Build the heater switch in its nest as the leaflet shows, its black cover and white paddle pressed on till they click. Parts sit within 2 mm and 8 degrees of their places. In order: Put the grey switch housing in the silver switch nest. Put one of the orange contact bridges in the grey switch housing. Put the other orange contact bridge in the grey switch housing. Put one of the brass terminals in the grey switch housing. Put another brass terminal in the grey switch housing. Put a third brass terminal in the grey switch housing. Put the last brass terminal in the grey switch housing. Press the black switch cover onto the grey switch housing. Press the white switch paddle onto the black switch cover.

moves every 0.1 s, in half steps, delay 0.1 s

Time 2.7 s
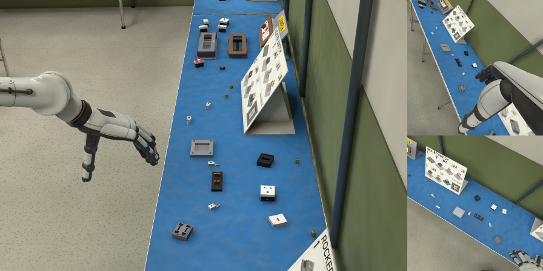C533 R439704525500600499585500552136t521485675i530648677m506649678r482650673l460647646e327615453

hold
R499500499 B501502499
B503506497
B506512494
B509518491
B512523488
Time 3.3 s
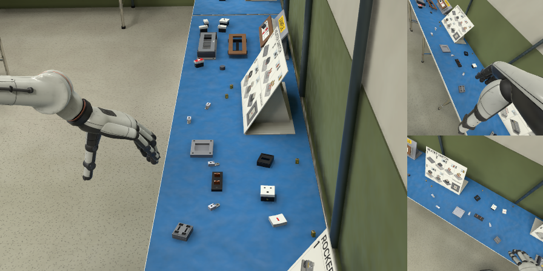C533 R440704528500600500586500551136t521485675i530648677m506649678r482650673l460647646e327615456

B515529484
B517534482
B520539480
R500498500 B522543477
B525547474
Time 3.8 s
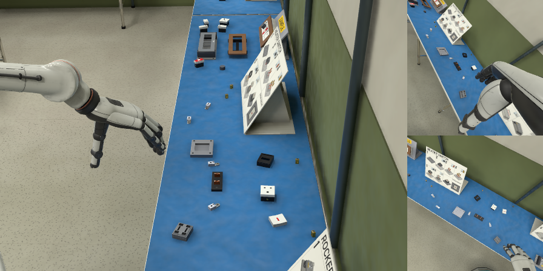C533 R443704540500600500589500545136t521484675i530648677m506649678r482650673l460647646e326615474

B527552472
B529555471
B530557469
B532560468
B533562467
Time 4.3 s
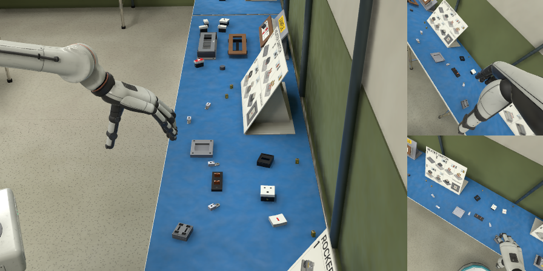C533 R451704559500600500594500535136t521484675i530648677m506649678r482650673l460647646e327615506

B533563466
B534565465
R500500500 B534564466
B534564466
B534564465
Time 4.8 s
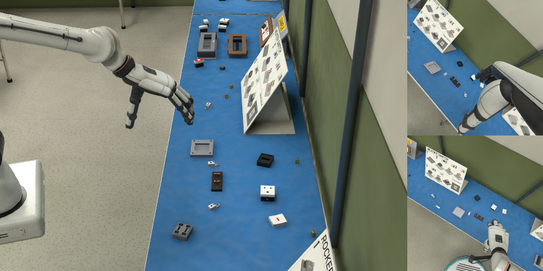C533 R463704581500600499597500523136t521484675i530648677m506649678r482650673l460647646e333615544

B533563466
B532561468
B531558469
B530555470
B528553471
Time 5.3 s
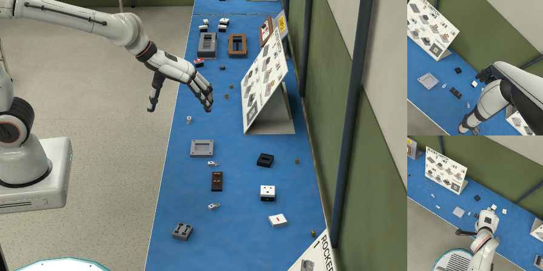C533 R477704601500600499599500511136t521484675i530648677m506649678r482650673l460647646e343615580

B525549474
B523545477
B521540478
B518535481
B516531484
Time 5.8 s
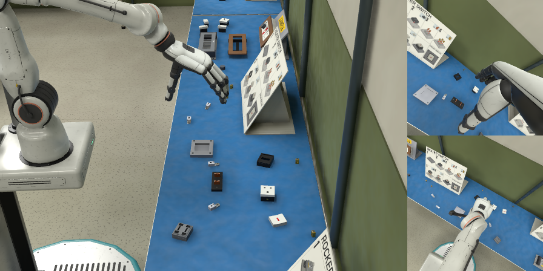C533 R489704614500600499600501501136t521484675i530648677m506649678r482650673l460647646e355615607

B513525487
B510519489
B507514492
B504508496
hold
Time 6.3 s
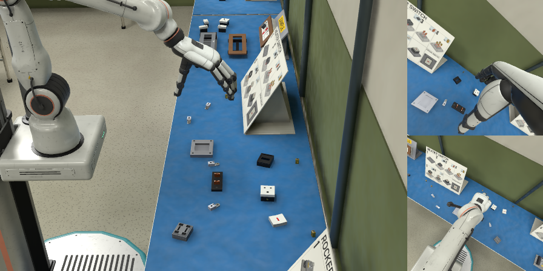C533 R495704619499600499600501497136t521484675i530648677m506649678r482650673l460647646e361615619

hold
hold
hold
hold
R498504500
R498514500e500514500
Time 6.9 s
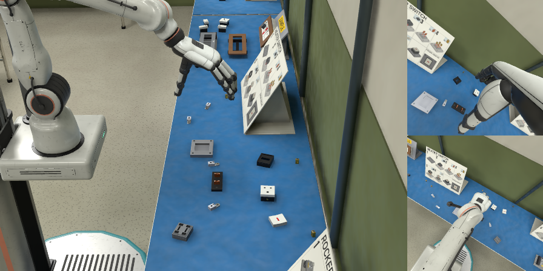C533 R495704619500600499600500497136t521484675i530648677m506649678r482650673l460647646e361615620

R500526500e500530500
R500536498e500540500
R500544498e502542500
R498552500e502542500
R498550500e502542500
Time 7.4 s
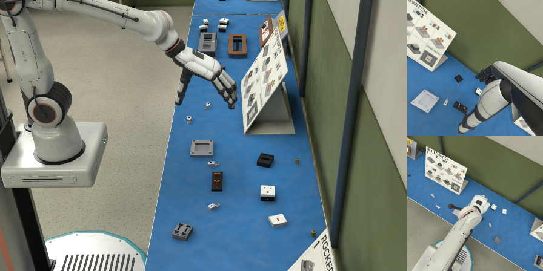C533 R495714619499600499600501497136t521484675i530648677m506649678r482650673l460647646e362623620

R500542500e500542500
R500538498e500542500
R498540498e500542500
R498542500e500542500
R500538500e498542500
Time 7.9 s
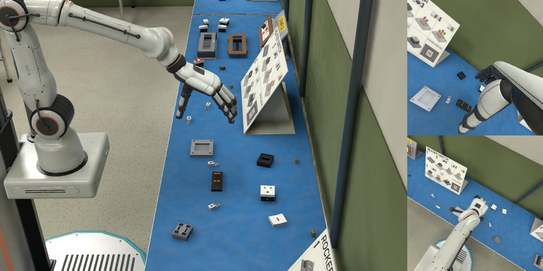C533 R495726619499600500600501497136t521484675i530648677m506649678r482650673l460647646e362634620

R500540500e500542500
R498540498e500542500
R498540498e500542500
R498538500e500542500
R500538500e500542500
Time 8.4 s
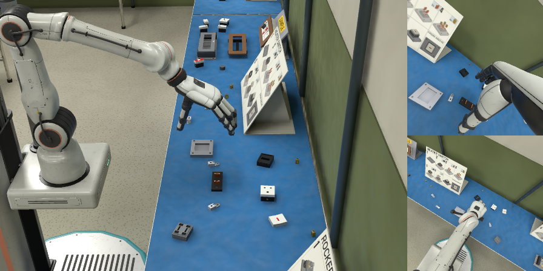C533 R495737619500600500600500497136t521484675i530648677m506649678r482650673l460647646e362645620

R500540500e500542500
R500540500e500542500
R498534500e498542500
R498522498e496536499
hold
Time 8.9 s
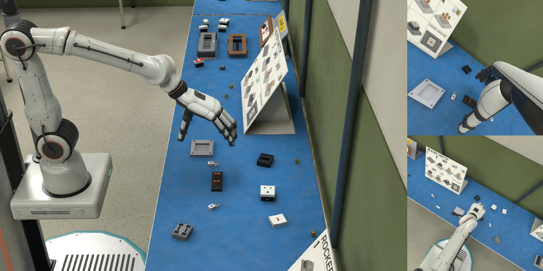C533 R495747619500600499600500497136t521484675i530648677m506649678r482650673l460647646e362657620

hold
hold
hold
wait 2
Ri499500500m500495500
Ri496500500m500466495r500478502l501493503
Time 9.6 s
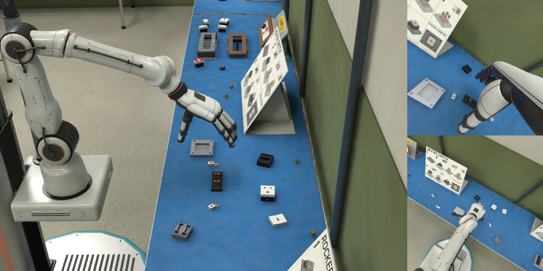C533 R495748619500600499600500497136t521484675i530648677m506649678r482650673l460647646e361659620

Ri494500500m501428470r500439488l503462509
Ri493500499m502427443r503412448l509419487
Rm503453439r504433425l509417448
R500500500m502483463r503471442l506451435
Rm501496487l502489457
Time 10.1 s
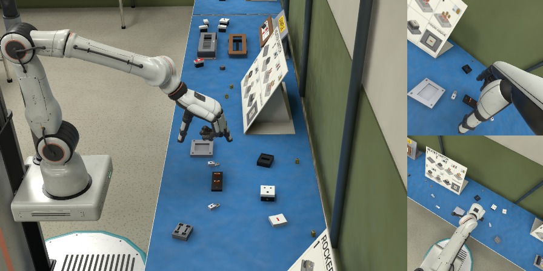C533 R495748619500600499600500497099t521484675i522644678m508565617r485556611l469555617e361659620

Rm500498492r500500495l501502482
R498500498t500501500i499500500m500499494r500501494l501502493
R499502482500502500500t500507501i500495500r500501494l500501495
R498506459500506500500t500512501i500490500
R496510435500508500500t500516501i500489500
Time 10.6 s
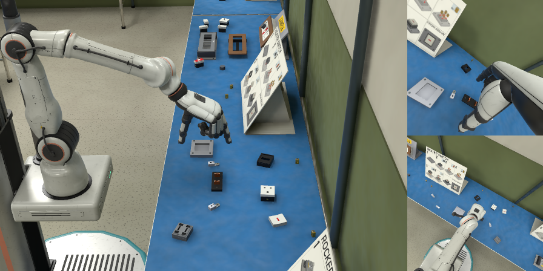C533 R495748617500600499600500496091t522489676i521639679m509562606r486557595l470555585e361659620

R495514416500510500500t500513500i500490499
R493514406500512500500t500513500i500489500
R490514399500512500500t500513500i500488500
R486514399498512500500t500513500i500487500
R482514398498514500500t500511500i500488496
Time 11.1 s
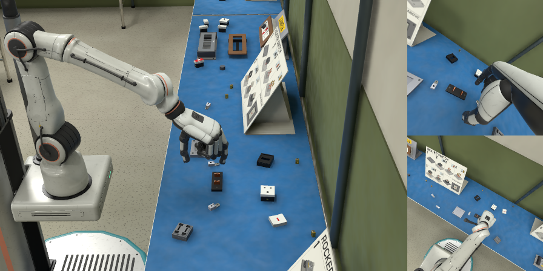C533 R493752593499600501599501486059t522511677i521621678m509562606r486557594l469555585e365659622

R478516397498514500500t500509496i500488488
R473514399496512499500t500509490i501490484
R469516402496512499500t500510483i500496491
R467516404498514500500i501497492
R462522405498514502500t500504491
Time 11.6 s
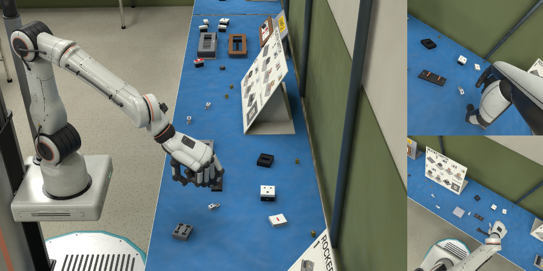C533 R487757566500600501597500475034t522528663i522604663m509562606r486557594l469555585e370658621

R460530409498512502500t501505495i501495494
R464542421496512501500t501501498i500500499
R470552435496510501500i500501501
R480552458498506502500
R489544480498504500500
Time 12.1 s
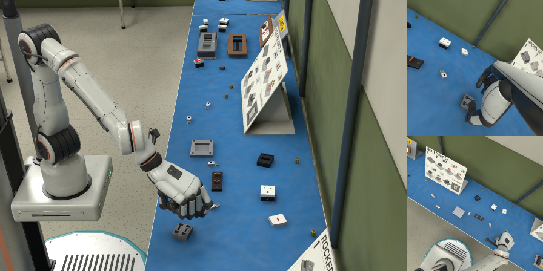C533 R478767544500600501594500465030t523531657i523602659m509562606r486557594l469555585e377659616

R497530493
R498516500
R500506502
R500502502
hold
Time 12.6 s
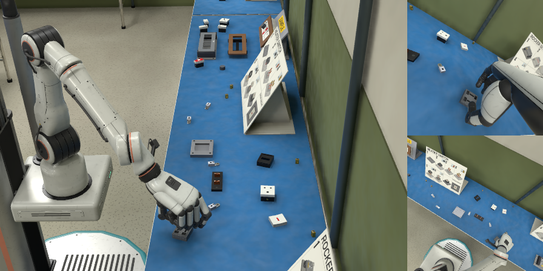C533 R477773543500600500593500464030t523531657i523602659m509562606r486557594l469555585e379659613

hold
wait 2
R498510502
R498520502
R497524504500502500500
R497522504
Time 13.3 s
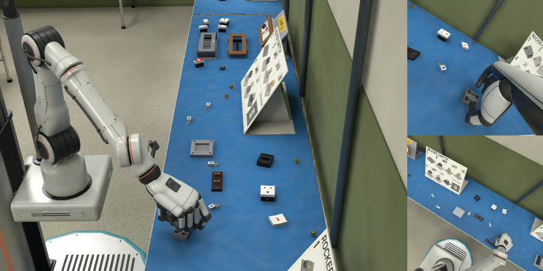C533 R477776543500600500593500464030t523531657i523602659m509562606r486557594l469555585e380659612

R497520504
R498518500
R498512500
R500508500
hold
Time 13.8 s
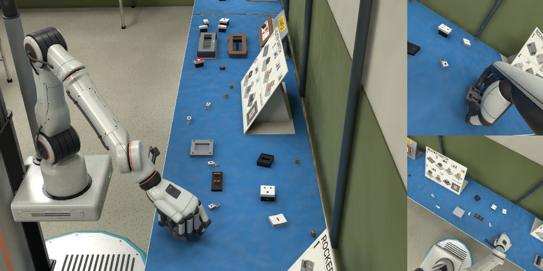C533 R477781543500600500593500463030t523531657i523602659m509562606r486557594l469555585e382659611

hold
hold
Rt501505497i501495497
hold
hold
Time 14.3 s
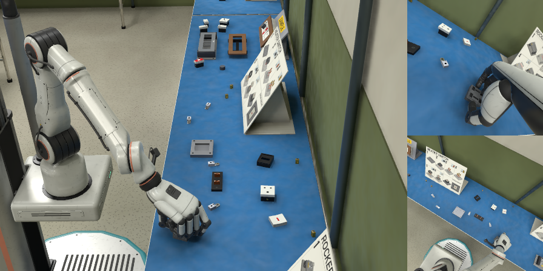C533 R477781543500600500593500463027t524533656i523600658m509562606r486557594l469555585e382659610

Rt499497501
Rt499500501i500496499m500500499r500500499l501500499
Rt500503500i501494498m500500495r500500496l501501496
Rt500506499i501493498
Rm500500495r500500496l501501496
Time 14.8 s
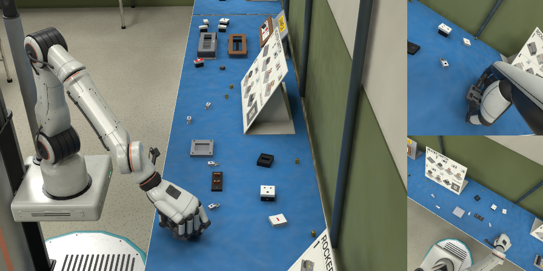C533 R477781543500600500593500463025t523533656i524596656m509562602r486557592l470556582e382659610

Rt501508497i501493498m501500496r500500496l501501496
Rm501500496r500500496
Rm500500496r500501496l500501497
Ri501493498m500500496r500501496l500501497
Rm500500496r500501496l500501497
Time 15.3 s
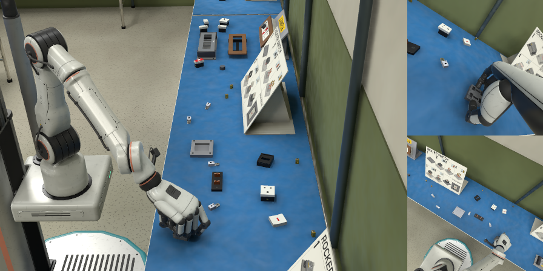C533 R477781543500600500593500463024t523534655i524596656m509562596r486557586l470558577e382659610

R498496500m500500496r500501496l500501497
R498490500m500501496l500501497
R500474502r499502498
R499458504
R502444514500492500500m500501499r499502499
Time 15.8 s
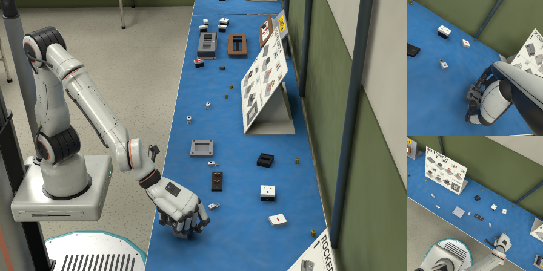C533 R477778544500600500593500463024t523534655i524596656m509563590r486559581l469559572e381659612

R503432533500482500500
R506436552500474502500m500501499r500502499
R508452566500468502500
R509472572502464500500
R509486574504462501500
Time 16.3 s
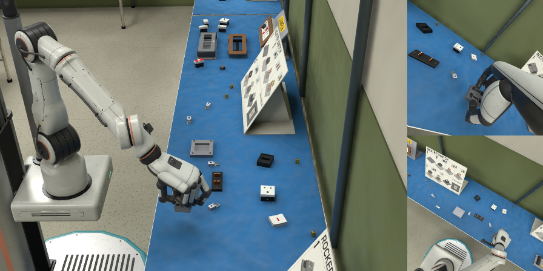C533 R478763555500600498599500483025t523534655i524596656m509564589r486561580l469559572e373658619

R511494575504462501500
R511498573502464500500
R509498574502462500500
R509500574504462501500
R511500575504464501500
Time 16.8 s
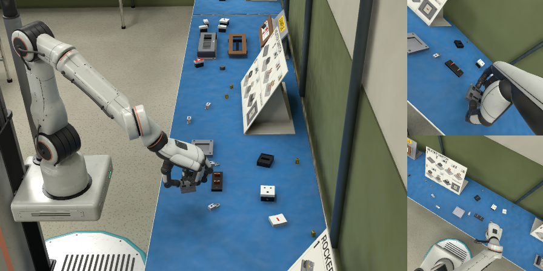C533 R480761575500600498598501518025t523534655i524596656m509564589r486561580l469559572e371658621

R511502573504464501500
R509500574502462498500
R509500574502462498500
R509500574504464501500
R509502574504464501500
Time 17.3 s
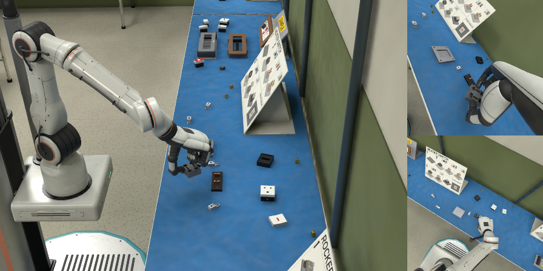C533 R483761595500600498586501550025t523534655i524596656m509564589r486561580l469559572e371658620

R509502572502464500500
R509500574502462500500
R509500574504462501500
R509500574504464501500
R509500572504464499500
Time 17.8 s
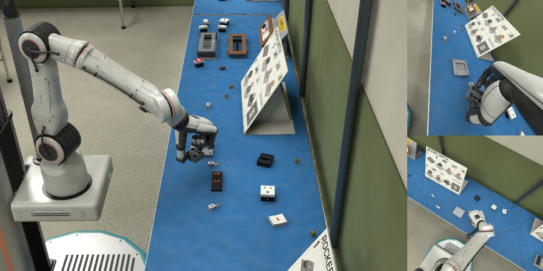C533 R485762615500600499564501577025t523534655i524596656m509564589r486561580l469559572e376658618

R509500572502462498500
R511500573502462500500
R511502575504464501500
R509506574504464501500
R507512574502464500500
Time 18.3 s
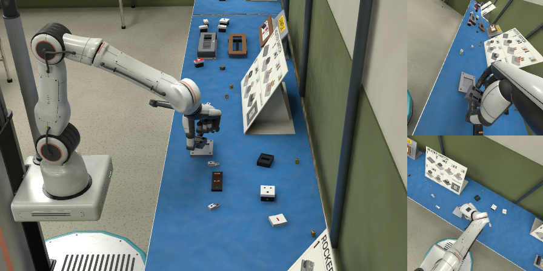C533 R488762635500600499534501594025t523534655i524596656m509564589r486561580l469559572e385659617

R507522570502466500500
R508534564502468500500
R506542550504476501500
R504542529504486499500
R500532512502494498500
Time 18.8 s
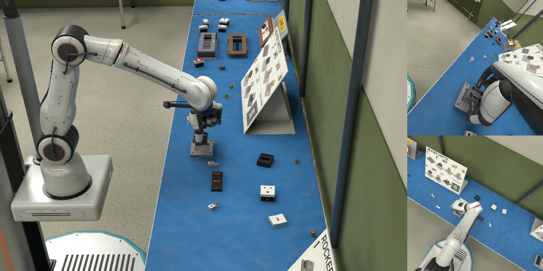C533 R490770651499600499507501600025t523534655i524596656m509564589r486561580l469559572e398662619

R497518504
R498510500
hold
hold
R498498500
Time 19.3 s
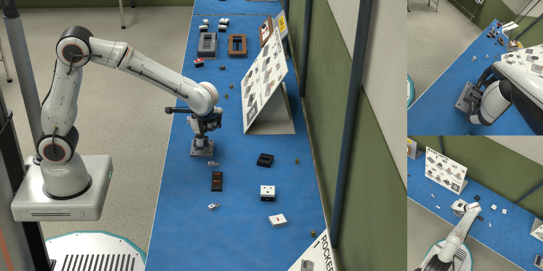C533 R490774652500600500505500600025t523534655i524596656m509564589r486561580l469559572e401663619

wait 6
R500506498498498500500
R502512498496498499500
R502512500494500499500
R500508500
hold
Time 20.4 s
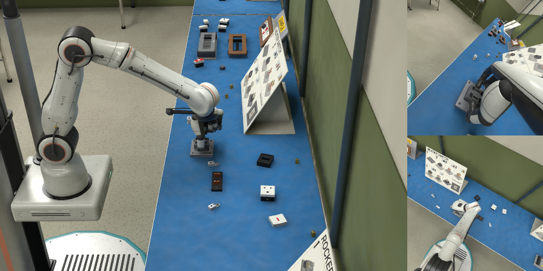C533 R490777652500600497505503600025t523534655i524596656m509564589r486561580l469559572e402663620

hold
hold
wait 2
R500500500
R500502500
R500504500
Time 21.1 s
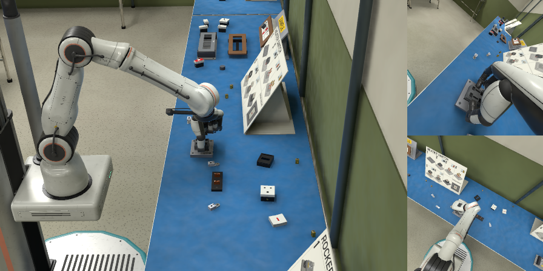C533 R491777652500600496505504600025t523534655i524596656m509564589r486561580l469559572e402663620

R500504500
R498506500
R498508500
R498508500
hold
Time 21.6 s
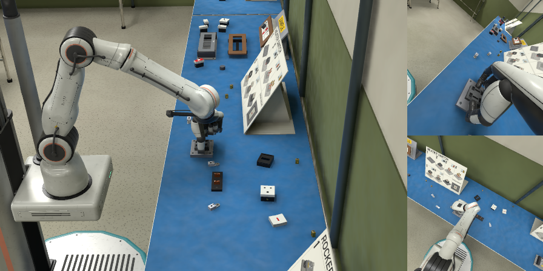C533 R491779652500600496505503600025t524534655i524596656m509564589r486561580l469559572e403664620

R498498500
R500498498
hold
hold
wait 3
R502498498500500510500
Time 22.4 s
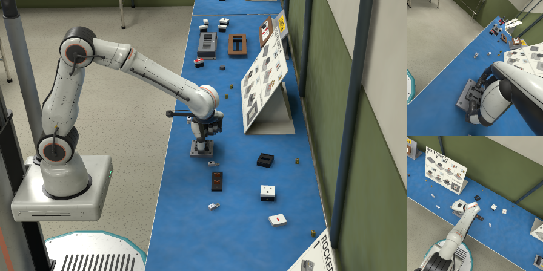C533 R491779652500600496505503600025t524534655i524596656m509564589r486561580l469559572e403664620

R505498497501500522500
R505500497501500520500
R502502498500500510500
R498498498500500498500
R500498498500500498500
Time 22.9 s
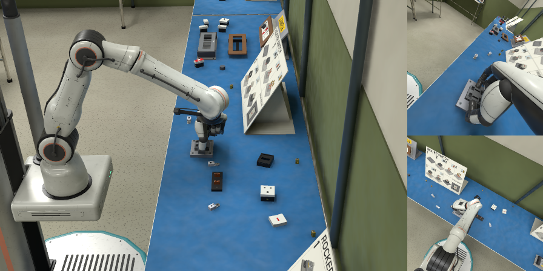C533 R490779652489599497504504600025t524534655i524596656m509564589r486561580l469559572e410666620

R500498498
hold
hold
hold
R500494498500500502500t498507498i501492498
R500490498
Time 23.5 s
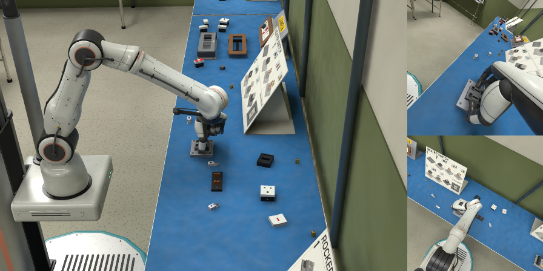C533 R490779652489599497504503600025t524534655i524596656m509564589r486561580l469559572e409666620

R500492500
R500494500
hold
hold
hold
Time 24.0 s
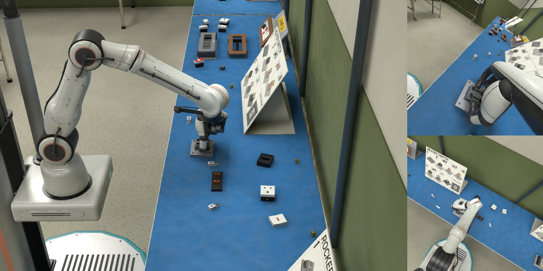C533 R491778652489599497504504600025t522534655i524595656m509564589r486561580l469559572e409666620

Rt501507498
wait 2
R494498499499502496500
R492498499500506490500
R492496501500506490500
R496496499499504492500
R498498500
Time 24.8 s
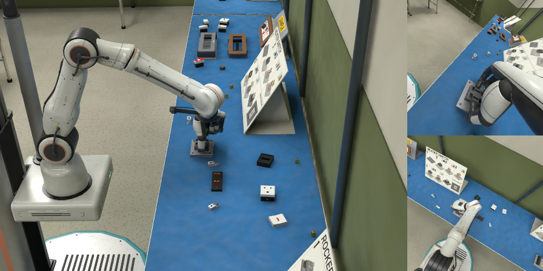C533 R490778652493600497508504600025t522534655i524595656m509564589r486561580l469559572e405665620

Rt502508498
hold
hold
hold
hold
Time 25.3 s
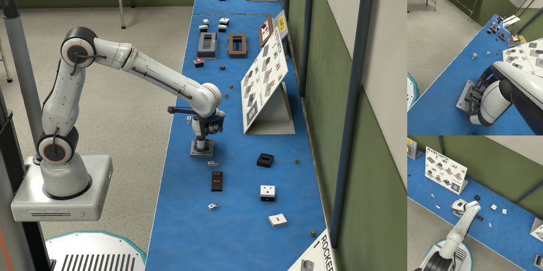C533 R490778652495600496508504600025t523534655i524595656m509564589r486561580l469559572e404664620

hold
R498500500502500498500
R498504500
R498506498
R498508498
R498506500
R498504500
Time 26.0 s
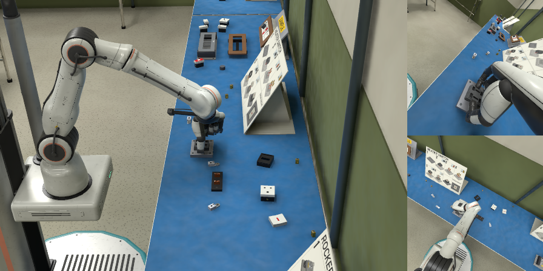C533 R490779652496600497508503600025t523534655i524595656m509564589r486561580l469559572e405664620

hold
hold
R498496500
R498492500
R498492500
R500492498
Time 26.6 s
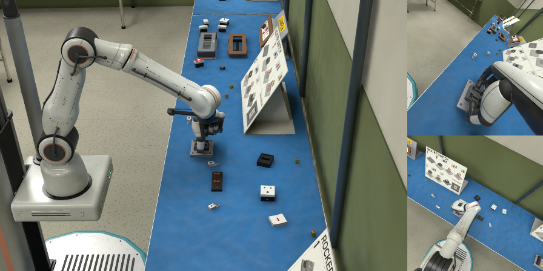C533 R490778653496600497508503600025t523534655i524595656m509564589r486561580l469559572e404664620

R500494498
hold
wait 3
R498496500498496498500
R498496500497494493500
R498496500
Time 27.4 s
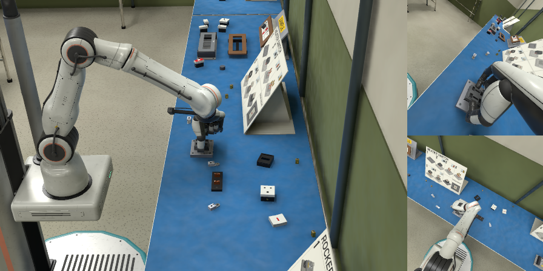C533 R490778652496600497507503600025t523534655i524595656m509564589r486561580l469559572e404664620

hold
hold
R498498500500500498500
hold
R496498499500500500500
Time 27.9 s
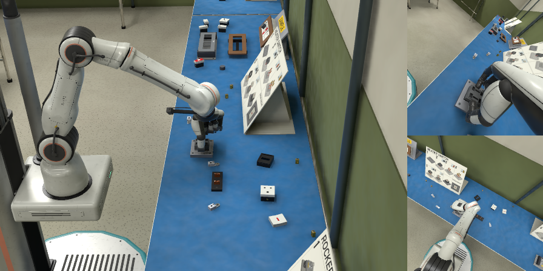C533 R491777652500600496506504600025t523534655i524595656m509564589r486561580l469559572e403664620

hold
hold
R498500498
R500504498
R500508498
R498508500
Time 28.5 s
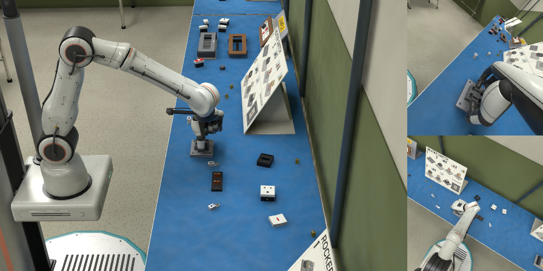C533 R491778652499600496506504600025t523534655i524595656m509564589r486561580l469559572e403664620

R498508500
R498504500
hold
R498498498
hold
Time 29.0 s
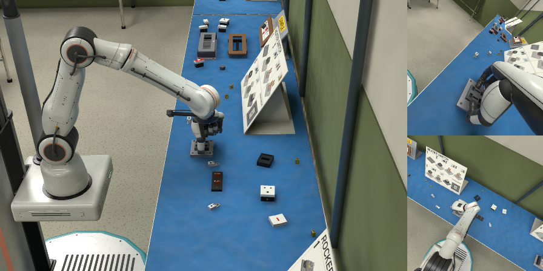C533 R490780652499600496506504600025t523534655i524595656m509564589r486561580l469559572e404664620

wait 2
Rt501504500i501496499
Rt500501500i500499500
Rt500499500i500501500
Rt500498499i500502500
R498500500t500498499i500502500
Ri500502500
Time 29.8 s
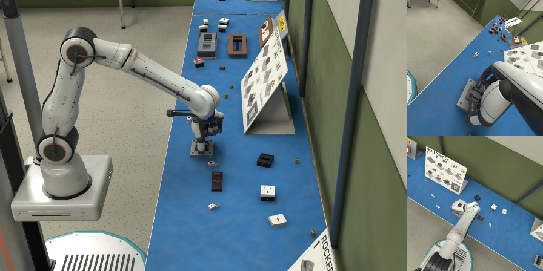C533 R490780652499600496506504600027t523532655i524596656m509564589r486561580l469559572e404664620

hold
Rt499500500i499502500
hold
Rt500501500
Rr501500500l499500500
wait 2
R498480498
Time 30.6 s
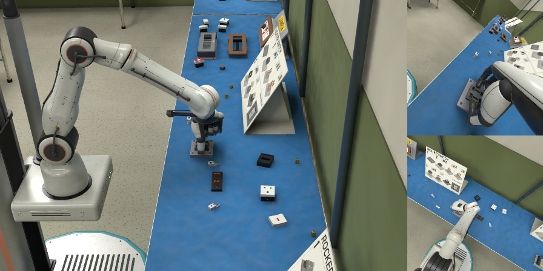C533 R490780652499600496506504600028t523532654i524598656m509564589r487561580l468559572e404664620

R501458494t501506500i500499501m500498517r499496514l502496513
R508444477t501511500i501492500
R515444456500502500500t501514500i501488500
R524454435i502488500
R531472420500504500500t500506500i500495500
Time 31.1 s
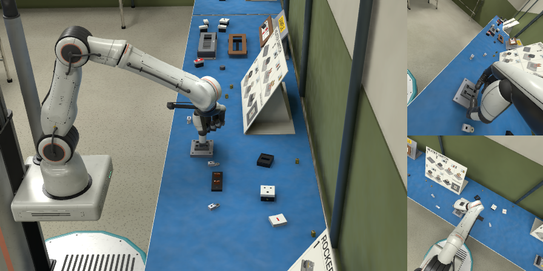C533 R493768646500600496507504600011t524543655i525590656m509562605r486557593l470555585e401663619

R534488414t500504500i500495500
R534494412500504502500t500497500i500499500
R532500412500504500500t500496499i501495499m500500499r500500499l501501499
R532506412500504500500t500499500i500499500m499500500r500500501
R531510420500504500500r500500501
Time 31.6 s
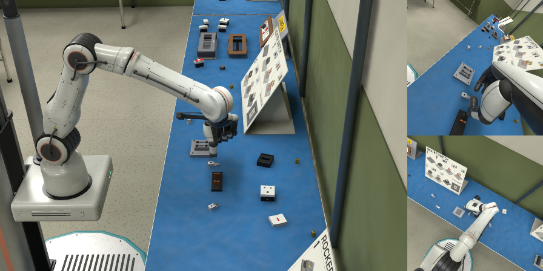C533 R502766623500600498510502599007t524544654i526584656m509562605r486557593l470556584e408666612

R527516429t500505499i500498499m500500499r500500499l500500499
R518520450498502500500t500501500i500499500m500500501r500500499l500499500
R511522467t500503499i500497499m500500499
R504516485t500501501i500501501m500500501r500500501l500500501
R501510494t500501500i500499500
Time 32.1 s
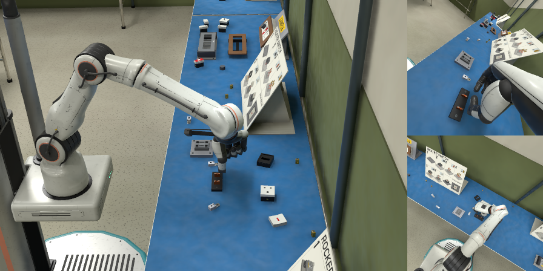C533 R508771608499600498512502599002t524548654i526582656m509561605r486557593l470555584e417671606

R498504500t500501501i500501501
Ri500501500
hold
hold
hold
R490508500
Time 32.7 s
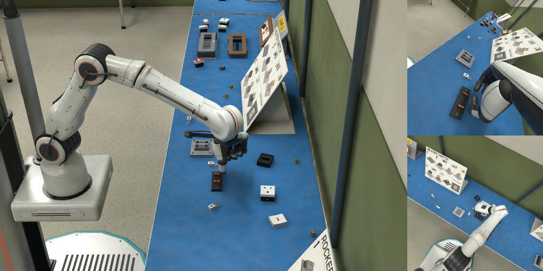C533 R508772608500600497512503599002t524550655i526584657m509562605r486557594l470556585e417671605

R483518503
R479520503
R481518503
R490516500
R496516499
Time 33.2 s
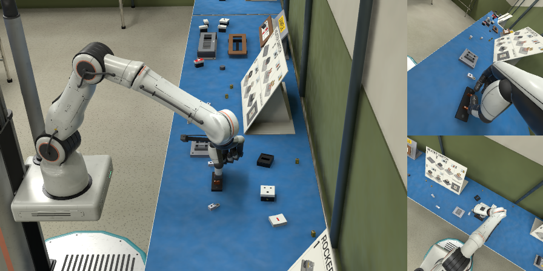C533 R505776609500600497512503599002t524550655i526584657m509562605r486557594l470556585e415670606

R498512500
R498508500
hold
hold
Rt500503500i500497500
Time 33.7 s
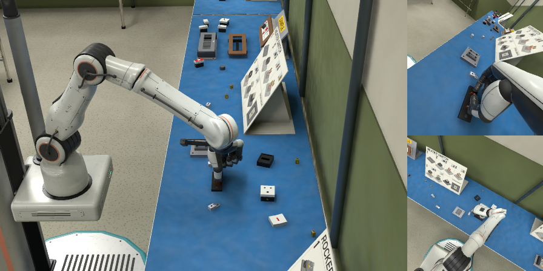C533 R505779609500600497512503599002t524550655i526584657m509562605r486557594l470556585e416671605

Rt500505500i500495500
Rt500505500i500495500
Rt500504500i500495500
Rt500504500i501495500
Ri501495500
Rt500499499i500499499
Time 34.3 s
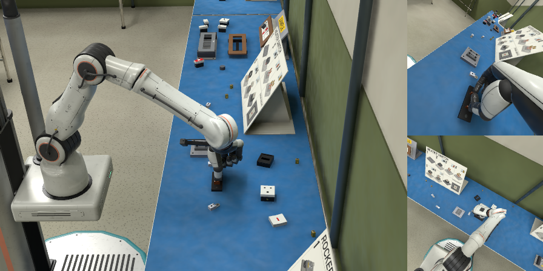C533 R505779609500600497512503599000t524556655i526578657m509561605r486557594l470556585e416671605

Rt500501498i500498498m500500499r500500499l500500499
Rt501504497i501496497m500500496r500500496l501500496
Rt501504498i501497498m500499495
Rm500500495r500500496l501501496
Rm500500495r500500496l501501496
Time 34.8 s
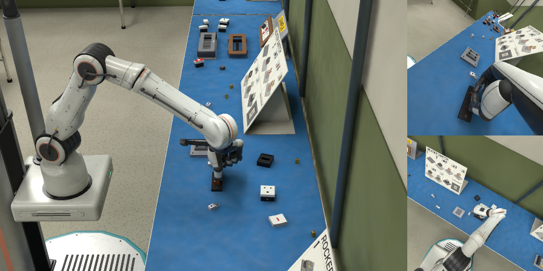C533 R505779609500600497512503599000t525556654i527576656m509561602r486557591l470556582e416671605

R498496502t500504498i500496498m500500495r500500496
R498492502m500500496r500501496l500501497
R498486500t501505498m500500496r500501496l500501497
R498480500i501495498m500500496r500501496l500501497
R497466504m500501496r500501496l500501497
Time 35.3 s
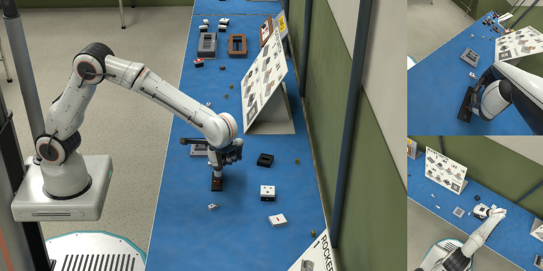C533 R505778609500600497512503599000t524556654i526576656m509561595r486557585l470557576e416671606

R494454509m500501497l500501497
R489448533t501506498m500502498r499502498l500501498
R481452558
R476466577
R472482589i501494497m500501499r500502499
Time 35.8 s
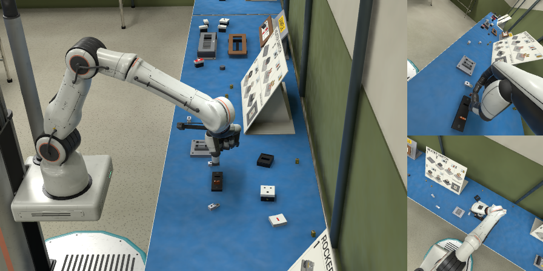C533 R502767616500600497512503599000t524556654i526576657m509563590r486559581l469559573e409667609

R469492592
R469498592
R472508585
R476516577
R481520556
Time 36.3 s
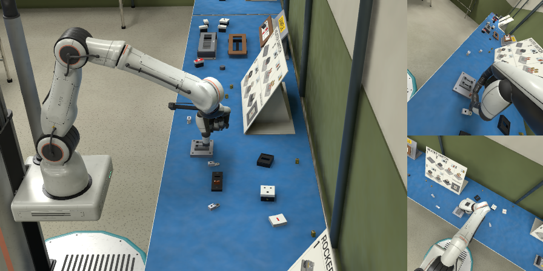C533 R495766640499600496512504599000t524556655i526576657m509564589r486561580l469559572e400663617

R488522535
R494518515
R497510504
R498504498
hold
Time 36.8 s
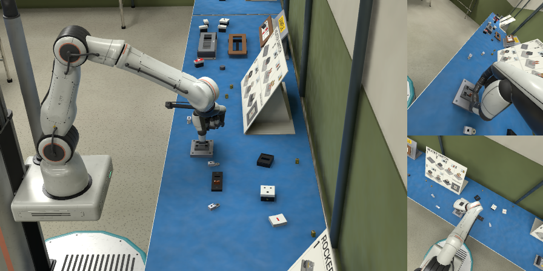C533 R492771649500600497512503599000t524556655i526576657m509564589r486561580l469559572e399662619

hold
hold
hold
R498504500505500509500
R500508502507498517500
R502508500505498517500
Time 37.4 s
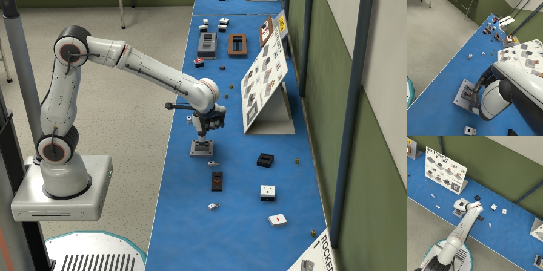C533 R492771649497600498512502599000t524556655i526576657m509564589r486561580l469559572e401663619

R500504500502500512500
R498500500501500506500
hold
R498498500
hold
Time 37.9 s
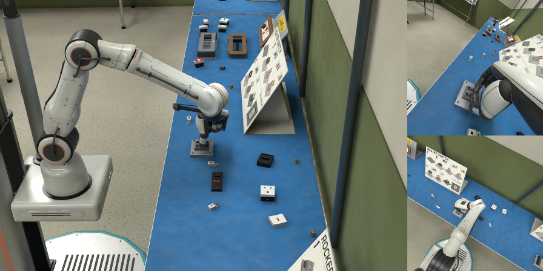C533 R492772649488599501511500599000t524556655i526576657m509564589r486561580l469559572e407665618

hold
R498498498500506502500
R498498498500512502500
R500498498500510502500
R498498500500506502500
R498498500500504500500
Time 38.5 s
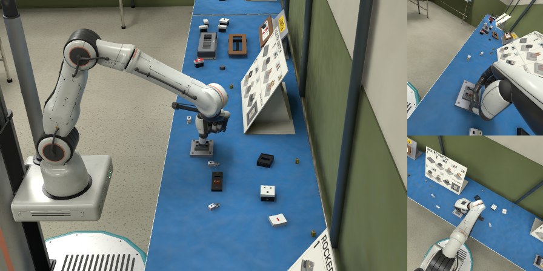C533 R492772649486599501517501599000t524556655i526576657m509564589r486561580l469559572e407665618

hold
R498498498
hold
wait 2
R498500500
R500502500498496500500
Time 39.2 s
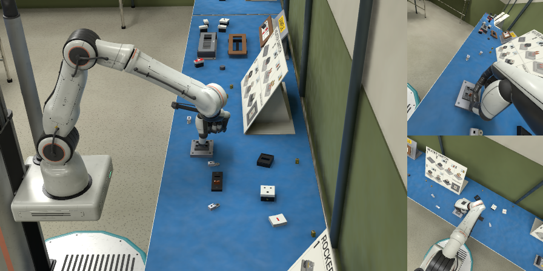C533 R492772649486599502519501598000t524556655i526576657m509564589r486561580l469559572e406665618

R500504500
R498504500
R498506498
R498508498
R498508500
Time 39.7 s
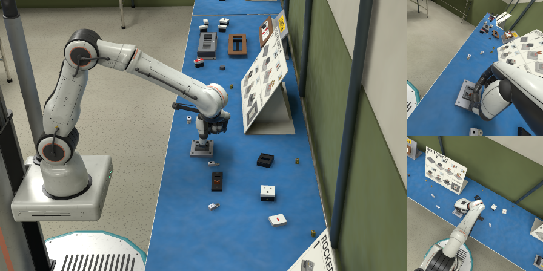C533 R492774649486599500517502599000t524556655i526576657m509564589r486561580l469559572e407665618

R498506500
R498504500
hold
hold
hold
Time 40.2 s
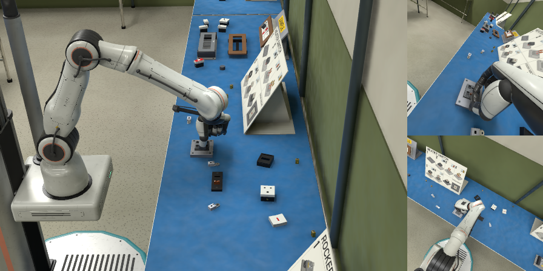C533 R492776649486599500517502599000t524556655i526576657m509564589r486561580l469559572e408666618

Rt501503499i500497499
Rt499500500i500499500
Rt500499500i500501500
Rt500498500i500502500
Rt500497500i500503500
Rt500494500i499507500m500497505r500499502l500500504
Rm500499508r500497509l500498505
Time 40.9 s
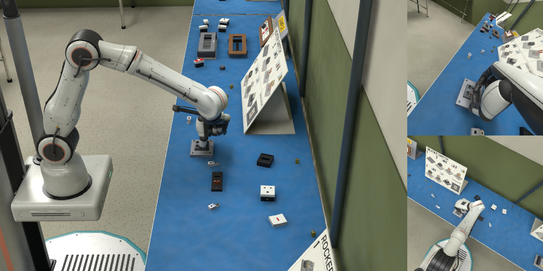C533 R492776649486599500517502599000t524554655i526578657m509564589r486561580l469559573e408666618

Rm500499508r500498506l501497509
Rm499500508
Rm499499507r500498505l500501504
Ri500500499m500500507l500500503
Rm500500503
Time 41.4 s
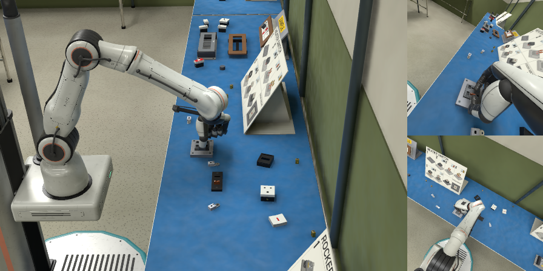C533 R492776649486599500517502599002t524549655i525584657m509561602r486557589l469557582e408666618

Rm500501502r500500503
Rm500500501r500501502l501499501
hold
R498488498
R499470496
R503456478
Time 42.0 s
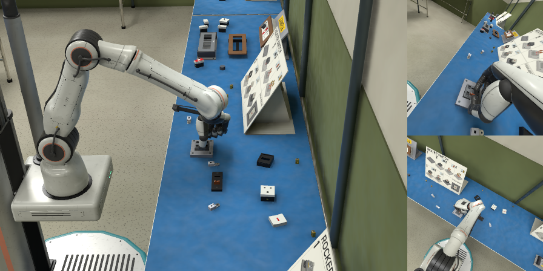C533 R492774649486599500517502599002t524549655i525584656m509561605r486557593l470555584e408665618

R512456449499498496500
R520468424499498494500
R524480413499498494500
R525492407499498494500
R525498405497496493500
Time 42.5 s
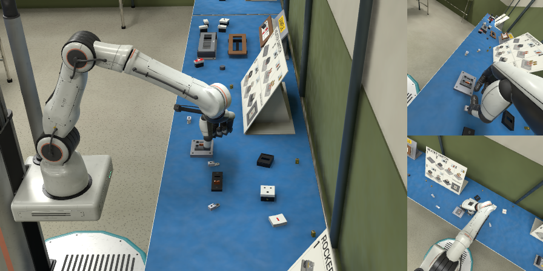C533 R497766632491600500516501599002t524549655i525584656m509561605r486557593l470555584e406665614

R525500405497496493500
R527502407497498495500
R525506409497498493500
R521514416495498493500
R517518432497498495500
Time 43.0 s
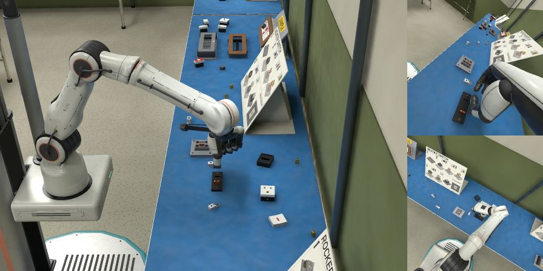C533 R505767607498600499513501599002t524549655i525584656m509561605r486557593l470555584e413669606

R511522453496498497500
R506520475
R501514492498500498500
R500506498
R498502500
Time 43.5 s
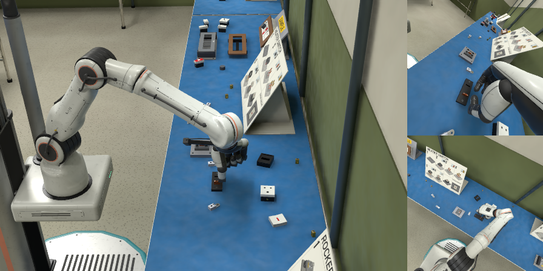C533 R508772598500600498512502599002t524549655i525584656m509561605r486557593l470555584e418673602

hold
hold
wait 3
R491508503
R483516503
R481520503
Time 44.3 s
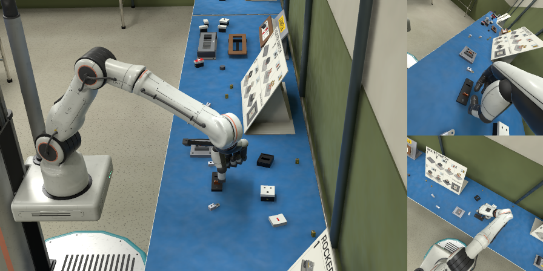C533 R507773598500600498512502599002t524549655i525584656m509561605r486557593l470555584e418672602

R484518501
R490516500
R494514501
R498512502
R498508500
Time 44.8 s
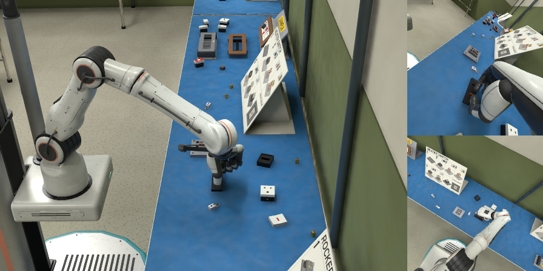C533 R504778599500600498512502599002t524549655i525584656m509561605r486557593l470555584e417672602

hold
R498500500
Rt500503500i500497500
Rt500505500i500495500
hold
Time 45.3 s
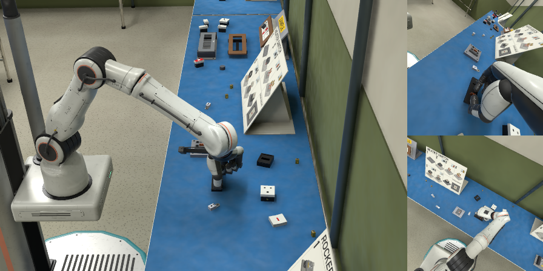C533 R504779599500600498512502599000t524551655i525583657m509561605r486557593l470555584e417672602

Rt500504500i500495500
Rt500503500i500495500
Rt500503500i500495500
Rt500504500i500496500
Rt500501499i500498499
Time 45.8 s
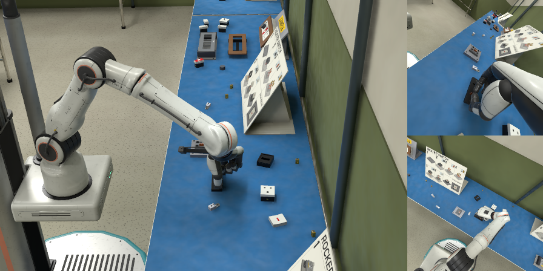C533 R504779599500600498512502599000t524556655i526577657m509561605r486557593l470555584e417672602

Rt501503497i501497497m500500498r500500498l500500498
Rt501504497i501494496m500500495r500500496l501500496
Rt501503498i501496498r500500496l501501496
R498498500t501504498i501495498m500500495r500500496l501501496
R498496500t501505498m500500496r500500496l501501496
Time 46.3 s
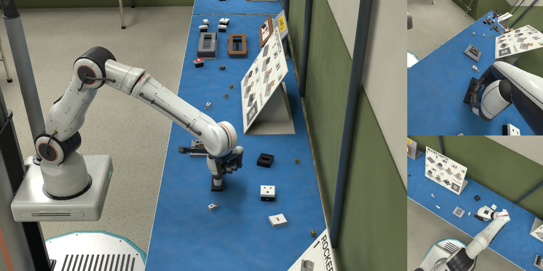C533 R504779599500600498512502599000t524556654i526576657m509562600r486557589l470556581e417672602

R498492500i501495497m500500496r500500496
R498486500m500500496r499501496l500501497
R498478502t501506497m500500496r499501496l500501497
R497466506m500500496r499501496l500501497
R496454514m500500496r500501497l500501497
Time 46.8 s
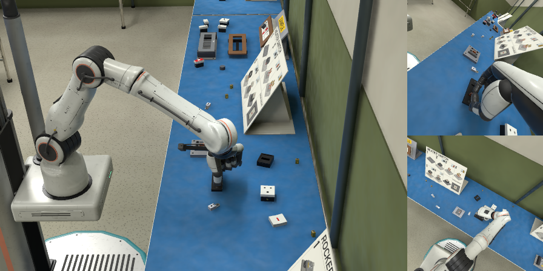C533 R504776599500600498512502599000t524556654i527576657m509562594r486557583l470558575e416672602

R492448537
R485452567m500502498r500502498l500501498
R480466588
R478480598
R478492602m500501499r499502499
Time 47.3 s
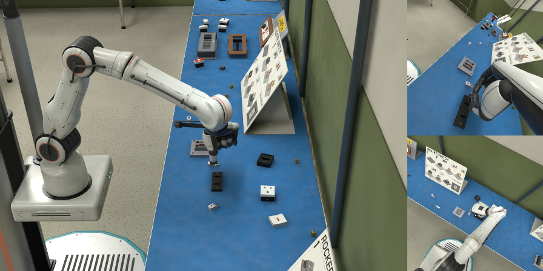C533 R501765615500600497512503599000t524556654i527576657m509563590r486559580l469559572e409667609

R478496604
R478500604
R478502602
R479508594
R481514582502498498500
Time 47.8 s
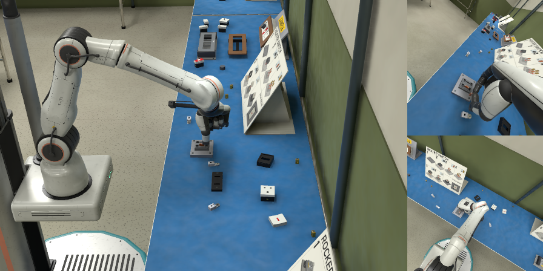C533 R495765643499600496512504599000t524556654i527576657m509564589r485561579l469559572e400663617

R486520561
R492522537
R495518517
R497512506
hold
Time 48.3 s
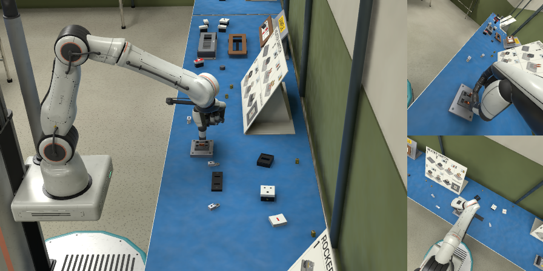C533 R492770655500600497511503599000t524556654i527576657m509564589r485561579l469559572e399662620

R498502498502500500500
hold
hold
hold
R500504500503500507500
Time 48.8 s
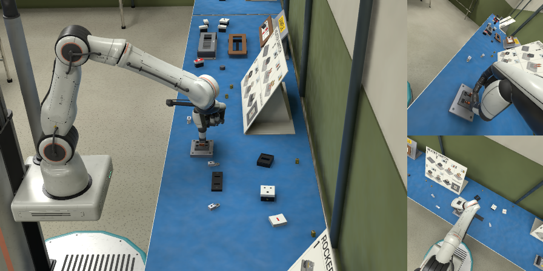C533 R492771655500600497511503599000t524556654i527576657m509564589r485561579l469559572e400663620

R500508500506498515500
R502508498506498515500
R500504498505500509500
R498500498501500504500
R498500500500500502500
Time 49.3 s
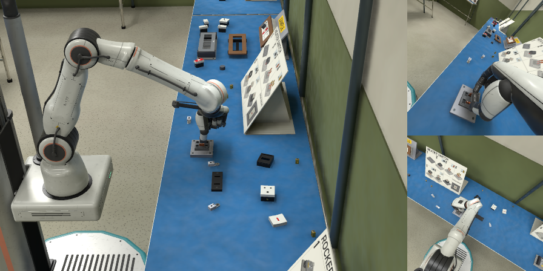C533 R492773655490600501510500599000t524556654i527576657m509564589r485561579l469559572e406665620

hold
hold
R498498498
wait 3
R498500500
R498504500500502500500
R498506498
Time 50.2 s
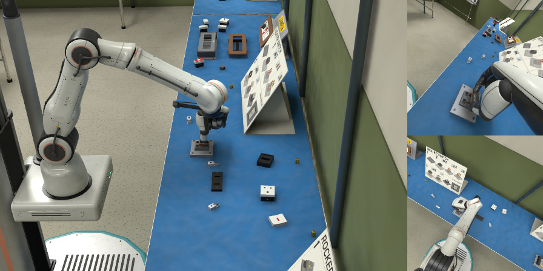C533 R492773655490599501511500599000t524556654i527576657m509564589r485561579l469559572e407665620

R498508498
R498510498
R498498500
hold
hold
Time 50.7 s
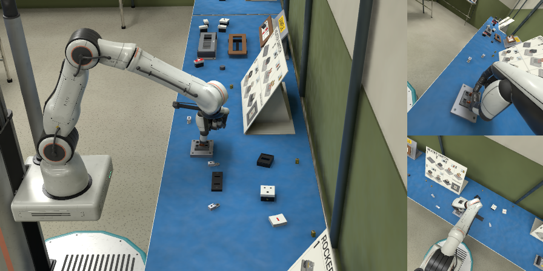C533 R492774655490599501511500599000t524557654i527576657m509564589r485561579l469559572e407665620

hold
hold
hold
R500498498503500505500
R501496496508502513500
R501498496507502517500
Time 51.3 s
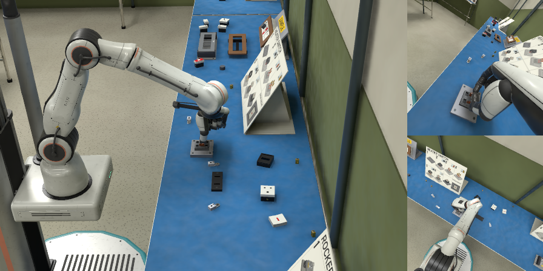C533 R492773655488599502511500599000t524557654i527576657m509564589r485561579l469559572e408666620

R500502498504502511500
R500504500
R498506500
R496508499
R498498500t502505499i501494497
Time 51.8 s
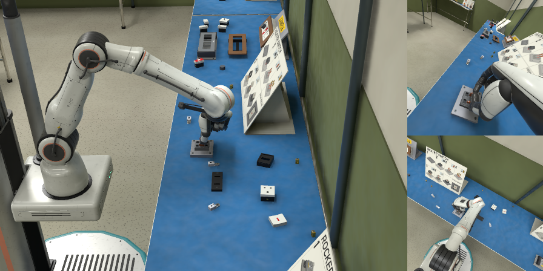C533 R492774655480598506513497599000t524557654i527576656m509564589r485561579l469559572e413668619

hold
hold
hold
hold
hold
R496494497
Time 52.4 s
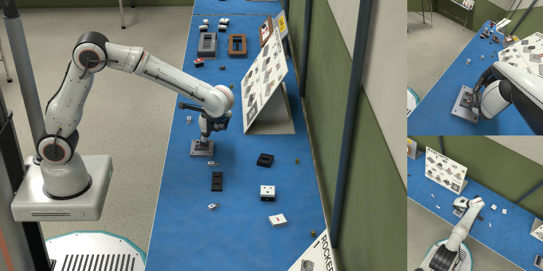C533 R492774655480598506513497599000t525556655i527576657m509564589r485561579l469559572e412668619

R496492497
hold
R498496500
hold
hold
hold
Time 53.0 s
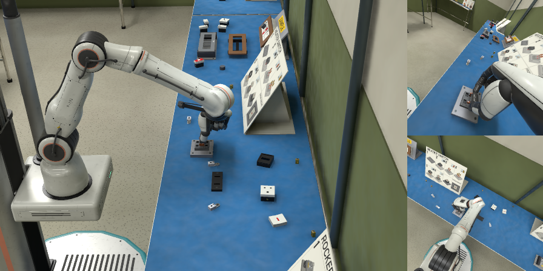C533 R492773655480598506513497599000t525556655i527576656m509564589r485561579l469559572e412667619

R500498498501498506500
R502498498502498514500
R502500498501498518500
R502500498501496518500
R500498498502496514500
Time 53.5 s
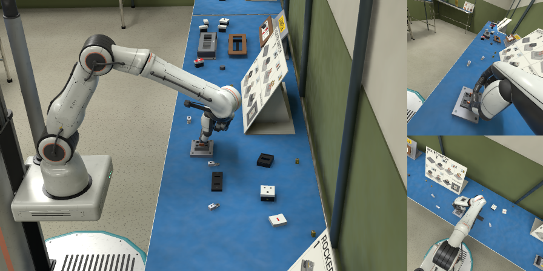C533 R492773655470595506512498599000t525556655i527576656m509564589r485561579l469559572e417670619

R500498500501498508500
R498498500501500504500
hold
hold
hold
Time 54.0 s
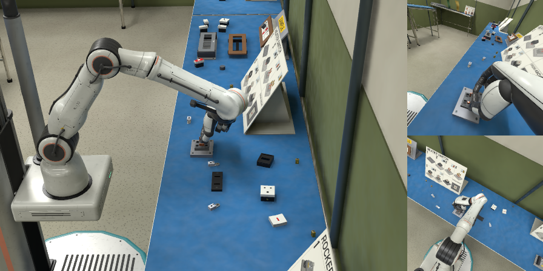C533 R492772655465593506511497599000t525556655i527576656m509564589r485561579l469559572e422673619

hold
R498500500t500506497
R498506500498500500500
R498510500
R498508500
R498506498500498498500
hold
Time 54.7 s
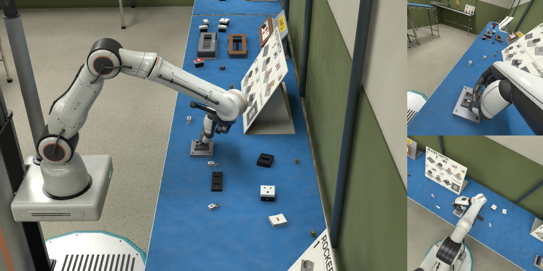C533 R492774655465593506511498599000t525556655i527576657m509564589r485561579l469559572e422673619

hold
R500498500
hold
hold
Rt501505497i501495498
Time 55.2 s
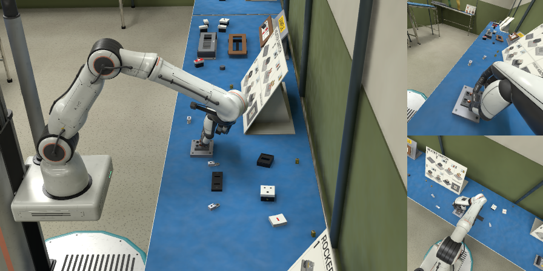C533 R492775655465594505510498600000t525556655i527576657m509564589r485561579l469559572e422673619

Rt500502499i500498499
Rt500499500i500501500
hold
Rt500498500i500502500
Rt500494500i499507500m500498506r500500504l501498504
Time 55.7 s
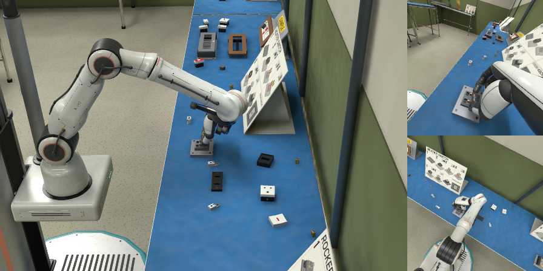C533 R492775655465594505510498600000t525556655i527577657m509564589r485561579l469559572e422673619

Rm500497510r500498505l500498505
Rm500497511r500497510l501497509
Rm499500509
Rt499499500m499501506r500500505l501500504
Rm500500503r500500503l501500502
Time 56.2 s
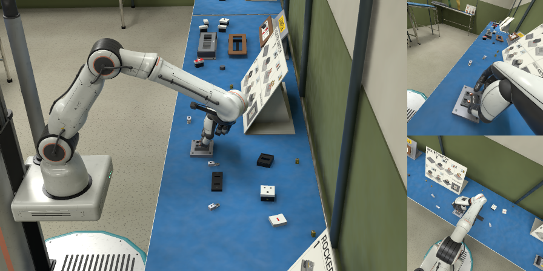C533 R492775655465594505510498600001t525550655i526584657m509561601r486558589l469556581e422673619

Rm500500503r500500503l501500503
hold
Rr500499502
hold
hold
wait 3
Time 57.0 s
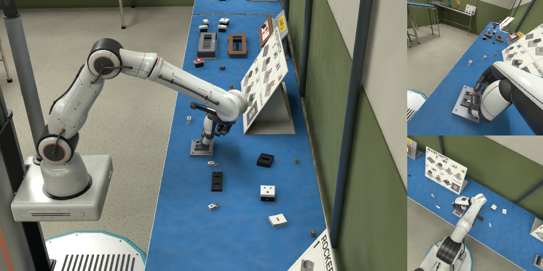C533 R492775655465594505510498600002t524550654i526584657m509561605r486557594l470556584e422673619

hold
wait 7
R498476500500502500500
R499454506500504500500t500499501i499501500
R506444529499512496500t500499500
R512450554497522493500
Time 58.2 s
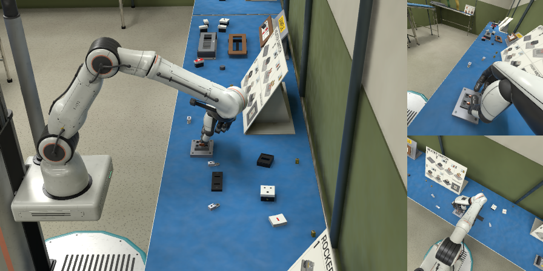C533 R493770655466594506511498599002t524549655i526584657m509561605r486557594l470556584e420672619

R517462572495530491500
R520476578495534491500
R520488580495536491500
R520494580496536489500
R519496582496536489500
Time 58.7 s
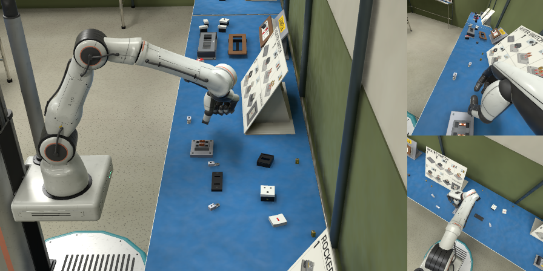C533 R498762674473596509537502593003t524549655i525585657m509561606r486557594l470556584e411667624

R520496580496536489500
R520498580494536489500
R519498582494536489500
R521496584493536491500
R521496582493534491500
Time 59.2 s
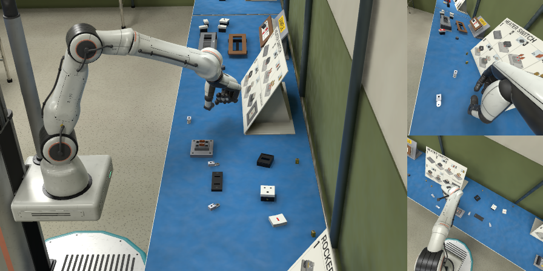C533 R504762696482598510565504576003t524549655i525585657m509561606r486557594l470556584e405665630

R520496580491534491500
R518496578491532493500i501500500m499500500
R518498578493532493500
R520498580493532493500
R521502582491534494500
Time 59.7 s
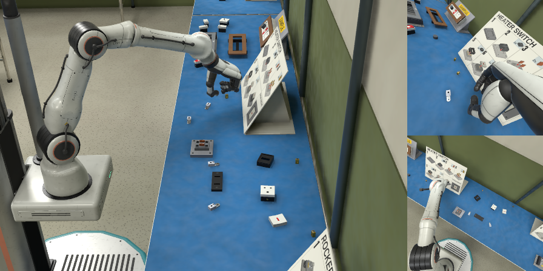C533 R510762718489599506585506552003t524549655i526585657m508561606r486557594l470556584e407668640

R523506583490534496500i499500500m501500500
R522520578490532496500
R521532574490530496500
R514540555492522497500
R507538532496512497500
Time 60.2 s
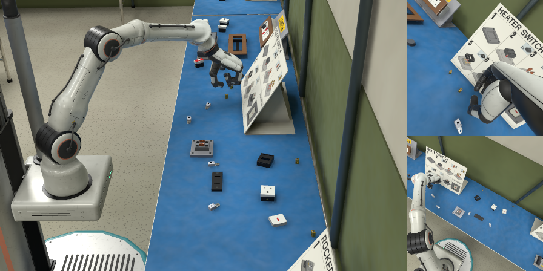C533 R517766739492600500597508523004t524549655i525585657m509561606r486557594l470556584e415679658

R502528512498506498500
R500516502
R498506500
R498502498
hold
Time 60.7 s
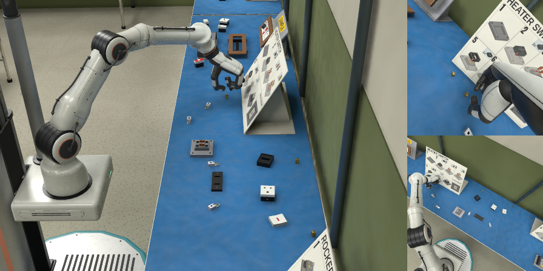C533 R518773743493600498598508517004t524549655i525585657m509561606r486557594l470556584e418684663

hold
hold
R499506504500504500500
R498516510500506500500
R496522512500506500500
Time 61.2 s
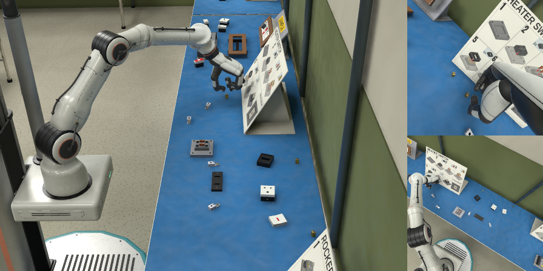C533 R518774744493600498599508515004t524549655i525585657m509561606r486557594l470556584e418685663

R496518510500506498500
R497514504
R498514500
R498512498
R498508498
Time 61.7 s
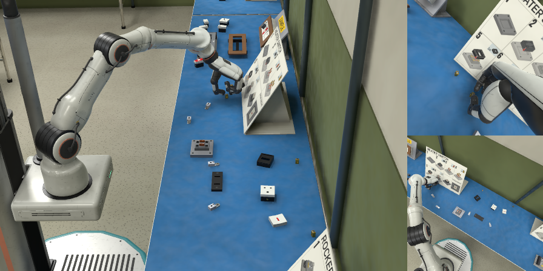C533 R518780746493600498599507512004t524549655i525585657m509561606r486557594l470556584e419687666

hold
hold
Rt500503500i500497500
Rt500505500i500495500
Ri500494500
Rt500504500i501494500
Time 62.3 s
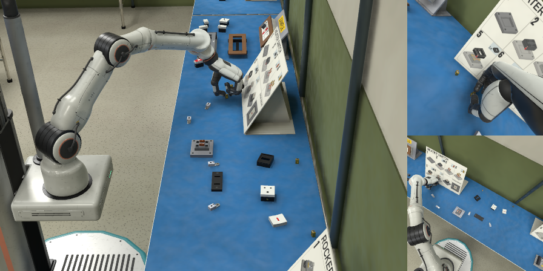C533 R518781746493600498599507512000t524552655i525582657m509561605r486557594l470556584e419687666

Rt500499500i500499499
Rt501502498i501497497m500501498r500500499l500500499
Rt501503498m500500496r500501496l500500497
Rt501504498i501496498m500499495r500500496l500500496
Ri500497499m500500495r500500496
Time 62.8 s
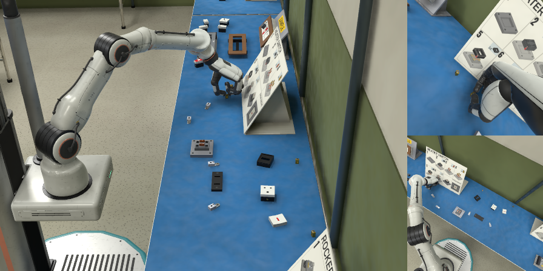C533 R518781746493600498599507512000t524552654i526580656m509562603r486557591l470556583e419687666

Ri500496499m500500496r500501496l501501497
Rt500505498m500500496r500501496l501501497
R498498500t501505498i501495498m500500496r500501496l501501497
R498492500t501506498m500500496r500501496l500501497
R498484498t501507497i501494497m500501496l500501497
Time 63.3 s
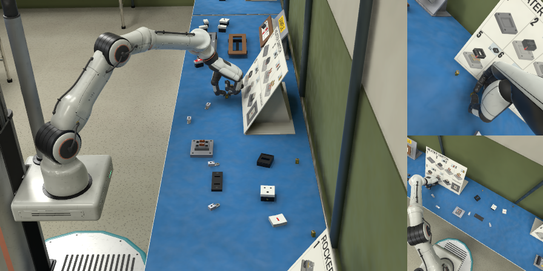C533 R518780746493600498599507512000t524552654i526579656m509562596r486558585l470557577e419687666

R497464495t501508497i501493497m500501497r500501497l500501497
R495448491500498500500m500501497r500501497l500501497
R492432476500490500500m500501497
R491428456500482500500t501508496m500501497r499502498l500501498
R485436431500474500500
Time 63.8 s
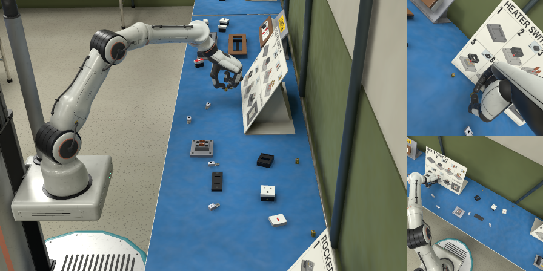C533 R517769742494600498598507517000t524553655i526579657m509563590r486559581l469559573e417683663

R479458414500468502500
R478478407502464502500
R478490407502464502500
R476496405500464500500
R476498405500464500500
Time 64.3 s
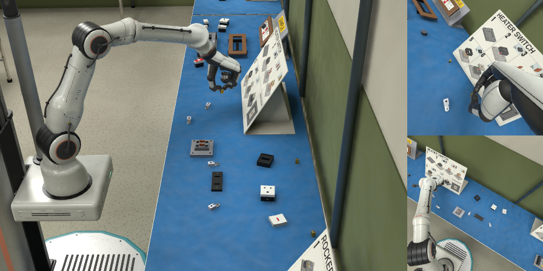C533 R512761720495600496588507546000t524553655i526579657m509564589r485561580l469559572e407670645

R476498405500464502500
R478498405500464502500
R479498404500464502500
R477500403499464504500
R476500405499464504500
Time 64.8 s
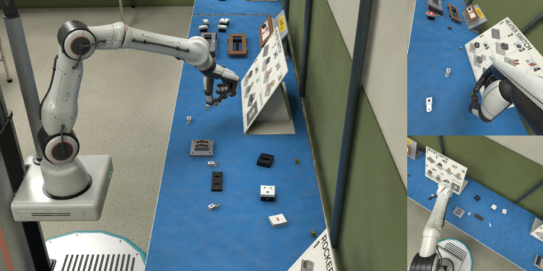C533 R506761694497600494568506573000t524553655i526579657m509564589r485561580l469559572e399663631

R476500407500464502500
R478500407500464502500
R478500405499464504500
R478502405497464504500
R476508405497464504500
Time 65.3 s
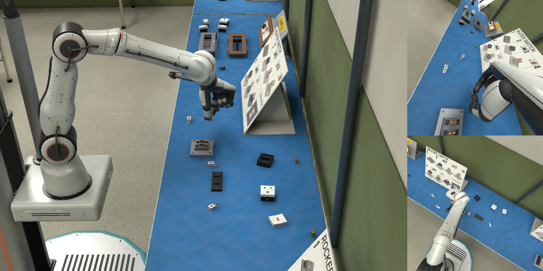C533 R501761669500600494539506592000t524553655i526579657m509564589r485561580l469559572e396662624

R478518411497466504500
R482528422497470504500
R486534445497478504500
R491534468499488504500
R496524485
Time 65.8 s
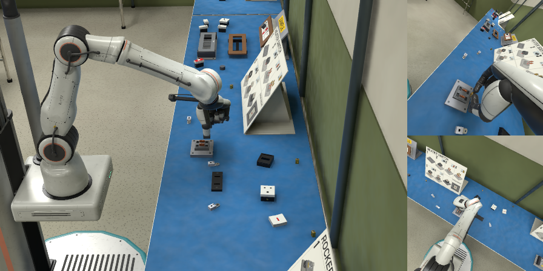C533 R497767650502600494514506599000t524553655i526579657m509564589r485561580l469559572e399662620

R499514494497498504500
hold
R498500500
hold
hold
hold
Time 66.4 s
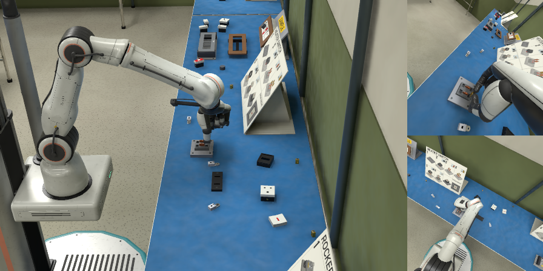C533 R497770649500600493512507599000t524553655i526579657m509564589r485561580l469559572e402663619

R498504500507502507500
R498508498512504514500
R498512498509504509500
R498510498
R496506499
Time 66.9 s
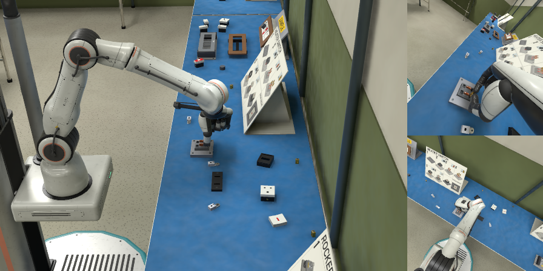C533 R496772649493600498514503599000t524553655i526579657m509564589r485561580l469559572e406665618

R498502500
R498500500500500500500
hold
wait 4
R500500498
R500502498
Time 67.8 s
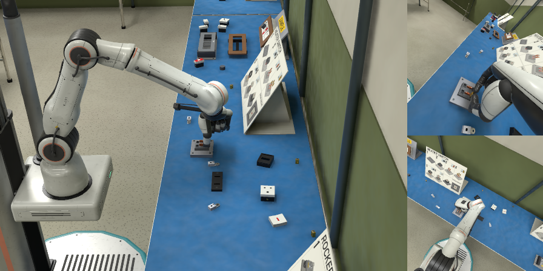C533 R496773649493600498514503599000t524553655i526579657m509564589r485561580l469559572e407665618

R500502498
R498504500
R498506500
R498506500
hold
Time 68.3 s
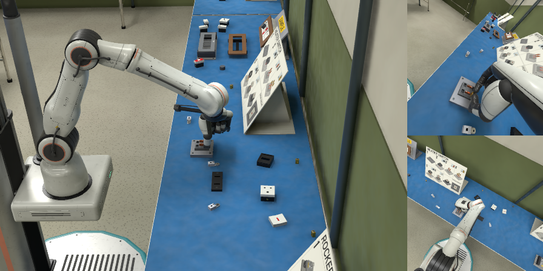C533 R496774649493600498514503599000t524553655i526579657m509564589r485561580l469559572e407665618

hold
hold
Rt501504498i501497499
Rt500501500i500499500
Rt500499500i500501500
Rt500498500i500502500
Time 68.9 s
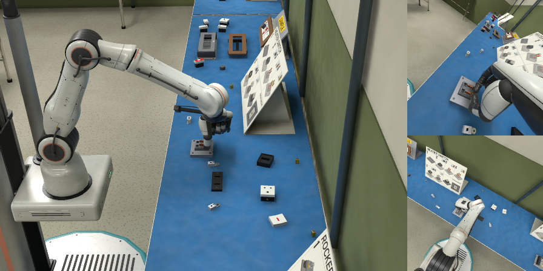C533 R496775649493600498514503599000t524553655i526579657m509564589r485561580l469559572e408665618

Rt500497500i500503500
Rt500497500i499504500m500499507r500498505l500500503
Rm500497510r500499506l500499505
Rm500497511r500499505l501497509
Rm500498506r501496506l501498505
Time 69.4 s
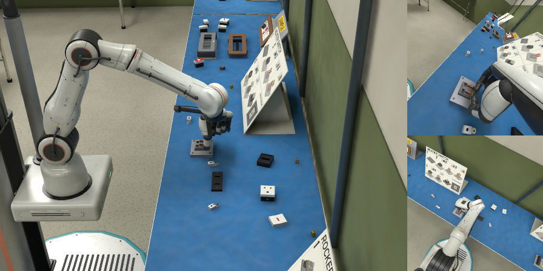C533 R496775649493600498514503599002t524550655i525584657m509561597r486559585l468559576e408665618

Rm499500503r500497505
Rm499500503r500498505l501500502
hold
Rm500501503r500501502l500500502
Ri500499499r500501502l500500502
Rr500501502l500499502
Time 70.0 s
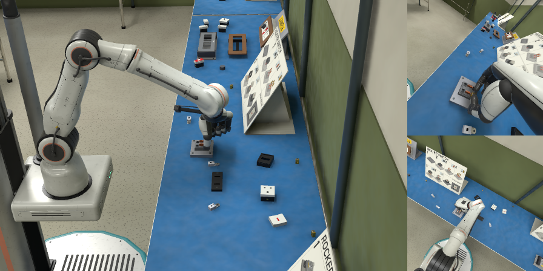C533 R496775649493600498514503599002t524549655i525585657m509560603r486556592l469557582e408665618

R498488500m500501502
R500468502l501499501
R503450519500504498500i500501500
R509444544500510498500i500501500
R515454569501516496500i500500499
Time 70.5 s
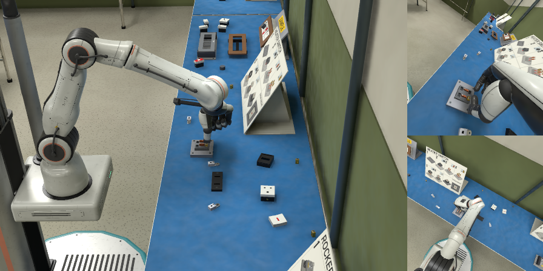C533 R497767652494600499516502599003t524549655i525585657m509561605r486557594l470556585e405664619

R519470588501518494500i500499500
R521484596501520492500
R523492599502520490500
R523496599502520490500
R523498599502520490500
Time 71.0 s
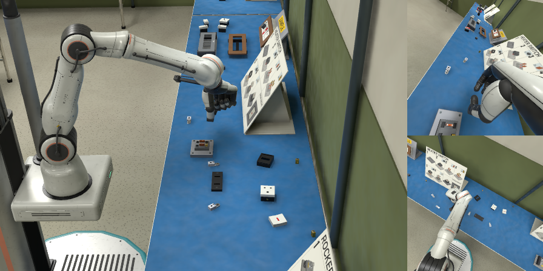C533 R503762676498600499533502594003t524549655i525585657m509561605r486557594l470556585e402663624

R523500601502520490500
R523498601502520488500
R523498599502520488500
R523498599502520490500
R523498601500520490500
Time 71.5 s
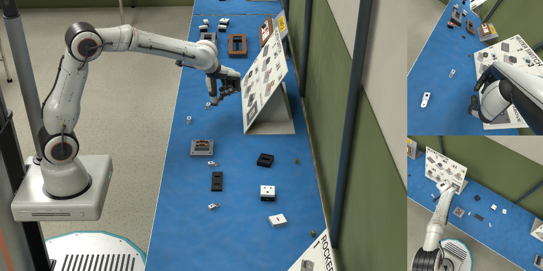C533 R510762704505600497551500586003t524549655i525585657m509561605r486557594l470556585e404665632

R523498599500520490500
R523498601500520490500
R523498601500520490500
R524498603500520488500
R525498601500520488500
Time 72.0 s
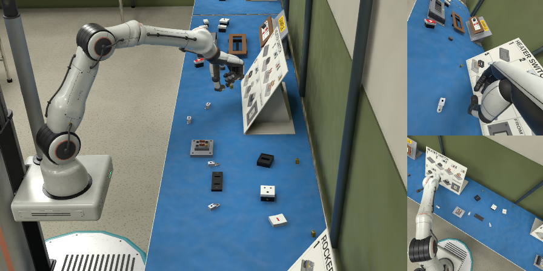C533 R517762731510599494566498575003t524549655i525585657m509561605r486557594l470556585e411671646

R525500601498520489500
R523504599497520491500
R522516593497518491500
R521528584497516491500
R516536563497514491500
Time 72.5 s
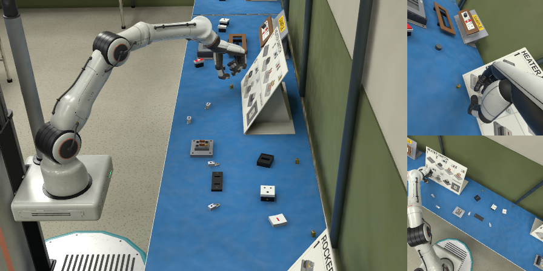C533 R523764757514598488579496562003t524549655i525585657m509561605r486557594l470556585e418686665

R510536538
R505528517501502496500
R504518503
R500510500
R498502498500500498500
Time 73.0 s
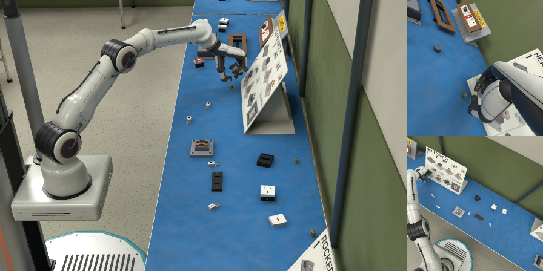C533 R526772765516598487582494558003t524549655i525585657m509561605r486557594l470556585e422697674

hold
hold
R498498498
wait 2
R496508501
R493520507500498500500
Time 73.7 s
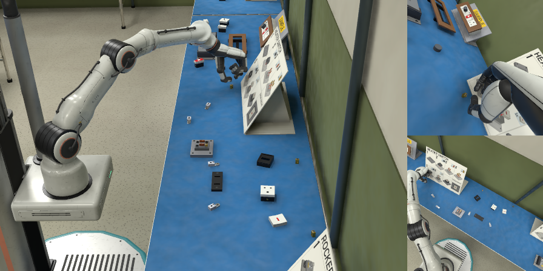C533 R526772765517598487581494558003t524549655i525585657m509561605r486557594l470556585e422697674

R493526509500496500500
R493522507
R493518503
R496516499
R498510498
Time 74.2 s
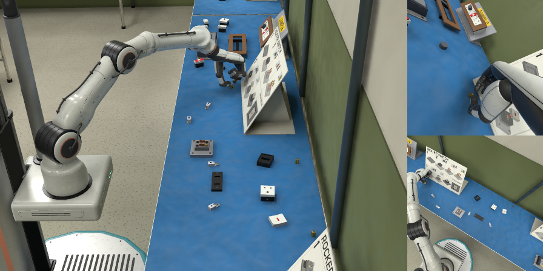C533 R524779767517598487581494559003t524549655i525585657m509561605r486557594l470556585e422698675

R500506498
hold
hold
Rt500503500i500497500
Rt500505500i500495500
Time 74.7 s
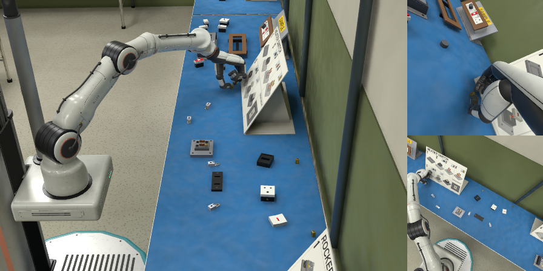C533 R525781767517598487580494559003t524549655i525585657m509561605r486557594l470556585e422699675

Ri500495500
Rt501504500i501494500
Rt501500499i501498498m500501500
Rt501503497i501496496m500500497r500500497l500500497
Rt501506496i501494495m500499495r500500496l501500496
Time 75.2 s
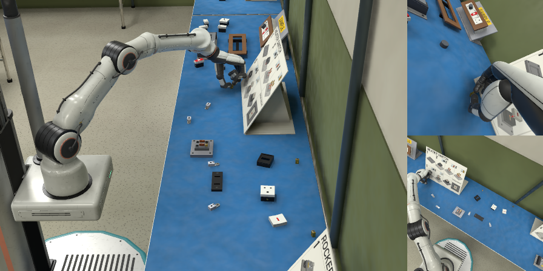C533 R525781767517598487580494559000t525552655i526581657m509562605r486557594l470555585e422699675

Rt500505497i500495498m500500495r500500496l501501496
Rt501506498m500500495r500500496l501501496
Rt501506497i501495498m500500495r500500496l501501496
Rt501507497i501494498m500500496r500501496
Rm500500496r500501496l500501497
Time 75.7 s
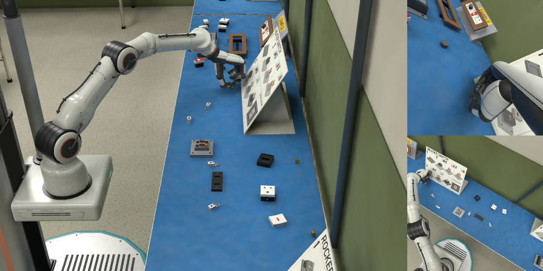C533 R525780767517598487580494559000t524553654i526580656m509561597r486557587l470557578e422699675

Rm500500496r500501496l500501497
R496498497
R496492497i501494497m500501496r499501497l500501497
R498484498
R498464498t501508497i501493497r499502498l500501498
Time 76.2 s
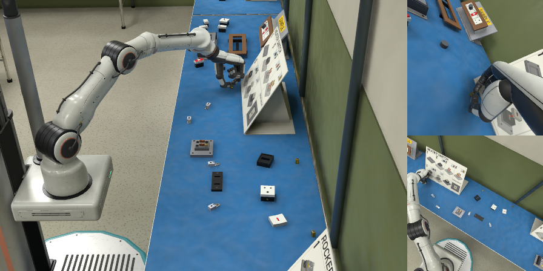C533 R524780767517598487580494559000t524553654i526580657m509562591r486558582l469558574e422698675

R495446491500498500500m500502498r500502498l500501499
R490428472500492500500
R486426447500488500500r500502499
R480438422500486500500
R475460403500482500500
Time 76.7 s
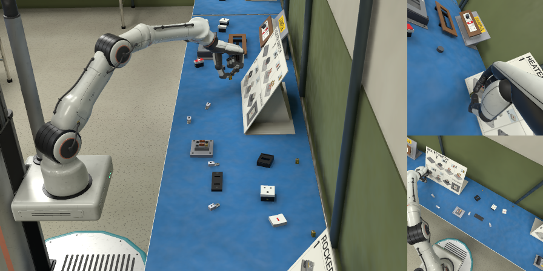C533 R523764759519598488576493564000t524553655i526580657m509564589r486561580l469560572e419689669

R470480392500478502500
R469490386500478502500
R471498386500478502500
R471500388499478504500
R471500388499478504500
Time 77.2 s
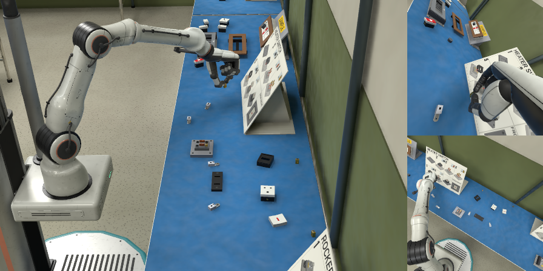C533 R516760731522597493562492578000t524554655i526580657m509564589r486561580l469560572e408670647

R471500386499478504500
R471500386497478504500
R471500386497478504500
R471500388500478502500
R471500388500476502500
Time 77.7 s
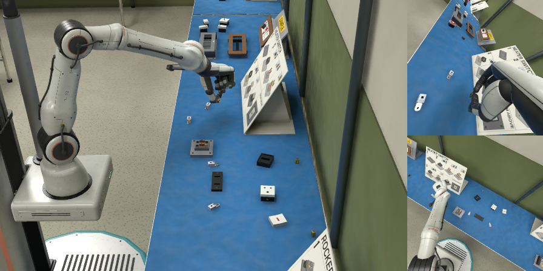C533 R508760701522597497544493589000t524554655i526580657m509564589r486561580l469560572e397663631

R471500388497476504500
R471502386497478504500
R471504386497478504500
R473508390497478504500
R474518397497480504500
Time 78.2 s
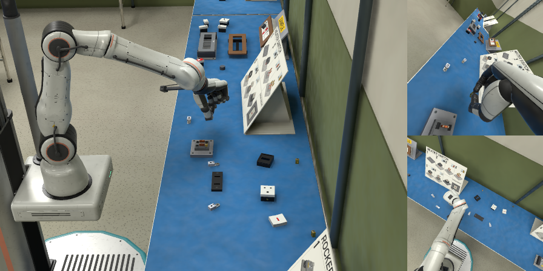C533 R501761672523597502524492597000t524554655i526580657m509564589r486561580l469560572e389660622

R478530411497482504500
R486536437497488506500
R491538464497494506500
R495528483
R497514493498498502500
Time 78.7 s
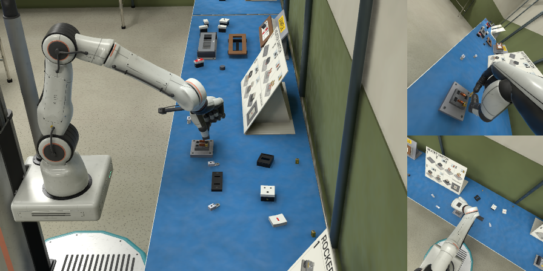C533 R497769655521598505512493599000t524553655i526580657m509564589r486561580l469560572e391660619

R498504498
hold
hold
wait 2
R500500498503502507500
R502502498506502515500
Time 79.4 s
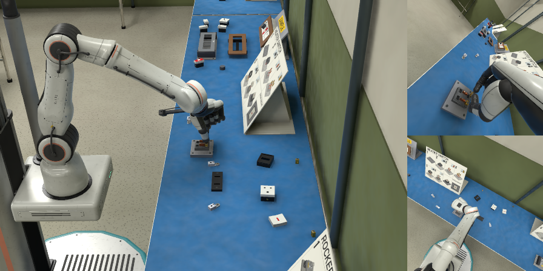C533 R497770655521598504512494599000t524553655i526580657m509564589r486561580l469560572e393661619

R503504496509502520500
R503502496511502522500
R503502496509502520500
R502502498507500517500
R500504498505500509500
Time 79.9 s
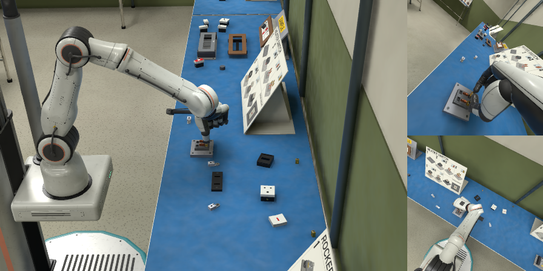C533 R497771654504599511515489598000t524554655i526580657m509564589r486561580l469560572e402663618

R500508498
R498506500
R498504500
hold
hold
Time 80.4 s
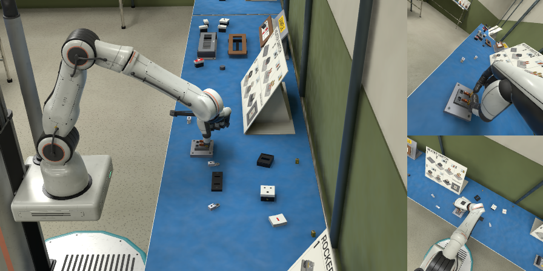C533 R497773655500599513515487598000t524554655i526580657m509564589r486561580l469560572e405665618

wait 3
R498498500502500500500
R498500500504502503500
hold
R498502498
R498504500
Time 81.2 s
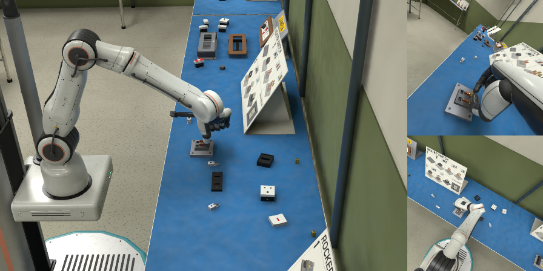C533 R497773655499599514516486598000t524554655i526580657m509564589r486561580l469560572e406665617

R498508500
R498506500
hold
hold
hold
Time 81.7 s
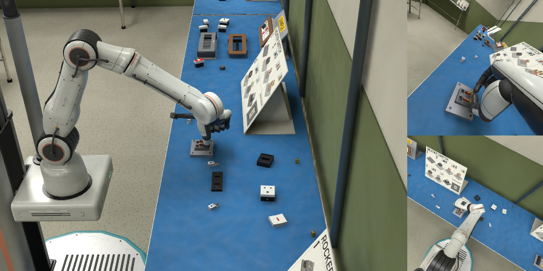C533 R497774655499599514516486598000t524554654i526580657m509564589r486561580l469560572e407665617

Rt501503498i501496498
Rt501500500i500499500
Rt500499500i500501500
Rt500498500i500502500
Rt500497500i500503499
Rt500496501i500503500
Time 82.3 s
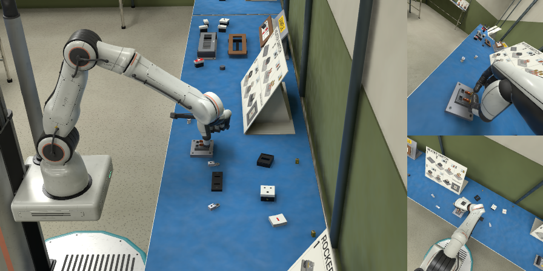C533 R497775655499599514516486598000t524553654i526581657m509564589r486561580l469560572e407665617

Rt500496501
Rt500496501
Rt500496501
Rt500496501
hold
Rt499496502
hold
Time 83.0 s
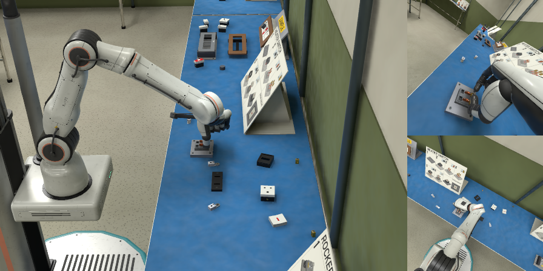C533 R497774655499599514516486598004t524549654i526584657m509564589r486561580l469560572e407665617

Rr501500500l499500500
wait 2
R500480498502502500500r499500500l501500500
R505458495502504500500t500497502i499501500l501500500
R522448489500514498500t500501500m500499504r499499502l501498503
R539452482500526498500m500499508r500498506l501499504
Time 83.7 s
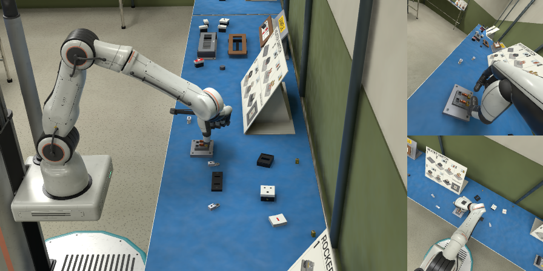C533 R498769654499599515519486597007t524546656i525584657m509564589r486561580l468560572e405664617

R550464478500532500500t501502499m500499508r500498505l501497507
R553478474500534500500m500500509r500498509l501499504
R555488474500536498500m500500504l501497505
R555492474501536496500t500501500m499500503r500499507l501498504
R557496475501536496500m499500503r500500503l501498504
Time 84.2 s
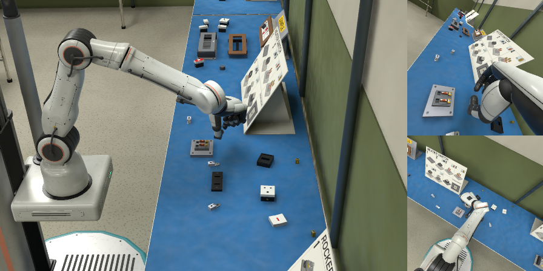C533 R512762648503599514548486587005t524548655i525585657m509563600r486558591l469556580e403664616

R557498475499538496500r500500502l501500503
R554498476498536498500m500500503
R554498476499536496500i500499499m500500503
R554498476499536496500
R554498476499536496500m500500502
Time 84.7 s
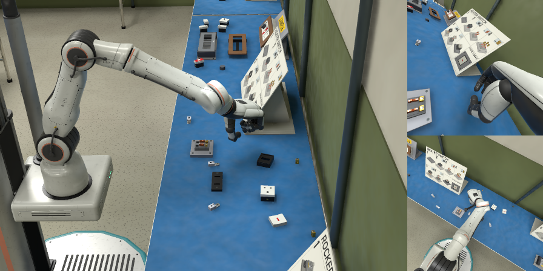C533 R528762641508599512574486566004t524549655i525585657m509562604r486558593l470555584e406665616

R556498476499536496500
R556498476499538496500m500500501
R554498476498538498500
R554498476498536498500
R556498478497536495500
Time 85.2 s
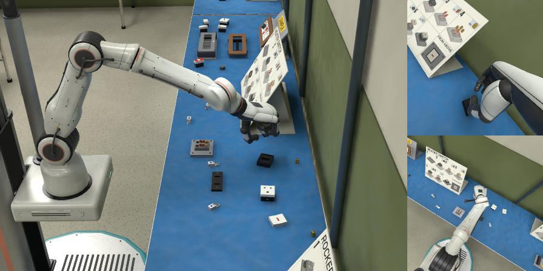C533 R544762635511599509592486537003t524549655i525585657m509562605r486558593l470555584e410667617

R556498478497536495500
R554498478496534497500
R552502478496532497500
R552506480498534498500
R550508480498534498500
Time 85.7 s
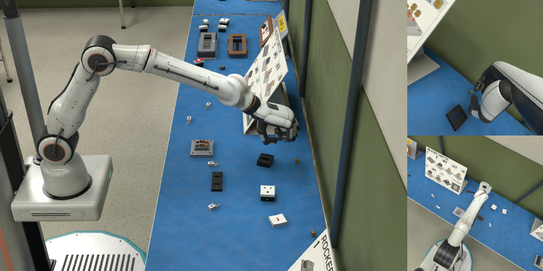C533 R559763629514599503599486506003t524549655i525585657m509562605r486558593l470555584e418671619

R550516480496532497500
R550528480497530495500
R541536484496524497500
R524538490496516497500
R511528494496508497500
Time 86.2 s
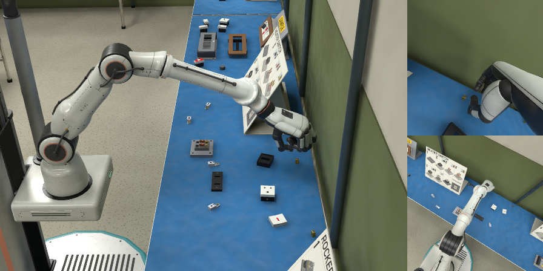C533 R572769624514599499597486481003t524549655i525585657m509562605r486558593l470555584e429679621

R503518496498504498500
R500508498i501500500
Rm499500500
hold
Ri499500500m500500501
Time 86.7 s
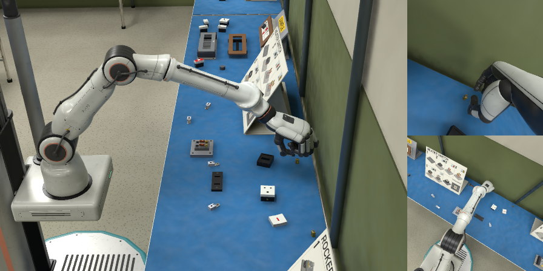C533 R573773623515599498596485478003t524549655i526585657m508562605r486558593l470555584e432681622

Rm501500500
hold
hold
R499508506500498500500
R500518512
R500522514500496500500
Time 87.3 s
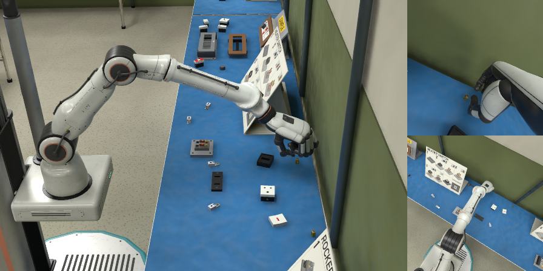C533 R573775624515599498596485479003t524549655i525585657m509562605r486558593l470555584e432681622

R500518510
R499516506
R498516502
R498512500
R498506500
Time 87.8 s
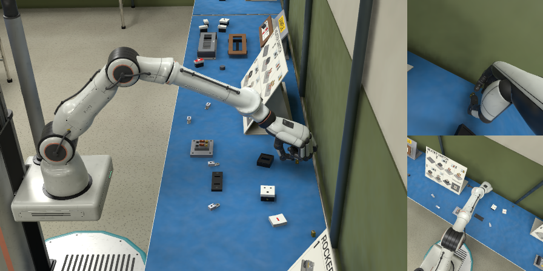C533 R573780626515599498597485480003t524549655i525585657m509562605r486558593l470555584e434683623

R498502500
hold
hold
Rt500503500i500497500
Rt500505500i501495500
Ri501495500
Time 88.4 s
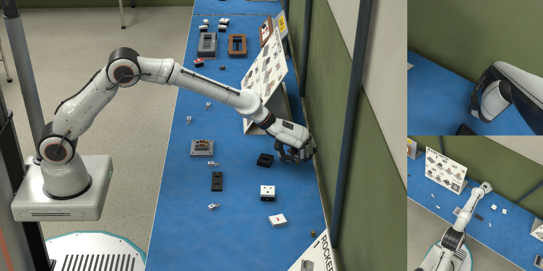C533 R573781626515599498597485480001t524550655i525584657m509562605r486558593l470555584e434683623

Rt500504500i501495500
Rt500500499i500498499
Rt500503497i500496497m500500497r500500498l500501498
Rt501506496i501494496m500499495r500500496l501500496
Rt501506497i501495497r500500496l501501496
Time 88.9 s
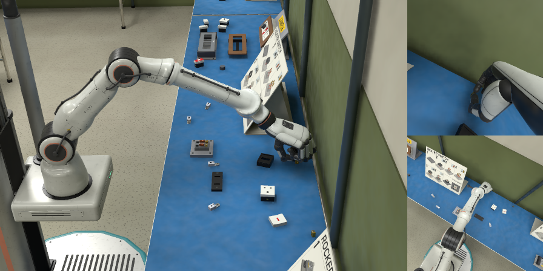C533 R573781626515599498597485480000t524552654i526580656m509562603r486558592l470555583e434683623

Ri501494498m500500495r500500496l501501496
Rt501507497i501494497m500500495r500500496l501501496
Rr500500496
Rm500500496r500501496l500501497
Rm500500496r499501496l500501497
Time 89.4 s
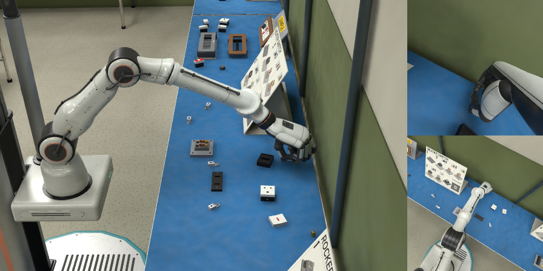C533 R573781626515599498597485480000t524553654i526580656m509561596r486557586l471556577e434683623

R498498498
R498492498m500501496r499501496l500501497
R498482500
R494464501
R488450502500496500500m500502498r500502498l500501499
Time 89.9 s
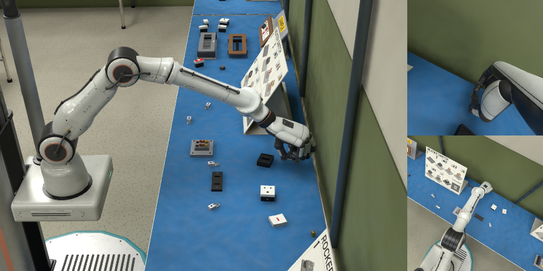C533 R573779626515599498597485480000t524553654i526580656m509562590r486559581l469558573e434682623

R475434504500488500500
R462428508500478500500
R452442511500472500500
R444462511500470502500
R441478513502468502500
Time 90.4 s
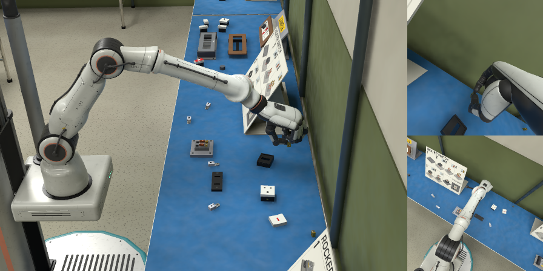C533 R564763629516599500599484497000t524553654i526580656m509564589r486560579l469559572e423674621

R441486515502468500500
R439492513502466502500
R439496513502466502500
R437498514504464503500
R435500516504464503500
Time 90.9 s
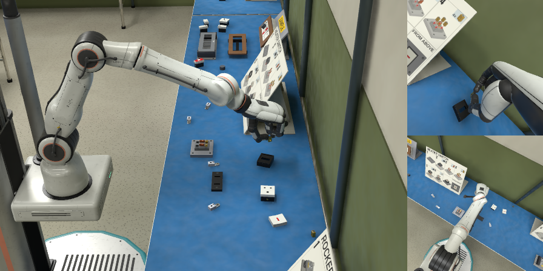C533 R548761633515599504595484527000t524553654i526580656m509564589r486560579l469559572e412667619

R435498516502464502500
R432498518502462502500
R431500515502462502500
R433500516504462503500
R433500516504462503500
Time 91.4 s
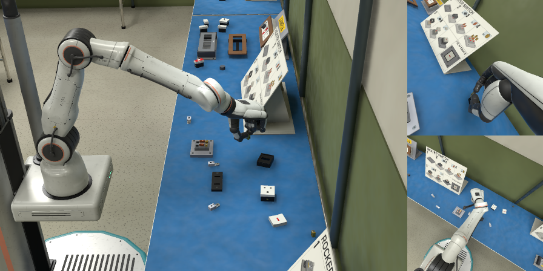C533 R530761638513599509580484557000t524553654i526580656m509564589r486560579l469559572e403664617

R433500516501464504500
R433500516501464504500
R433502516501462504500
R433500516501462504500
R432502518499462504500
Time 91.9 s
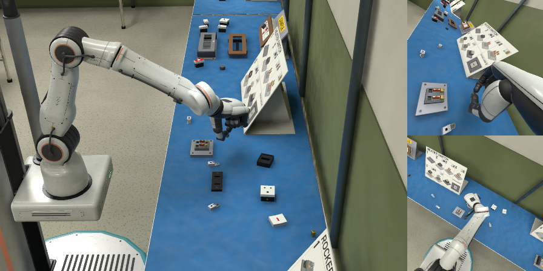C533 R513760642510599513556484581000t524553654i526580656m509564589r486560579l469559572e398662616

R432504518499462504500
R432508518501462504500
R435512516501464504500
R439520515501466504500
R447528514501470504500
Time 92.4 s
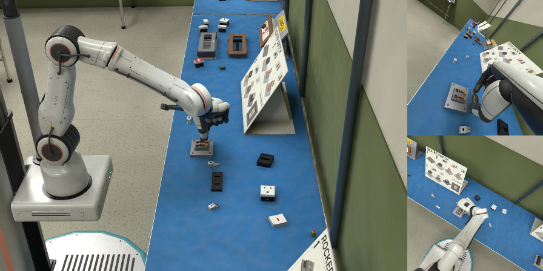C533 R495762647505599515526484595000t524553654i526580656m509564589r486560579l469559572e395661616

R462534508499480504500
R477532504499488504500
R488522502
R496512499
hold
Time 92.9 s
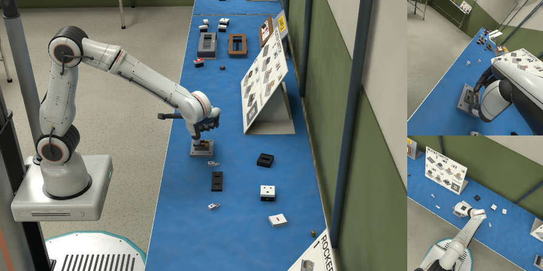C533 R488770649501599515513485598000t524553654i526580656m509564589r486560579l469559572e397662616

hold
hold
R498500500
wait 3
R498502502499502504500t502508497r500501500
R498508502499504508500
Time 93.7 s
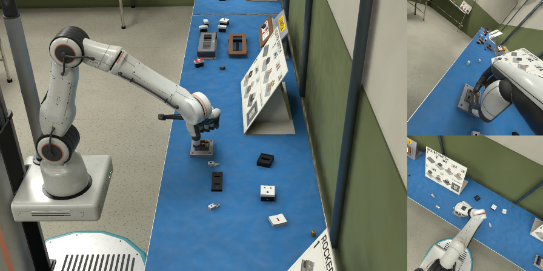C533 R488770649501599515513485598000t524553654i526580656m509564589r486560579l469559572e398662616

R500510502
R500508500
R498506500
R498504498
hold
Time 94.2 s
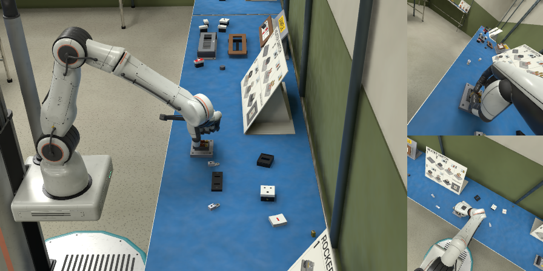C533 R487773649497599515515486598000t525553655i526580656m509564589r486561579l469559572e400663616

hold
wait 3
R498500500498500500500
R498500500496498501500
R500502500494498501500
R500504500
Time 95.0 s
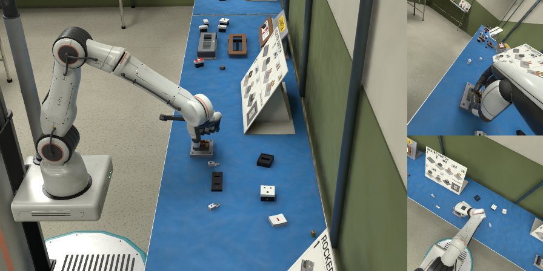C533 R487773649497599513515487598000t525553655i526580656m509564589r486561579l469559572e400663616

R498506500
R498506500
R498506500
hold
hold
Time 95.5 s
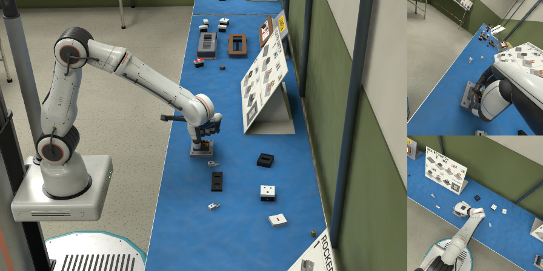C533 R488775649497599511515489598000t525553655i526580656m509564589r486561579l469559572e401663617

hold
Rt501504498i500497499
Rt500501500i500499500
Rt500499500i500501500
Rt500498500i500502500
Rt500497500i500503500
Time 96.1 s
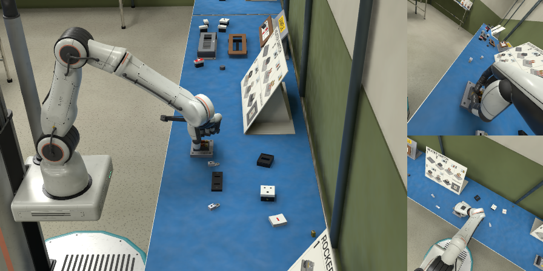C533 R488775649497599511515489598000t525553655i526580656m509564589r486561579l469559572e401663617

Rt500497500i500503500m500498507r500500504l500499502
Rm500499508r500499506l501497507
Rm499501510r500497510l501498505
Rm499500509l501498508
Rr499500504
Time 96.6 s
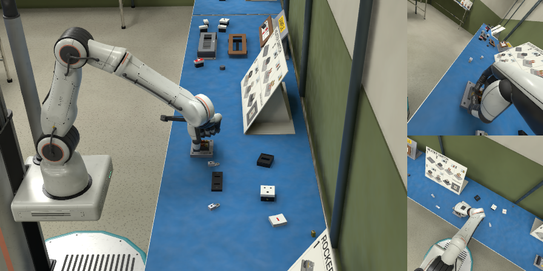C533 R488775649497599511515489598003t525549655i526584656m509563598r486559588l469557578e401663617

Rm500498505r500500503l501499506
Rm500500503r500500503l500500503
Rm500500502r500498503
R498486498r500499502l500500501
R501464496500502502500r500499501
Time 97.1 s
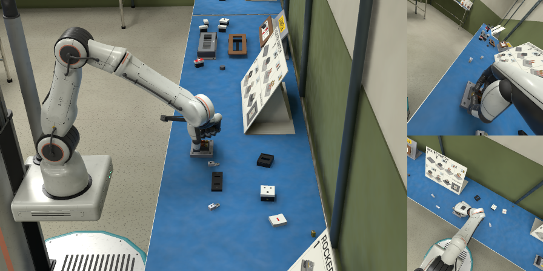C533 R487775649497599511515489598003t524549655i526584657m509562605r486558593l469556584e401663617

R508448485500510502500i499501500
R521448469500522502500
R530458454500530502500
R535472447497536504500
R537484445497538504500
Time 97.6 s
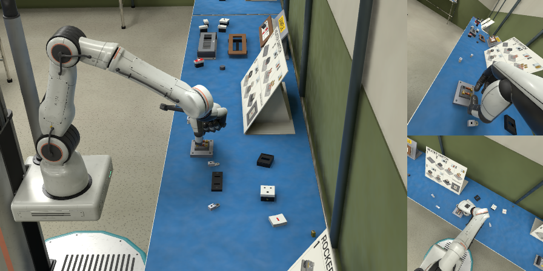C533 R493764642497599511532490594003t525549655i525585657m509562605r486557594l469555585e396661616

R537490445498538502500
R537496445498538502500
R537498445498538502500
R537500445498538502500
R537498445498538502500
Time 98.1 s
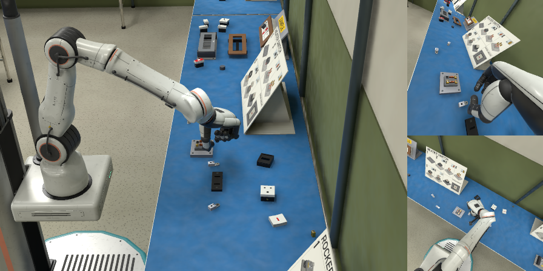C533 R503762627497599511564493577003t525549655i525585657m509562605r486557594l469555585e395661614

R537498445498538502500i501500500
R537498445498540500500
R537498445500540500500
R537498445500538502500i499499500
R537500445498538502500
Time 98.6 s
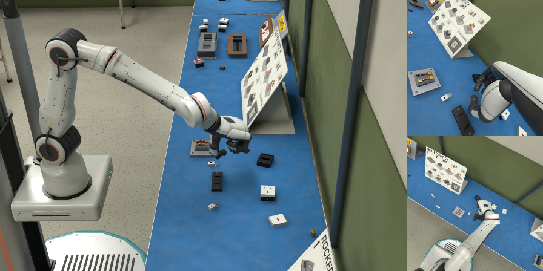C533 R514762612498599513587496549003t525549655i526585657m509562605r486557594l469555585e397662612

R535500445498538502500
R537498445500538500500
R537500445500538500500
R537500445500538502500
R537498445500538502500
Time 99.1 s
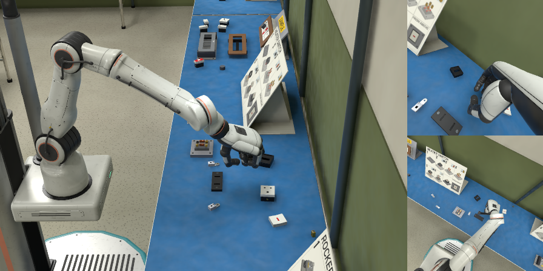C533 R525762598499599514599499515003t525549655i525585657m509562605r486557594l469555585e400663610

R537498445500538502500
R535498447500538500500
R535500447500538500500i501500500
R537500445500538500500
R537500445500540502500
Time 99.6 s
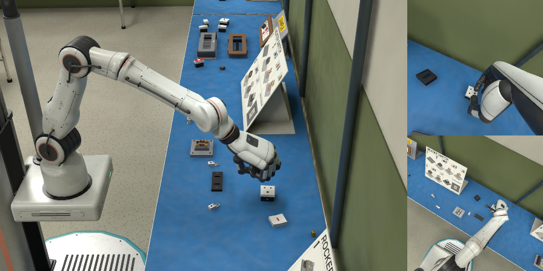C533 R535762583502599517598501480003t525549655i526585657m509562605r486557594l469555585e406666607

R537498447500538502500i499500500
R537498447500538500500
R537500445500538500500
R537500447500538500500
R537498447500538500500
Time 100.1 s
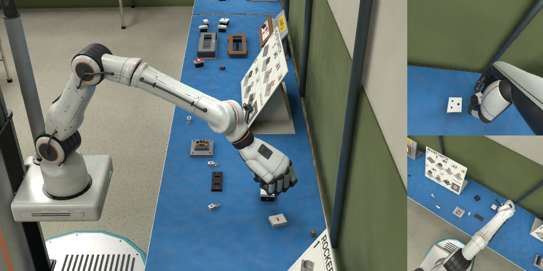C533 R546762568506598518584504446003t525549655i525585657m509562605r486557594l469555585e415671604

R535498447500538500500
R535500447500538500500
R537502447500538500500
R536502449500538500500
R536506449500538500500
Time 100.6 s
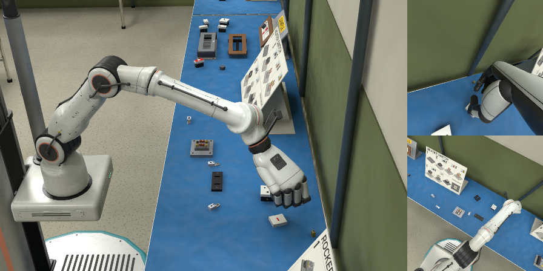C533 R556762553512598517560507420003t525549655i525585657m509562605r486557594l469555585e426679600

R537510447500540498500
R536522449502538498500
R534532453502534500500
R526540464500528500500
R516542478498518498500i501500500
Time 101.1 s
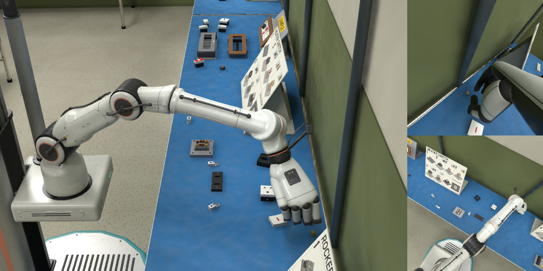C533 R566767539518597515529509405003t525549655i525585657m509562605r486557594l469555585e441695595

R508532489498508498500
R503520496
R500508500i499500500
hold
hold
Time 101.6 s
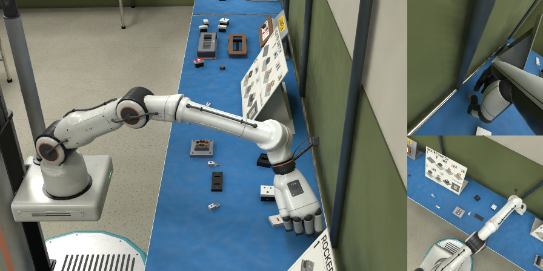C533 R568774537520597514524509403003t525549655i526585657m509562605r486557594l469555585e445702594

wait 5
R498498502
hold
R498498502
hold
hold
R506512503500506500500
R511526506500510500500
R509530506500508500500
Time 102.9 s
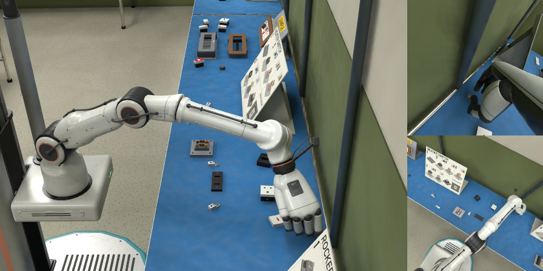C533 R568775537520597513523508403003t525549655i525585657m509562605r486557594l469555585e446703594

R502518500
R498510500
R498506502
R500502502
hold
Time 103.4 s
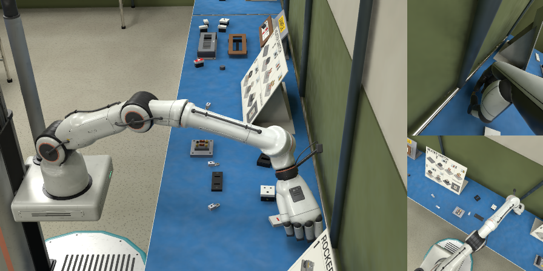C533 R570781537520597512519508402003t525549655i525585657m509562605r486557594l469555585e447706594

hold
Rt500503500i501497500
Rt500505500i501494500
hold
Rt500504500i500494500
Rt500500499i500498499
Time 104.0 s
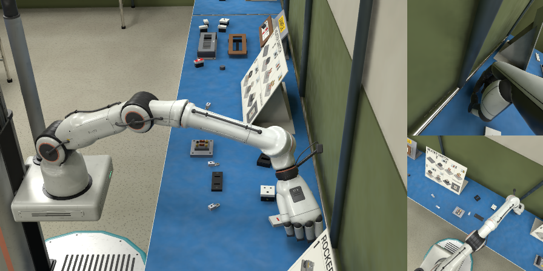C533 R570781538520597512519508402000t525553655i526581658m509562605r486557594l469555585e448706594

Rt500502498i500496497m500500498r500500498l501500498
Rm500500496r500500496l501501496
Rt501505498i501495497m500500495r500500496
Ri501495498m500500495r500500496l501501496
Rm500500496r500500496l501501497
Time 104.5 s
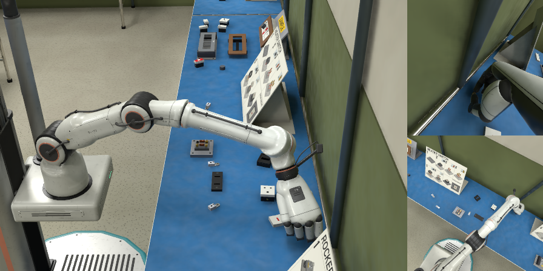C533 R570781538520597512519508402000t524552654i526580657m509562601r486557590l470556581e448706594

Rt500504499i500496499m500500496r500501496l500501497
Rm500500496r500501496l500501497
R498492502i501496498m500500496l500501497
R498484502t500505498i501495497m500501496r500501497l500501497
R498464502t500504498i501496498r499502498
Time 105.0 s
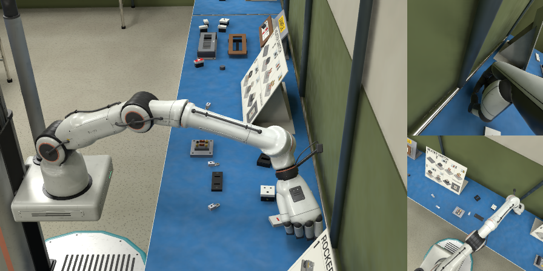C533 R570780538520597512519509402000t524552655i526580657m509562595r486558585l470558576e448706594

R495448505500496500500
R485432518500486500500
R475430532500476502500
R467438545500468500500
R464462551500464500500t501505497i501495497m500500499r500501498
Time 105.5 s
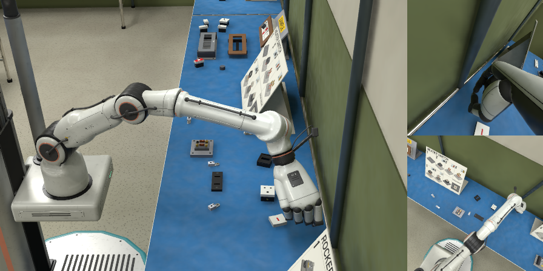C533 R567767541519597514529508405000t524552655i526579657m509563592r485559583l469559575e442697596

R461478553500464500500t501506497i501494497m500501498l500500499
R461486553502464500500t501507497r500501497l500501498
R461492555502462500500i501493496r500501498
R461496553502462500500t500508497i501492496m500500499
R461498553502462500500t501508496
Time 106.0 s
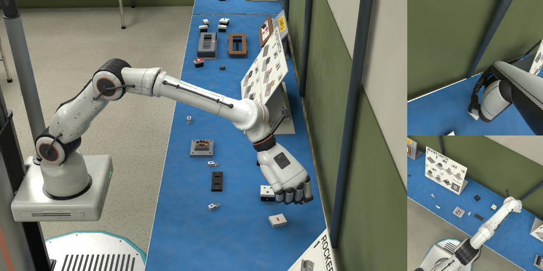C533 R557761556513597519559508420000t525552655i526579657m509564590r486560580l469559573e428680601

R461500553502462500500
R461500553502462500500
R461500553502462500500
R463498553504462501500
R463498555504462501500
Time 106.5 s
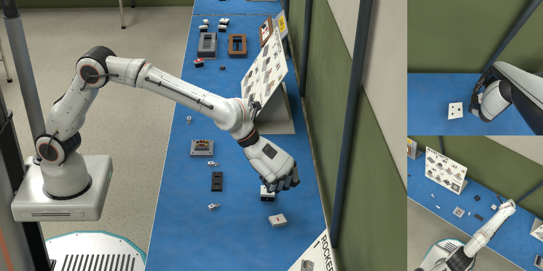C533 R547761570505598521583508445000t524552655i526579657m509564589r486561580l469560573e417672604

R463498555502462500500
R463500555502462500500
R463500553504462501500
R463498553504462501500
R463498555504462501500
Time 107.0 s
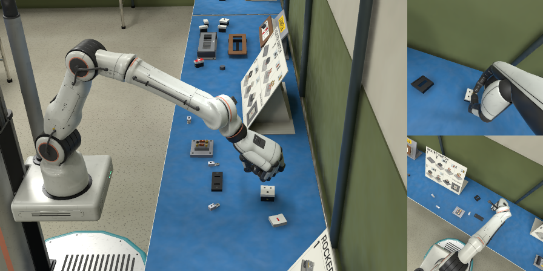C533 R536761585497598522597508478000t524553655i526579657m509564589r486561580l469560573e410668606

R463498557502462500500
R463500555502462502500
R463500555504462503500
R463500555504462503500
R463500555502462500500
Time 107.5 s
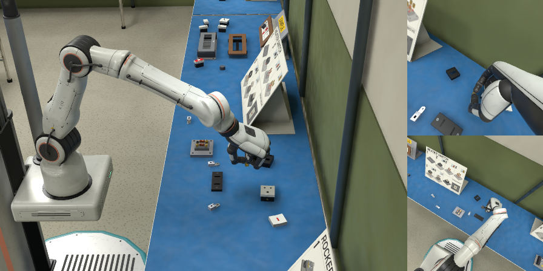C533 R526761600489597520599508513000t524553655i526579657m509564589r486561580l469560573e406666608

R463500557502462500500
R463498557504462503500
R463498557502462502500
R463500557502462502500
R461500557502462502500
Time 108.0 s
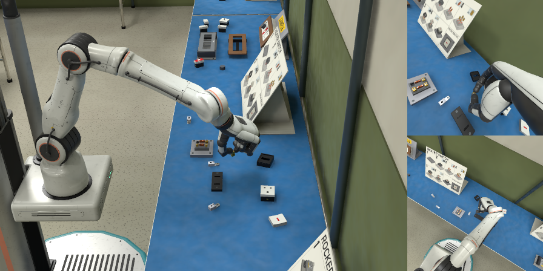C533 R516761614483598515588508547000t524553655i526579657m509564589r486561580l469560573e404665611

R461500557502462502500
R463498555502462502500
R463498555502462502500
R463498555502462502500
R461500557502462502500
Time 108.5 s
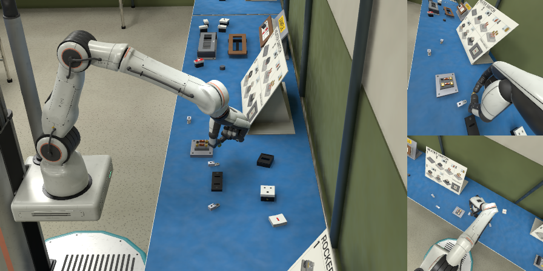C533 R506761629479598508566508574000t524553655i526579657m509564589r486561580l469560573e404664614

R461500557501462504500
R461502557501462504500
R463506557502462502500
R463510555502464502500
R463518553502466502500
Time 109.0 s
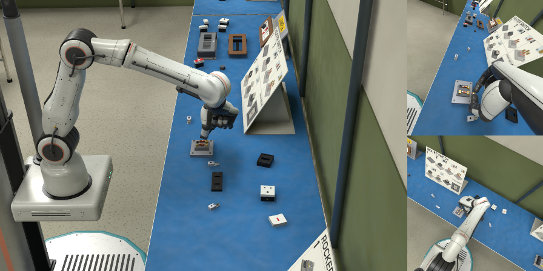C533 R495761644477597499536509593000t524553655i526579657m509564589r486561580l469560573e404664617

R466526547502468502500
R474532534502476502500
R485534520502486502500
R493524509
R495512503
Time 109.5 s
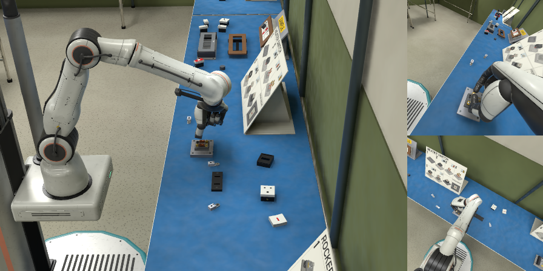C533 R488769654477597494511509599000t524553655i526579657m509564589r486561580l469560573e408666621

R498504500
R498502498t500506498i501494497m500500499r500501499
R498500498t500504498i501496497m500500501
Rr500500501l501499501
Rm500499502r500499502
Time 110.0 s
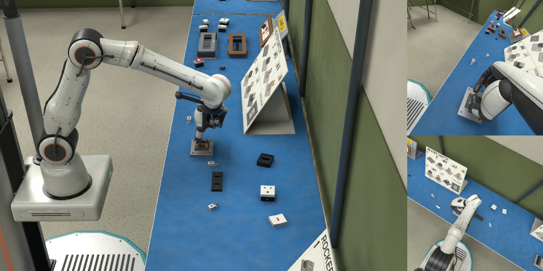C533 R488771655477597494511509599000t524553655i526580657m509564589r486561579l469560572e409666621

Ri501496498m500499502l501499502
hold
hold
hold
hold
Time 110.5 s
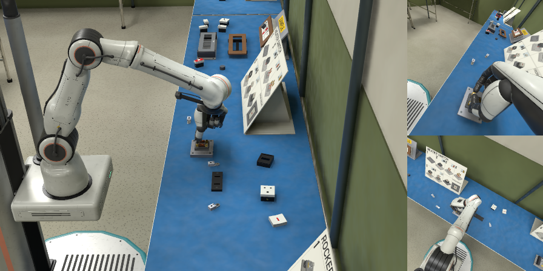C533 R488771655477597494511509599000t524553655i526580657m509563592r486560582l469558574e409666621

R498498498
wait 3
R500502502490498500500
R501506504481498503500
R501508504486498502500m500500501
R500506500
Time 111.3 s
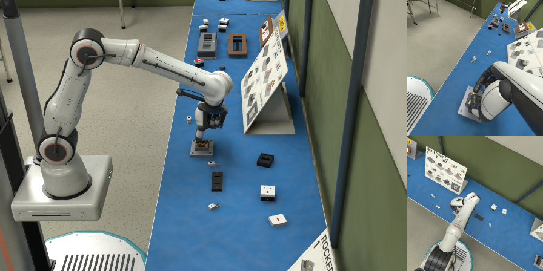C533 R488772655475596486510517598000t524553655i526580657m509563592r486560582l469558574e410666622

R498504498
R498504498
hold
Rr500500501
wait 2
R498498500
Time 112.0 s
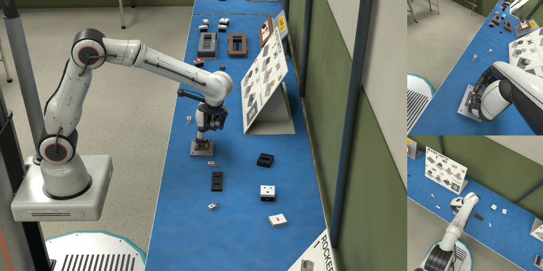C533 R488773655476596485510518598000t524553655i526580657m509563593r486560583l469558575e410667622

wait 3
R496498499500496500500
R496500501500494500500
R496502501
R498504500500498500500
R498504498
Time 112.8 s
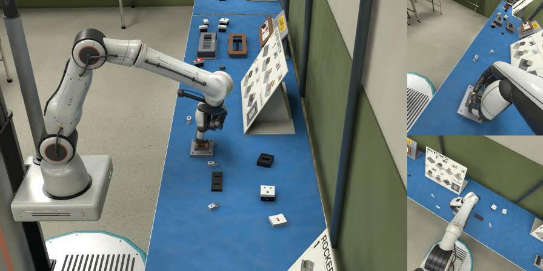C533 R488774655476596484507518598000t524553655i526580657m509563593r486560583l469558575e411667623

R498506500
R498506500
hold
hold
hold
Rt500502499i500498499
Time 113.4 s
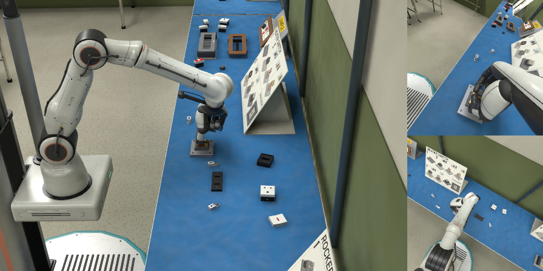C533 R488775655476596484507518598000t524553655i526580657m509563593r486560583l469558575e411667623

Rt501500500i500499500
Rt500499500i500501500
Rt500498500i500502500
Rt500497500i500503500
Ri500504500m500498504r500499503l500499502
Ri499503500m500499508r499501505
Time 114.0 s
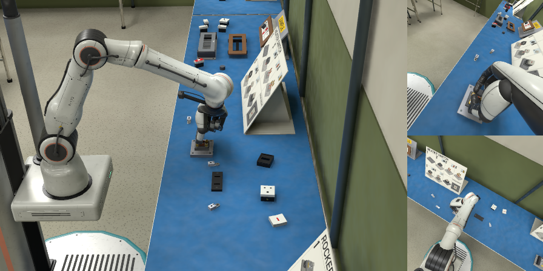C533 R488775655476596484507518598000t524551655i526581657m509563593r486560583l469558575e411667623

Rm500500509r500498508l501496505
Rm500501508l501497505
Rm500500503r500498505
Rm500500503l501500503
Rr500499502
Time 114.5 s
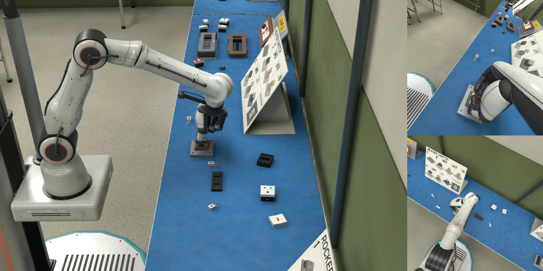C533 R488775655476596484507518598003t525549655i525585657m509562603r486558591l470554581e411667623

Rr500499502l501500502
R498486498l500501502
R501462496500502498500
R509450493500512498500t500495500i500505500
R523452485503524496500t499489500i499510499
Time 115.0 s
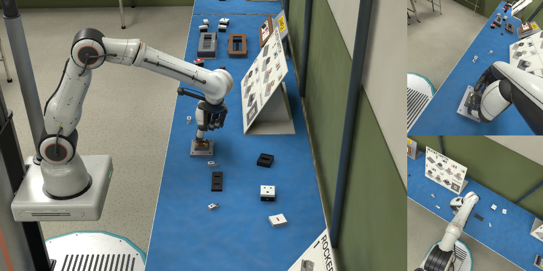C533 R488770655477596485508518598003t525549655i525585657m509562605r486557594l470555584e410667623

R533464481503532496500t499484502i498515499
R538474478503536496500t498486502i497513502
R538484480503536494500t499491502
R536488477501536492500i499503502
R536492479501538492500
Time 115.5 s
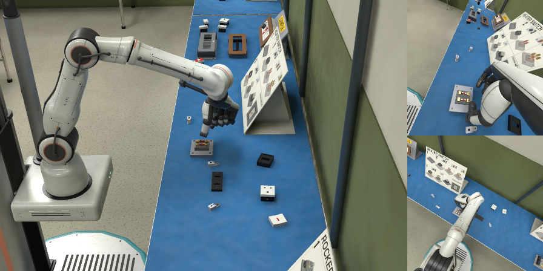C533 R498763650477597494539515591030t523531657i523602659m509562605r486557594l470555584e406665620

R538494480501538492500
R538496480499538492500
R538496480499538492500
R536496479499536492500
R536498479499536492500
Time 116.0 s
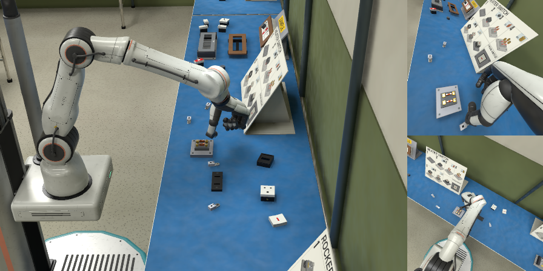C533 R509762646481598502569512572031t523530657i523602659m509562605r486557594l470555584e403664619

R536500479497538491500
R536500479497538493500
R537498482497536493500
R537498482497536491500
R535498481495538491500
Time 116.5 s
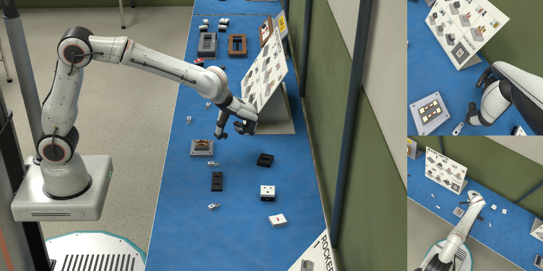C533 R520762641487599506590509543031t523530657i523602659m509562605r486557594l470555584e402663619

R535498481495538493500
R537500484495536493500
R537502484495536493500
R537502484493538495500
R537504484493538495500
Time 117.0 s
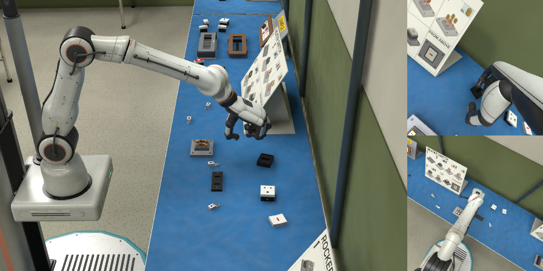C533 R531762636494600506599505509031t523530657i523602659m509562605r486557594l470555584e403664620

R537508484493536495500
R537510484493536495500
R537516486493536495500
R535524485492534497500
R528530486494528497500
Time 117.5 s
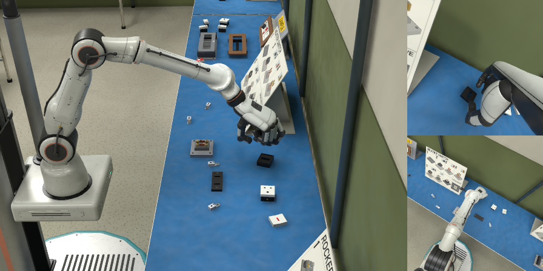C533 R542765631499600503597502475031t523530657i523602659m509562605r486557594l470555584e410667623

R520532491494518497500
R509528495496510499500
R504520499
R500510498498502498500
hold
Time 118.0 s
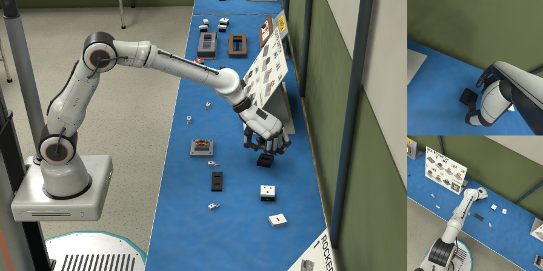C533 R546773629499600501593501462031t523530657i523602659m509562605r486557594l470555584e417670625

hold
R498498500
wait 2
R499514504
R501528506
R501530504
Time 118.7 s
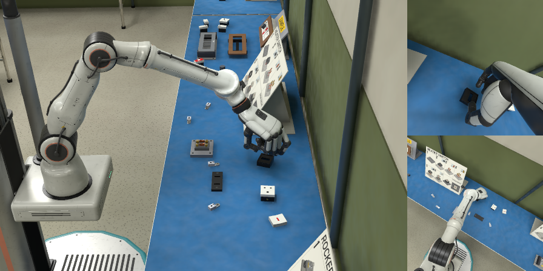C533 R546774630500600500593500462031t523530657i523602659m509562605r486557594l470555584e418671625

R500518500
R498510500
R498506500
R498504498
R498500498
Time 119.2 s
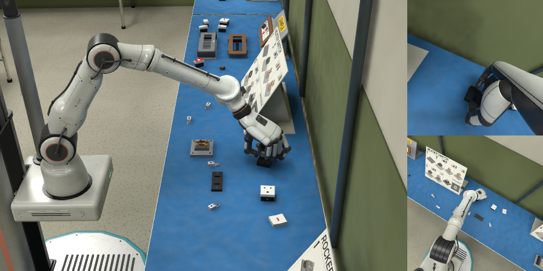C533 R546779631500600500593500462031t523530657i523602659m509562605r486557594l470555584e420672626

hold
Rt501504497i501498497
Rt501506497i501495497
Ri501496498
Ri500495500
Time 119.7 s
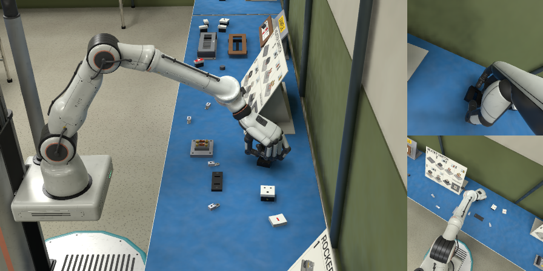C533 R546780630500600500593500462025t524534655i524599656m509562605r486557594l470555584e420672626

Rt500502500i500496500
Rt500502500i500500501
Rt500503499i500498499r500500499
Rt501506498i501496498m500500496r500500496l500501497
Rt501507498i501493497l501501496
Rm500500495r500500496
Rm500500495r500500496l501501496
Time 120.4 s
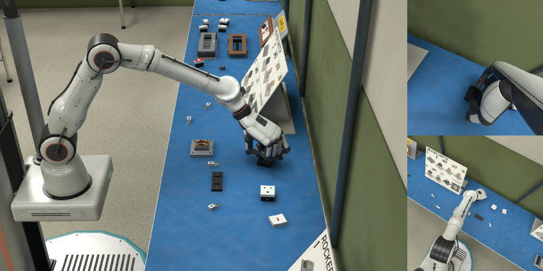C533 R546780630500600500593500462023t524536655i524597656m509562601r486557590l470556581e420672626

Rt500508498r500500496
Rm500500496r500501496l501501497
Rm500500496r500501496l500501497
R498492500
R498482500m500500496r500501496l500501497
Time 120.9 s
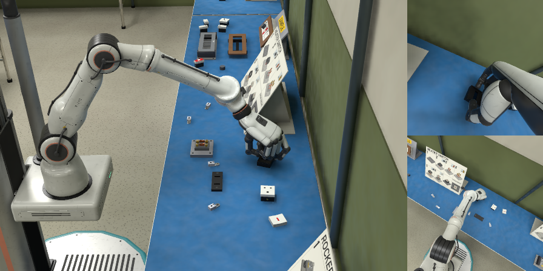C533 R546780630500600500593500462023t524536655i524597656m509562594r486558585l470558576e420672626

R496464499500498500500m500501496r499501496l500501497
R490452500500494500500
R479446507500482500500m500502498r499502498
R470450511500470500500
R464460512500466500500
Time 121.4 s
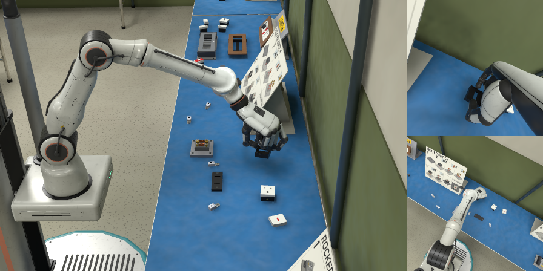C533 R543769632500600500596500471023t524536655i524597656m509564590r486559580l469559573e415669625

R461474514502464500500m500500499r500502499
R459482514502462500500
R459488514502462500500
R459490514502462502500
R459494514502462502500
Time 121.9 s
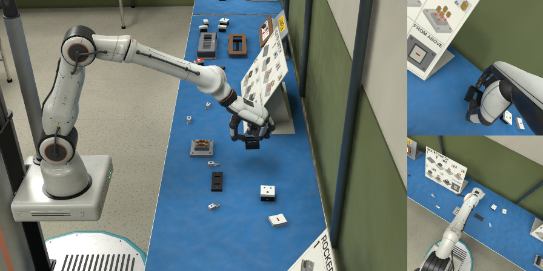C533 R533764636501600499600499506024t524536655i524597656m509564589r486561580l469559573e403664622

R459494514502462500500
R459496514502462500500
R459498514502462502500
R461500514502462502500
R459500516504462503500
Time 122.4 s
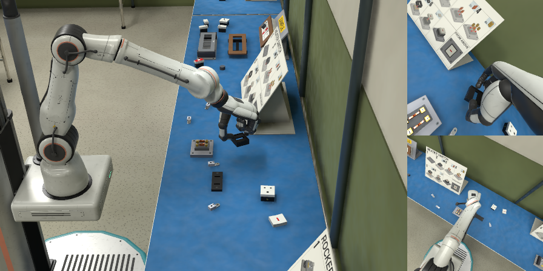C533 R523763640501600499591500540024t524536655i524597656m509564589r486561580l469559573e397662620

R459498514504464503500
R459498514502464500500
R459500514502462500500
R459502514502462502500
R461500514501462504500
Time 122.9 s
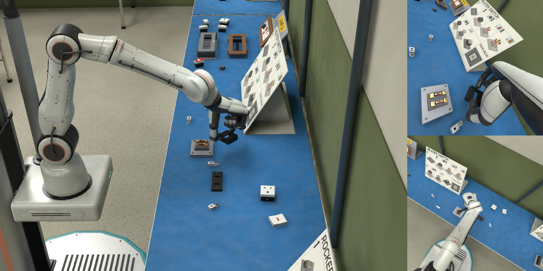C533 R512763644501600499572499570024t524536655i524597656m509564589r486561580l469559573e394661619

R461500514502462502500
R459500514502462502500
R459502516502462502500
R459504516499462504500
R459506516499462504500
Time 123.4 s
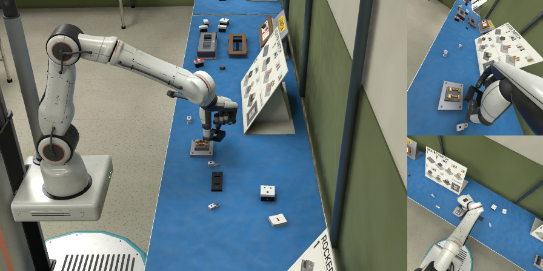C533 R502763648502600500543500590024t524536655i524597656m509564589r486561580l469559573e395661619

R461508514501462504500
R462512512502464502500
R466514513502468502500
R472516510499476504500
R481516505499482504500
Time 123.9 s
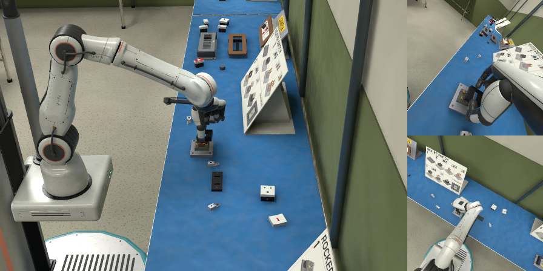C533 R492766652501600500512500599024t524536655i524597656m509564589r486561580l469559573e397662619

R488514502
R494510501502496502500
R496506501
R498502500
hold
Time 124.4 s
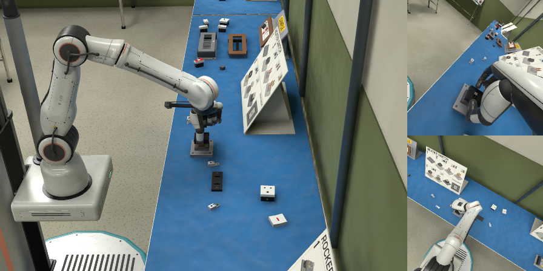C533 R490769652500600500505500600024t524536655i524597656m509564589r486561580l469559573e399662619

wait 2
R498500498498500502500
R499504496497500504500
R498508498
R498510498
R498508500
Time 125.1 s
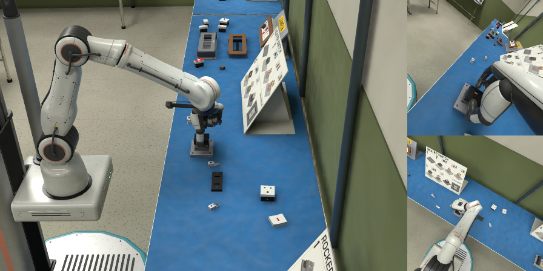C533 R490770652498600499505501600024t524536655i524597656m509564589r486561580l469559573e400663619

R498506500
hold
hold
hold
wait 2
R498502498
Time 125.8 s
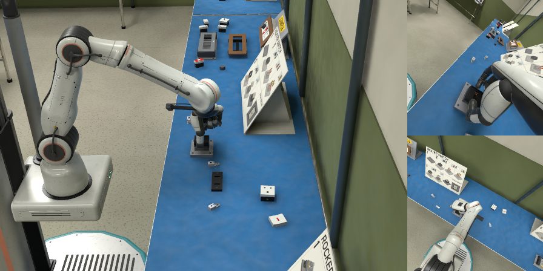C533 R490772652498600499505501600024t524536655i524597656m509564589r486561580l469559573e401663619

R498504498
R498506500
R498506500
hold
hold
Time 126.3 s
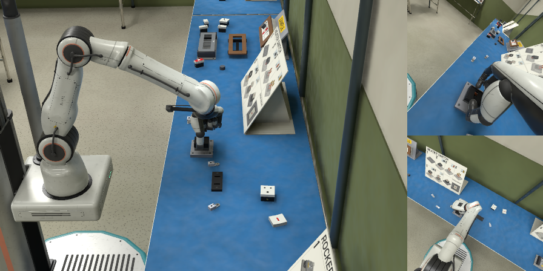C533 R490773652498600499505501600024t524536655i524597656m509564589r486561580l469559573e402663619

hold
R498506498t501509497i501492498m500500501
R498510498t501513495i502488496
R498514498t501514495
R498518498i502487496
R498520498
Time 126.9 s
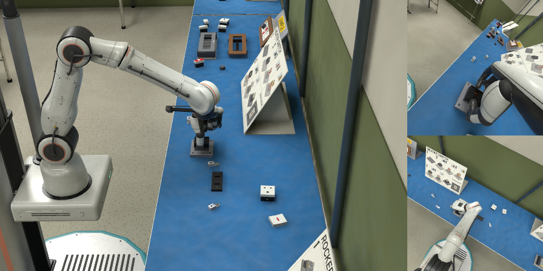C533 R490774652498600499506501600024t524536654i524597656m509564590r486561580l469559573e402663619

R498522498
hold
hold
R498508498
R496498497t501511498i502490497
R496496497t500503499i500497499
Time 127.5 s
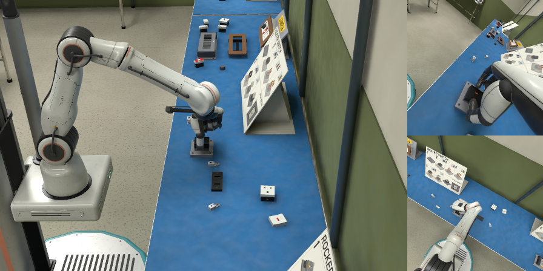C533 R490774652498600500506501600024t524535654i524597656m509564590r486561580l469559573e402663619

Rt500499499i500500499
R498498500t500498499i500501499
Rt500497500i500502500
Rt500498500m500500502r500499501l500499501
Rm500499507r500496504l501497504
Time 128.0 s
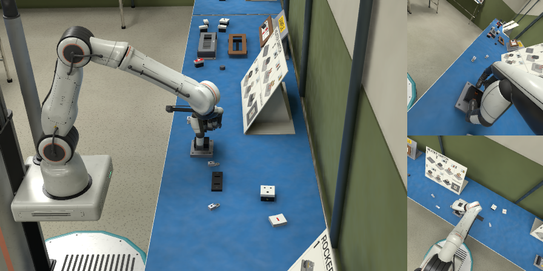C533 R490774652498600499505501600026t524534654i524598655m509564590r486561580l469559573e402663619

Ri500501500m500499508r500497509l501497508
Rt500500501m500500509r500500507l500500506
Rm500500508r500500504l500499503
Rm499499507r500500503l500500502
Rr500500503l501500502
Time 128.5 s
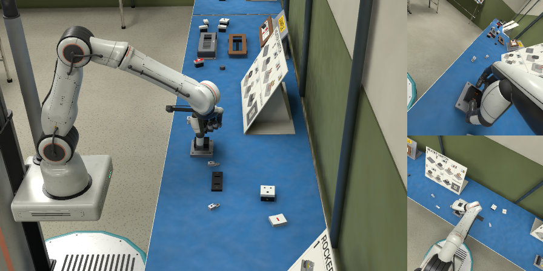C533 R490774652498600499505501600027t524533654i524600656m509563601r486559588l469557580e402663619

Rr500500503l501500502
R498494498m500500501r500500503l501500502
R501476496500504500500l500500502
R504456490500508500500t500502500i500498501r500499502l501499502
R512452478500518498500t500505499i500498500m500500499
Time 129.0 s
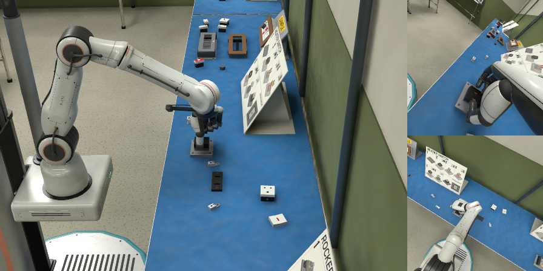C533 R490772652498600499506501600027t524533655i524600656m508562605r486558592l470556583e401663619

R518462462500528500500t500502500i500499500m501500500
R523474455500536500500i500499500
R526484453500538500500m500500501
R524490451500538500500
R524494451500538498500
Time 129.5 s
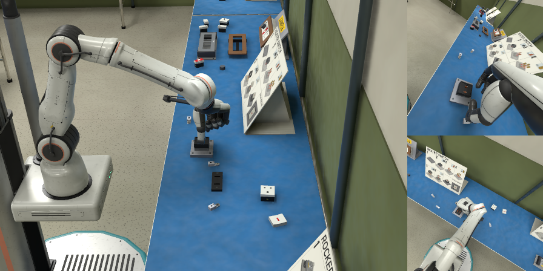C533 R495763642498600500533501595023t524536655i524598656m509562605r486557593l470555584e395661617

R526496451498538498500
R526496451498538498500
R526498451498538498500
R524500451498538498500
R526500453498538498500
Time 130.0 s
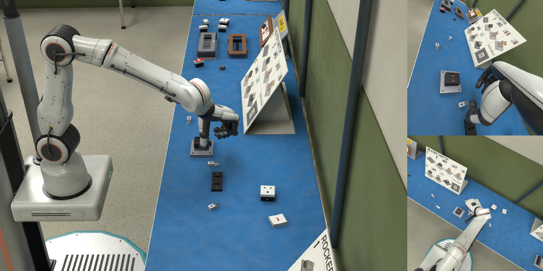C533 R503762629498600501564501577023t524535655i524598656m509562606r486557593l470555584e392660616

R526500453498538498500
R526498453498538498500
R524498451498538498500
R526498451496538497500
R526500453496538497500
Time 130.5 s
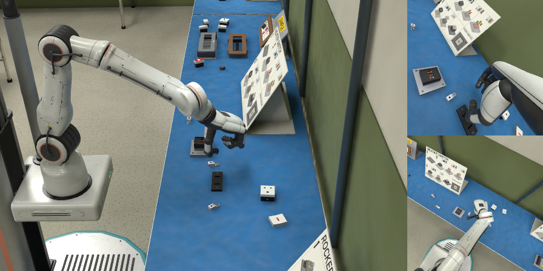C533 R510762617498600502587501549023t524535655i524598656m509562606r486557593l470555584e391660615

R526498453498540498500
R526498451498540498500
R526498451496538499500
R526500453496538499500
R526500453496538499500
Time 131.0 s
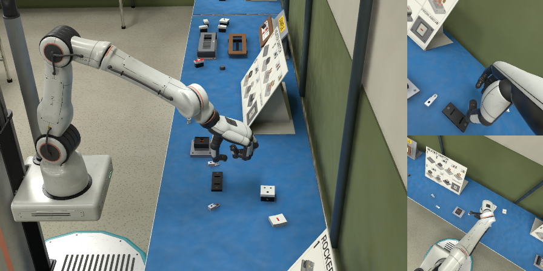C533 R518762604499600502599501514023t524535655i524598656m509562606r486557593l470555584e392661615

R526498451496538497500
R528498452496538497500
R526500453498538500500
R526500453498538500500
R526500453496538499500
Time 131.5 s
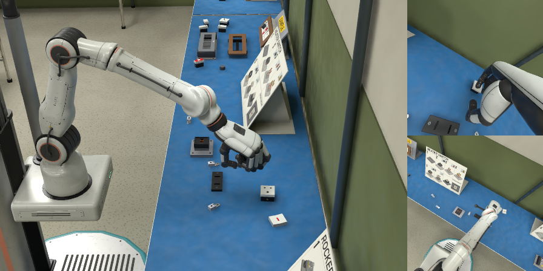C533 R525762591499600502598501478023t524535655i524598656m509562606r486557593l470555584e397662614

R526500453496538499500
R528498454496540499500
R528498454496538501500
R526500453496538501500
R526500451496538499500
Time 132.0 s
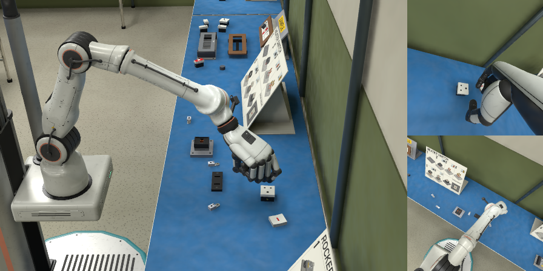C533 R533762578500600502583501445023t524535655i524598656m509562606r486557593l470555584e406665612

R526500453496538499500
R526502453496538501500
R528506454496540501500
R528510454498538502500
R525516455498538500500
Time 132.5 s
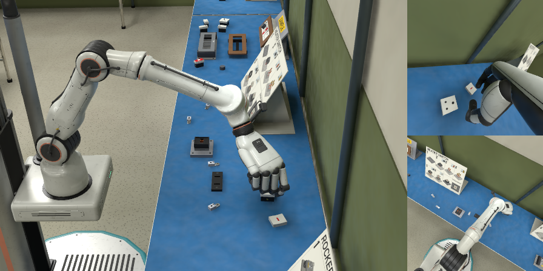C533 R540762565500600501558501418023t524535655i524598656m509562606r486557593l470555584e418672609

R523526455498536500500
R522536461498532502500
R517542472498522502500
R508540485496512499500
R501526494496506499500
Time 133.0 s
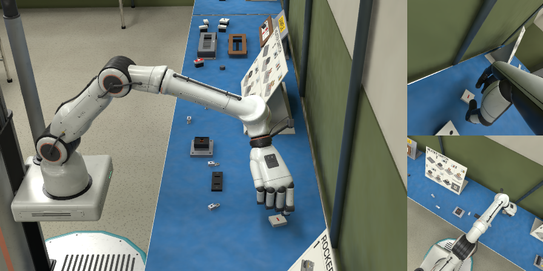C533 R547770554500600501531501405023t524535655i524598656m509562606r486557593l470555584e433683606

R500514500
R500506500500500500500
hold
hold
hold
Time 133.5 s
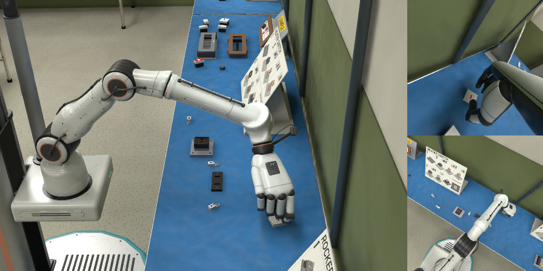C533 R547775553500600500528500404023t524535655i524598656m509562606r486557593l470555584e435685606

hold
hold
R500512502
R504526503500502500500
R502528502
R500518500
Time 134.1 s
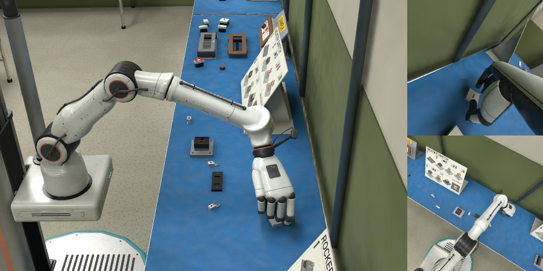C533 R548779554499600500527500404023t524535655i524598656m509562606r486557593l470555584e436686605

R498510500
R498508500
hold
hold
Rt500503500i500497500
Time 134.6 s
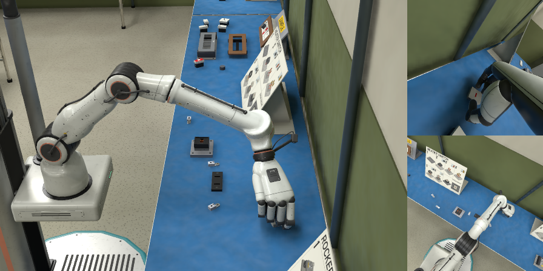C533 R548781554500600500527500404023t524535655i524598656m509562606r486557593l470555584e437687605

Rt501505500i501495500
hold
Rt500503500i500495500
Rt500502500i500495500
Rt500497500i500499500
Rt500500498i501497498m500500498r500500499l500501499
Rt500504498i501496498m500499495r500500496l500501497
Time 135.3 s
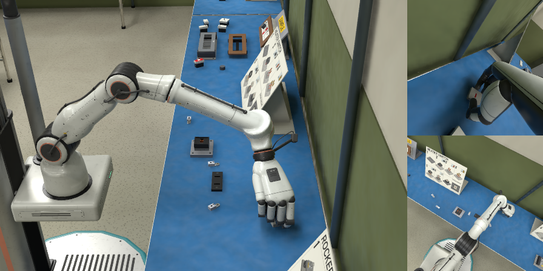C533 R548781554500600500527500404017t524539655i524592657m509562606r486557593l470555584e437687605

Rt501508498i501492498l501501496
Ri501493498m500500495r500500496l501501496
Rm500500495r500500496l501501496
Rr500500496
Rm500500496r500501496l500501497
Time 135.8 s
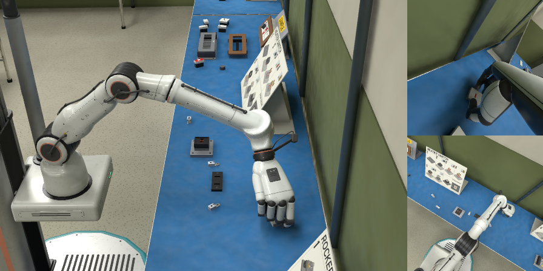C533 R548781554500600500527500404017t524539655i525591657m509561599r486557588l470557579e437687605

Rm500500496r500501496l500501497
R498492500
R498484500m500500496r499501496l500501497
R498464502
R495448507500496500500m500501497r499501497l500501498
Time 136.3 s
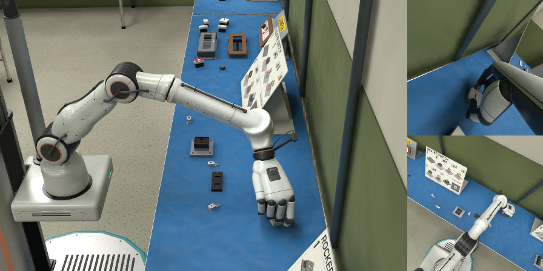C533 R548780554500600500527500404016t524539655i525591657m509561593r486558583l470558575e436687605

R487434518500484500500
R479430531500474500500m500502498r500502499
R475442541500466500500
R472462546500462500500
R470478548500462500500
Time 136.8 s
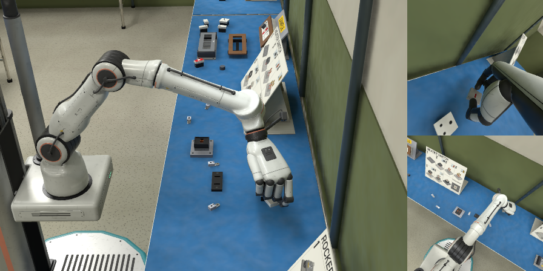C533 R544764560500600500544500410017t525539655i525591657m509563589r486560580l469559573e426677608

R470484548502462500500
R470490546502462500500
R470494546502462498500
R470496546502462498500
R470498546502462500500
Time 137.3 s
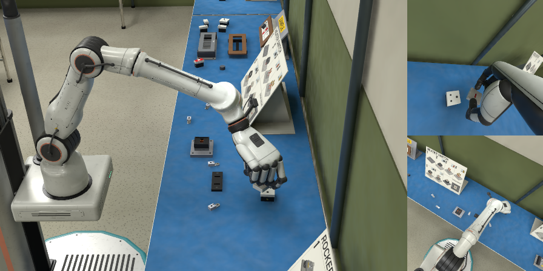C533 R537761573500600499573500432018t525539655i525591657m509564589r486560580l469559573e411667612

R472498548502462500500
R472498548502462500500
R470498546502462500500
R470500546504462501500
R470500546504460501500
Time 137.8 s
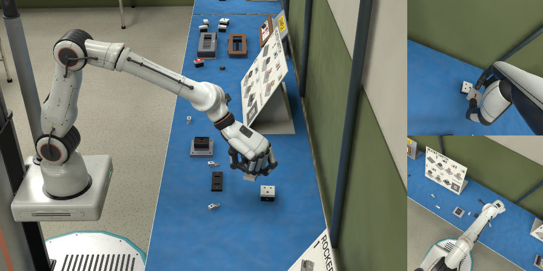C533 R529761585500600498593500462018t525539655i525591657m509564589r486560580l469559573e400663614

R470498546504460501500
R472498546504462499500
R472498546504462501500
R472500548504462501500
R472498548504462501500
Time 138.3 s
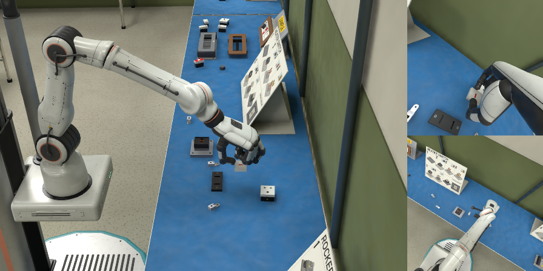C533 R522761598500600498600500498017t525539655i525591657m509564589r486560580l469559573e393661615

R470498548504460501500
R472498546504460501500
R472500546504462501500
R472500548502462502500
R472498548502462502500
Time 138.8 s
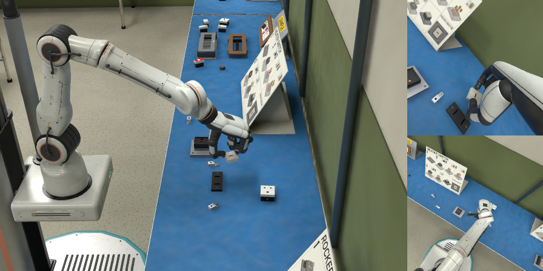C533 R514761611501600499594500534017t525539655i525591657m509564589r486560580l469559573e389660616

R472498548504462503500
R470500548504460503500
R472500546504460501500
R472500548504462501500
R472500548502462502500
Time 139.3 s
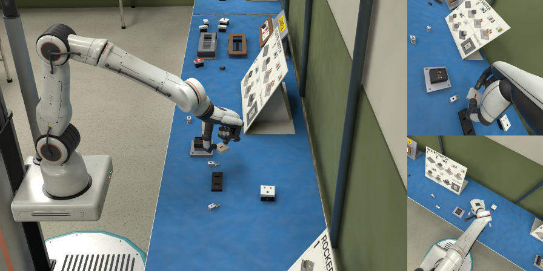C533 R507760624501600499575500566017t525539655i525591657m509564589r486560580l469559573e389660616

R472500546501462504500
R472500546502460502500
R472500548502460502500
R470502548502462502500
R470506548502462502500
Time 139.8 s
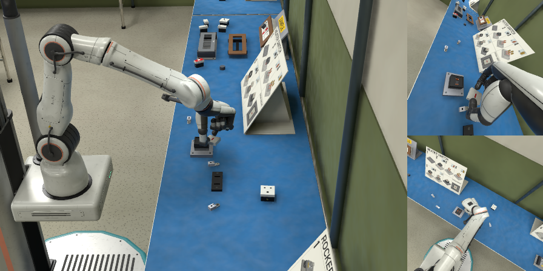C533 R499761637501600499547501588017t525539655i525591657m509564589r486560580l469559573e391660617

R472508546502462502500
R475512545501462504500
R475518541503466505500
R481524529502474502500
R487524520502484502500
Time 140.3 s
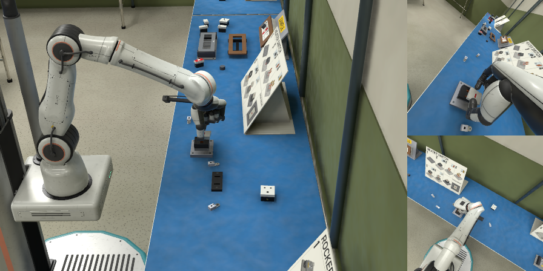C533 R492764649501600499514501599017t525539655i525591657m509564589r486560580l469559573e396661619

R492518511502492502500
R495512503
R498506500502498500500
hold
hold
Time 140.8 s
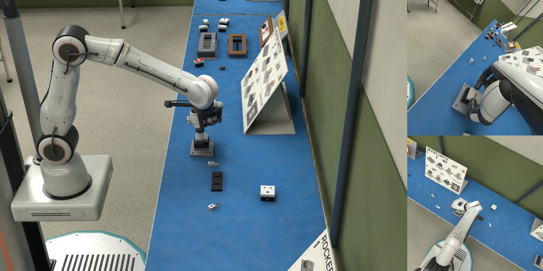C533 R490769652500600500505500600017t525539655i525591657m509564589r486560580l469559573e399662619

R498498500
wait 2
R498500500498500502500
R498502502
R498504502498500502500
hold
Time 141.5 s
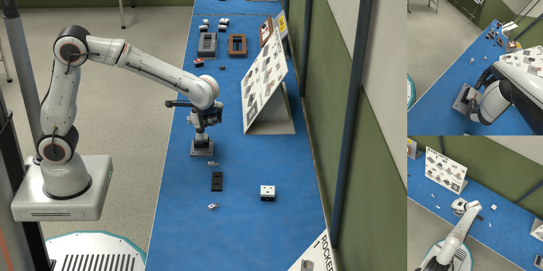C533 R490769652499600499505501600017t525539655i525591657m509564589r486560580l469559573e399662619

R498500500
hold
Rt499507497i501492497r499501499
hold
hold
hold
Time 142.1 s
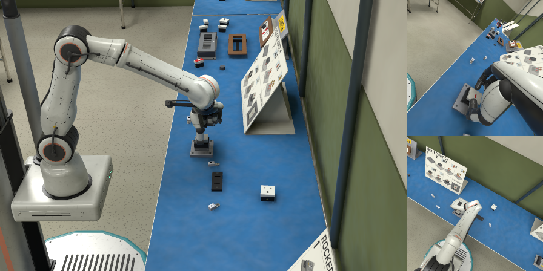C533 R490769652499600498505502600018t524539655i525591657m509564589r485561580l469559573e400662619

R498500500500502502500
R498502500
R498504498500500500500
R498504498
R498504500
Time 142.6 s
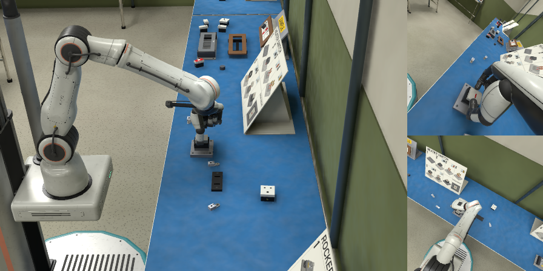C533 R490770652498600498506502600018t523539655i525591657m509564589r485561580l469559573e400663619

R498504500
hold
hold
R498506498t502512496i502490495m500500501
R498510498t502514495i502488494
R498514498
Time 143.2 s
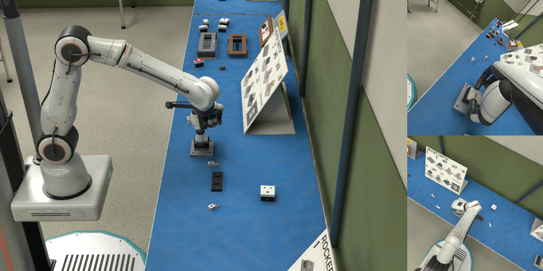C533 R490771652498600498506502600018t524538655i525591656m509564589r485561580l469559573e400663619

R498518498i502487495
R498520498m500500499
R498520498
hold
hold
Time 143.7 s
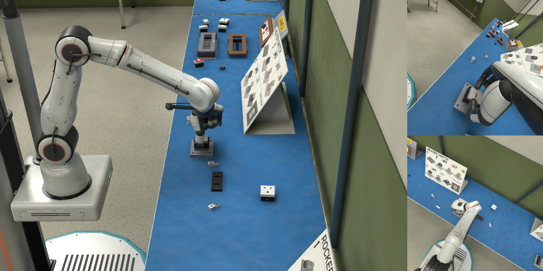C533 R490772652499600498506502600018t524538654i525591655m509564589r485561580l469559573e401663619

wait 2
R496504497
R496496497t501511497i501491497
Rt500503499i500497499
Rt500499499i500500499l500500501
Rt500498499i500501499l500500501
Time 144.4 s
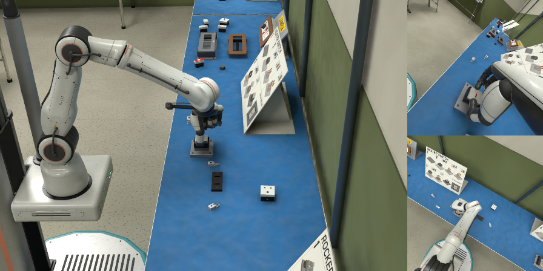C533 R490772652498600498506502600018t524539655i525591656m509564589r485561580l469559573e400663619

Rt500497500i500502500l501500500
R498498500t500498500l501500500
Rt500499500
Rt500501500
Ri500502500m500499507r501497504l501498505
Rm500499508r501497509l500499505
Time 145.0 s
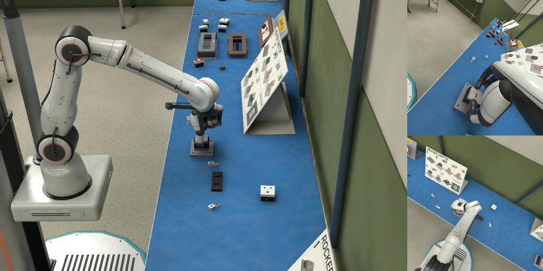C533 R490772652498600498506502600021t524536654i525593656m509564589r485561580l469559573e400663619

Rm500499508r500500507l502496506
Ri499501501m500500509r500499504l501497505
Rm500500508r500500503l501498504
R498496498t500498500i499503500m500500506r500500503l500501504
R498478498t498492505i498508504r500500503l501500502
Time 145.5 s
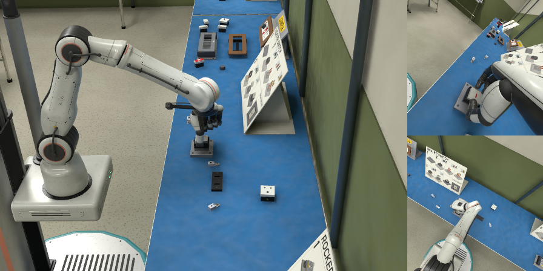C533 R490772652498600498506502600021t524537654i524596657m509562603r486558589l470555581e400663619

R498458500t496488514i498513515m500500501r500500503l501500502
R492436501t495489515i498510514m500500501
R484420499t499494510i499506509r500499502l500500501
R472412500t498499504i500501502
R459420502t499498501
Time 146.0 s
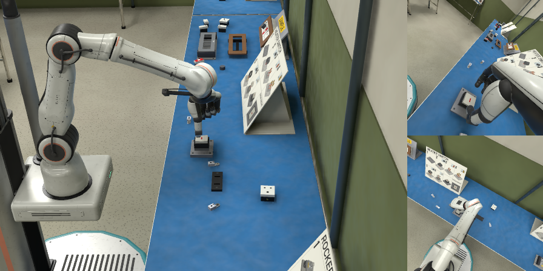C533 R488756652499600498506502600041t520524670i521610672m509562605r486557593l470555584e394661619

R459436502t500500499
R465456501t503500499
R480478501t503500500
Rt501500501
hold
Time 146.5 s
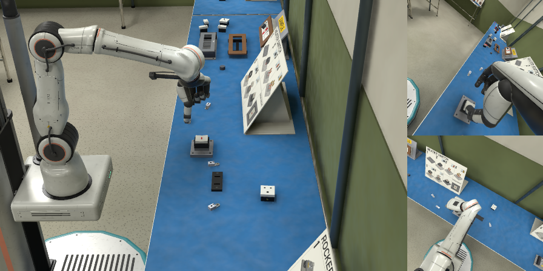C533 R480744653499600498506502600041t522524670i521610672m509562605r486557593l470555584e382659619

hold
hold
hold
hold
hold
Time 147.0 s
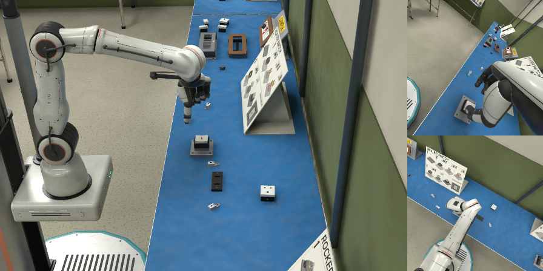C533 R480744653498600498506502600041t521524671i521610672m509562605r486557593l470555584e383659619

hold
hold
hold
hold
hold
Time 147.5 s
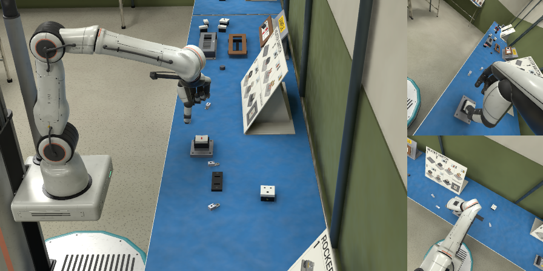C533 R480744653498600498506502600041t521524671i521610672m509562605r486557593l470555584e383659619

done
